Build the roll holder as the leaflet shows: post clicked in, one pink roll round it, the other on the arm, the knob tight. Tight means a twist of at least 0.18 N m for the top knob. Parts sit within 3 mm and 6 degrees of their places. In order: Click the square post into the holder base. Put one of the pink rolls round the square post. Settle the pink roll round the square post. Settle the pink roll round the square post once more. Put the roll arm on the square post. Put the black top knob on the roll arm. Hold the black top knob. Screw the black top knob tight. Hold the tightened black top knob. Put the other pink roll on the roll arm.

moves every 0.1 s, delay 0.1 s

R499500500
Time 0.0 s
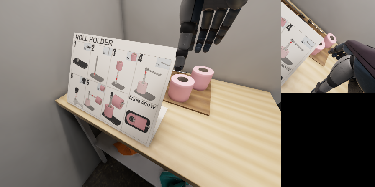C539 R524514298500600500552500586080t513490603i518589604m503590605r489590602l476588586e556479226 E532539

R499499500
R499495501e500495500
R500490501e500489500
R500485501e500484500
R499480500e500481500
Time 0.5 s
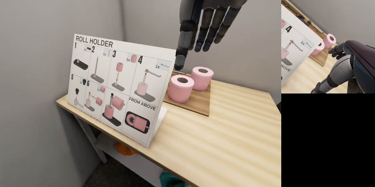C539 R524514299500600500552500586080t513490603i518589604m503590605r489590602l476588586e556479226 E532539

R499476500e500479501
R499473500e500478501
R499475501e499478500
R499478501e499479500
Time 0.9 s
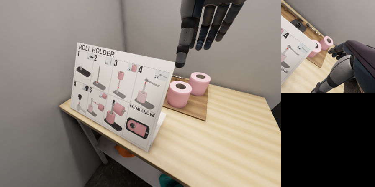C539 R524513298500600500552500586080t513490603i518589604m503590605r489590602l476588586e556479227 E532539

R499481500e500479500
R500480500e501479500
R500478501e500479500
R499479501e500479500
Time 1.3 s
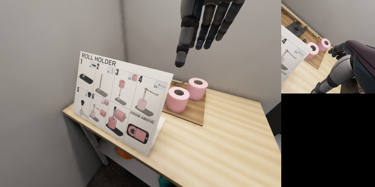C539 R524513298500600500552500586080t513490603i518589604m503590605r489590602l476588586e555479227 E532539

R499479500e500478500
R499479500e500478500
R499478500e500478500
R499479501e500479500
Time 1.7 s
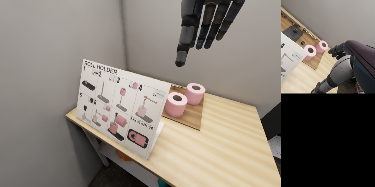C539 R524513298500600500552500586080t513490603i518589604m503590605r489590602l476588586e555479227 E532539

R499478501e500479500
R499478501e500478500
R499479500e500478500
R500480500e501478500
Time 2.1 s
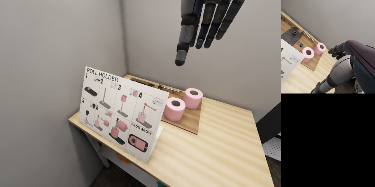C539 R523512299499600500552500586080t513490603i518589604m503590605r489590602l476588586e555479227 E532539

R500478500e500479500
R499478501e500478500
R499479501e500478501
R499479501e500478500
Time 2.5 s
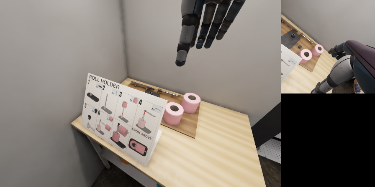C539 R524513298500600500552500586080t513490603i518589604m503590605r489590602l476588586e555479227 E532539

R499480500e500478500
R499485500e501479499
R499490500e501485500
hold
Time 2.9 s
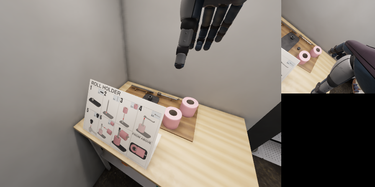C539 R523514298500600500552500586080t513490603i518589604m503590605r489590602l476588586e556479227 E532539

hold
hold
hold
hold
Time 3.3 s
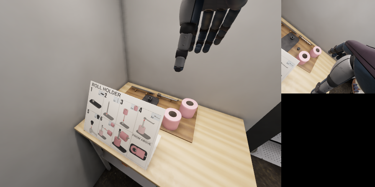C539 R523514298500600500552500586080t513490603i518589604m503590605r489590602l476588586e556479226 E532539

Rr500499500
Ri501500500r500485501l500495502
Ri502500500m501500500r501459492l503472506
Rm502500500r502447467l506450491
Rr502461457l506451467
Rr501483465l502471461
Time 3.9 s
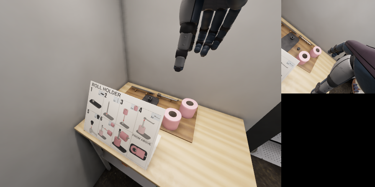C539 R523514298500600500552500586080t513490603i519589604m504590605r490550594l480561591e556479226 E532539

hold
Rr500499494
Rr500500498
R500500501500500501500r500500498l501500498
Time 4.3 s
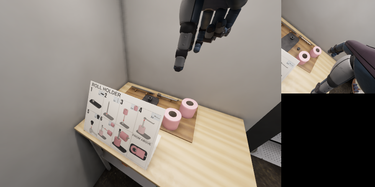C539 R523514298500600500552500586080t513489603i520589604m505590605r491533559l482532552e556479226 E532539

R502500502500499503500r500500498
R505501504500498507500
R508502505499498512500l500501499
R512503506499497516500r500500499e535512507
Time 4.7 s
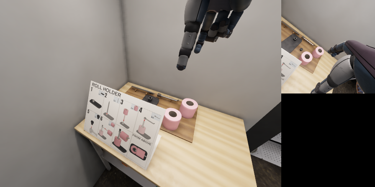C539 R525515299493600500550504586080t513489603i520589604m505590605r491533557l482532550e559480227 E532539

R516504508500497520500e544518508
R521505509500498524500e550524507
R527506510500499527500e555531505
R532507510501500530500e557538502
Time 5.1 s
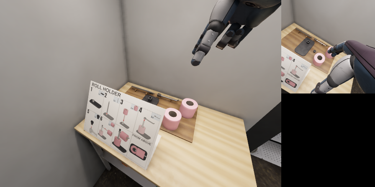C539 R531516302463593499544519588080t513489603i520589604m505590605r491533556l482533550e576487230 E532539

R539510510502503533500e559547497
R546513508502506534500e556555490
R554518506503509534500e552562483
R561523504503512534500e545566475
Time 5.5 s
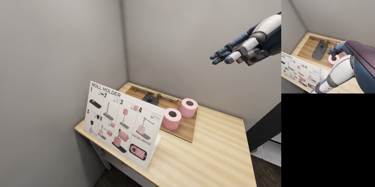C539 R548520306424565504535536587080t513489603i520589604m505590605r491533556l482533550e599506229 E532539

R566529499503516533500e536566466
R571535493502520532500e527566456
R573540484501523529500e516561449
R573545476500526526500e505553442
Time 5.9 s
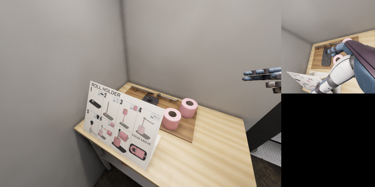C539 R577532306407522528536550579080t513489603i520589604m505590605r491533556l482533550e615533215 E532539

R570547467499527521500e494539436
R568548459498529518500e486528434
R562546452496529514500
R555542447495529510500
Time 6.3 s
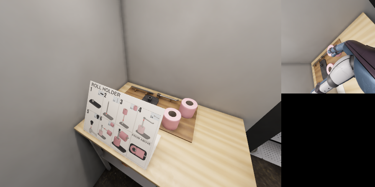C539 R607550293422496563547563562080t513489603i520589604m505590605r491533556l482533550e614551190 E532539

R547536445494527506500
R540529444493525504500
R532521448492522501500
R525514452492519499500
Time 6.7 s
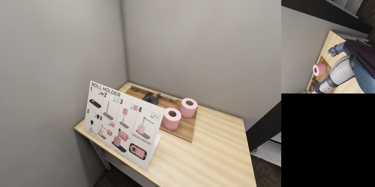C539 R628565271452497588560572535080t513489603i520589604m505590605r491533556l482533550e602554168 E532539

R520509458492516498500e474452479
R516505465493514498500e477445486
R513503471492512497500e481453492
R509501478494509497500e485474494
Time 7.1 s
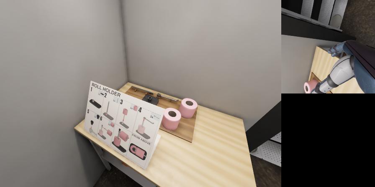C539 R637569254473508596567573513080t513489603i520589604m505590605r491533556l482533550e592542157 E532539

R505500486497505498500
R502501493498503499500
hold
hold
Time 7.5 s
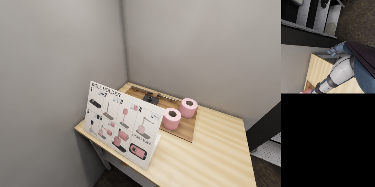C539 R639569249480512597570572505080t513489603i520589604m505590605r491533556l482533550e587535156 E532539

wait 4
R499499502
hold
R499500502
R499500502
hold
hold
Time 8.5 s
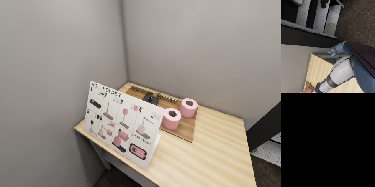C539 R639569249480512597570572505080t513489603i520589604m505590605r491533556l482533550e587534156 E532539

B501501503
B502502509
B503504517
B505506526
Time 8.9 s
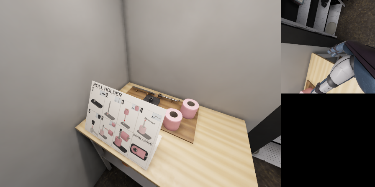C539 R639569249480512597570572505080t513489603i520589604m505590605r491533556l482533550e587534155 E532539

B507508534
B508509541
B509511547
B510512554
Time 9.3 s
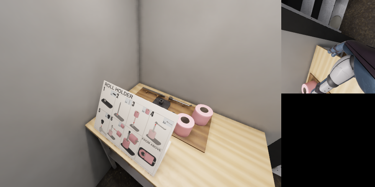C539 R639569249480512597570572505080t513489603i520589604m505590605r491533556l482533550e586534154 E532539

B511514560
B512515566
B513516570
B514517575
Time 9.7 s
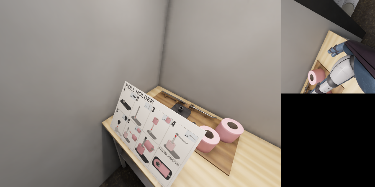C539 R639569249480512597570572505080t513489603i520589604m505590605r491533556l482533550e585534152 E532539

B515519578
B515519581
B515520584
B516520585
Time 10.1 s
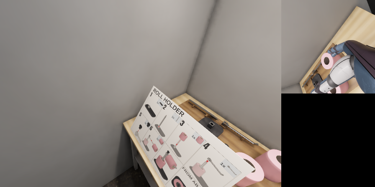C539 R639569249480513597570572505080t513489603i520589604m505590605r491533556l482533550e585534152 E532539

B516520586
B516520585
B515520584
B515520582
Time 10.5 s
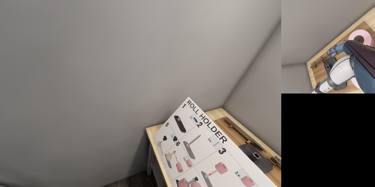C539 R639569249480513597570572505080t513489603i520589604m505590605r491533556l482533550e585534152 E532539

B515519580
B514518577
B513517573
B513516568
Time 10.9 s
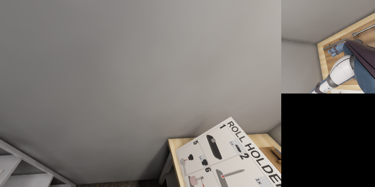C539 R639569249480513597570572505080t513489603i520589604m505590605r491533556l482533550e585534152 E532539

B512514563
B511513557
B509511550
B508510543
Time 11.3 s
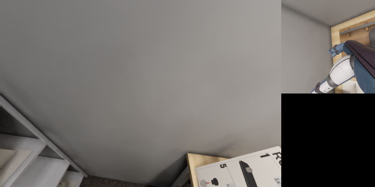C539 R639569249480513597570572505080t513489603i520589604m505590605r491533556l482533550e586534153 E532539

B507508536
B506507528
B504505521
B503503513
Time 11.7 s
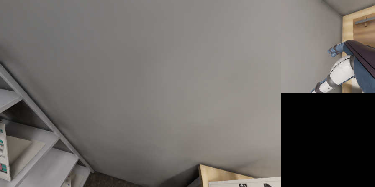C539 R639569249480513597570572505080t513489603i520589604m505590605r491533556l482533550e587534154 E532539

hold
hold
hold
hold
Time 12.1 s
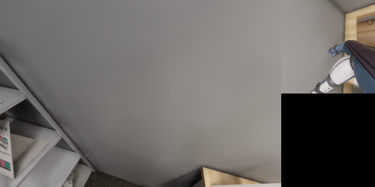C539 R639569249480512597570572505080t513489603i520589604m505590605r491533556l482533550e587534156 E532539

hold
hold
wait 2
E493500
E476501
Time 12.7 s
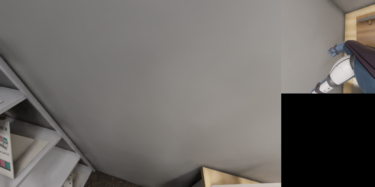C539 R639569249480513597570572505080t513489603i520589604m505590605r491533556l482533550e587534156 E532539

E449502
E419504
E391505
E366506
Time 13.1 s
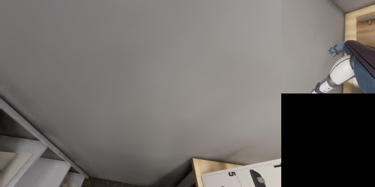C539 R634569272464512592568572517080t513489603i520589604m505590605r491533556l482533550e599534171 E522540

E348507
E336508
E330508
E332508
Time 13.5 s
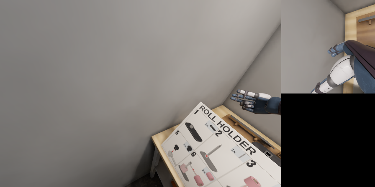C541 R587568339418512555546572552080t513489603i520589604m505590605r491533556l482533550e616534236 E487541

E342507
E357506
E380505
E407504
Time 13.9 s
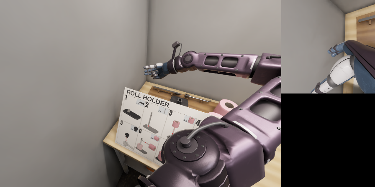C543 R499568367401512490502572570080t513489603i520589604m505590605r491533556l482533550e587533306 E448543

E439503
hold
hold
hold
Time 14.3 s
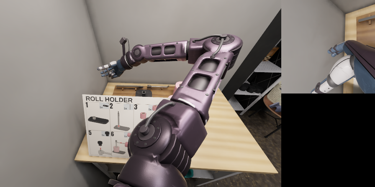C544 R456567359410512459480572567080t513489603i520589604m505590605r491533556l482533550e558533329 E429544

hold
hold
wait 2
R504512505507499494500t500511501i500485501m500488500
R509525512513499489500t500512501
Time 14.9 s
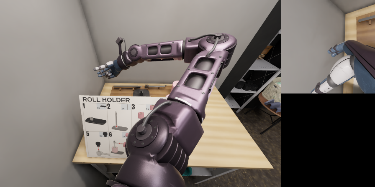C544 R454568358411514457479571567080t513490603i520589604m505589605r491533556l482533550e557533330 E428544

R512534516518498485500t500513501i500487500m500488500
R513539519520498483500t500511500i500490500m500488500
R514540522521498482500t500513500i500488500m500488500
R514539525521499482500t500512500i500489500m500488500
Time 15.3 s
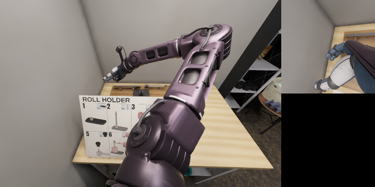C544 R460584366418543463491554583054t513505605i520571605m505573605r491533556l482533550e553528331 E428544

R513535529519499485500t500510500i500495500m500495500
R512531534516498487500t500503500i500497500m500495500
R512528539514499488500t500503500i500499500m500497500
R513526541514500489500t500506499i500495499m500495499r500500499
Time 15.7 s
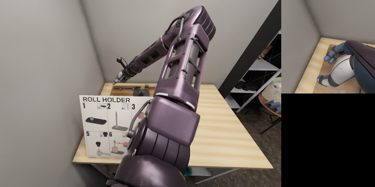C544 R466599380430567475497533595035t513515605i520562605m505564605r491533556l482533550e539519335 E428544

R512525541514499490500t500501500i501500500m500498500
R511525542514499490500i500501500
R512525540514500490500t500498500
R512524538513500490500i500501500
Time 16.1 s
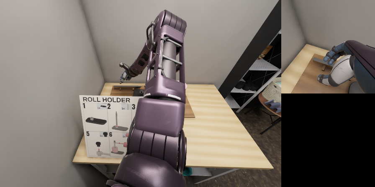C544 R471610398442580488498514599031t513517605i520561605m505561605r491533555l482533550e523522341 E428544

R509519531511500492500
R507513522508500495500
R504505511
R502501503502501499500
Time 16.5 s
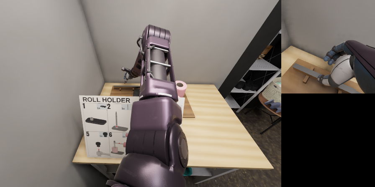C544 R475618409450587498498501600032t513517604i520562605m505561605r491533555l482533550e515531345 E428544

hold
hold
R500513498
R501526497
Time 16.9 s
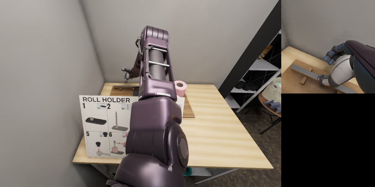C544 R475618410451587500499500600032t513517604i520562605m505561605r491533555l482533550e513531345 E428544

R501529497
R500523498
R500518498
R500515498
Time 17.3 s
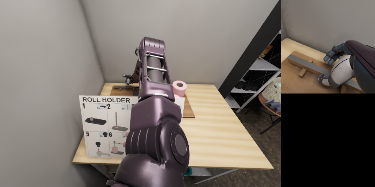C544 R476630410451587499499500600032t513517604i520562605m505561605r491533555l482533550e512539347 E428544

R500508499
hold
hold
hold
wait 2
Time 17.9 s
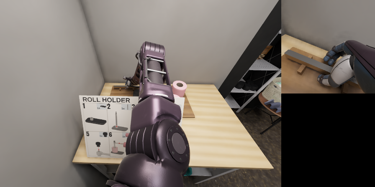C544 R476633410450587500499500600032t513517604i520562605m505561605r491533555l482533550e513544348 E428544

R499499498
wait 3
Rt500505500i500495500m500495500
R500499498
Ri500495500m500495500
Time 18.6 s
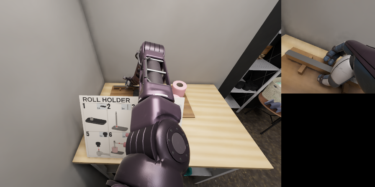C544 R476633410451587500499500600031t513518604i520561605m505561605r491533555l482533550e513543348 E428544

Rt500504500i500495500m500495500
Rt500503500i500495500m500495500
Rt500503500i500495500m500495500
Rt500504500i500495500m500494500
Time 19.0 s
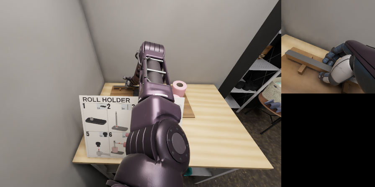C544 R476633410451587500499500600018t513523604i520554605m505554606r491533555l482533550e512543348 E428544

Ri500495500m500494500
Rt500504500i500495500m500499500
Rt499500500i500497500m500498499
Rt500507498i499497499m500496498
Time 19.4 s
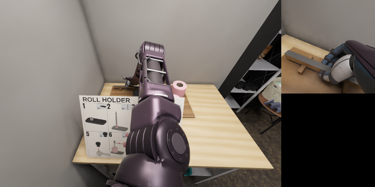C544 R476633410450587500499500600011t513525605i520550606m505549606r491533555l482533550e512543348 E428544

Rt501513496i498494498m500492497r500500498l500500498
Rt502517494i498493497m499491496l501500498
Rr500500497
Rt502517495i499492497m499491496l501500498
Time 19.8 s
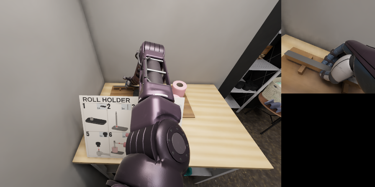C544 R476633410450587500499500600009t513527604i520549606m505549606r491533554l482533548e512543348 E428544

Ri499491497r500500498
Rr500500498l500500498
hold
Ri498492497r500500498l500500498
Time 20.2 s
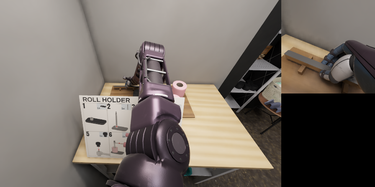C544 R476633410451587500499500600009t513527605i521548606m505548606r492533551l482533546e512543348 E428544

hold
Rt501517494r500501498l500501498
hold
R500493498
R500483498
R503474497499500497500t502517494r500501499l500501499
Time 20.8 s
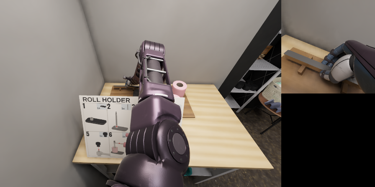C544 R476631409451587499499500600009t512527605i520548606m505549606r492534549l482534544e513542347 E428544

R511471495498499491500
R520470494497498484500
R527470492496498479500
R531469491495498476500r500501499
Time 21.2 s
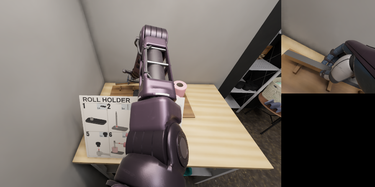C544 R482620408465593496498503600009t512527604i520548606m505549606r492535548l482535543e513530345 E428544

R533469490495498474500
R531471490495498474500
R527473490495497474500
R521475490494496474500
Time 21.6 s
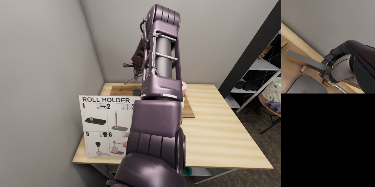C544 R497608404500599489498511599009t512527604i520549606m505549606r492536547l482535543e517518340 E428544

R516478489495495474500
R512480489495494474500
R509483489495494474500
R507485489495494475500e472495496
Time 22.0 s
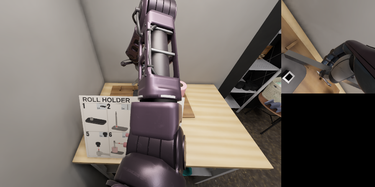C544 R505599400537592484496519598009t513527604i520549606m505549606r492536547l482535543e512512337 E428544

R506487489495494476500
R505491490496495479500
R504496492497496484500
R503499494498497490500
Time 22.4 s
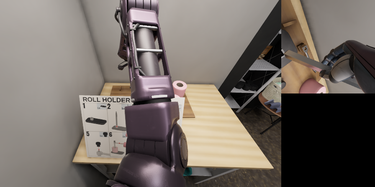C544 R509595397565574483496526597009t513527604i520549606m505549606r492536547l482535543e502510335 E428544

R501499497499499495500e500503502
hold
hold
hold
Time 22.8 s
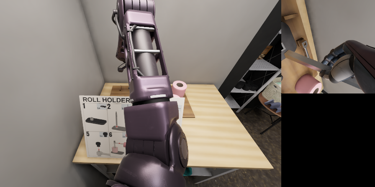C544 R509595396570569483496528596009t513527604i520549606m505549606r492536547l482535543e499511335 E428544

hold
R498511497500500501500
R498522496
R500522498
R502516501
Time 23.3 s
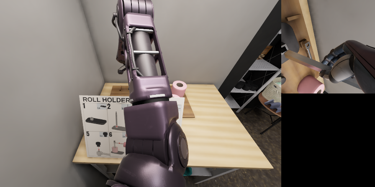C544 R509599395569570483496528596009t513527604i520549606m505549606r492536547l482535543e499513336 E428544

R503510502
R503506502
R503505502500499501500
R503505501
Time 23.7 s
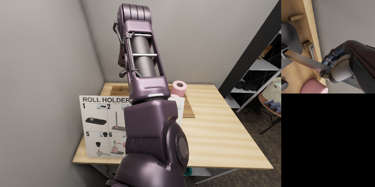C544 R510605396569570483496528596009t513527604i520549606m505549606r492536547l482535543e498517338 E428544

R503503501
R501501500501500499500e495504501
R498499497503500496500
R494498494506500493500
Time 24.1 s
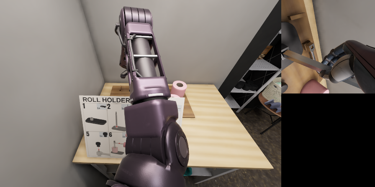C544 R511606397569570483495528596009t512527604i520549606m505549606r492536547l482535543e498518339 E428544

R491498491509500491500e475503495
R490498489511500489500e476505495
R489499488512500488500e477508496
R489500488512500488500e479511498
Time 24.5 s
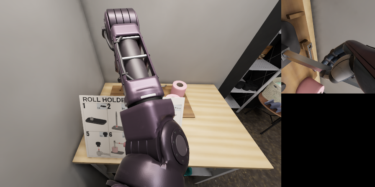C544 R508605395577563491498517599009t512527604i520549606m505549606r492536547l482535543e489519337 E428544

R489501488510500490500e485511500
R491502490508500492500e492511502
R495501493e499508503
R498501496502500498500e504504503
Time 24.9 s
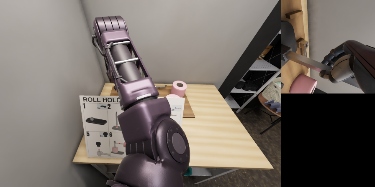C544 R504606391586551500499502600009t513527604i520549606m505549606r492536547l482535543e482523336 E428544

hold
R500499498500500500500
hold
hold
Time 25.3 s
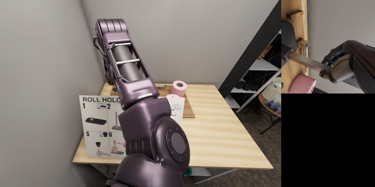C544 R503606390587550500499500600009t513527604i520549606m505549606r492536547l482535543e483524337 E428544

hold
hold
R501499499
hold
hold
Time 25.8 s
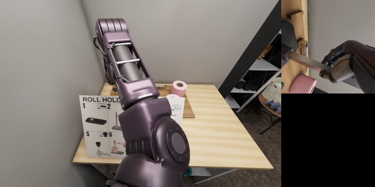C544 R503606390586550500499500600009t513527604i520549606m505549606r492536547l482535543e483524337 E428544

hold
R500507499t503526488i497487494m499486493e505508505
R500514499t505536480i496481491m499481489e509514509
R501515499t505536479
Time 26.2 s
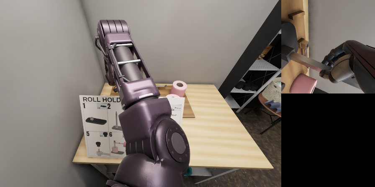C544 R503608390587550500500501600008t513528604i519549605m504548606r492536547l482535543e484525338 E428544

R501513499t506536479i497480490m500480488
R500512499
R501513499
R502511500
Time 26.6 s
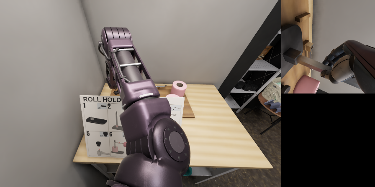C544 R503612391587550501499499600007t510528604i518548605m504548605r492536547l482535543e484530341 E428544

R503510500
hold
hold
R503502500
R503496500
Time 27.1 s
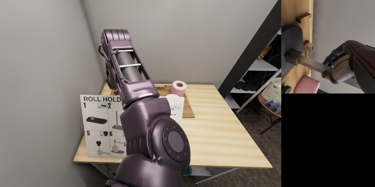C544 R503613391587549501499499600007t508528604i517548605m504548605r492536547l482535543e484531342 E428544

R503495500
Rt507537480
hold
hold
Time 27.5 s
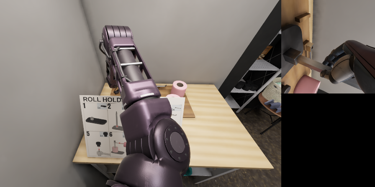C544 R503612390586550500500501600007t511527604i518548605m505547605r492536547l482535543e486529340 E428544

Rt502520492i500490496m500490495
Rt501500500i500499500m500499500
Rt500498500i499502500m500502500
Rt500496500i499504500m499504500
R502499499t500492500i500511500m499512500r500500501l500500501
Rt501488499i501514500m500514499r500497503l501498503
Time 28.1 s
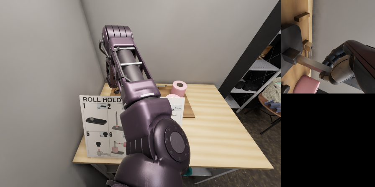C544 R503611390586550500500500600013t511524604i517550605m505549606r492536547l482535543e485529340 E428544

Rt501492500i502510500r500499505l500499503
Rt501497500m501505500r500499503l501498504
Rr500500502l500499504
Rr500501503
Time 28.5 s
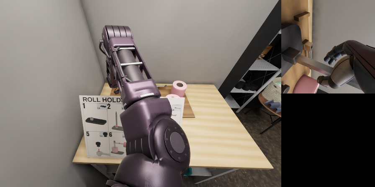C544 R504612390586550500500500600035t512514604i519562605m505563605r492534551l482534546e485529340 E428544

Rt500501500l500500502
Rr500500503
Rl500500501
hold
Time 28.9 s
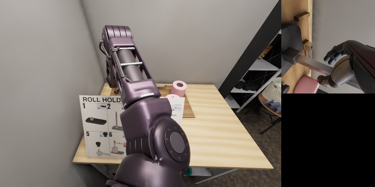C544 R503612390586550500499500600034t512516604i520562605m505563606r492534554l482533549e485529340 E428544

R496493499
R488481499
R481471498
R477466498
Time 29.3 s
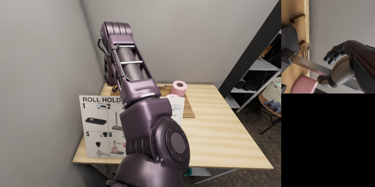C544 R500607390586550500499500600034t512516604i520562605m505563606r492534555l482533550e485526339 E428544

R479468499
R482474499
R489484499
R495492499
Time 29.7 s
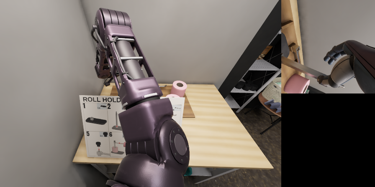C544 R492595390586550500499500600034t512516604i520562605m505563606r492534555l482533550e484519335 E428544

hold
hold
R505482499500500502500e507486495
R511465498500499505500
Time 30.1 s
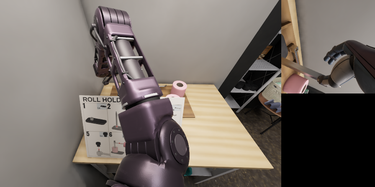C544 R492593390586550500499501600034t512516604i520562605m505563606r492534555l482533550e484518335 E428544

R524460496500498511500
R539469495499498517500
R551487495498497522500e582476491
R555505495498497524500e584489490
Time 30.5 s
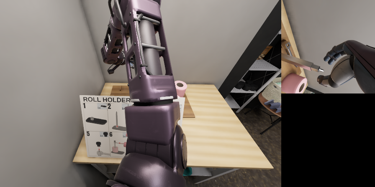C544 R503580389575566502496501600034t512516604i520562605m505563606r492534555l482533550e501504330 E428544

R555516494498496525500e577497485
R554519494498496525500e567501480
R553518493498497525500
R554519492498497525500
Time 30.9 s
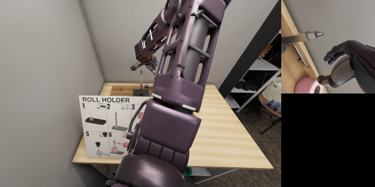C544 R525587387546589503490502599034t512516604i520562605m505563606r492534555l482533550e533500324 E428544

R554520491497497526500
R551522489496496527500e517504491
R541517488497496527500e486497509
R531511487497497526500e483503518
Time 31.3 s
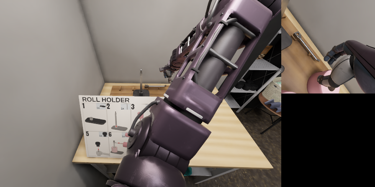C544 R545597384510600500483502599034t512516604i520562605m505563606r492534555l482533550e550504316 E428544

R524509483495497526500e498515516
R520510479493496528500
R518511476493495529500
R516511476493495529500
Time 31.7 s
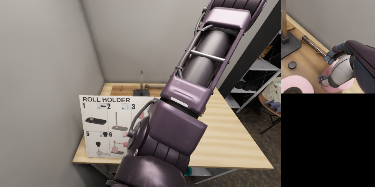C544 R555601377471595491478502597034t512516604i520562605m505563606r492534555l482533550e550508321 E428544

R514511477493495529500
R513510478493496528500e535546495
R511509481494496524500e534543487
R508507485496497518500e532538481
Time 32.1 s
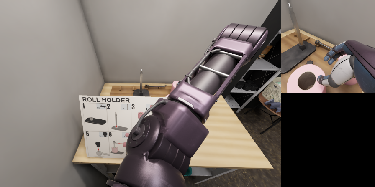C544 R561605367437575480471501596034t512516604i520562605m505563606r492534555l482533550e562524321 E428544

R504504491497498510500e522526484
R501501495
R498500499500500500500
R497500500
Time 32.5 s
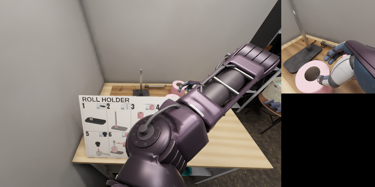C544 R563606364428565476468500595034t512516604i520562605m505563606r492534555l482533550e571535315 E428544

hold
R499499499500500500500t500498501i500505500m500501500
Rt500485501i500519499m500511500r499500508l501500502
Rt499468496i499534493m499528496r498512530l500501517
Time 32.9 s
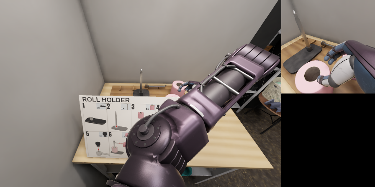C544 R562606364428565476468500595037t512515605i520564605m505563606r492534555l482533550e572535315 E428544

Rt499461489i498539487m499537491r495544541l496524537
Rt500467484m498533488r497573526l492559529
Rt499481487i499517489r500562507l491569505
Rt501492493m499513492l492552485
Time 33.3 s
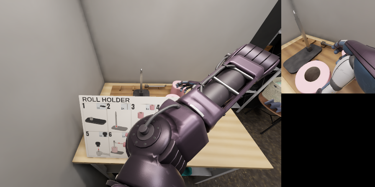C544 R562606364428565476468500595080t512474594i518605594m504602597r488585598l477568589e572535315 E428544

Rt501497497i500504497r502514492l499522484
Rt501500500i500499502m500500501r500503499l502504496
R491507497t501504503i500496504m500495504r500500502l503498502e503503497
R482517494i500495504m500495504e508508492
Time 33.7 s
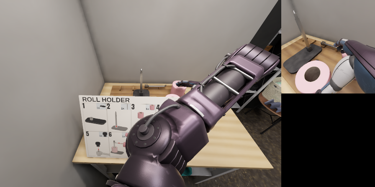C544 R562606364428565476468500595080t512470590i518609591m503609593r490608590l474603573e572535315 E428544

R476523492i500498501m500499500r500498502e510511489
R476523491t500508505i500494503m500498501e508512492
R478520493t500501501i500499501m500499500
R482517494t500505503i500496503m500497502
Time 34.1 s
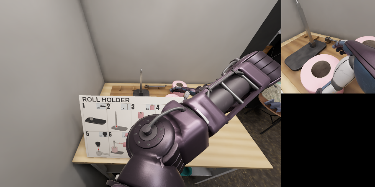C544 R553616361428565476468500595080t513476595i518604594m503605595r490605593l475601575e575538312 E428544

R488511496t500495497i500501500m500500501l500501500
R494505497t499501500i500499500r500495504l501496504
Rt499498499i500502499m500501500r499500500l501500500
Rr500501499
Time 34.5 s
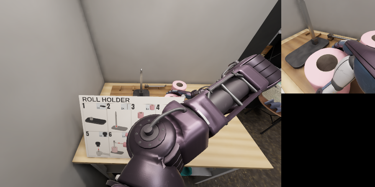C544 R549620360428565476468500595080t513474594i518603595m503604596r490603594l476599577e576540311 E428544

hold
hold
R498499500
R497499500l500501499
hold
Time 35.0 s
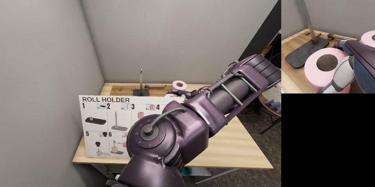C544 R549620360428565476468500595080t512474594i518604595m503604596r490605592l476600576e576540311 E428544

hold
Rt501500500
hold
Rt500505503i500494504m500494503r500495504l501495504
Rt500505503
Rt500502502i500494504m500495504r500495504l500496504
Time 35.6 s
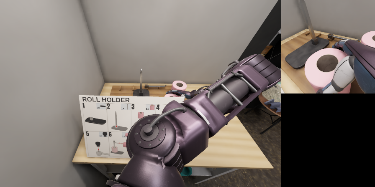C544 R549620360428565476468500595080t513474594i518604595m503604597r490605593l476600576e575540312 E428544

Rt500497498i500499500m500496503r500494504l500496504
Rm500496503r500494503l500494505
Rm500495503r500494503l500495503
Ri500501500m500495503r500494503l500494504
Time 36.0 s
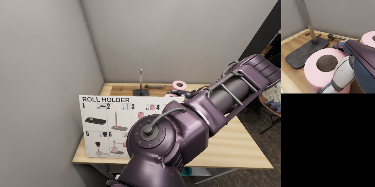C544 R549620360428565476468500595080t513474594i518600597m503597601r490597598l476594582e575540312 E428544

Ri500501500m500499500r500498501l500498502
Rt500506504i500498501m500499500l500501500
Rt500512506i499494502m500497499r500501500
Rt500514507i499492503m500495501
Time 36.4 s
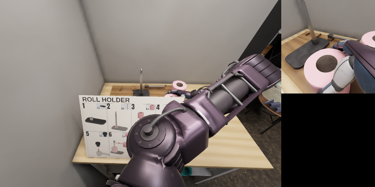C544 R549620360428565476468500595080t513474594i518601597m503595602r490593600l476590585e575540312 E428544

Rt500509504m500494501
Rt500508503i500492504m500490503r500496502l500497502
Rt500507502i500492504m500490503r500495502
Rt500507503i500492504m500489503r500495501l500496503
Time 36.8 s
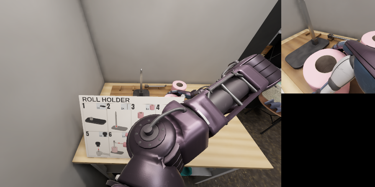C544 R549620360428565476468500595080t513485600i517594600m504592603r490594601l476591584e575540312 E428544

Rt500507503i500491504m500489503r500496500l500497502
hold
Rt500508502
Rm499491501
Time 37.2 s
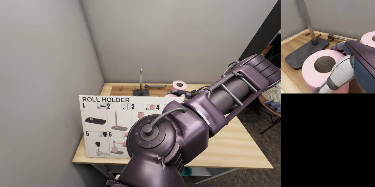C544 R549620360428565476468499595080t513487602i518592602m504589605r490588602l476586587e576540311 E428544

Rr500498501
R498495500
R496482501
R492468503500499500500
R484459508500498500500
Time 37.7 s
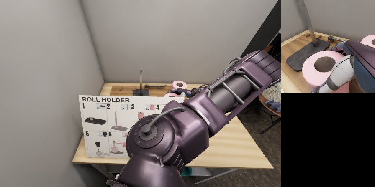C544 R548615360428565476468500595080t513490602i518590603m503587606r490586602l476586587e575538311 E428544

R476456514500496500500t499508501i500490503m500490500r500497500l500497501
R471454517500496500500
R470454517500496501500
R471454516500496501500
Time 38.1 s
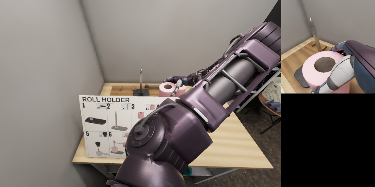C544 R539597366430565472463500593080t513491602i518589604m503586605r490585602l476583588e569524313 E428544

R472454516500495501500
R471454517500496500500t499508502i500493502m501491501r500497501
R471454517500496500500
R471455517500496501500
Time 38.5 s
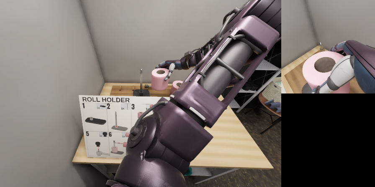C544 R527578373432565467457501590080t513491603i518588604m503585606r490584603l476583588e560512315 E428544

R471455517500496501500
R470456517500495501500
R468460518501494501500
R465475520501491501500
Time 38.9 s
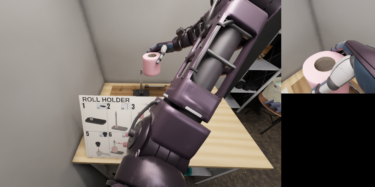C544 R516559381434565462451500587080t513492603i518589604m503585606r490584603l476583588e551505317 E428544

R465491521500490500500
R471506517500490500500
R481513510500493501500
R491509503
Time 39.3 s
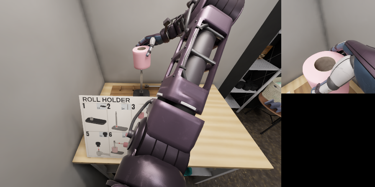C544 R503557388440565453439501579080t513493603i518589604m503585606r490584603l476583588e543509326 E428544

hold
Rm500490500r500496501
hold
R500503500
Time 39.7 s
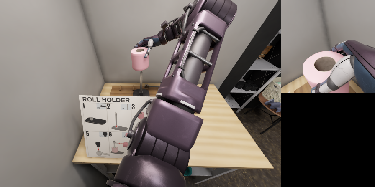C544 R502558389440565453438500578080t513493603i518589604m503585606r490584603l476583588e542511329 E428544

R504514501
R506528501
R504541500
R500549499
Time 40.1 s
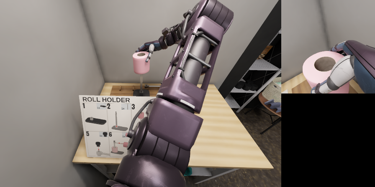C544 R504566389440564453438500579080t513493603i518588604m503585606r490584603l476583588e543515330 E428544

R498553499
R498553499
R499553499500499499500
R499552499
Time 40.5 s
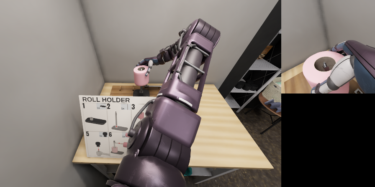C544 R504589389440564453438500578080t513493603i517588604m503585606r490584603l476583588e544526335 E428544

R499547498
R499541498
R500531498
R500524498
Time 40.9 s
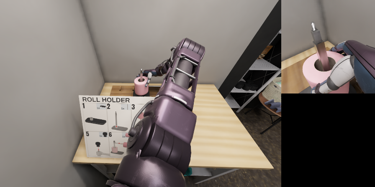C544 R504608389440564452437500578080t513493603i518588604m503585606r490584603l476583588e542539340 E428544

R501522498t496506500r500498500
R499524499
R499511500
hold
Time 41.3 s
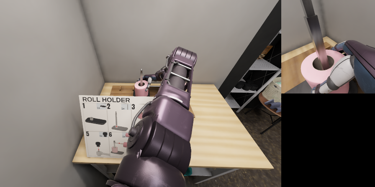C544 R505616389440565452437500578080t513493603i518588604m503584606r489583603l476583588e540547342 E428544

hold
hold
Rt500504501i500497501m501494501l501499501
Rt500501500i500499500m500499500r500499500l500500501
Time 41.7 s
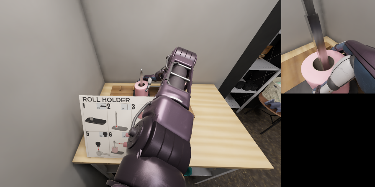C544 R505616389440565452437500578080t511493603i518588604m503585606r489584603l476583588e540547342 E428544

R500500498t500498499i500502500m500502500r500502500l500502499
Rt500497499i500503500m500503500r500503500l500503498
Rt500494497i500506498m500508497r500509498l500506496
R499499499t501484492i499516488m500520488r500521489l497519485
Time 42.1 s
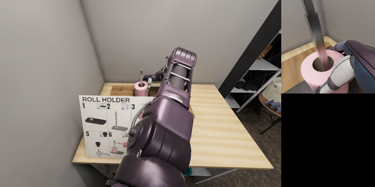C544 R505616389440565452437500578080t511489602i519593603m503588606r489586603l477583588e540547342 E428544

Rt502479484i499521483m500521486r500523486l498518486
Rt500484487i499517484l498514488
Rt500493493i500507493m500508494l500507493
Ri500499501r500503497l499506493
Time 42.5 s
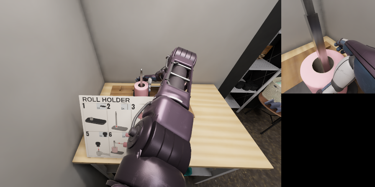C544 R505616389441565452437500578080t513469589i518612587m503609592r489609590l475600576e539547342 E428544

Rt501500500
hold
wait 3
Rt500500501
R501496501
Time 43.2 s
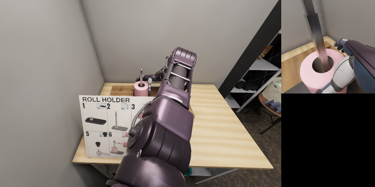C544 R505616389441565452437500578080t513469588i518610590m503611591r489611588l474604571e539547342 E428544

R509487506t499500501
R517477512
R521471516
R519472516e501512500
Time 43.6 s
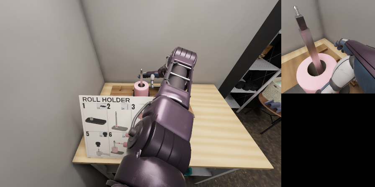C544 R510610393441565452437500578080t512469589i518610590m503611591r489611588l474604571e540547342 E428544

R513479510e505512499
R506488505l500501498e507511498
R503491502t501500499e509510497
R502491501
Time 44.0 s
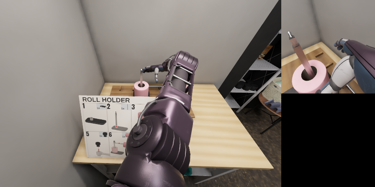C544 R515603398441565452437500578080t512469589i518610590m503611591r489611588l475604571e542550342 E428544

R503494501
R501497500
R499499499
hold
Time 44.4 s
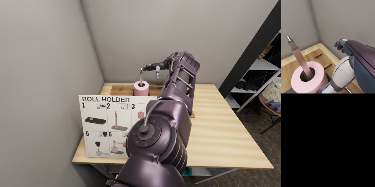C544 R517600399441565452438500578080t513469588i518610590m503611591r489611588l475604572e543552341 E428544

hold
hold
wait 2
R488511490t499505505i500494504m500495504r500495504l501498503
R478522482
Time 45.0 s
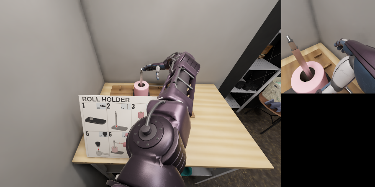C544 R516601399440565453438500578080t513469589i518610590m503611591r489611588l475604572e543553341 E428544

R474526478i500495504m500495504r500495504
R475526479t500502502i500498502m500497502
R477523482t501500500i500501500m500499500
R482517486t500510506i500494503m500496502
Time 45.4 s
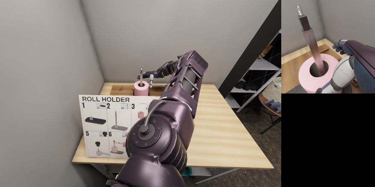C544 R506612390440565452437500578080t512474594i517605594m503605595r489606592l475601574e548549339 E428544

R490509492t500501500i500499500m500499500
R496503496t500503502i500497502m500499501r500494504l501495505
Rt500496498i500503499m500502500r500500501l500500501
Rr500501500
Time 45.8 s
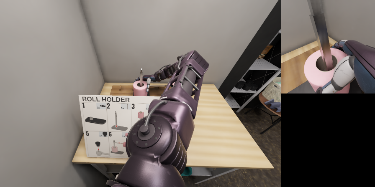C544 R503616388441565452438500578080t513476595i517602595m503604596r489603594l476599577e548549339 E428544

Rt499496497i500496503m500496503r500495503l500495504
R499499499m500494504r500494504
Rt500499499i500494504
Ri501500500m500495503r500495503l500492506
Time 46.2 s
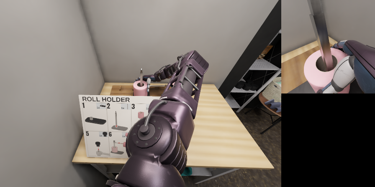C544 R503616388441565452438500578080t512473593i517600598m503600599r489599597l477593582e548549338 E428544

Ri500501499m500495503r500495503l500492505
Rm500495503r500495503
Rm500495503r500495503l500496502
Ri500501500m500495503r500495502l500499500
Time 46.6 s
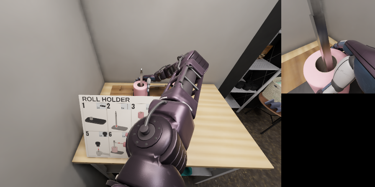C544 R503616388441565452437500578080t513473593i518600597m503595602r489594600l477584588e548549338 E428544

Rm500495503r500494501
Rt500503502i500499501m500499500r500501499l499508495
Rt500507504i500497501
Ri500496501
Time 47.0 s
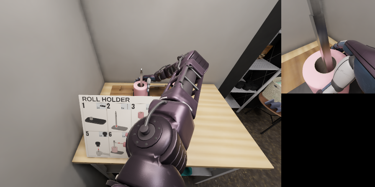C544 R503615388441565452437500578080t513474594i518601597m503592604r489591601l477584588e548549338 E428544

Rt499507504i500496502m500496501l499503498
Ri500497502m500494502l500501500
Ri500497502m500494502
Rt500504501i500496502m500493502l500499500
Rt501505502i500495502m500492501l500501500
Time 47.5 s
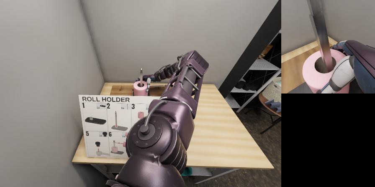C544 R503615388441565452438500578080t512481598i517596600m503591605r489592600l477587586e548549338 E428544

Rt501506502i500494502m500491501l500502499
Rt501506503i500494503m500491501r500499500l500503498
Rt501507503i500493503m500489501l500501499
Rt501507503i500493503m500488501l500498501
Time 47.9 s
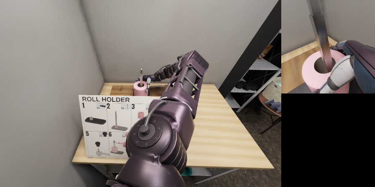C544 R503615388440565452438500578080t512486600i518592601m503589605r489592600l477589585e548549338 E428544

R498499498t500508502i500491503l499498501
R498498498i499491503m500488501l499498501
R498494498l499499501
R499490499
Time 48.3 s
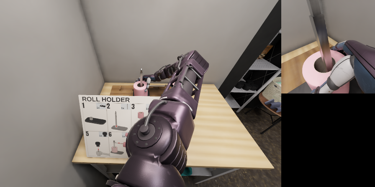C544 R503615388440565452437500578080t513490602i518591602m503587605r489591601l477584588e548549338 E428544

R499492499
hold
hold
hold
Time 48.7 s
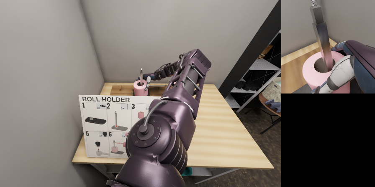C544 R503613388441565452437500578080t512490602i517589603m503586606r489591601l476584588e549547338 E428544

hold
R500499498
Ri500493502m500491500
R500499498
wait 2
R502505502
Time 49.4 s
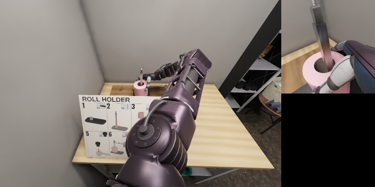C544 R503613388440565452437500578080t512491602i518587604m503585606r489591601l476584588e550547337 E428544

R503510505
R502507505m500490501
hold
R499500499
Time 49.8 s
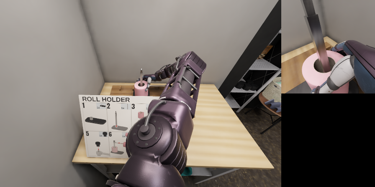C544 R504615390440564452437500578080t513490602i518587604m503584606r489591601l476584588e547550339 E428544

hold
hold
R498500499
R497500499
hold
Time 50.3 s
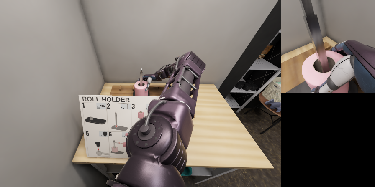C544 R504615390440565452437500578080t514490602i518587604m503584606r489591601l476584588e547550340 E428544

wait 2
Rt499502501i500497501m500496500
Rt499500500i500500501m500500501
Rt500498499i500502500m500502500r500502499l500502499
Rt500497498i500503499m500504499r500505497l500503498
Rt500492496i500508496m500513494r500509495l500512492
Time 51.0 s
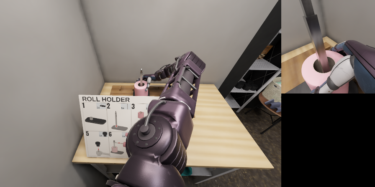C544 R504615390440565452438500578080t513488602i518591603m504585607r489592600l476584588e546550340 E428544

Rt500483489i499523482m500524485r500517489l498519484
Rt499482485m500520487
Rt498485485i500513489m500511491r500509493
Rt499489487i500502498m500505496r500504497l499504495
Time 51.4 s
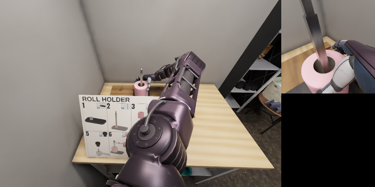C544 R504616390441565452437500578080t514478596i517608591m503605595r489607591l475601575e546550339 E428544

hold
Rt503497495i500498502r500501499l500502498
Rt504496494
R499500499
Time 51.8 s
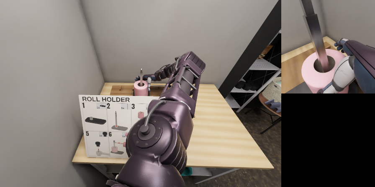C544 R504616390441565452437500578080t511470589i517611589m503610591r489611588l474604571e546550339 E428544

Rt505495494
hold
Rt505495494
R503493502t501498499
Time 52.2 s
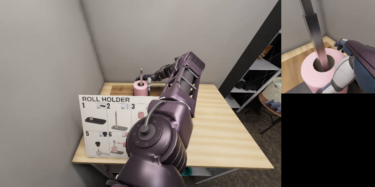C544 R504616390441565452437500578080t514469588i517610590m503610591r489611588l474605569e546550340 E428544

R511483508t499500500
R518474514t498500501
R521470517
R518474514
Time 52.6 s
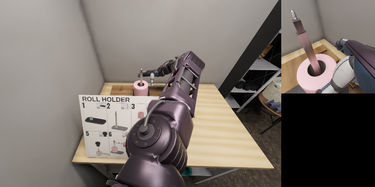C544 R509608395441565452438500578080t513468588i517610590m503610591r489611588l474605569e546550340 E428544

R512481509
R506485505
R504490503
R502495500
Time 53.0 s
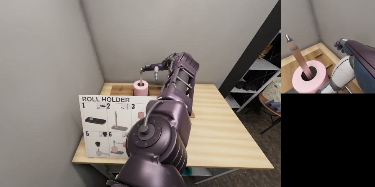C544 R515601399441565452437500578080t513468589i517610590m503610591r489611588l474605569e543552341 E428544

hold
hold
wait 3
R498498497
R498497497
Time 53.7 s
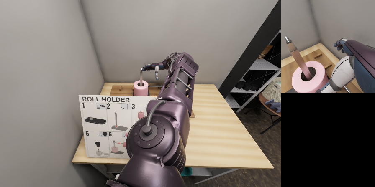C544 R515600399441565452438500578080t513468589i517610590m503610591r489611588l474605569e543554341 E428544

hold
Re507505496
hold
R498499497t500501501i500498502m500498502r500498502l501498502
R492508492t500505504i500495504m500495504r500495504l501496504
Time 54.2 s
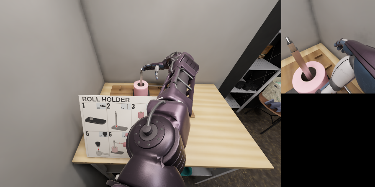C544 R515600399441565452437500578080t513468589i517610590m503610591r489611588l474605569e543553341 E428544

R482519485m500495504l501497504
R476525479t500504504i500496504m500496503r500496503
R475525479t500502502i500498502l500499502
R477523481i501500500
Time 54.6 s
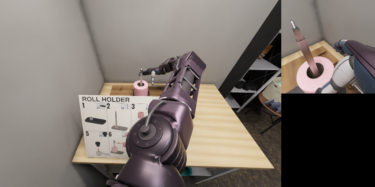C544 R509608393440565452437500578080t513473593i517605594m503605595r489606592l475602573e547550339 E428544

R481519485t500505502i500495502m500497501l500499501
R488512490t500501500i500499500m499500500
Rt500504502i500497502m500498501
R498500498i500498501r500494505l501495505
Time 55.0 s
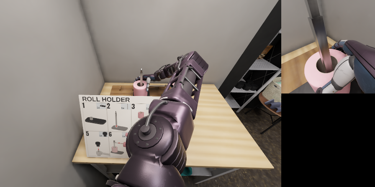C544 R502615389440565452438500578080t513475594i518602595m503604596r489605592l475601575e548550339 E428544

Rt499503502
Rt499496497i500500501m500499501r500498501l501499501
Ri500499502m500496503r500494503l500495504
Ri500498502m500496503r500494503l500495504
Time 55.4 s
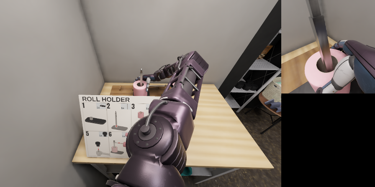C544 R502615389441565452438500578080t513475594i518601597m503602597r489600596l476597578e548549339 E428544

Rt500498498i500495503m500496503r500496503
Rt500498499i500494504m500496503r500497503l500492505
Ri500499500m500496503r500496502
Ri500501499m500495503r500495503l500495503
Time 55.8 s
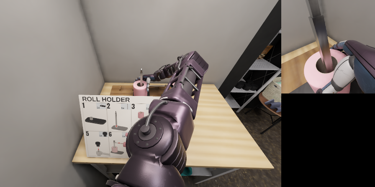C544 R502615389441565452437500578080t513471591i518598600m503597601r489595600l477587586e548550338 E428544

R499500499m500495503r500494502l500495503
Rm500495503l500499501
Rm500495502
Rt500500499m500494501r500501500
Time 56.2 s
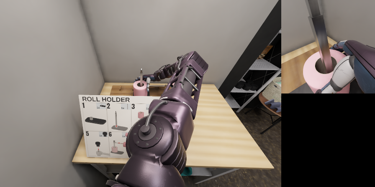C544 R502615389441565452437500578080t513470591i518599598m503592605r489590602l477582589e548550339 E428544

Rt500503502i500498501m500498500r500500501l499506497
Rt499508505i500495502m500498500
Rt499514508i500492503m500496500r500497501
Rm500494501
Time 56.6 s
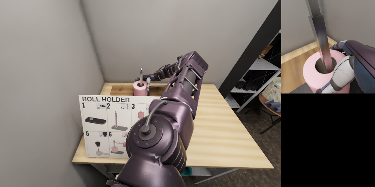C544 R502615389441565452437500578080t513472592i518596599m503592604r489591602l476587586e548550339 E428544

Rt500509504i500494502m500492501r500496501l500499500
Rt499507503i500492504m500488501r500496501
Rt499506503i499491504m500487501r500499500l500501500
Rt499506503i500491504r500499500l500504498
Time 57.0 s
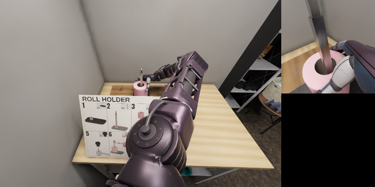C544 R502615389441565452438500578080t513483599i518590602m504587605r490587603l476586586e548550339 E428544

Rt499506502
Rl500501500
Rm500490500l500498501
R499499498
hold
Ri499493502l500501499
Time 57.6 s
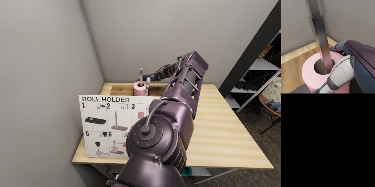C544 R502615388440565452438500578080t513486600i518588604m504584606r490587603l476588586e548550338 E428544

R499496499
R498491499
R499490499
Rt500507503i499489503m500486500l500501500
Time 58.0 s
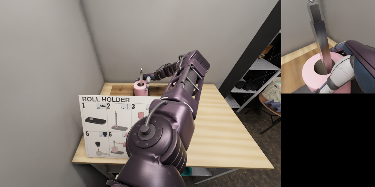C544 R502613388441565452437500578080t512486600i518586604m503583606r490587603l476589585e549549338 E428544

Rt500510503
hold
Rm501488500l500498501
hold
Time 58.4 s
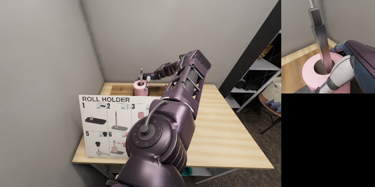C544 R502612389440565452437500578080t512488602i518586605m503582606r490587603l476590585e549548338 E428544

hold
R500500499i500489503l500501499
hold
hold
hold
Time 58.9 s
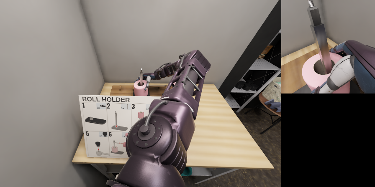C544 R502613389440565452437500578080t512489602i518587605m504581606r490587603l476589585e549548338 E428544

R502505501
R505509503
hold
R501502500
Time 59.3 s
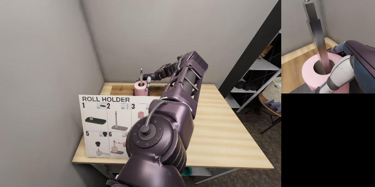C544 R504615390440565452437500578080t512489602i519586605m504580606r490587603l477589584e548550339 E428544

Rt500508502i498488502m499491499l500501500
hold
Rt500506502i498492502m499493500
Rt500502500i500499500m500497500
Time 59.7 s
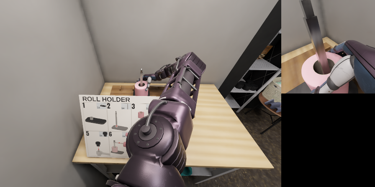C544 R504615390440565452437499578080t513489602i518584606m504580606r490587603l476590584e547551339 E428544

Rt499499499i501503499m500501500r500501500l500502499
Rt498497498i501502499m500503500r500504499l500503498
Rt502495498i500503498m500505500r500506497l500505496
Rt499487493i499517489m500522490r500515491l498512489
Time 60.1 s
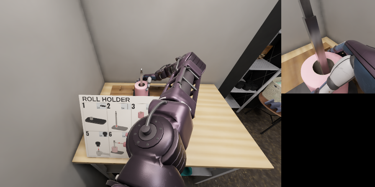C544 R504615390440565452437500578080t513485600i520589604m504583606r489589603l477592583e547551339 E428544

Rt499483487i498524481m500527485r500517489l498511489
Rt497486486i498521482m500521486
Rt498491488i499509492m499511492r500509494
Rt499496493r500506495l499503496
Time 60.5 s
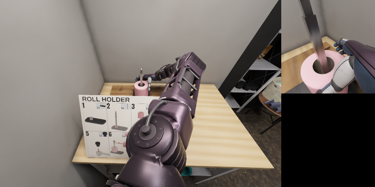C544 R504615390441565452437500578080t513469589i518611588m504608593r489606592l475601574e547551339 E428544

Rt502498495i500498503
Rt503497495
Rt504497495m500500499l499503496
hold
Rt505496495
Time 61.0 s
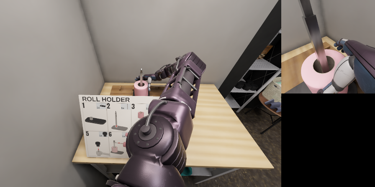C544 R504615390441565452438500578080t511470589i518610590m503610591r489611588l475603573e547551339 E428544

hold
R500498499t505495494
R507489505t500498499
R515478511t499499500
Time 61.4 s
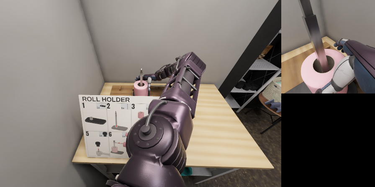C544 R504615390441565452437500578080t514469588i518610590m503610591r489611588l475604572e547551339 E428544

R520471515
R521470516
R515478511t499500500
R507487506
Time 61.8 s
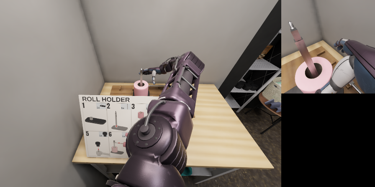C544 R512605396441565452437500578080t513469589i518610590m503610591r489611588l475604572e545551340 E428544

R502489502500499501500
R501489500
R503494500500501500500
hold
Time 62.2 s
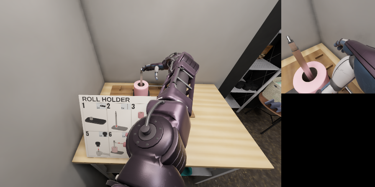C544 R515600399441564452437500577080t512469589i518610590m503610591r489611588l474604571e543553341 E428544

Re504510498
Re512517493
hold
hold
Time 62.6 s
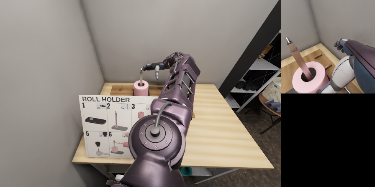C544 R516600399440564452438500578080t512469589i518610590m503610590r489611588l474604571e546556340 E428544

hold
R501499499505506504500t500504505i500491507m500492507r500492507l502492508
R504499500511512509500t500512509i500488509m500488509r500488509l502489511
R508498499515517512500t500511509i500488509m500489509r500488509l502489510
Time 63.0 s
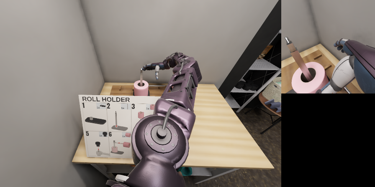C544 R516600400437564456440497580080t512469590i518609591m503609592r489610589l475603572e550557338 E428544

R508498499517520513500t500509506i500488508m500488508r500487508l500489508
R508499500518521514500i500488507m500488507r500488506l500486508
R507500500517521514500t500503502i500487506m500488505r500488504
R506500500516523513500t500505502i500486503m500488502r500489502l500489504
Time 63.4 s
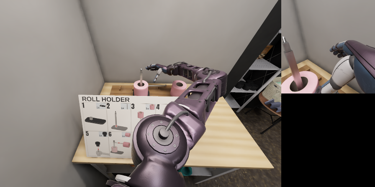C544 R519599402419557489466468589080t512481599i518594602m503594603r489594600l477585587e566561324 E428544

R504497499513524510500t500507503i500489501m500489500r500488501l500487502e515545462
R501489496505525504500t500508504i500489500m500488500r500487500l499488501e515527464
R498481494497526497500t500511503i500489499m500488500r500487500l499491499
R496476492488524491500t500510502i500488500m500488500r500488500l499494499
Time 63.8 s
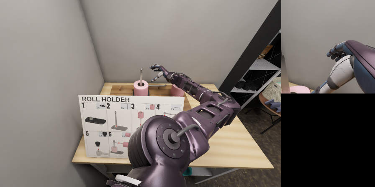C544 R521597403415544527502451587078t512488602i517578605m503580605r490579602l477567593e574576308 E428544

R494474491483521489500t500509501i500488500m500488500r500488500
R492475492480519488500t500514500i500488500m500488500r500488500
R491476493479518487500t500513500i500495500m500490500r500495500
R491478494479516486500t500513500i500495500m500495500r500495500
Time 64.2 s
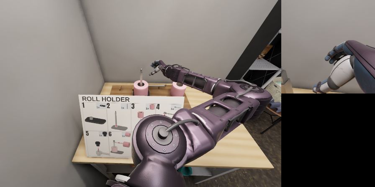C544 R520587400434563540525468592051t512500604i517563605m503565605r489564602l477561592e579554306 E428544

R493481495478515485500t500513500i500498500m500497500r500498500
R495490498477512484500t500504500e450425522
R498502503478507483500t501516498i500491498m500495499e445445524
R503523512481496485500t500505500i501500500m500499500
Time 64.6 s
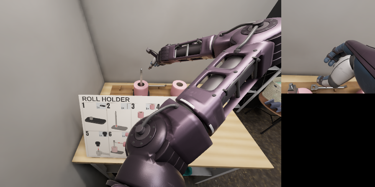C544 R519581398457586528540491591031t512515604i517559605m503559605r490559602l477561592e565518315 E428544

R509540519485486488500t501512498i500495499m500497499e471509533
R514548523487482489500t500498501i500505501m500502501e489534533
R514550523488481489500e497550531
R512549521488481490500i500504501
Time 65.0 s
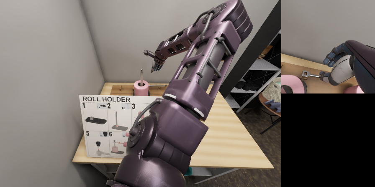C544 R523596404474597501527506596018t513524603i518555605m503556605r490559602l477561592e552518327 E428544

R510547519489482491500m500501500
R507539515491485492500
R504528510494489494500
R502514505497494496500
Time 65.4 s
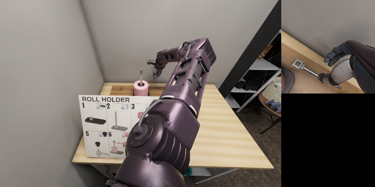C544 R528615412488597480504520598026t513520605i518559606m503558605r490559602l477561592e548540337 E428544

hold
hold
hold
hold
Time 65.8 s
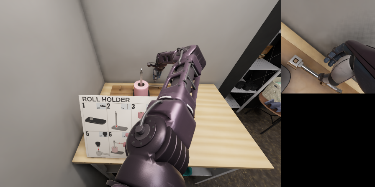C544 R529619413493597477499523597026t513520605i518559606m503558605r490559602l477561592e545544340 E428544

hold
hold
R498499499
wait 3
R497513495498500500500
R496527492497500500500
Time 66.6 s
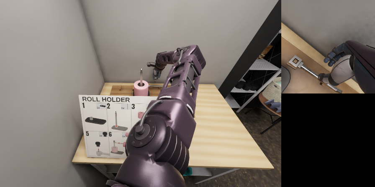C544 R528619413493597477499523597026t513520605i518559606m503558605r490559602l477561592e545545340 E428544

R496529492
R497524493499500500500
R498520492
R498516493
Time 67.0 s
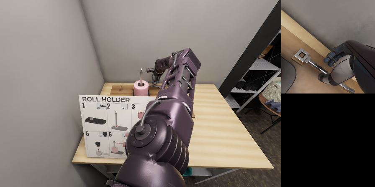C544 R527630411493596474499526597026t513520605i518559606m503558605r490559602l477561592e542549341 E428544

R498509496
R498503498
hold
hold
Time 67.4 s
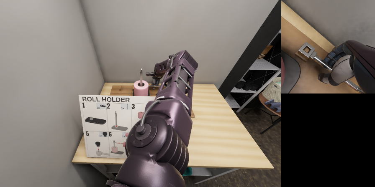C544 R527635409493596474499526597026t513520605i518559606m503558605r490559602l477561592e541550342 E428544

Rt500506500i500494500m500495500r500495500l500495500
R499500498
Ri500494500m500495500r500495500l500495500
R499500498t500505500i500494500m500495500r500495500l500495500
R499500498t500504500i500494500m500495500r500495500l500495500
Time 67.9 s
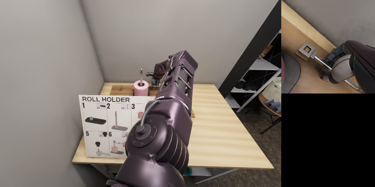C544 R527635409493596474499526597015t513525605i518553606m503554605r490555602l476557592e541550342 E428544

Rt500505500i500494500m500495500r500495500l500495500
R499500498t500505500i500493500m500495500r500495500l500499500
R499500498t500505500i500493500m500495500r500495500
Rt500505500m500495500r500495500l500501500
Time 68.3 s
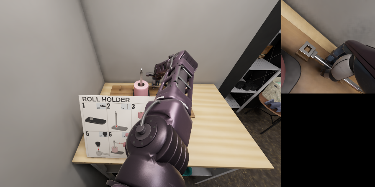C544 R527635409493596474499526597004t513530605i518547606m503548605r489549602l477552592e541551342 E428544

Rt500503500i500497499r500494500l500499500
R499496498500500503500t500506497i499495498m500499499r500493500
R499492498500500505500t501512495i499493497m500499498
R499491499500500506500t501515493i499490496m500499498l500499500
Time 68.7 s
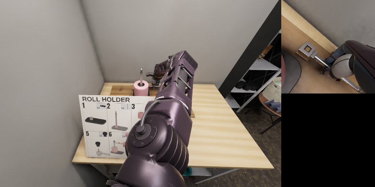C544 R527635409491596474499526596000t513533605i518544606m503543605r489542602l477552592e541550342 E428544

R499492498500500505500t502513495
R499494499500500503500t502510496r501498499l500499500
R499497498t502510496i499490496r501497499
hold
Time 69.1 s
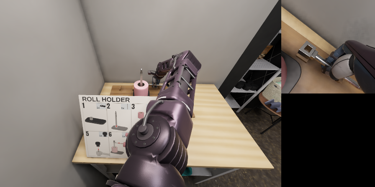C544 R527632409485595474497526596000t513536603i518543605m503543604r489540602l477551592e543550341 E428544

Rt502511496r500498499l500499500
R499497499
R499490499
R500483499l501499500
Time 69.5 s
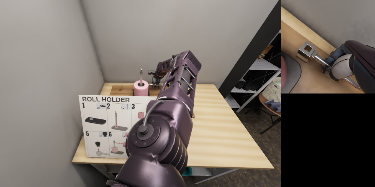C544 R527632409485595474497526596000t513536603i519543605m503543604r490538602l476550592e544550341 E428544

R500477499500504496500
R500473498500509493500
R498466498500514494500l500499500
R498458499500519496500
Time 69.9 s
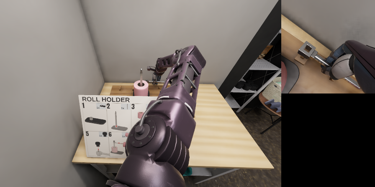C544 R527624409488596474504526596000t513536603i519543605m503543604r490538602l477549592e545544339 E428544

R499454499500521498500
R500453499500522499500l500499500
R500454498499522500500t503511496
R499454498499522500500
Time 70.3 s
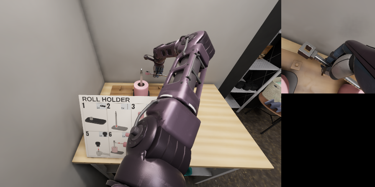C544 R527606409485596478532526591000t513536603i519543605m503543604r490538602l476549592e546532337 E428544

R498456496500522500500l501499500
R497459493501522500500
R493466487501522501500l501499500
R488473480501522501500
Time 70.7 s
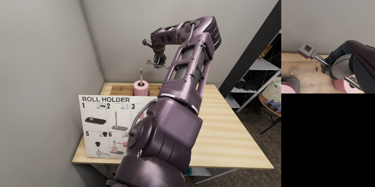C544 R527588408478596485560526576000t513536603i519543605m503543604r490538602l477548592e545523334 E428544

R484481472501521501500i498490496l500499499e492473489
R480487466501521501500e491473487
R478491462501522501500
R476494459501522501500
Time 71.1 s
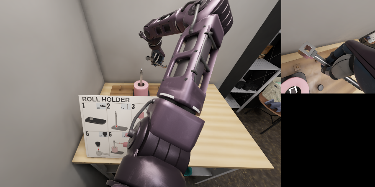C544 R521579398474596494580525554000t513536603i518543606m503543604r490538602l477547591e542511328 E428544

R476495459501522501500l501500500
R476496458501522501500
R476498459501522501500
R477501461501520501500
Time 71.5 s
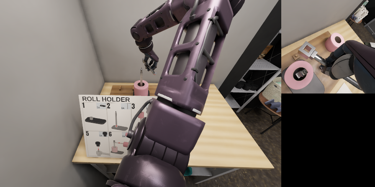C544 R511576382472596506593525527000t513536603i518543606m503543604r490538601l477547591e538501322 E428544

R481505468501516501500
R487507477500512501500
R493506488
hold
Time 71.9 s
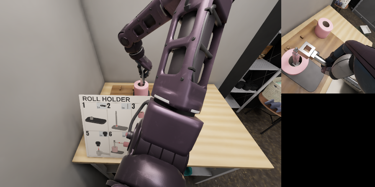C544 R504578369474596514597526504000t513536603i518543606m503543604r490538601l477547591e533496320 E428544

R499500498
hold
R499499500
R500500508499501499500
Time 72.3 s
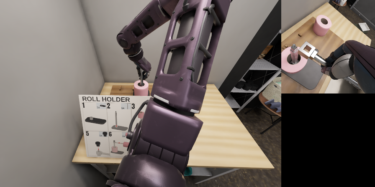C544 R503579368474595514596526503000t513536603i518543606m503543604r490538601l477547591e532496320 E428544

R500502515
R500502518499501498500
R500502515499501498500
R500506508499500499500
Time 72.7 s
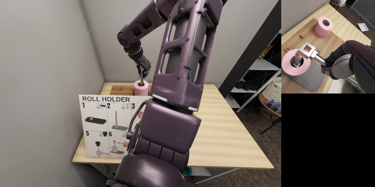C544 R503579373475596513597525501000t513536603i518543606m503543604r490538601l477547591e531499323 E428544

R500511501499500500500
R500512499
R500511499
R499509499499500500500
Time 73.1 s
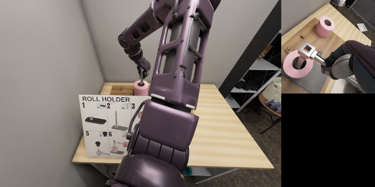C544 R504583376476596511597524500000t513536603i518543606m503543604r490538601l477547591e529502326 E428544

R499509499
R499509499498500500500i498489496
R500509499t503510496
R500506499501500500500m500499500
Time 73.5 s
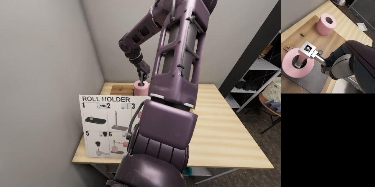C544 R503588376476597509597524500000t513536603i518543606m503543604r490538601l477547591e529504329 E428544

R499503498503500500500l500501500
R499501498503500500500t503512496i501490496
hold
hold
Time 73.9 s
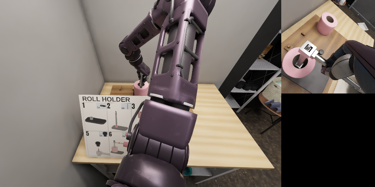C544 R503590376476596512597524500000t513534604i516543606m503542604r490537601l477548591e529504329 E428544

hold
Rt501510497i499493498
Rt500504499i499498499
Rt500499500i500502501m500501500r500501500l500501500
Rt500496500i500503501m500504500r500504500l500503500
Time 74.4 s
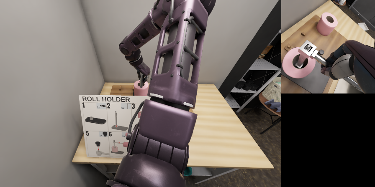C544 R503590376476596512597524500000t513534604i518543606m503542604r490537601l477548591e529504329 E428544

Rt500494500i500505501m500506500r500506500l500506500
Rt500482500i500517500m500516501r499521501l499514501
Rt500486500r499520501l499511500
Rt500491500i500510498m500512501r500515501l500508500
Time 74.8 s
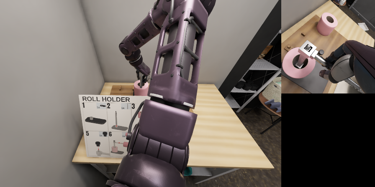C544 R503590376476596512597524500016t513523604i518552607m503552604r489550602l476558592e529504329 E428544

Ri500506499r500507500
hold
Ri500502500m500501501
hold
hold
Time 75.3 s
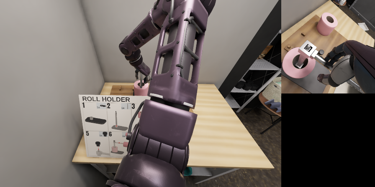C544 R503590376476596512597524500030t513518604i518561606m503561606r489561602l476562592e529504329 E428544

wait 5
R500497498
R504483496
R508469494
R509465494
R508471494
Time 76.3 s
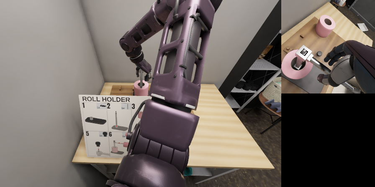C544 R505583375476596512597524501030t513518604i518561606m503561606r489561602l476562592e531501325 E428544

R504483497
hold
R499499500
hold
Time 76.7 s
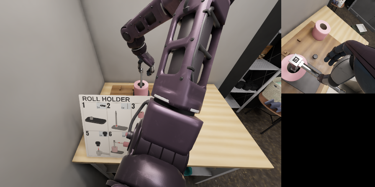C544 R507575374476596512597524500030t513518604i518561606m503561606r489561602l476562592e533498321 E428544

Re496498500
R499496498e496494500
R499489499e499490501
R499482499e500484502
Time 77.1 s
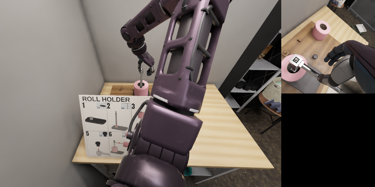C544 R507575374476596512597524500030t513518604i518561606m503561606r489561602l476562592e532497321 E428544

R499477499e500479501
R499472499e500477499
R499473499e501478500
R500476499e501479501
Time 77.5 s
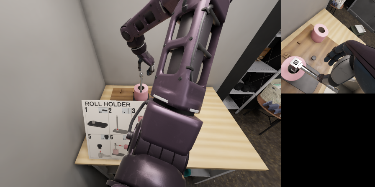C544 R507574374476596512597524500030t513518604i518561606m503561606r489561602l476562592e532497320 E428544

R500479499e500479502
R499477499e499478501
R499478499e499479501
R499479499e500481502
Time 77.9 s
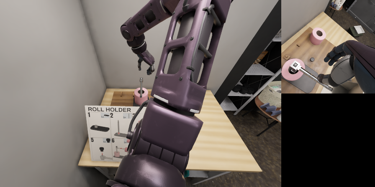C544 R507574374476596512597524500030t513518604i518561606m503561606r489561602l476562592e532497320 E428544

R499479499e500480501
R499479499e500480501
R500479499e500480501
R500482498e500481503
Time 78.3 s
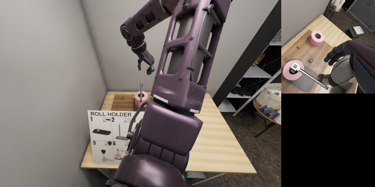C544 R507574374476596512597524500030t513518604i518561606m503561606r489561602l476562592e532497320 E428544

R499489498e499485504
R499496499e499494504
Re500500502
hold
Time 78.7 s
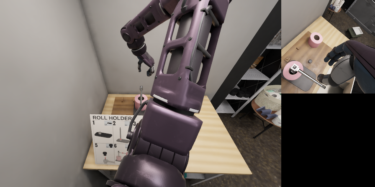C544 R507576374476596512597524500030t513518604i518561606m503561606r489561602l476562592e532497321 E428544

hold
hold
R505504503500491499500t499492500i500508500m500508500r500508500l501507500
R511511508501481498500
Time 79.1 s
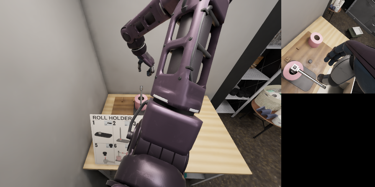C544 R508576374476596512597524502030t513518604i518561606m503561606r489561602l476562592e532497321 E428544

R516516512501474497500
R518517513501471497500t500497500l500503500
R519517514501470496500
R518517514501470496500
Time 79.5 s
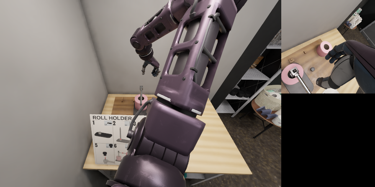C544 R514583379477597503590520538045t512511604i518568606m503569606r489569602l477570592e538501321 E428544

R518517513501470497500
R518518513501470497500
R518518514501470497500
R517518513501470496500
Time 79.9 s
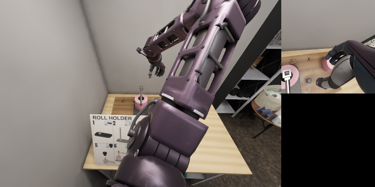C544 R522590385482598495566516573046t512510604i518568606m503569606r489569602l477570592e546506322 E428544

R516519511502470497500
R514521509502470497500
R511525505502471498500
R508528500503471498500
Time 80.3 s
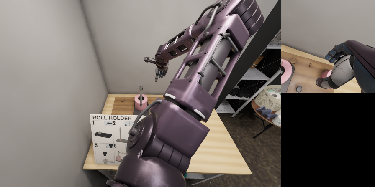C544 R529599390489599490529512595046t512510604i518568606m503569606r489569602l477570592e552512322 E428544

R504532495503470499500
R501536491503470499500
R499538489504470499500
R498539488504470500500
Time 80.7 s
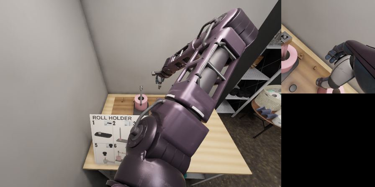C544 R532614388495599491487508599046t512510604i518569606m503569606r489569602l477570592e556520324 E428544

R497539487503470500500
R497540487503470500500
R497539487503471500500
R498539486503470500500
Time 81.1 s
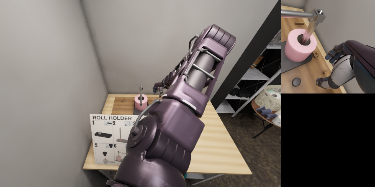C544 R531630383498600494446503584046t512510604i518569606m503569606r489569602l477570592e553528331 E428544

R498538487504471500500
R498536488503473500500
R498530490503478500500
R498522492502483499500
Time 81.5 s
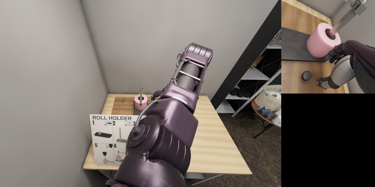C544 R531646378499600498417500555046t512510604i518569606m503569606r489569602l477570592e548542338 E428544

R498511496501491499500
hold
hold
R499514499
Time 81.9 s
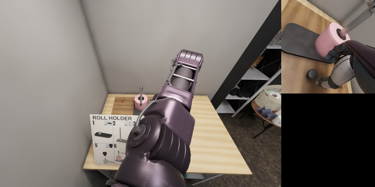C544 R531650377500600500411500545046t512510604i518569606m503569606r489569602l477570592e545548340 E428544

R499528499
R499531500
R499525500
R499521498e482527503
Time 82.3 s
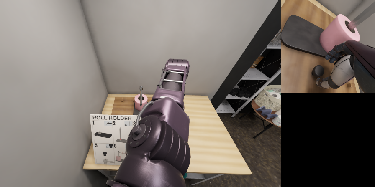C544 R531661377499600499411500545046t512510604i518569606m503569606r489569602l477570592e538557343 E428544

R499517498e490522500
R500511498e496515499
hold
hold
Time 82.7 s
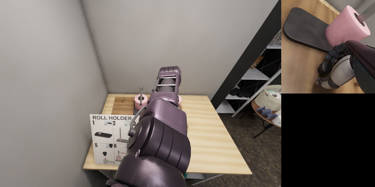C544 R531667377500600500411500546046t512510604i518569606m503569606r489569602l477570592e533565344 E428544

hold
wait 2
Rt500506500i500495500m500495500r500495500l500496500
R500499499
Ri500495500m500494500r500495500l500496500
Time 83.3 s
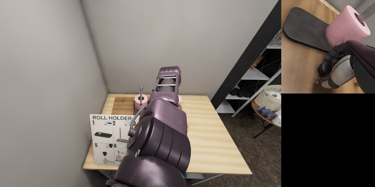C544 R531667377500600500411500546041t512512604i518566606m503567606r489567602l477569592e533565344 E428544

Rt500504500i500494500m500494500r500495500l500496500
Rt500504500i500494500m500494500r500495500l500496500
Ri500494500m500494500r500495500l500496500
Rt500504500i500494500m500494500r500495500l500496500
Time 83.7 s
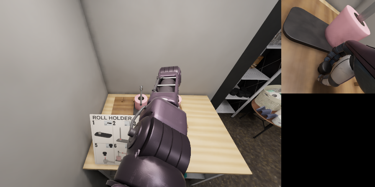C544 R531667377500600500411500546029t512518604i518559606m503559606r489560602l477564592e533565344 E428544

Rt500504500i500494500m500494500r500495500l500495500
Rt500504500i500494500m500494500r500495500l500495500
Rt500499500i500499500m500494500r500495500l500495500
Rt501505499i499496499m500498499r500493500l500491500
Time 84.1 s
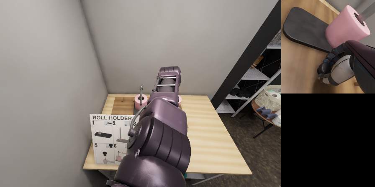C544 R531667377500600500411500546022t512519605i518555606m503554606r489555602l477558592e533565344 E428544

Rt501513497i499494498m500498498
Rt501518496i499492498
Rt501514497i500493498
Ri500492498m501496499r500498500l500498500
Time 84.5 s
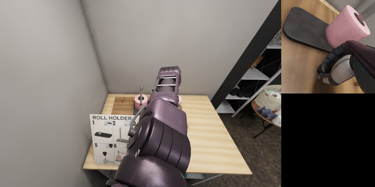C544 R531667377500600500411500546021t512521604i517555606m503554606r489548602l477550592e533565344 E428544

Ri500491497m501495498l500499500
Rt501513497
hold
Rt501514496
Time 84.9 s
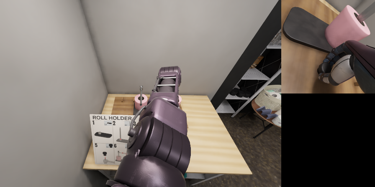C544 R531667377500600500411500546021t512521605i518555606m504554605r489547602l477549592e533565344 E428544

hold
Rt501515496i499491497
R499499499i499490497m500495498
R499491499
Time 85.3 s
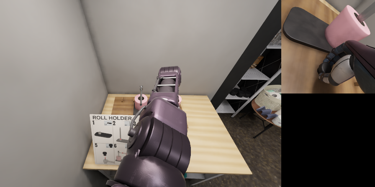C544 R531667377500600500411500546020t512521604i518555606m504554605r489547602l477549592e533565344 E428544

R498478499
R497466500500497500500t502516496
R494457501500491500500t502517495i499489497m500494498
R491451502500486500500e511460495
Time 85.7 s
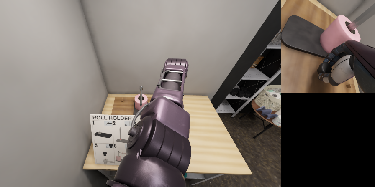C544 R531657377500600500410500543020t512521604i518555606m503554605r489547602l477549592e537556343 E428544

R489448503500484500500e506461495
R489448504499484500500e501463494
R488447504499484501500
R487448504499483500500
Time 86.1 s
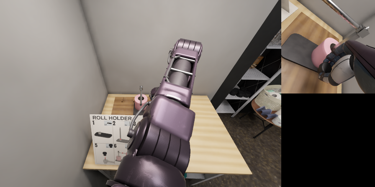C544 R527636379500600500402500522020t513522604i517555606m503554606r489547602l477549592e541539341 E428544

R485449505500482500500
R480452508500480500500
R473456511499478501500
R468462513499477500500
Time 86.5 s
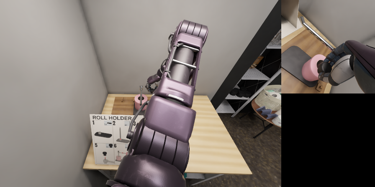C544 R520615382500600501400500495020t513522604i517555606m503554606r489547602l477549592e538526338 E428544

R465466514499477500500
R468474513500479500500
R474486510500484501500
R483496506500489501500t500516496
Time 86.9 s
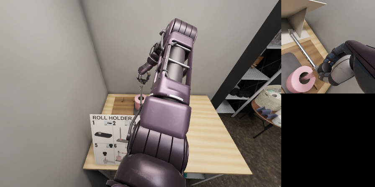C544 R507602388500600500407500464020t513522604i517555606m503554606r489547602l477549592e532526341 E428544

hold
hold
hold
R499499498
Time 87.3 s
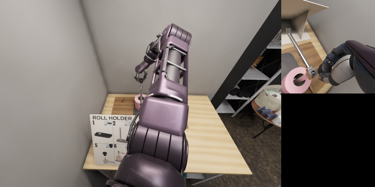C544 R504602389500600500409500458020t512521604i517555606m503554606r489547602l477549592e529530342 E428544

hold
R499505499
R500515499
R500520499
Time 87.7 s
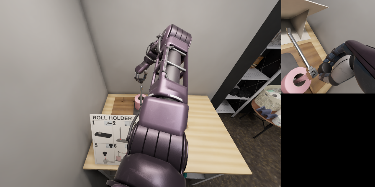C544 R504604389499600500409499458020t512521604i517555606m503554606r489547602l477549592e529531343 E428544

R499516500
R499510499
hold
hold
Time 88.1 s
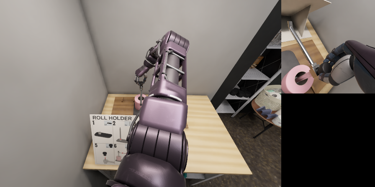C544 R504609390499600500409499458020t511521604i517555606m503554606r489547602l477549592e529535344 E428544

R500489498
R500478498t503517495
R499478497
R499488497
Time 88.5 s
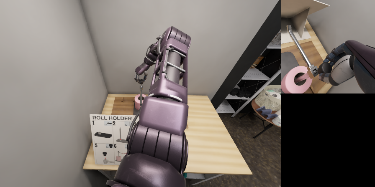C544 R504604389500600500409499458020t511521604i517555606m503554606r489547602l477549592e529532343 E428544

R499495498
R499499499
hold
hold
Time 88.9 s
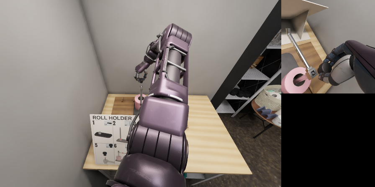C544 R504602389499600500409499458020t512521604i517555606m503554606r489547602l477549592e529530342 E428544

hold
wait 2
R500499497
hold
R499499498
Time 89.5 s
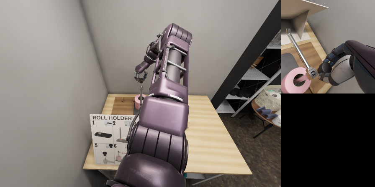C544 R504602389499600500409499458020t512521604i517555606m503554606r489547602l477549592e529530342 E428544

hold
hold
R499510498
R498520498
R498520499
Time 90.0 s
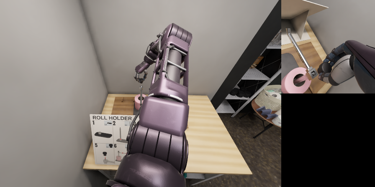C544 R504603389500600500409499458020t512521604i517555606m503554606r489547602l477549592e530531343 E428544

R499513499
R500506498
hold
hold
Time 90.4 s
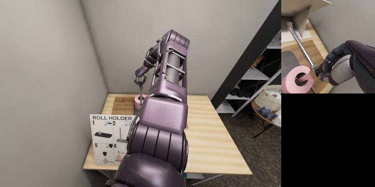C544 R503609389499600500409499458020t512521604i517555606m503554606r489547602l477549592e530534344 E428544

hold
R500489499
R501478499
R500478498
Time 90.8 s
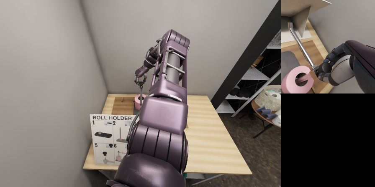C544 R504608389499600500409499458020t512521604i517555606m503554606r489547602l477549592e530533343 E428544

R500487497
hold
hold
hold
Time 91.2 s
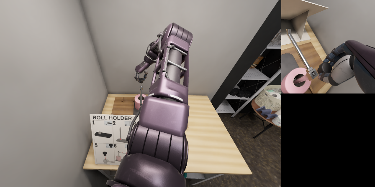C544 R504602389499600500409499458020t512521604i517555606m503554606r489547602l477549592e530530342 E428544

hold
R499510497
R498519497
R499520498
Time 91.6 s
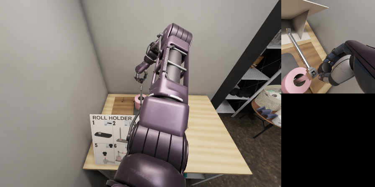C544 R504603389499600500409499458020t512521604i517555606m503554606r489547602l477549592e530530342 E428544

R499513499
R499506498
hold
hold
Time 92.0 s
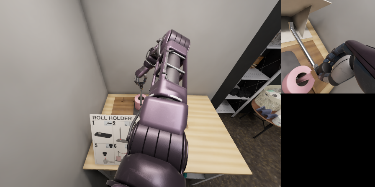C544 R504610389499600499409499458020t512521604i517555606m503554606r489547602l477549592e530534343 E428544

hold
R500501499
R499502499
R499502499500502500500t501516495i500488496
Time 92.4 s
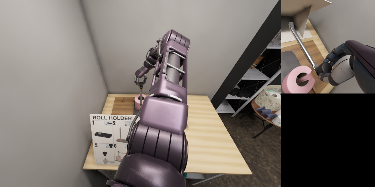C544 R504610389499600500409499458020t512521604i517555606m503554606r489547602l477549592e530534343 E428544

R499502499500507500500
R498500499500525500500
R498500499500544500500
R499500500500555500500
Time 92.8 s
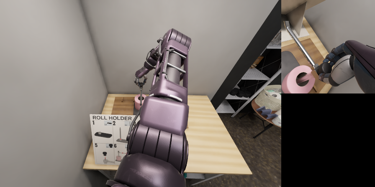C544 R503611389499600499404499472020t511521604i518554605m503553605r489547602l477549592e531532343 E428544

R499500501500557500500i499490498m501496499
R499500502501557499500
R500500502501557499500
R501501501500557499500t504518495i499491496
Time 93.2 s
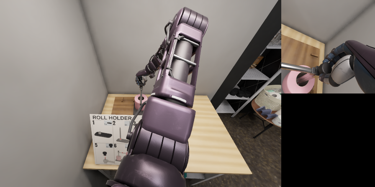C544 R503611390499600500413499550020t511520604i518553606m503553606r489547602l477549592e535519336 E428544

R501501501500556500500e532515492
R501501501500556499500
R501500501500556499500
R501500501500557499500
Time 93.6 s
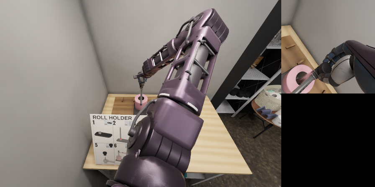C544 R504611390499600500478500597020t512521604i518554605m504553606r489547602l477549592e546522333 E428544

R501500501501556499500
R501500501501556499500e479526519
R502500501500555499500e472522519
R502500500500546499500e470511515
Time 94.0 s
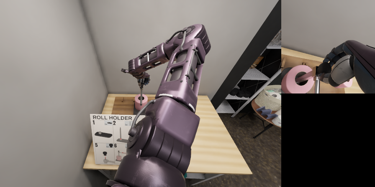C544 R504611390499600500556500583020t512521604i518554605m504553606r489547602l477549592e541531339 E428544

R502500500501536499500e469499510
R503500500501531499500
R503500500500532499500
R503500500500538499500e456491505
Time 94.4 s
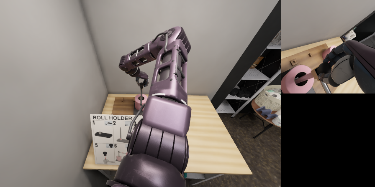C544 R505611389500600500592500538020t512520604i518554605m504553606r489547602l477549592e529532343 E428544

R503500500500544499500e450495504
R502500499501539500500e455500503
R502500499501531500500e462504501
R504500499501527500500t504518496i499491498e464507501
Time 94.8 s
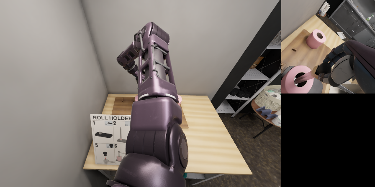C544 R505611389500600499599499483020t512520604i518553605m504553606r489547602l477549592e511529344 E428544

R504500499500526499500e459511498
R502500499501520499500e462513498
R501500500501510500500e477510498
hold
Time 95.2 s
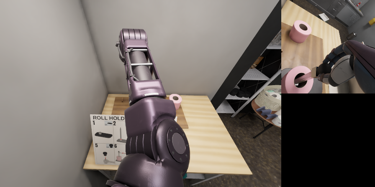C544 R505611389501600499586499449020t513519605i518553605m504552605r489547602l477549592e496532343 E428544

hold
hold
R503500500501498499500t501510498i499495499m500498499
R503500500501494499500t500501500i500499500m500499500e503499500
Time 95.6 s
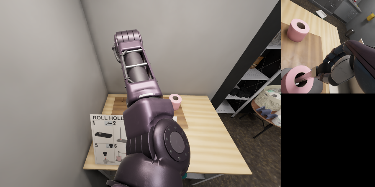C544 R505611389500600499584500446020t513520605i518554606m504552606r489547602l477549592e493533343 E428544

R503501500500477499500t500498500i500502500m500502500r500502500l500502500e509488498
R502501501500458500500t500496500i500504500m500504500r500505500l500505500
R501500502501447501500t500494500i500509500m500511500r500509500l500509500
R500499501501444500500t499496500m500509500r500513500l500513500
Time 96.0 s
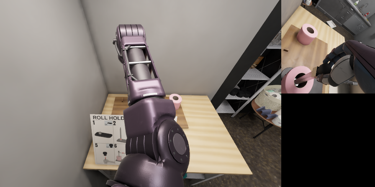C544 R505611389500600499597499474026t514516605i518555606m504554606r489548602l477551592e495527342 E428544

R499499500501444500500t499498499r500512500l500511500
R499499501500444500500t499503499i500501499m500501499e506476489
R499499501500445500500e522481494
R499500500500446500500t500503500e533486497
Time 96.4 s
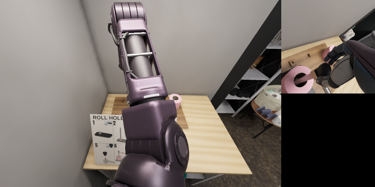C544 R505611390500600501586500550037t513513604i518563606m504563605r489562602l477564592e496514337 E428544

R499501498500448500500e547492499
R498500498500449500500
R498500498500449501500
R499500499500448501500
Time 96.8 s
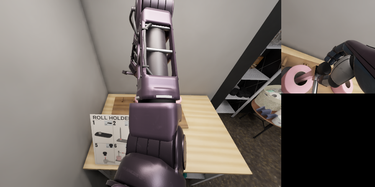C544 R505611390500600500528500596033t513516604i518562605m504562605r489563602l477564592e513510335 E428544

R499501499500447500500
R499501499501447500500
R499500499501446500500
R499500498500445500500
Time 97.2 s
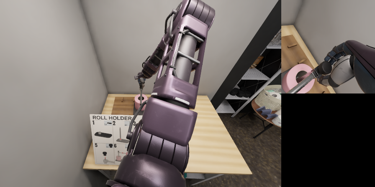C544 R504611390499600500455500589033t513516604i518562605m504562605r489563602l477564592e537516333 E428544

R500500499500446500500
R500500500500447500500
R499500499500447500500
R498500499500448500500
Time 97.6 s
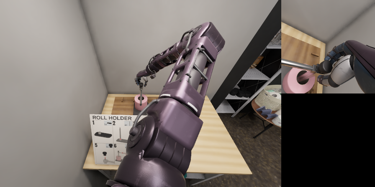C544 R504612390499600500405499530033t513516604i518562605m504562605r489563602l477564592e548530335 E428544

R498499499500460500500
R499499498499474500500
R499499498499483499500
R499499498500485500500
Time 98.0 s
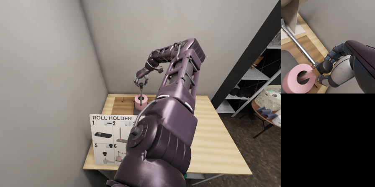C544 R505612389499600500404499472033t513516604i518562605m504562605r489563602l477564592e542540340 E428544

R499500499500485500500
R499500499500485500500
R499500499500488499500e485507506
R499500499500493499500
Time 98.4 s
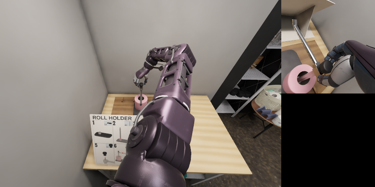C544 R504612389499600500413499452033t513516604i518562605m504562605r489563602l477564592e538545343 E428544

R499500498500498500500
hold
hold
R499499498t500503500i500498500m500497500r500496500l500497500
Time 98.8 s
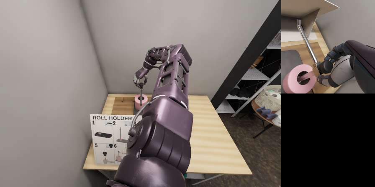C544 R504612389500600499416499446033t513516604i518562605m504562605r489563602l477564592e535546344 E428544

R498499498500501500500t500505500i500496500m500496500r500495500l500496500
R498500498500502500500r500495500l500496500
Rt500504500i500496500m500496500r500495500l500495500
R499499498500502500500t500504500i500496500m500496500r500495500l500495500
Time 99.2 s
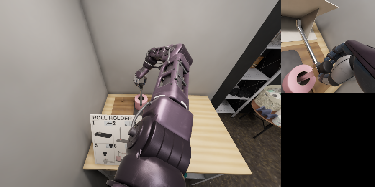C544 R504612389499600499415499448026t513520604i518559605m504559605r489559602l476561592e536545344 E428544

R499499498500502500500t500499500i500501500m500496500r500495500l500495500
R499500499500503500500t500501500i499500500m500501500
R499500499500506500500t501508498i499497499m500500499
R499499499501523499500t501514497i499493499m500498499
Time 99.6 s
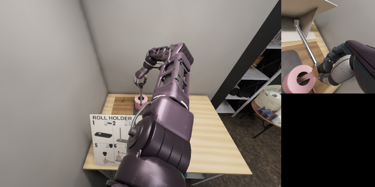C544 R504612389499600499413499450025t513520605i518559605m504556605r489553602l476555592e536544343 E428544

R499499498501541499500
R500498497500550500500t501509498i500495499l501499500
R500498497500553501500t502510498i500494499m500498500
R499498498500553501500t503512497i500493498m500497499
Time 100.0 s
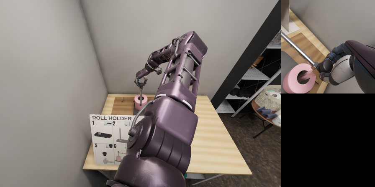C544 R504612389500600500400500498021t511523604i517558605m503556605r489553602l477555592e542533338 E428544

R498498498500553500500t504513496i500492498
R498498498501552500500t504515495i499491497m500496498
R498498499501553500500t504515495i499490497
R498498499501553500500t504516495i499489497m500495499r500498500l500499500
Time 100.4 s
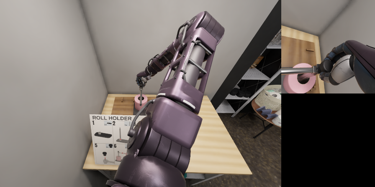C544 R504612389500600500426500567020t511524604i518557605m503556605r489553602l477554592e543521333 E428544

R498498499500552500500
R498497500500552500500
R498498500501553500500e462495509
R498498500501552499500
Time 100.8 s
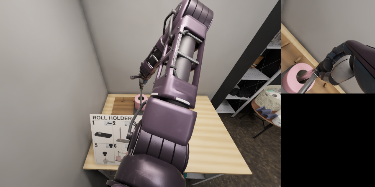C544 R504612389499600500493500600019t512524604i518557605m503554605r489551602l477553592e532514335 E428544

R498497500501552499500
R499498501500552500500
R499498501500552500500
R499497500501553500500e485524513
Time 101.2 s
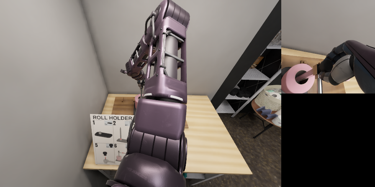C544 R505612389500600500563500577019t512523604i518557605m503554605r489551602l477553592e522517339 E428544

R500497500501552500500e472518510
R501497500500552500500e460513507
R500497500501550500500e457514505
R500498500501543500500e465517504
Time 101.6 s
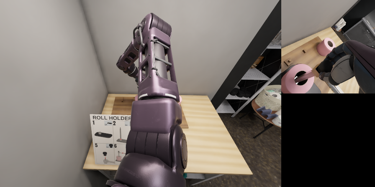C544 R505612388501600499599499512019t512523604i518556605m503554605r489551602l477553592e511524343 E428544

R500498500501534501500e476518503
R502497500501529501500e481518503
R502497500501524500500e475517500
R501497500501514500500
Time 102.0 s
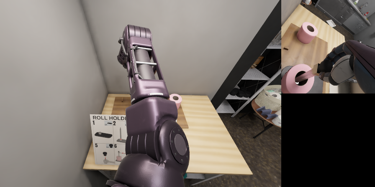C544 R504612388500600499592499460019t512523604i518556605m503553605r489551602l477553592e499531343 E428544

R501497500
hold
hold
R502497499501499500500t503511497i500493498m500498499
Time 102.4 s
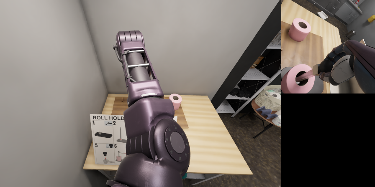C544 R504612389500600499586500449019t512523604i518556605m503554605r489551602l477553592e494533343 E428544

R502497499501495500500t501503500i500498500m500499500
R502497499500477500500t500498500i500502500m500502500r500502500l500502500
R502498500500458500500t500497500i500504500m500504500r500504500l500504500
R501498499500448500500t500495500i500506500m500507500r500509500l500508500
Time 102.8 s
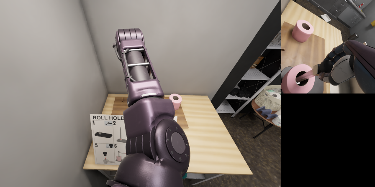C544 R504612389500600500592500460022t512521605i518557605m503554605r489551602l477553592e494530342 E428544

R500498498501446500500t500496500m500507500r500510500l500509500
R500498499501447500500t500496500i500502500m500505500l500508500
R500499499500448500500t500498500l500504500e513477491
R500499499500449500500t501500500e527482496
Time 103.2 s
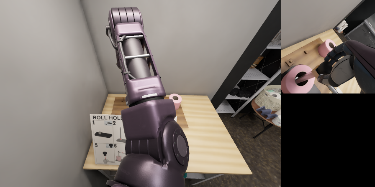C544 R504612389500600501594499534033t512517605i518563605m503562605r489561602l477563592e493517337 E428544

R500500499500451500500t500501500e528486497
R501500499500452500500e539491499
R499500498499452500500
R499500499500450501500
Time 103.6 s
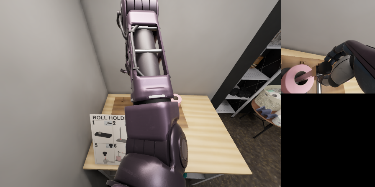C544 R505612389500600500548500588033t512516604i518562605m503563605r489562602l477564592e505510335 E428544

R500499500501448501500
R500500499501448501500
R500500500501447500500
R499500500500447499500
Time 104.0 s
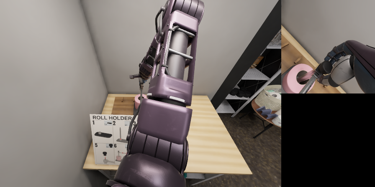C544 R504612389499600500476500597033t512517604i518562605m503563605r489562602l477564592e531513334 E428544

R499499500500447499500
R499499500500448500500
R499500499500448501500
R499500499500448500500
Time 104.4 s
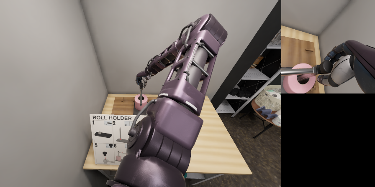C544 R504612389500600500415500553033t512517604i518562605m503563605r489562602l477564592e547525333 E428544

R498499499500447500500
R497499499500455500500
R497499499499468500500
R498499498499477500500
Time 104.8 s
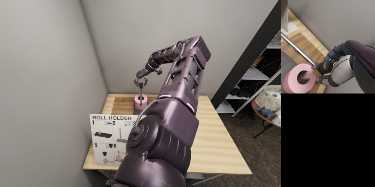C544 R504612389500600500401500483033t512517604i518562605m503563605r489562602l477564592e544539339 E428544

R500499498500480500500
R500499498500481500500
R499499499500484499500e483512508
R498500499500491499500
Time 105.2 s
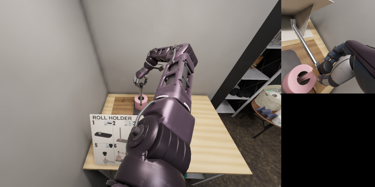C544 R504612389499600500411499453033t512517604i518562605m503563605r489562602l477564592e539545343 E428544

hold
hold
hold
Rt500505500i500495500m501495500r500495500l500496500
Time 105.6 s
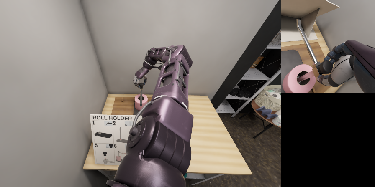C544 R504612389500600500416500446033t512517604i518562605m503563605r489562602l477564592e536546344 E428544

R499500498500501500500
R499500498500502500500t500505500i500495500r500495500
Rt500504500i500495500m500495500r500495500l500496500
R500499499500502500500t500499500i500495500r500495500l500496500
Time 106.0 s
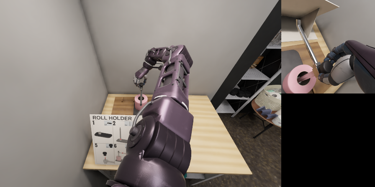C544 R504612389500600499415500448025t512520605i518558605m504558605r489558602l477560592e536546343 E428544

R499499499500502500500t500499500i500499500m500495500r500495500l500496500
R499499499500503500500t501505499i500497499m500500499l500495500
R500499499500506500500t501513497i499494498m500499499
R500499499501523500500t502520494i499490497m500498498
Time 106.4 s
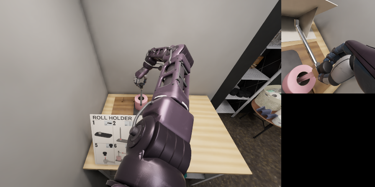C544 R504612389500600499413500450024t512520605i518557606m504555605r489552602l477556592e537545343 E428544

R499499498501541500500m500496499
R500498497500551500500i499489497m500496499r500499500l500499500
R499498498500552500500m500496499
R498498499500553500500
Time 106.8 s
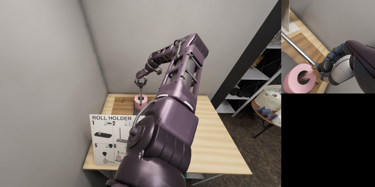C544 R504612389500600500400500497020t512524604i518557605m503556605r489551602l477553592e544534338 E428544

R499498499501553500500
R499498499501553500500
R499498499501553500500
R499498500501552500500
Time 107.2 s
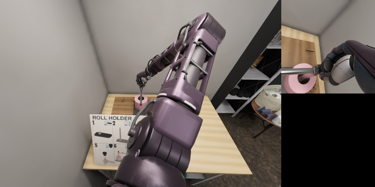C544 R504612389500600499426500568020t512524604i517557605m503556605r489551602l477552592e544521333 E428544

R499498500501552500500
R499498500501552499500
R499498500500552499500e451491508
R500498500500552500500
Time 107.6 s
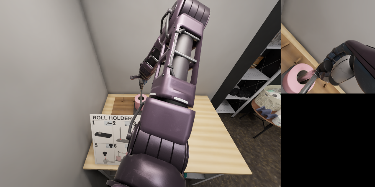C544 R504612389499600500493500600020t512523604i517557605m503556605r489551602l477552592e529513335 E428544

R500498500501552500500
R501498500501552499500e473511509
R501498500500552499500
R500498500500552500500
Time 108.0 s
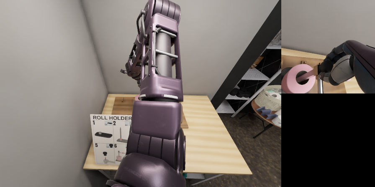C544 R504613389500600501564499577020t512523604i517556605m503555605r489551602l477552592e514515338 E428544

R501498499500553501500e490526512
R502498499500553500500e480524509
R502497499500551500500e469522507
R501497499500542500500e470519504
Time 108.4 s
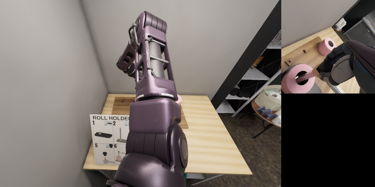C544 R504613389500600500599500512020t512523604i517556605m503555605r489551602l477552592e508524342 E428544

R501498499501533500500e479519504
R501497499501528500500e487520504
R502497498501524500500e482518503
R501498498500514500500
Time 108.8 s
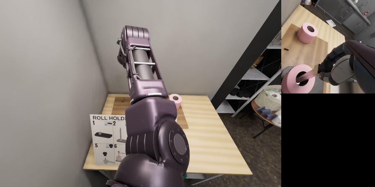C544 R504613389501600500591499459020t512523604i517556605m503555605r489551602l477552592e498531343 E428544

hold
hold
R502497498501498501500t502515496i500490497
R501497498501494500500t501507499i500496499m500499500
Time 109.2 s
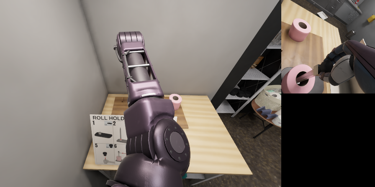C544 R504613389501600499586499448019t512523604i517556605m503555605r489551602l477552592e494534343 E428544

R501497498500477500500t500499500i500501500m500501500
R501498499500459500500t500498500i500503500m500503500r500503500l500503500
R501498498500449500500t500496500i500505500m500505500r500505500l500505500
R501498498500447500500t500495500i500505500m500506500r500512500l500509500
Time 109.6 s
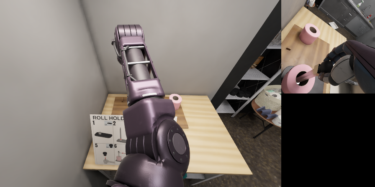C544 R504613389500600500598500478023t513521604i518558606m503556605r489551602l477553592e494527341 E428544

R501498499500447500500t500495500l500509500
R501499499500447500500t500498500i500501500l500507500e511477490
R500499499500449500500e525482495
R500500499500449500500e529486497
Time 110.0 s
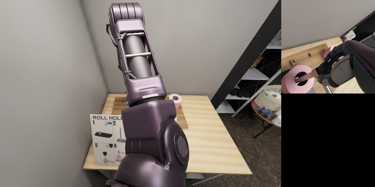C544 R505612389501600500586499552033t513516604i518562606m503562605r489562602l477563592e495515336 E428544

R500500499500451500500e542491499
R499500498500452501500
R499500499500450501500
R500500499501449500500
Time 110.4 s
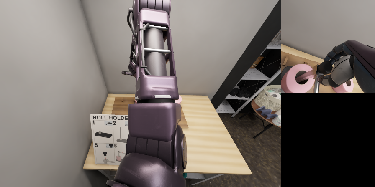C544 R504612389500600500530500595033t513516604i518562606m503562605r489563602l477564592e512510335 E428544

R500499500501447500500
R500499500501447500500
R500500500500447500500
R499500500500447500500
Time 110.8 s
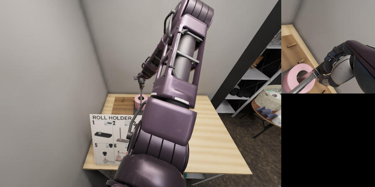C544 R504612389500600500457500590033t513516604i518562606m503562605r489563602l477564592e537515334 E428544

R499499500500448500500
R499499499500448500500
R498499499500447500500
R498499499500448500500
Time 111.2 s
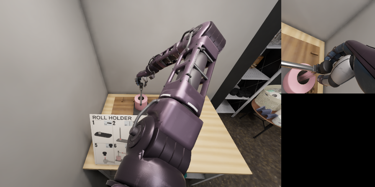C544 R504612389500600500406500534033t513516604i518562606m503562605r489563602l477564592e548529334 E428544

R498499499499457500500
R498500499499468500500
R498499498500476500500
R499499498500478500500
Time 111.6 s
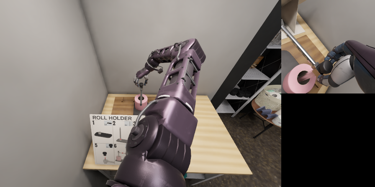C544 R504612389500600500404500472033t513516604i518562606m503562605r489563602l477564592e542541340 E428544

R499499498500479500500
R499500499500487500500
hold
hold
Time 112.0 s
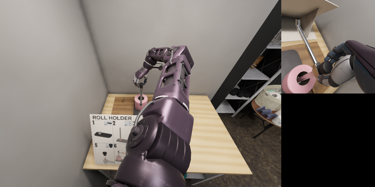C544 R504612389499600500415499447033t513516604i518562606m503562605r489563602l477564592e537547343 E428544

R499499498500500499500
hold
hold
hold
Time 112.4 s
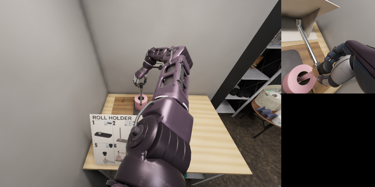C544 R504612389500600500416500446033t513516604i518562606m503562605r489563602l477564592e537547344 E428544

hold
Rt500505500i500494500m500495500r500495500l500497500
R500499498500501500500
R500499498500502500500t500505500i500494500m500495500r500495500l500497500e498498501
Rt500504500i500499500m500495500r500495500l500496500e498499501
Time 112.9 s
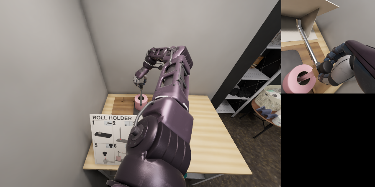C544 R504612389500600500415500447025t513520604i518558606m503558605r489559602l477562592e537547343 E428544

R499500499500502500500t500499500m500495500r500495500
R499500499500502500500m500497500r500495500l500495500
R499500499500503500500t501507498i500494498m500500499r500495500l500493500
R500499499500506500500t501513497i500491498m500498499
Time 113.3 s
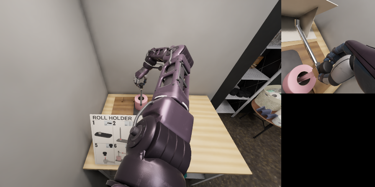C544 R504612389500600499414500450024t512520605i518558606m503555606r489553602l477557592e537546343 E428544

R500499499501523500500i500492498
R499499498501541500500t501512497i499492498m500497499
R500498497500550500500i499492498
R500498498500552501500t502513497i499491498m501497499
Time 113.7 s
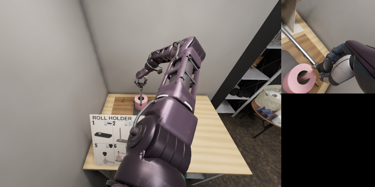C544 R504613389500600500401500488020t511523604i518556605m503555605r489551602l477552592e542538340 E428544

R499498499500553501500t503514496i499490497
R499498499501553500500t504516496i499489497m501496498
R499498499501553500500t504517495i499488497m500494498r500499500l500499500
R498498499501553500500
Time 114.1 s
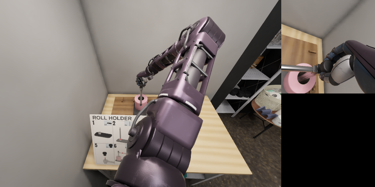C544 R504613389500600500420500559019t511523604i518556605m504555605r489551602l477552592e546525334 E428544

R498498499500553500500
R499498499500553500500
R499498500501552499500
R499498500501552499500
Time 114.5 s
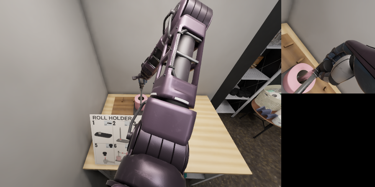C544 R504613389499600500484500599019t512523604i518556606m503554605r489550602l477551592e534514334 E428544

R499498500501552499500
R500498500501552500500e460504507
R500498500501552500500
R500498500500552500500
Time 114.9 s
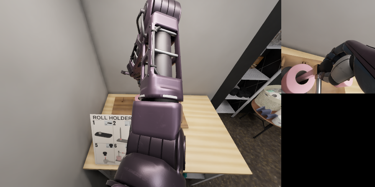C544 R504613389500600501556499583019t512523604i518556606m503554605r489550602l477551592e516513337 E428544

R500498500500552500500t504518495m500497499
R500498500500552500500
R501498500500553500500e481525510
R501498500500551500500e468523507
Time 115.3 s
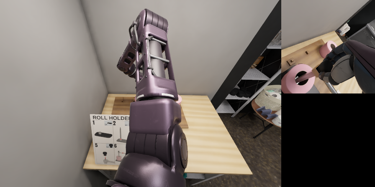C544 R504613389501600500598499522019t513523604i518556606m503554605r489550602l477551592e510521341 E428544

R500498500501542500500e472520505
R500498500501533501500
R502498499501529501500e490520505
R503498499500524500500t502516495i499487496e478517500
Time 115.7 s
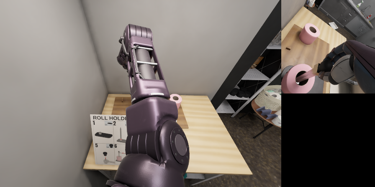C544 R504613389500600500593500464019t513523604i518556606m503554605r489550602l477551592e500530344 E428544

R501498499500514499500
hold
R502498499
hold
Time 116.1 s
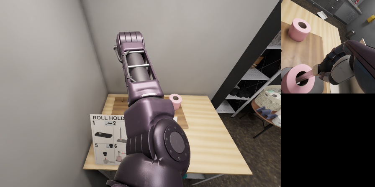C544 R504613389501600499586499448019t512523604i519556606m503554605r489550602l477551592e495534344 E428544

R502498499501499500500t502511497i499492498m500498499
R501498499501498500500t501503500i500498500m500499500
R502498499500492500500t500499500i500502500m500502500r500502500l500502500
R502498499500473500500t500497500i500504500m500504500r500504500l500504500
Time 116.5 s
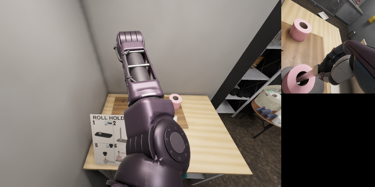C544 R504613389500600500587500450021t512522605i518557606m503554605r489550602l477551592e495533344 E428544

R501498499500456500500t500494500i500506500m500507500r500509500l500509500
R500498498500448500500t501495500i500506500m500507500r500512500l501509500
R500498498500447500500t500495500i499503500m501504500r500509500l500509500
R500498498500447500500t500499500e502473487
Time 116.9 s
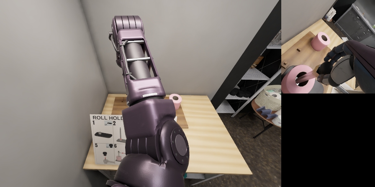C544 R504612389500600500600500510033t513516605i518563606m503561605r489560602l477560592e494523340 E428544

R500499499500448500500e509478490
R500500499500452500500e512483493
R500500499500458500500e511488495
R500499498500459500500e533491500
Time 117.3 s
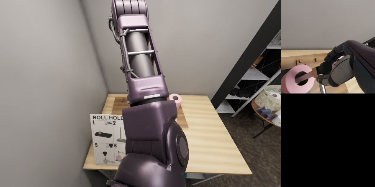C544 R504612389500600500568500573034t512516605i517563606m504562605r489562602l477564592e496513336 E428544

R500499498500457500500e558495503
R500500499500455501500
R500500500500452501500
R499499500501449500500
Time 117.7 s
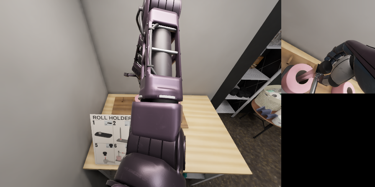C544 R504612389500600499512501599034t512516605i517563606m504562605r489562602l477564592e515510336 E428544

R499499499501447500500
R499500499500446500500
R500500500500447500500
R500500500501447500500
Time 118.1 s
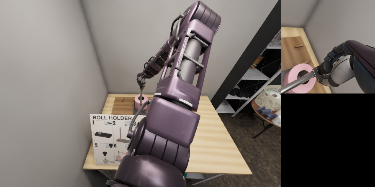C544 R504612389500600499440500580034t512516605i517563606m504562605r489562602l477564592e539517334 E428544

R499500500500447500500
R498499499500448500500
R498499499500448500500
R498499499500451500500
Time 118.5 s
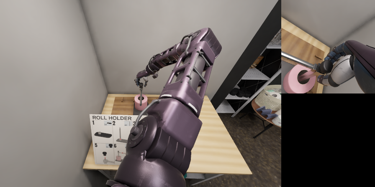C544 R504612389500600500401500516034t512516605i517563606m504562605r489562602l477564592e548531335 E428544

R498499499499462500500
R498499499499474500500
R498499498499479500500
R499499498500480500500
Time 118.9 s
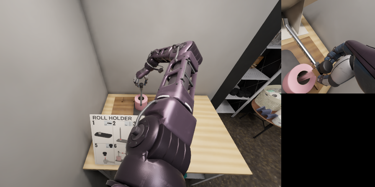C544 R504612389500600500406499465034t512516605i517563606m504562605r489562602l477564592e542542341 E428544

R499499498500482500500
R498500499500489500500
Re491503503
hold
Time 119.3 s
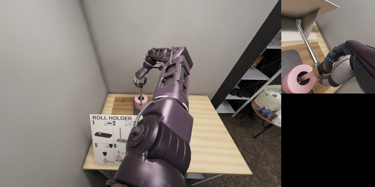C544 R504612389499600500416499446034t512516605i517563606m504562605r489562602l477564592e537547343 E428544

hold
hold
R500499498500501499500t500507500i500493500m500495500r500495500l500497500
hold
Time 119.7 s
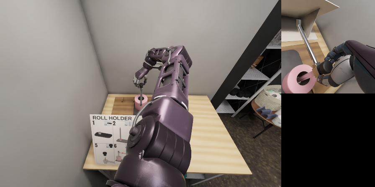C544 R504613389499600500416499447033t512516605i517563606m504562605r489562602l477564592e536547344 E428544

R499499498500501500500i500492499m500495500r500495500l500497500
R499500499500502500500t500506500i500496499m500495500r500494500l500496500
R499500499500502500500t500501499m500495500r500495500
R500499498500502500500m500495500r500494500l500495499
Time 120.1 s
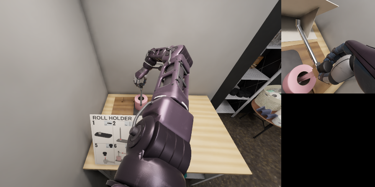C544 R504613389500600499414500448023t513521605i518557606m504556606r489555602l477560592e536546344 E428544

R500499498500503500500t501508498i500494499m500499499l500493499
R500499499500507500500t501516496i500492498m500498498
R499499499501523500500t502518495i500490497m500497498
R499499499501541500500i499490497m500496498
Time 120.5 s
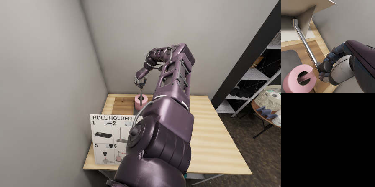C544 R504613389500600499410500456021t512523604i518556606m504556605r489551602l476553591e537545343 E428544

R500498498500551500500r500499500
R499498498500552500500t502517495i499489497m500496498
R499498499501552500500t503517495m500495498
R499498499501552500500
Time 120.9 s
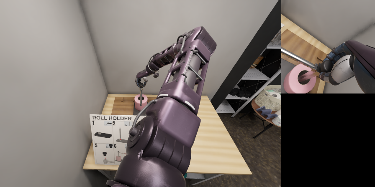C544 R504613389500600499404500526019t512524604i518556605m503555605r489550602l477552591e545531337 E428544

R499498499501552500500
R499498499501552500500
R499497500501552500500
R499497500501552500500e458481506
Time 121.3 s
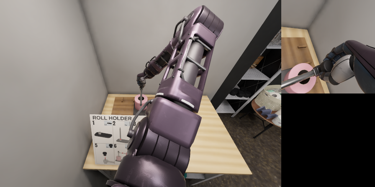C544 R504613389499600500448500586019t512524604i519556606m503555605r489550602l477552591e542519333 E428544

R499498500501552500500
R499498500501553499500
R500497500500552499500
R500498500500552500500
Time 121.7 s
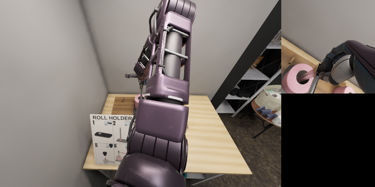C544 R504613389500600500522500598019t512524604i519556606m503555605r489550602l477552591e524513336 E428544

R500498500501552500500
R501498500501553500500e481517510
R501498500500552500500
R501498499500552500500
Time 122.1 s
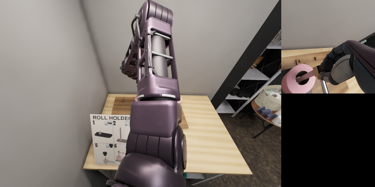C544 R504613389500600501583499556019t512523604i519556605m503555605r489550602l477552591e512516339 E428544

R501497499500553500500e482525510
R502497499500551500500e469522507
R500498499500542500500e472521505
R501498499500533500500
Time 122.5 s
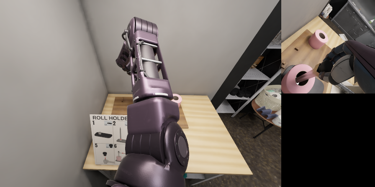C544 R504613388501600500599499486019t513523604i519556605m503555605r489550602l477552591e504526342 E428544

R502497498500530500500e487520504
R502497498501524500500t503517495i498488497e478515501
R501498499501513500500
hold
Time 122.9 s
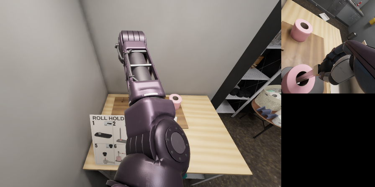C544 R504613388501600500586499449019t513523604i518556606m503554605r489550602l477552591e496533343 E428544

Re498503500
hold
hold
hold
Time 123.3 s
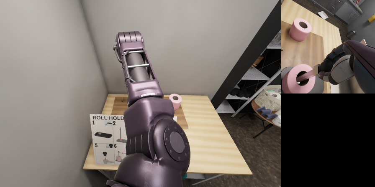C544 R504613389500600500586500449019t513524604i517556606m503555605r489550602l477552591e494534344 E428544

hold
hold
R502497498
R503496498
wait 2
R502497498500499500500t501513496i500492497m501498499
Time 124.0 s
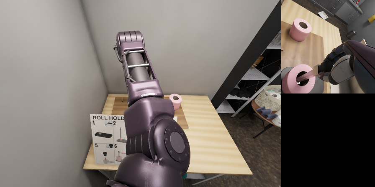C544 R504613389500600500586500449019t513523605i517556606m503555605r489550602l477552591e495533343 E428544

R502497498500495500500t500504499i500498499m500499500e504498500
R503497498500477500500t500499500i500501500m500501500r500501500l500501500e504484496
R503497498501459500500t500497500i500504500m500504500r500504500l500504500
R501497498501449500500t500496500i500507500m500506500r500507500l500507500
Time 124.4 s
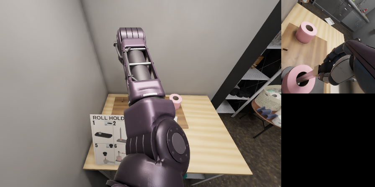C544 R505613389500600500595500469023t513520605i517556606m503555605r489550602l477552591e495531343 E428544

R500498497500447500500t499496499m500507500r500509500l500510500
R500498498500446500500m500504500r500510500l500509500
R501499499500447500500i500501500e505477489
R500499499500452500500t499500500e511482492
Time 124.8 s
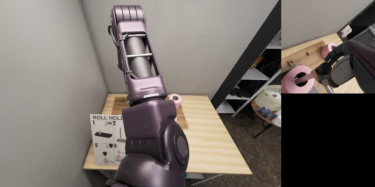C544 R505612390500600501590499543034t513516604i517563606m503562605r489561602l476563591e495517338 E428544

R499500498500457500500t500501500i500499500e510488495
R500499498500458500500e528491499
R500499498499456500500e556495502
R500500499500454500500
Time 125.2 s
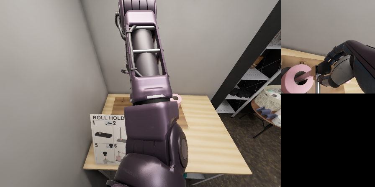C544 R505612389500600500547500589033t513516604i517562606m503562605r489563602l476564591e501510335 E428544

R500500499501451501500
R499500499500448501500
R498500499500447500500
R499499499501446500500
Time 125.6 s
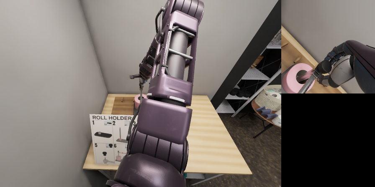C544 R504612389499600499477500597033t513516604i517562606m503562605r489563602l476564591e528512335 E428544

R499499500501447500500
R500500500501447500500
R499500500500447500500
R498499499500448500500
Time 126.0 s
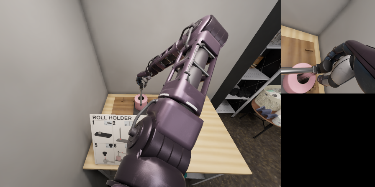C544 R505612389500600500415499553033t513516604i517562606m503562605r489563602l476564591e547524333 E428544

R498499499500448500500
R498499499500450500500
R498499499499463500500
R498499498499475500500
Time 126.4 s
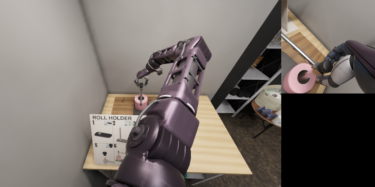C544 R505612389499600500401499484033t513516604i517562606m503562605r489563602l476564591e546538338 E428544

R499499498500482500500
R499499498500483500500
R499499498500483499500
R499500499500484499500e483512508
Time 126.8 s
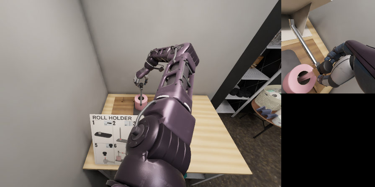C544 R504612389499600500410499457033t513516604i517562606m503562605r489563602l476564591e540544342 E428544

R499500499500491500500
R498500498500497500500
R499499498
hold
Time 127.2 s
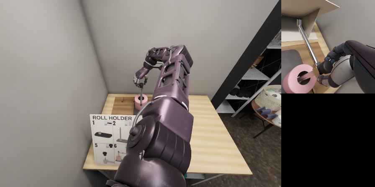C544 R504612389500600500416500446033t513516604i517562606m503562605r489563602l476564591e536546343 E428544

hold
hold
R498500499
R497501499
hold
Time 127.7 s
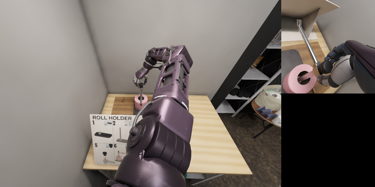C544 R504612389500600500415500447033t513516604i517562606m503562605r489563602l476564591e536546343 E428544

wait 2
Rt500504500i500494500m500495500r500495500l500494500
R499499498500501500500
R499499499500502500500t500504500i500494499r500494500l500494500
Rt500503500i500498499m500495500r500494500l501495500
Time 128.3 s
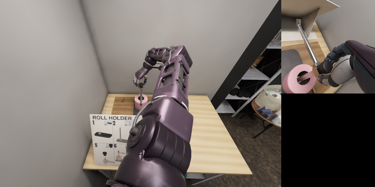C544 R504612389500600500415500447027t513519604i517558606m503559605r489560602l476560591e536546344 E428544

R500500499500502500500t500503500m500495500r500494500l501495500
R500500498500502500500t500499500i500499500r500494500l500495500
R500499498500503500500t499500500m501500500r500497500
R500499499500506500500t501510498i500495499m500498499
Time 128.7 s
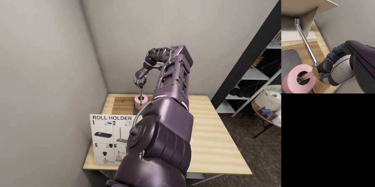C544 R504613389500600500414499449023t513520604i517558605m503555605r489553602l477554591e537546343 E428544

R499499499500523500500t501518495i500491497m500496498
R499499499500541500500t501514496i500492498
R500498498500551500500t502515496i499491498
R499498497500554500500t502515496i499491498
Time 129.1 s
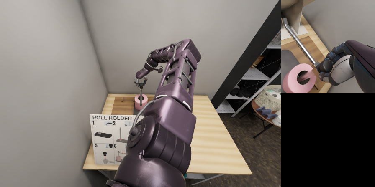C544 R504613389500600499402500478019t512523604i518557605m503554605r489552602l476553591e541539340 E428544

R499498498501553500500t503517495i499489497m501496499
R498498498501552500500t504520493i499488496m501495498
R498498499501553500500t504520493i499487496m501494498
R498497499500554500500t505522492i499485496m500492498r500497500l500498500
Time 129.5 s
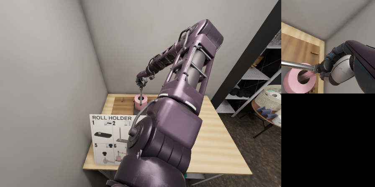C544 R504613389500600500415500552018t511524604i518557605m503554605r489552602l476553591e546525334 E428544

R498497499500553500500
R498497500501552500500
R498497500501552499500
R498498500501553499500
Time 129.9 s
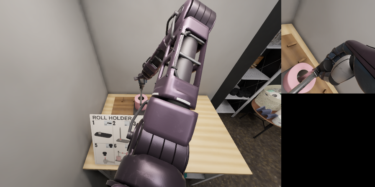C544 R504613389499600499476500597017t512524604i518556605m503552605r489549602l476551591e534515334 E428544

R498498501501553499500
R499497501501553500500
R499498501501553500500t504524491m501495497
R499498501500553500500
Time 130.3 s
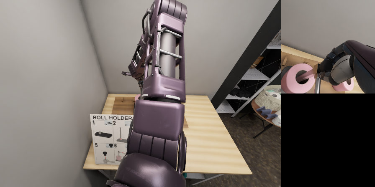C544 R505613389500600500549500587017t512524604i518556605m503552605r489549602l476551591e518514338 E428544

R499498501500553500500
R500497501500553500500e484525512
R501497500500553500500e470520508
R501497500501551500500e462519506
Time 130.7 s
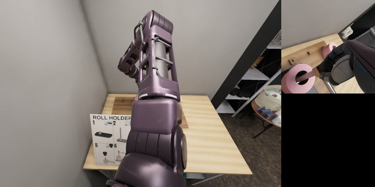C544 R504613389500600500596500528017t511524604i518555605m504552605r489549602l476551591e512523342 E428544

R499497500501540500500e469518504
R500497501501528500500e480517503
R502497500501523501500t506523491i499486495e488516504
R503497499501522500500e484516503
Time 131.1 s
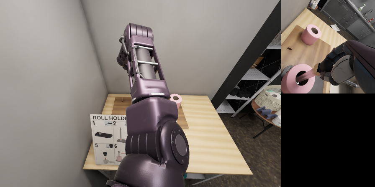C544 R504613388501600499595499469017t511524604i518556606m504553605r489549602l476551591e500530343 E428544

R502497500501519500500e471515498
R501497500501511500500
R501497500
hold
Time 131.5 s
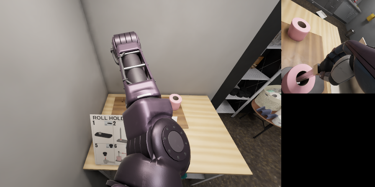C544 R504613389501600500584499446017t512525604i518556605m504552605r489549602l476551591e492535343 E428544

hold
R502497500500498500500t503515495i500490497m500496498
R503497499500494500500t501504500i500498500m500499500
R503497499500479500500t500498500i500501500m500501500r500502500l500502500e508484497
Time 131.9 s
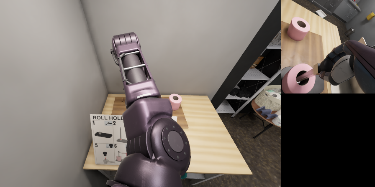C544 R504613389500600500584500446017t512525604i518557605m503553605r489549602l476551591e491535343 E428544

R503497500501461500500t500497500i500504500m500504500r500504500l500504500e513473496
R502498500501452500500t500494500i500507500m500508500r500509500l499509500
R501498499500450500500t500494500m500509500r500509500l499511500
R500498498500450500500t500495500i500502500m500507500r500509500l500509500
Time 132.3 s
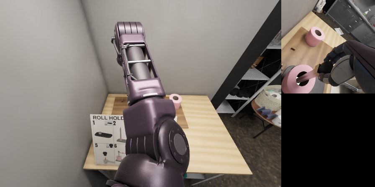C544 R504613389500600500599500490026t513520604i518560605m503557605r489552602l476555591e494525341 E428544

R499498499500451500500m500503500r500507500l501506500
R500499499500451500500t501500500e512480492
R500499500500451500500t500501500m500499500e517484495
R500500499500454500500e523488497
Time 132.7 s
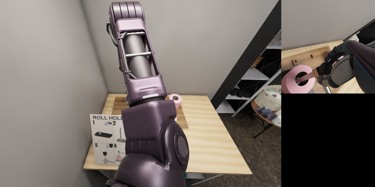C544 R505613390501600500581499558035t513515604i518563606m503563605r489562602l476564591e496514336 E428544

R501499498500456500500e540493500
R500500498500455501500
R499500499500452501500
R500500500501451500500
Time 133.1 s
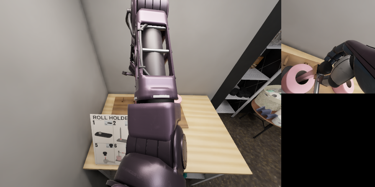C544 R505612389500600500528500596033t513516604i518562606m503562605r489563602l477564591e512510336 E428544

R499500500501451500500
R499500499501465500500
R500500499500484500500
R499499499500496500500
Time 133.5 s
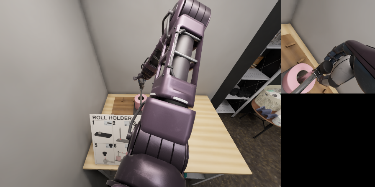C544 R504613389499600500465500594033t513516604i518562606m503562605r489563602l477564591e534515334 E428544

hold
hold
hold
hold
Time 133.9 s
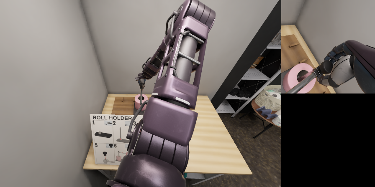C544 R504613389499600500462500592033t513516604i518562606m503562605r489563602l477564591e536515334 E428544

hold
R499499500
hold
hold
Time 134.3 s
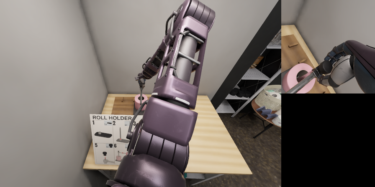C544 R504613389499600500462500592033t513516604i518562606m503562605r489563602l477564591e535515334 E428544

R499499499500501500500t500502500i500497500m500497500r500497500l500497500
Rt500505500i500494500m500495500r500494500l500494500
R500500498500501500500m500495500
R500500498500502500500t500504500i500494500m500495500r500494500l500495500
Rt500504500i500498500m500495500r500494500l500495500
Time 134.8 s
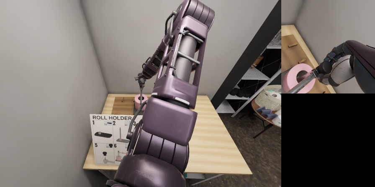C544 R504612389499600500463500593026t513520604i518558606m503558605r489558602l477560591e535515334 E428544

R499499499500502499500t500499500i500499500m500495500r500494500l500495500
R499499499500503500500m500495500r500494500l500495500
R499500499500507500500t500505499i500495499m500499499l500495500
R499499499501523500500t501516496i499490497m500497498
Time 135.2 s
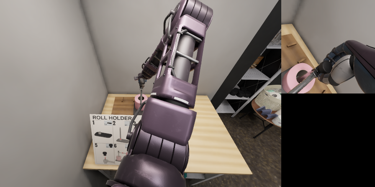C544 R504612389500600500466500594024t513519604i518558606m503554606r489551602l477554592e534514334 E428544

R500499499501541500500t502520495i499488497m500496498e449488506
R499499499500550499500m500495498
R499498499500551499500t503522493i499487496m501494498
R499498500501547500500t504524491i499485495e444503500
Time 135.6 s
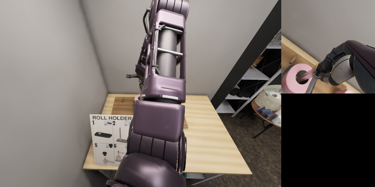C544 R504613389500600500516500599019t512522604i518556606m503553605r489549602l476550592e515511336 E428544

R500498501501545500500e470510503
R500498500501546500500i499486495m500494497
R500498500500549500500t507524491
R500498500499545500500
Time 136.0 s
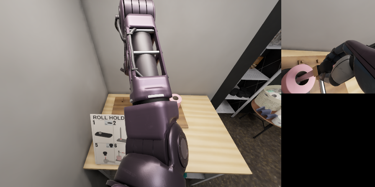C544 R505613390500600501574499567018t510522604i518555605m504553605r489549602l476550592e500514337 E428544

R500498500499534501500
R500497500500522500500
R500497500501516500500
R501497500501511500500
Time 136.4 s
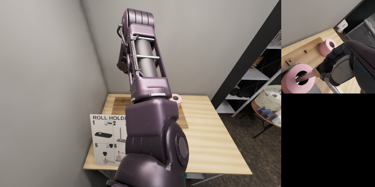C544 R504613389500600500598500522018t510523604i518555605m503553605r489549602l476550592e501520340 E428544

Rt509523492
hold
hold
R501498500500519500500
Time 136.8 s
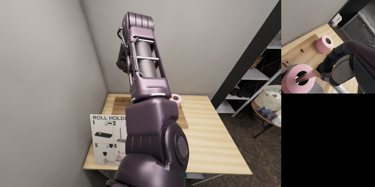C544 R504613389500600500599500512018t510523604i518555605m503553605r489549602l476550592e501522341 E428544

R501498500500535500500
R501498500500529500500e498520507
R501497500t510523491m501494498
hold
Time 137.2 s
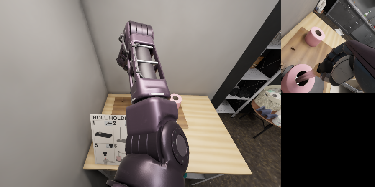C544 R504613389500600499598499480017t508524603i518554605m503553605r489549602l476550592e500528343 E428544

Rt512523492
Rt510518495i499489497m500495498
Rt503506499i499496499m500498499
Rt500499500i500501500m500501500r500501500l500501500
Rt500497500i500503500m500503500r500504500l500504500
Rt501496500i500505500m500505500r500506500l500506500
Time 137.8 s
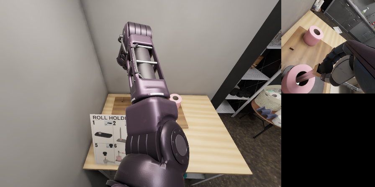C544 R504613389500600500598500478020t507522604i518556606m503554605r489549602l476550592e500528343 E428544

Rt504491500i500510500m500511500r500513500l498514500
Rt505491500i499507500r500510500l500511500
R500500499t504495501m500506500r500510500l501510500
Rt502499501m500501500
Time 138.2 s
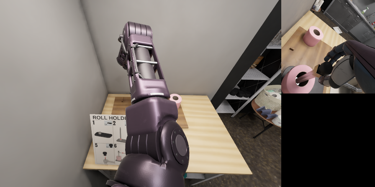C544 R504613389500600500598499478037t510514604i518564606m503564605r489560603l475562592e500528343 E428544

hold
Rt500502500
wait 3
R500497498
R500485498
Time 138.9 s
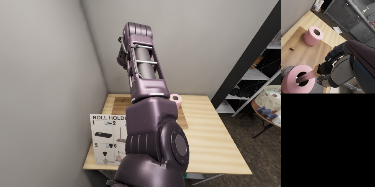C544 R504613389500600500598500478038t512514605i518565606m503565605r489565602l477567592e500528343 E428544

R500472498e495482493
R500469498e494481492
R499473498e497486494
R500485499
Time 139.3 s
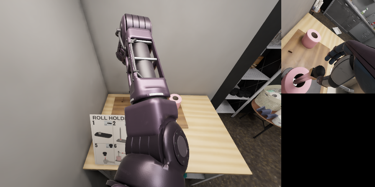C544 R504604389500600500598500478038t512514605i518565606m503565605r489565602l477567592e499522341 E428544

hold
hold
hold
hold
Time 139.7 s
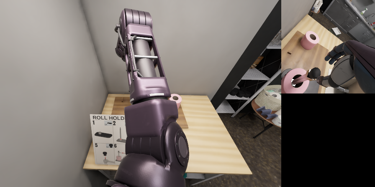C544 R504600389500600500598500478038t512514605i518565606m503565605r489565602l477567592e499520340 E428544

hold
R500499498
R500499497
hold
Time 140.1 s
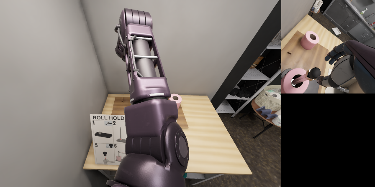C544 R504600389500600500598500478038t512514605i518565606m503565605r489565602l477567592e499520340 E428544

hold
hold
R500503499500493500500t501504500i500498500m500499500r501497500l500497500
R500506499500485500500t501513498i500493499m500496499
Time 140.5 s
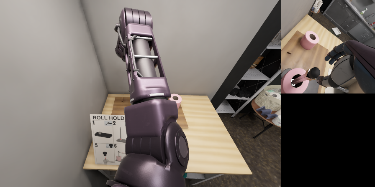C544 R504600389500600500598500479038t512514605i518565606m503565605r489565602l477567592e499519340 E428544

R500507498500479500500t501506499i500496499m500498499l500498500
R500508498500476500500t500499500i500499500m500499500
R500509498500475500500
R500509498500475500500
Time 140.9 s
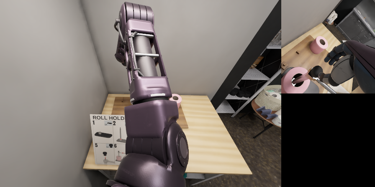C544 R504604389501600500600499510029t513520604i518561605m503562605r490562602l477564592e500516338 E428544

R499511498500479501500i500501500e497496497
R500514499501482500500e495501499
R500515499501486500500t500499500e496505502
R500515499500489500500e497506503
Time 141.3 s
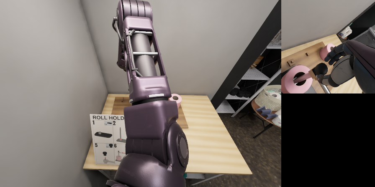C544 R504609389501600500592499539032t513517604i518562605m503563605r490562602l477564592e499514337 E428544

R500509498
hold
hold
R500499499
Rt500505500i500495500m500495500r500494500l500495500
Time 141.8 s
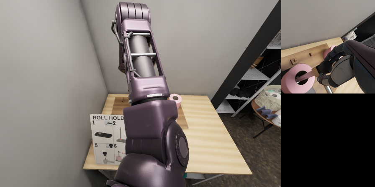C544 R504613389500600500589500545033t513516604i518562605m503563605r490562602l477564592e497516338 E428544

hold
Rm500495500r500494500l500495500
Rt500504500i500495500m500495500r500494500l500495500
R500499499500501500500t500499500i500499500m500495500r500494500l500495500
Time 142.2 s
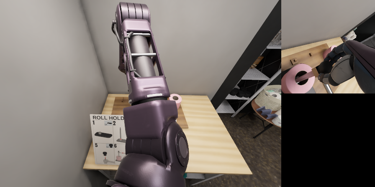C544 R504613389500600500589500545025t513520604i518558605m503558605r490556602l477559592e497516338 E428544

Ri500501500m500495500r500494500l500495500
R500500499500501500500i500501500m500495500r500494500l500495500
Rt501507499i500495499m500499499r500498500
R499499498501501500500t501517496i500490498m500497498
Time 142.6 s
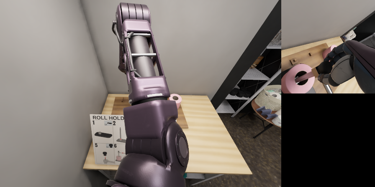C544 R504613389500600500590500544024t512519604i518559606m503553606r490549603l477553592e498516338 E428544

Rt501515496i500491498
R500499499500501500500t501516496i499491498m500495498
Rt502518495i499489497m500494498
Rt502519494i499488496
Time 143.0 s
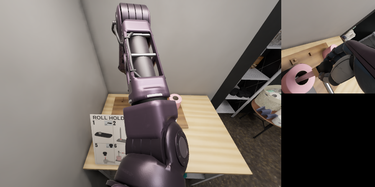C544 R504613389500600500591500542020t512522604i518556605m503554605r490549603l477552592e498516338 E428544

Rt502520493i499487496m501493497r500499500l500498500
hold
Rm501493498
hold
R501497499
hold
R501497499t503522493i500487496m500493497
Rt503525492i500485496
Rt504528490i500484495m500492497
Rt504529488i499483494m501491496
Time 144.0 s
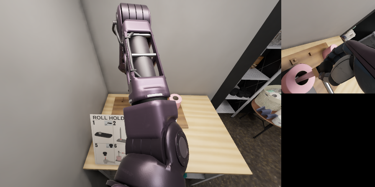C544 R504613389500600500591500542019t512522604i518555605m503553605r490549603l477550592e498516338 E428544

R501497499500506500500
R501497499500515500500
R501497499501522500500
R501497498501527500500
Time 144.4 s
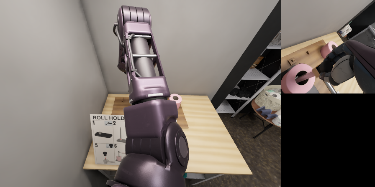C544 R504613389500600500595500530018t510523604i518555605m504553605r490549603l477550592e498518338 E428544

R501496498500527500500
R501496498500523500500t510528489
R501496497500517500500
Rt514527489
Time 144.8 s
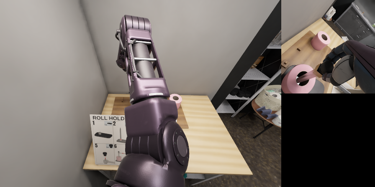C544 R504613389500600500600500496017t505524603i518554605m504553606r490548603l477550592e499523341 E428544

hold
Rt515528489
hold
R502496498500506500500t516532485i498482493m500489495
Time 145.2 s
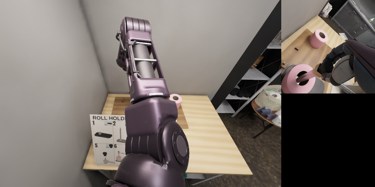C544 R504613388500600500600500492017t507524604i518554605m504553606r490548603l477550592e499525341 E428544

R502496498500514499500
R501496498500519499500t516533484
R501496498500521500500t516533484i499481493
R501496497500517500500e498512503
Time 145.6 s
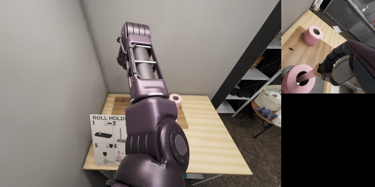C544 R504613389500600500596500473016t507524603i517555605m504553605r490548603l477550592e499528342 E428544

hold
Rt517533484
hold
Rt518533484i499480492
Rt511518495i499490497m500494498
Rt499500500i499500500m500499500
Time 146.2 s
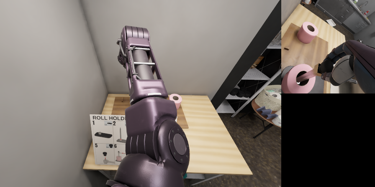C544 R504613389500600500593500464016t508525604i518555605m504553605r490548603l477550592e498530343 E428544

R502496498t500498500i500502500m500502500r500502500l500502500
Rt500497500i500504500m500504500r500505500l500505500
Rt503491500i500510500m500510499r500511500l499514500
Rt506478499i500522499m500521498r500522500l499523500
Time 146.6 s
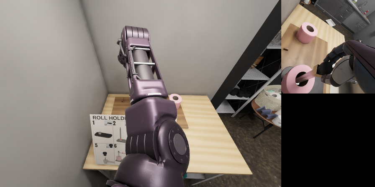C544 R504612389500600500593499463024t506520604i518558606m504556606r490551603l477553592e498530344 E428544

Rt507467498i500527499m500526500r500530501l499529496
Rt504468495i500535491m500535495r500537495l500529490
Rt502472490i500528489m499528492r500532491l500524486
Rt499483491r500521491l501517489
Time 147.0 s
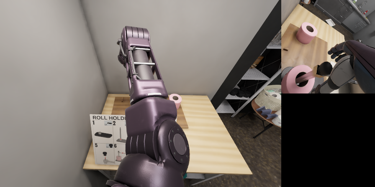C544 R505612389500600500593499463080t513487602i518592602m504589604r490587602l476586587e498530344 E428544

Rm499511494r500511494
Rt500497497r500506496l500505496
Rm500504498l499504497
Rt501500500
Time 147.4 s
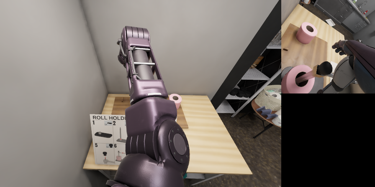C544 R504612389500600500593499463080t512474594i518604595m503604596r490604593l476599577e498530344 E428544

Rl500501499
hold
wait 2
R500491498
R500477498
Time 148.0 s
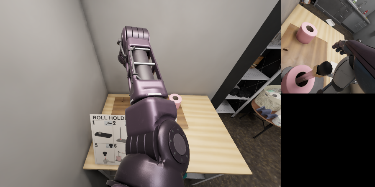C544 R505612389500600500593499463080t513475594i518604595m503605596r490605592l476601575e498530344 E428544

R500469498
R500470498e497484494
R500479499e493489494
R499490499
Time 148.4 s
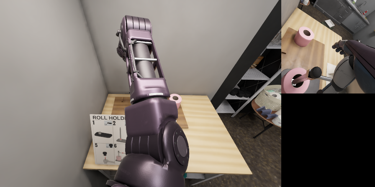C544 R504601389500600500593500463080t513475594i518604595m503605596r490605592l476601575e499524342 E428544

hold
hold
hold
hold
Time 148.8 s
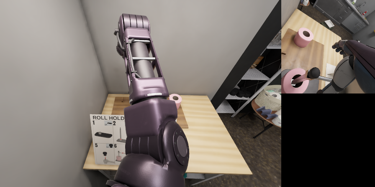C544 R504600389500600500593500463080t513475594i518604595m503605596r490605592l476601575e498522341 E428544

hold
R500501498
hold
hold
hold
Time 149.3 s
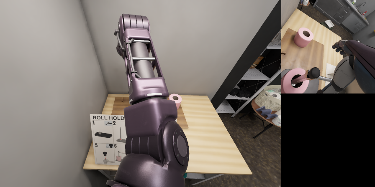C544 R504600389500600500593499463080t513475594i518604595m503605596r490605592l476601575e498522341 E428544

B500500499
B500500492
B500500478
B500500461
B500500447
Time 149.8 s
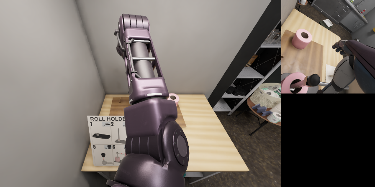C544 R505600389501600500593499463080t513475594i518604595m503605596r490605592l476601575e497522341 E428544

R501499498 B500500436
B500500431
R500499498 B500500428
B500500429
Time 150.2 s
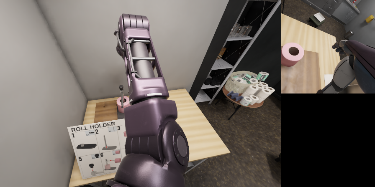C544 R504600389500600500593499463080t513475594i518604595m503605596r490605592l476601575e494522340 E428544

B500500436
B500500445
B500500458
B500500474
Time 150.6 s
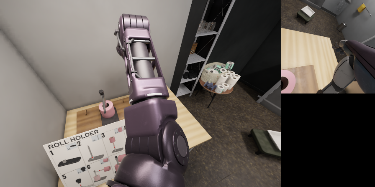C544 R504600389500600500593500463080t513475594i518604595m503605596r490605592l476601575e496522340 E428544

B500500489
hold
hold
hold
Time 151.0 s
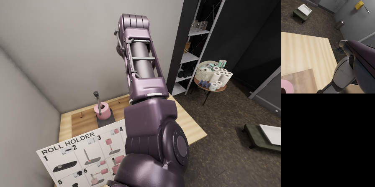C544 R504600389500600500593500463080t513475594i518604595m503605596r490605592l476601575e498522341 E428544

hold
R502499500501499500500
R509497508506492500500
R517494518511484501500
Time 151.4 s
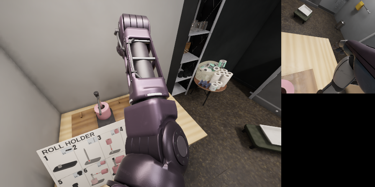C544 R505600390500600501593500464080t513475594i518604595m503605596r490605592l476601575e498522341 E428544

R523492525515479502500
R527491529517477502500
R528491531519475501500
R528492532519475501500e510489494
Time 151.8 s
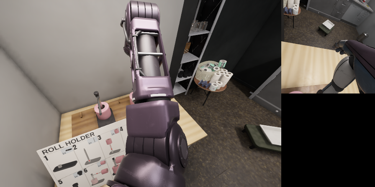C544 R515597402494597522600507495080t513475594i518604595m503605596r490605592l476601575e504515338 E428544

R527492531519475501500
R527493530519476501500
R521496523516479502500
R514500514512484502500
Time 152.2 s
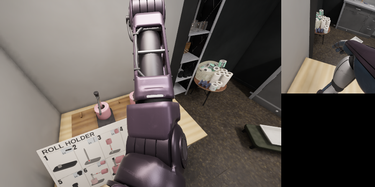C544 R525594416481589542595506531080t513475594i518604595m503605596r490605592l476601575e507512337 E428544

R510503510509487502500e455529509
R506508507509486504500e452544512
R500519502511481507500e474548514
R497530495513477510500e505539515
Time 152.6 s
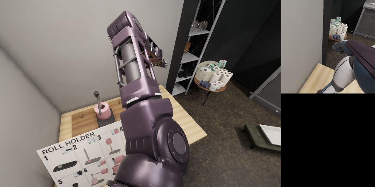C544 R528597420466581548585505552080t513475594i518604595m503605596r490605592l476601575e493522340 E428544

R494540487512477512500e532529516
R489547481511477514500e551522514
R484551477510477515500e566524511
R482552477510477515500e574534506
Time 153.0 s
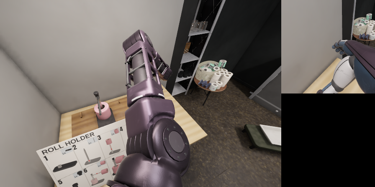C544 R524614415438565544562507578080t513475594i518604595m503605596r490605592l476601575e501535345 E428544

R480553477509477515500e575547499
R479551478509477515500
R478551478509477515500
R481547480509479514500
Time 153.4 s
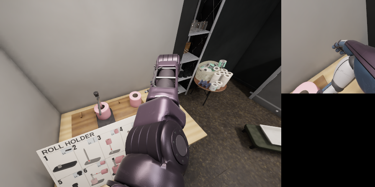C544 R515635406415545526532506595080t513475594i518604595m503605596r490605592l476601575e529553346 E428544

R486538483507483510500
R489529486505488507500
R492515492502494504500
R495506497500498501500
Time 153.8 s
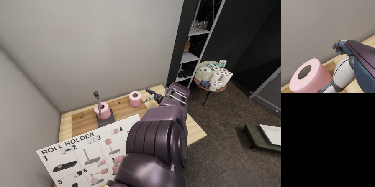C544 R510649399405531510510500599080t513475594i518604595m503605596r490605592l476601575e542582335 E428544

hold
hold
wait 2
R498498499
R497498499
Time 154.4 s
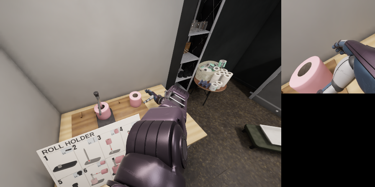C544 R510650399405531509509500600080t513475594i518604595m503605596r490605592l476601575e542585334 E428544

hold
hold
R497500499
R486505500
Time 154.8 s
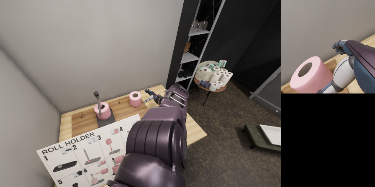C544 R509650399405531509510500600080t513475594i518604595m503605596r490605592l476601575e542584334 E428544

R475511501
R469513502
R470512502
R474510501
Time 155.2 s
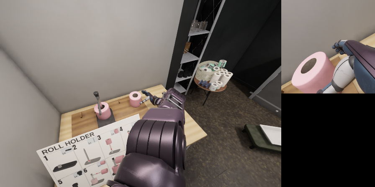C544 R501654400405530509509501600080t513475594i518604595m503605596r490605592l476601575e538589333 E428544

R479509500
R488504500
hold
R499499498
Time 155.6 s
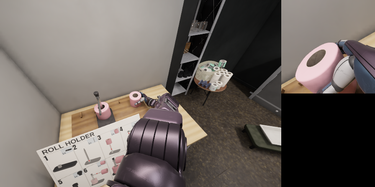C544 R493657401405531509509500600080t513474594i518604595m503605596r490605592l476601575e533595332 E428544

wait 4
R500499498
hold
hold
hold
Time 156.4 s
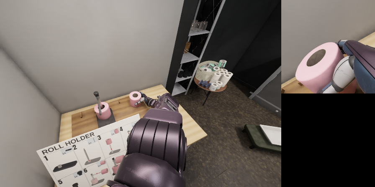C544 R493657401405531509510500600080t513474594i518604595m503605596r490605592l476601575e533595332 E428544

Rt500505504i500494504m500495504r500496503l501495504
hold
Ri500494504m500495504r500496503l500496504
Ri500495503m500494503r500496503l500496504
Rt500502500i500495503m500494503r500496503
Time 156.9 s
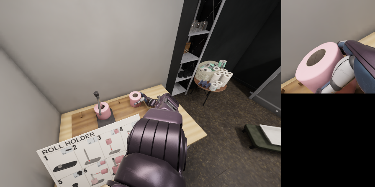C544 R493657401405531509510500600080t513479598i518598599m503600600r490601595l476597579e533595332 E428544

Rt500500499i500495503m500494503r500496503l500495503
Rt500496497i500496503m500495503r500495503l500494504
Ri500499500m500496502r500495503l500493505
Ri500501499m500496502r500495503l500496503
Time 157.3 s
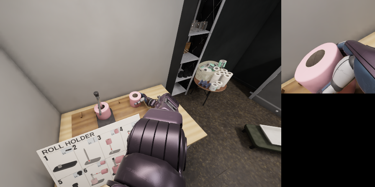C544 R493657401405531509510500600080t513478597i518594602m503593603r490596599l476590584e533595332 E428544

Rm500495501r500495503
Rm500496501r500495502l500498501
Rm500496501r500494501
Rt500504502i500498501m500501500r500498500l500501500
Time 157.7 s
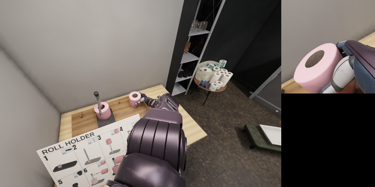C544 R493657401405531509510500600080t513476595i518595601m503589605r490589602l476586587e533595332 E428544

Rt500510505i500495502m500499500
Rt500515507i500491503m500497501l500501500
Rt500513505
Rt500511503i500493502m500493501r500496500l500499501
Ri500493502m500492501r500495501
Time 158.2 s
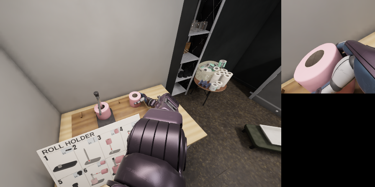C544 R493657401405531509510500600080t513486601i518590603m503589605r490589602l476586587e533595332 E428544

Rt499509502i500491503m500489500r500494501l500497502
Rt498509502i500490504r500494501
Rl500498501
Rt498510502
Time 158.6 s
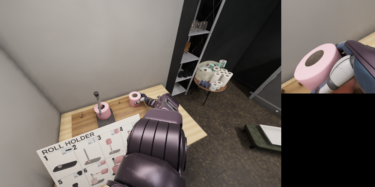C544 R493657401405531509510500600080t513488601i518588604m503586605r490586602l476584588e533595332 E428544

hold
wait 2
R500498499
R499490498i499493502r500496501
R497477496501498500500
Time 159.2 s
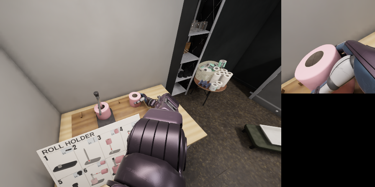C544 R493657401405530509510500600080t513489602i518586605m503584605r490584602l476583589e533595332 E428544

R491466488502494499500
R481461477503489498500
R474460470503486498500t500507502m501495501r500498500
R472460468504484498500
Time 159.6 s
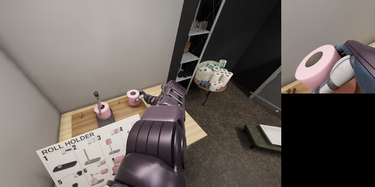C544 R489646396405532503502498600080t512489602i518587605m503583605r490583603l476583589e538578338 E428544

R472459467504483498500
R472460468504483498500t500512503i500491502m500492500r500498500l500497501
R472460468504483498500
R472460468504483498500
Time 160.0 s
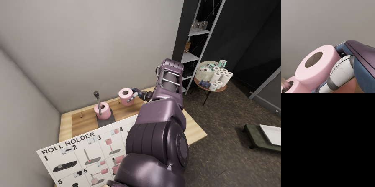C544 R478630382408536484480493598080t512488602i518586605m503583606r489583603l477582589e531556345 E428544

R472460468504483498500r501497500
R472459468504483498500e479458497
R472460468504483498500e487462494
R473459467504483498500e488461491
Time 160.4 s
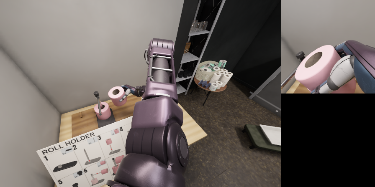C544 R467614369415541465458489590080t512488602i518584606m503582606r490582602l477580590e520538346 E428544

R473460467504482498500i499494501r500496501e483462489
R473460467504481498500
R473462467505480497500
R474463465506477497500
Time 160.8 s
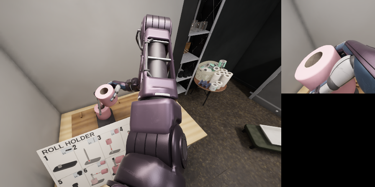C544 R456598354428546448437486576080t513488602i517584606m503582606r490582603l477580590e513521341 E428544

R478471467506474496500e487476486
R486482471506472496500e490487491
R495494478507472496500e495498498
R501503482507472496500e494505503
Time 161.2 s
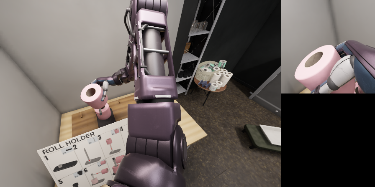C544 R449587341453555431413485548080t513488602i517583606m503582606r490581603l477580590e507510336 E428544

R504508485507472496500e494510506
R506511485507473496500e490511506
R506513485507473496500e490513506
R506514485506473496500e488513506
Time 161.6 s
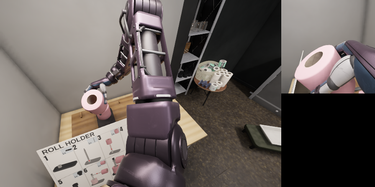C544 R451590333486564425401488508080t513488602i517583606m503582606r490581603l477580590e503513337 E428544

R505514488506477496500e489513506
R503512491505482497500e490510504
R502508495503488498500
R501503497
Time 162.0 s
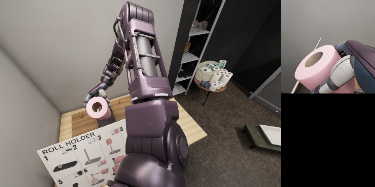C544 R454597329514570430404494474080t513488602i517583606m503582606r490581603l477580590e499517339 E428544

hold
hold
hold
Rt498512502i500496501m501493500r500497500
R499501499
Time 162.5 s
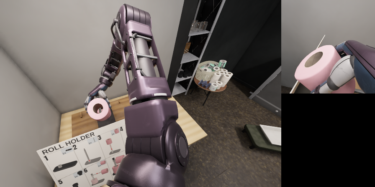C544 R455597328518571432405495469080t513488602i517583606m503582606r490581603l477580590e498518339 E428544

R494508501499498499500
R490515503499496499500e492522508
R493516502505497502500e504515507
R498513498513499506500
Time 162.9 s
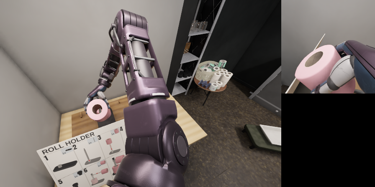C544 R452601329521570431406495467080t513490603i517584605m503582606r489582603l477580590e495522340 E428544

R503510493519500509500
R504510492521500509500
R503510494522500509500
R501511497522500509500
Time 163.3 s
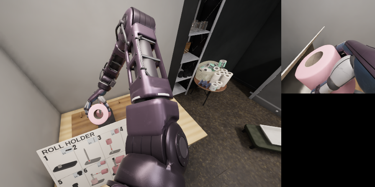C544 R452606329513585449407493465080t513490603i517584605m503582606r489582603l477580590e501520340 E428544

R500511499521500509500
R499510500521500509500
R498509504521500509500
R495509509521500509500
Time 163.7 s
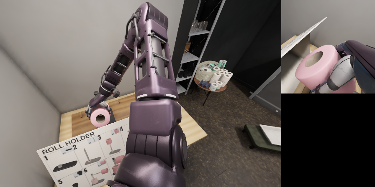C544 R452612329501597478408492462080t513490603i517584605m503582606r489582603l477580590e510518340 E428544

R493508515521500509500
R491507519520500508500
R490504522517500507500
R489502522514500506500
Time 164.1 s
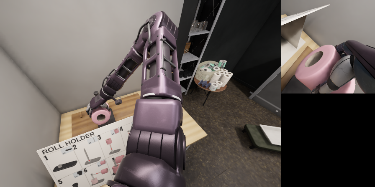C544 R449615336488599507409492460080t513490603i517584605m503582606r489582603l477580590e518524342 E428544

R490503522509500504500
R491506519
R494511512
R497514505
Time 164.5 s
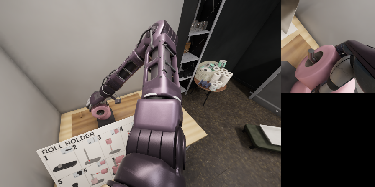C544 R445617346482596520409492459080t513490603i517584605m503582606r489582603l477580590e518529344 E428544

R499509500
hold
hold
R500499499t499508501i500496501m500494500l500499501
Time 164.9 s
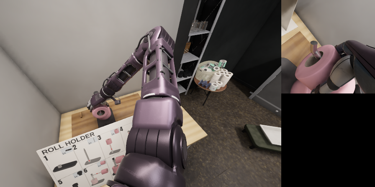C544 R444621348482596520409492459080t513490603i517584605m503582606r489582603l477580590e518533345 E428544

Rt500503500i500499500m500498500r500499500l500500501
R500500499t500499500i500501500m500501500r500501500l500501500
Rt499496499i500503499m500503500r500503500l500503499
Rt499495499i500504499m500505500r500505500l500506497
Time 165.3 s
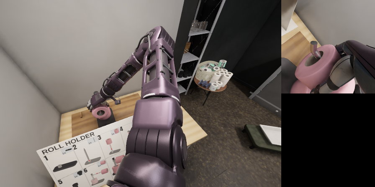C544 R444621348482596520409492459080t514489602i517586605m503583606r489583603l477579590e518533345 E428544

Rt500490495i500516491m500517493r500516494l500517489
Rt500482488i500521486m500523487r500522488l499522482
Rt501486489m500518489l498518485
Rt501492493i500508493m500510493
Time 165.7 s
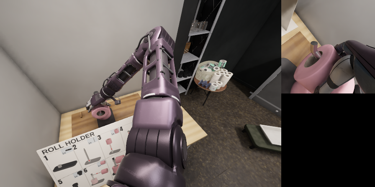C544 R444621348482596520409492459080t513478598i517600599m503598600r489597598l477594582e518533345 E428544

Rt500499498i500503497m500503497r500505496
Rt498501500l499503496
Rt499501500
hold
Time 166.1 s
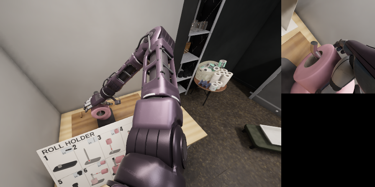C544 R444621348482596520409492459080t513470591i517608592m503608593r489608590l475601574e518533345 E428544

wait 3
R500498498
R502487495
R505474492
R507465490
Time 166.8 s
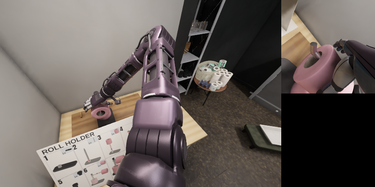C544 R444619347482596520409492459080t513471591i517608591m503608593r489609589l475602574e518531345 E428544

R507463489
R506469490
R504478493
R502488496
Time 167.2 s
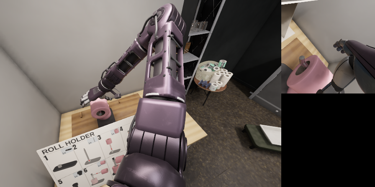C544 R447605344482596521409492459080t513471591i517608591m503608593r489609589l475602574e521518339 E428544

hold
hold
hold
hold
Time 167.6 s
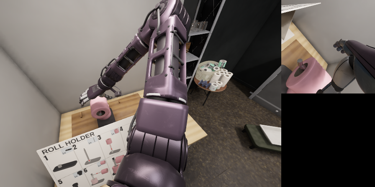C544 R448602343482596520409492459080t513471591i517608591m503608593r489609589l475602574e522515337 E428544

hold
R499500499
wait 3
R506484498
R512468497
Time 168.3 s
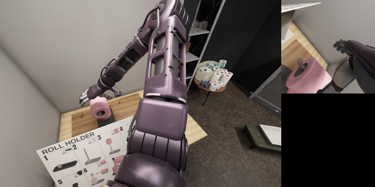C544 R448602343482596520409492459080t513471591i517608591m503608593r489609589l475602574e522515338 E428544

R516458495
R517457494
R514463495
R510474497
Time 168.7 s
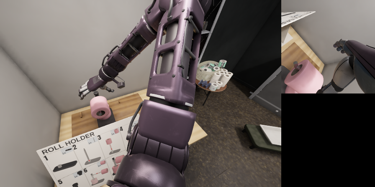C544 R454587342482596521409492459080t513471591i517608591m503608593r489609589l475602574e527502327 E428544

R505487499
hold
R499499499
hold
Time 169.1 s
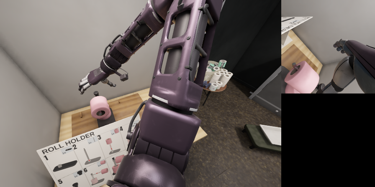C544 R457580341482596520409492459080t513471591i517608591m503608593r489609589l475602574e529496321 E428544

hold
hold
R499500499
hold
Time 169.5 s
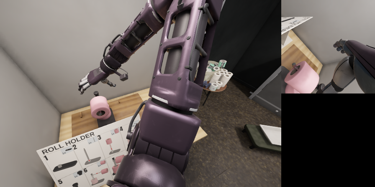C544 R457580341482596520409492459080t513471591i517608591m503608593r489609589l475602574e529496321 E428544

hold
hold
hold
hold
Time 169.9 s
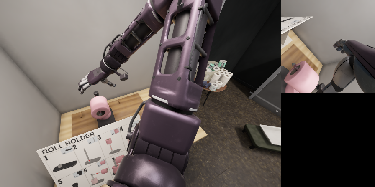C544 R457580341482596520409492459080t513471591i517608591m503608593r489609589l475602574e529496321 E428544

hold
hold
hold
hold
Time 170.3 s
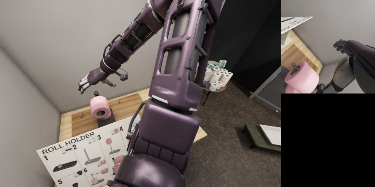C544 R457580341482596520409492459080t513471591i517608591m503608593r489609589l475602574e529496321 E428544

done
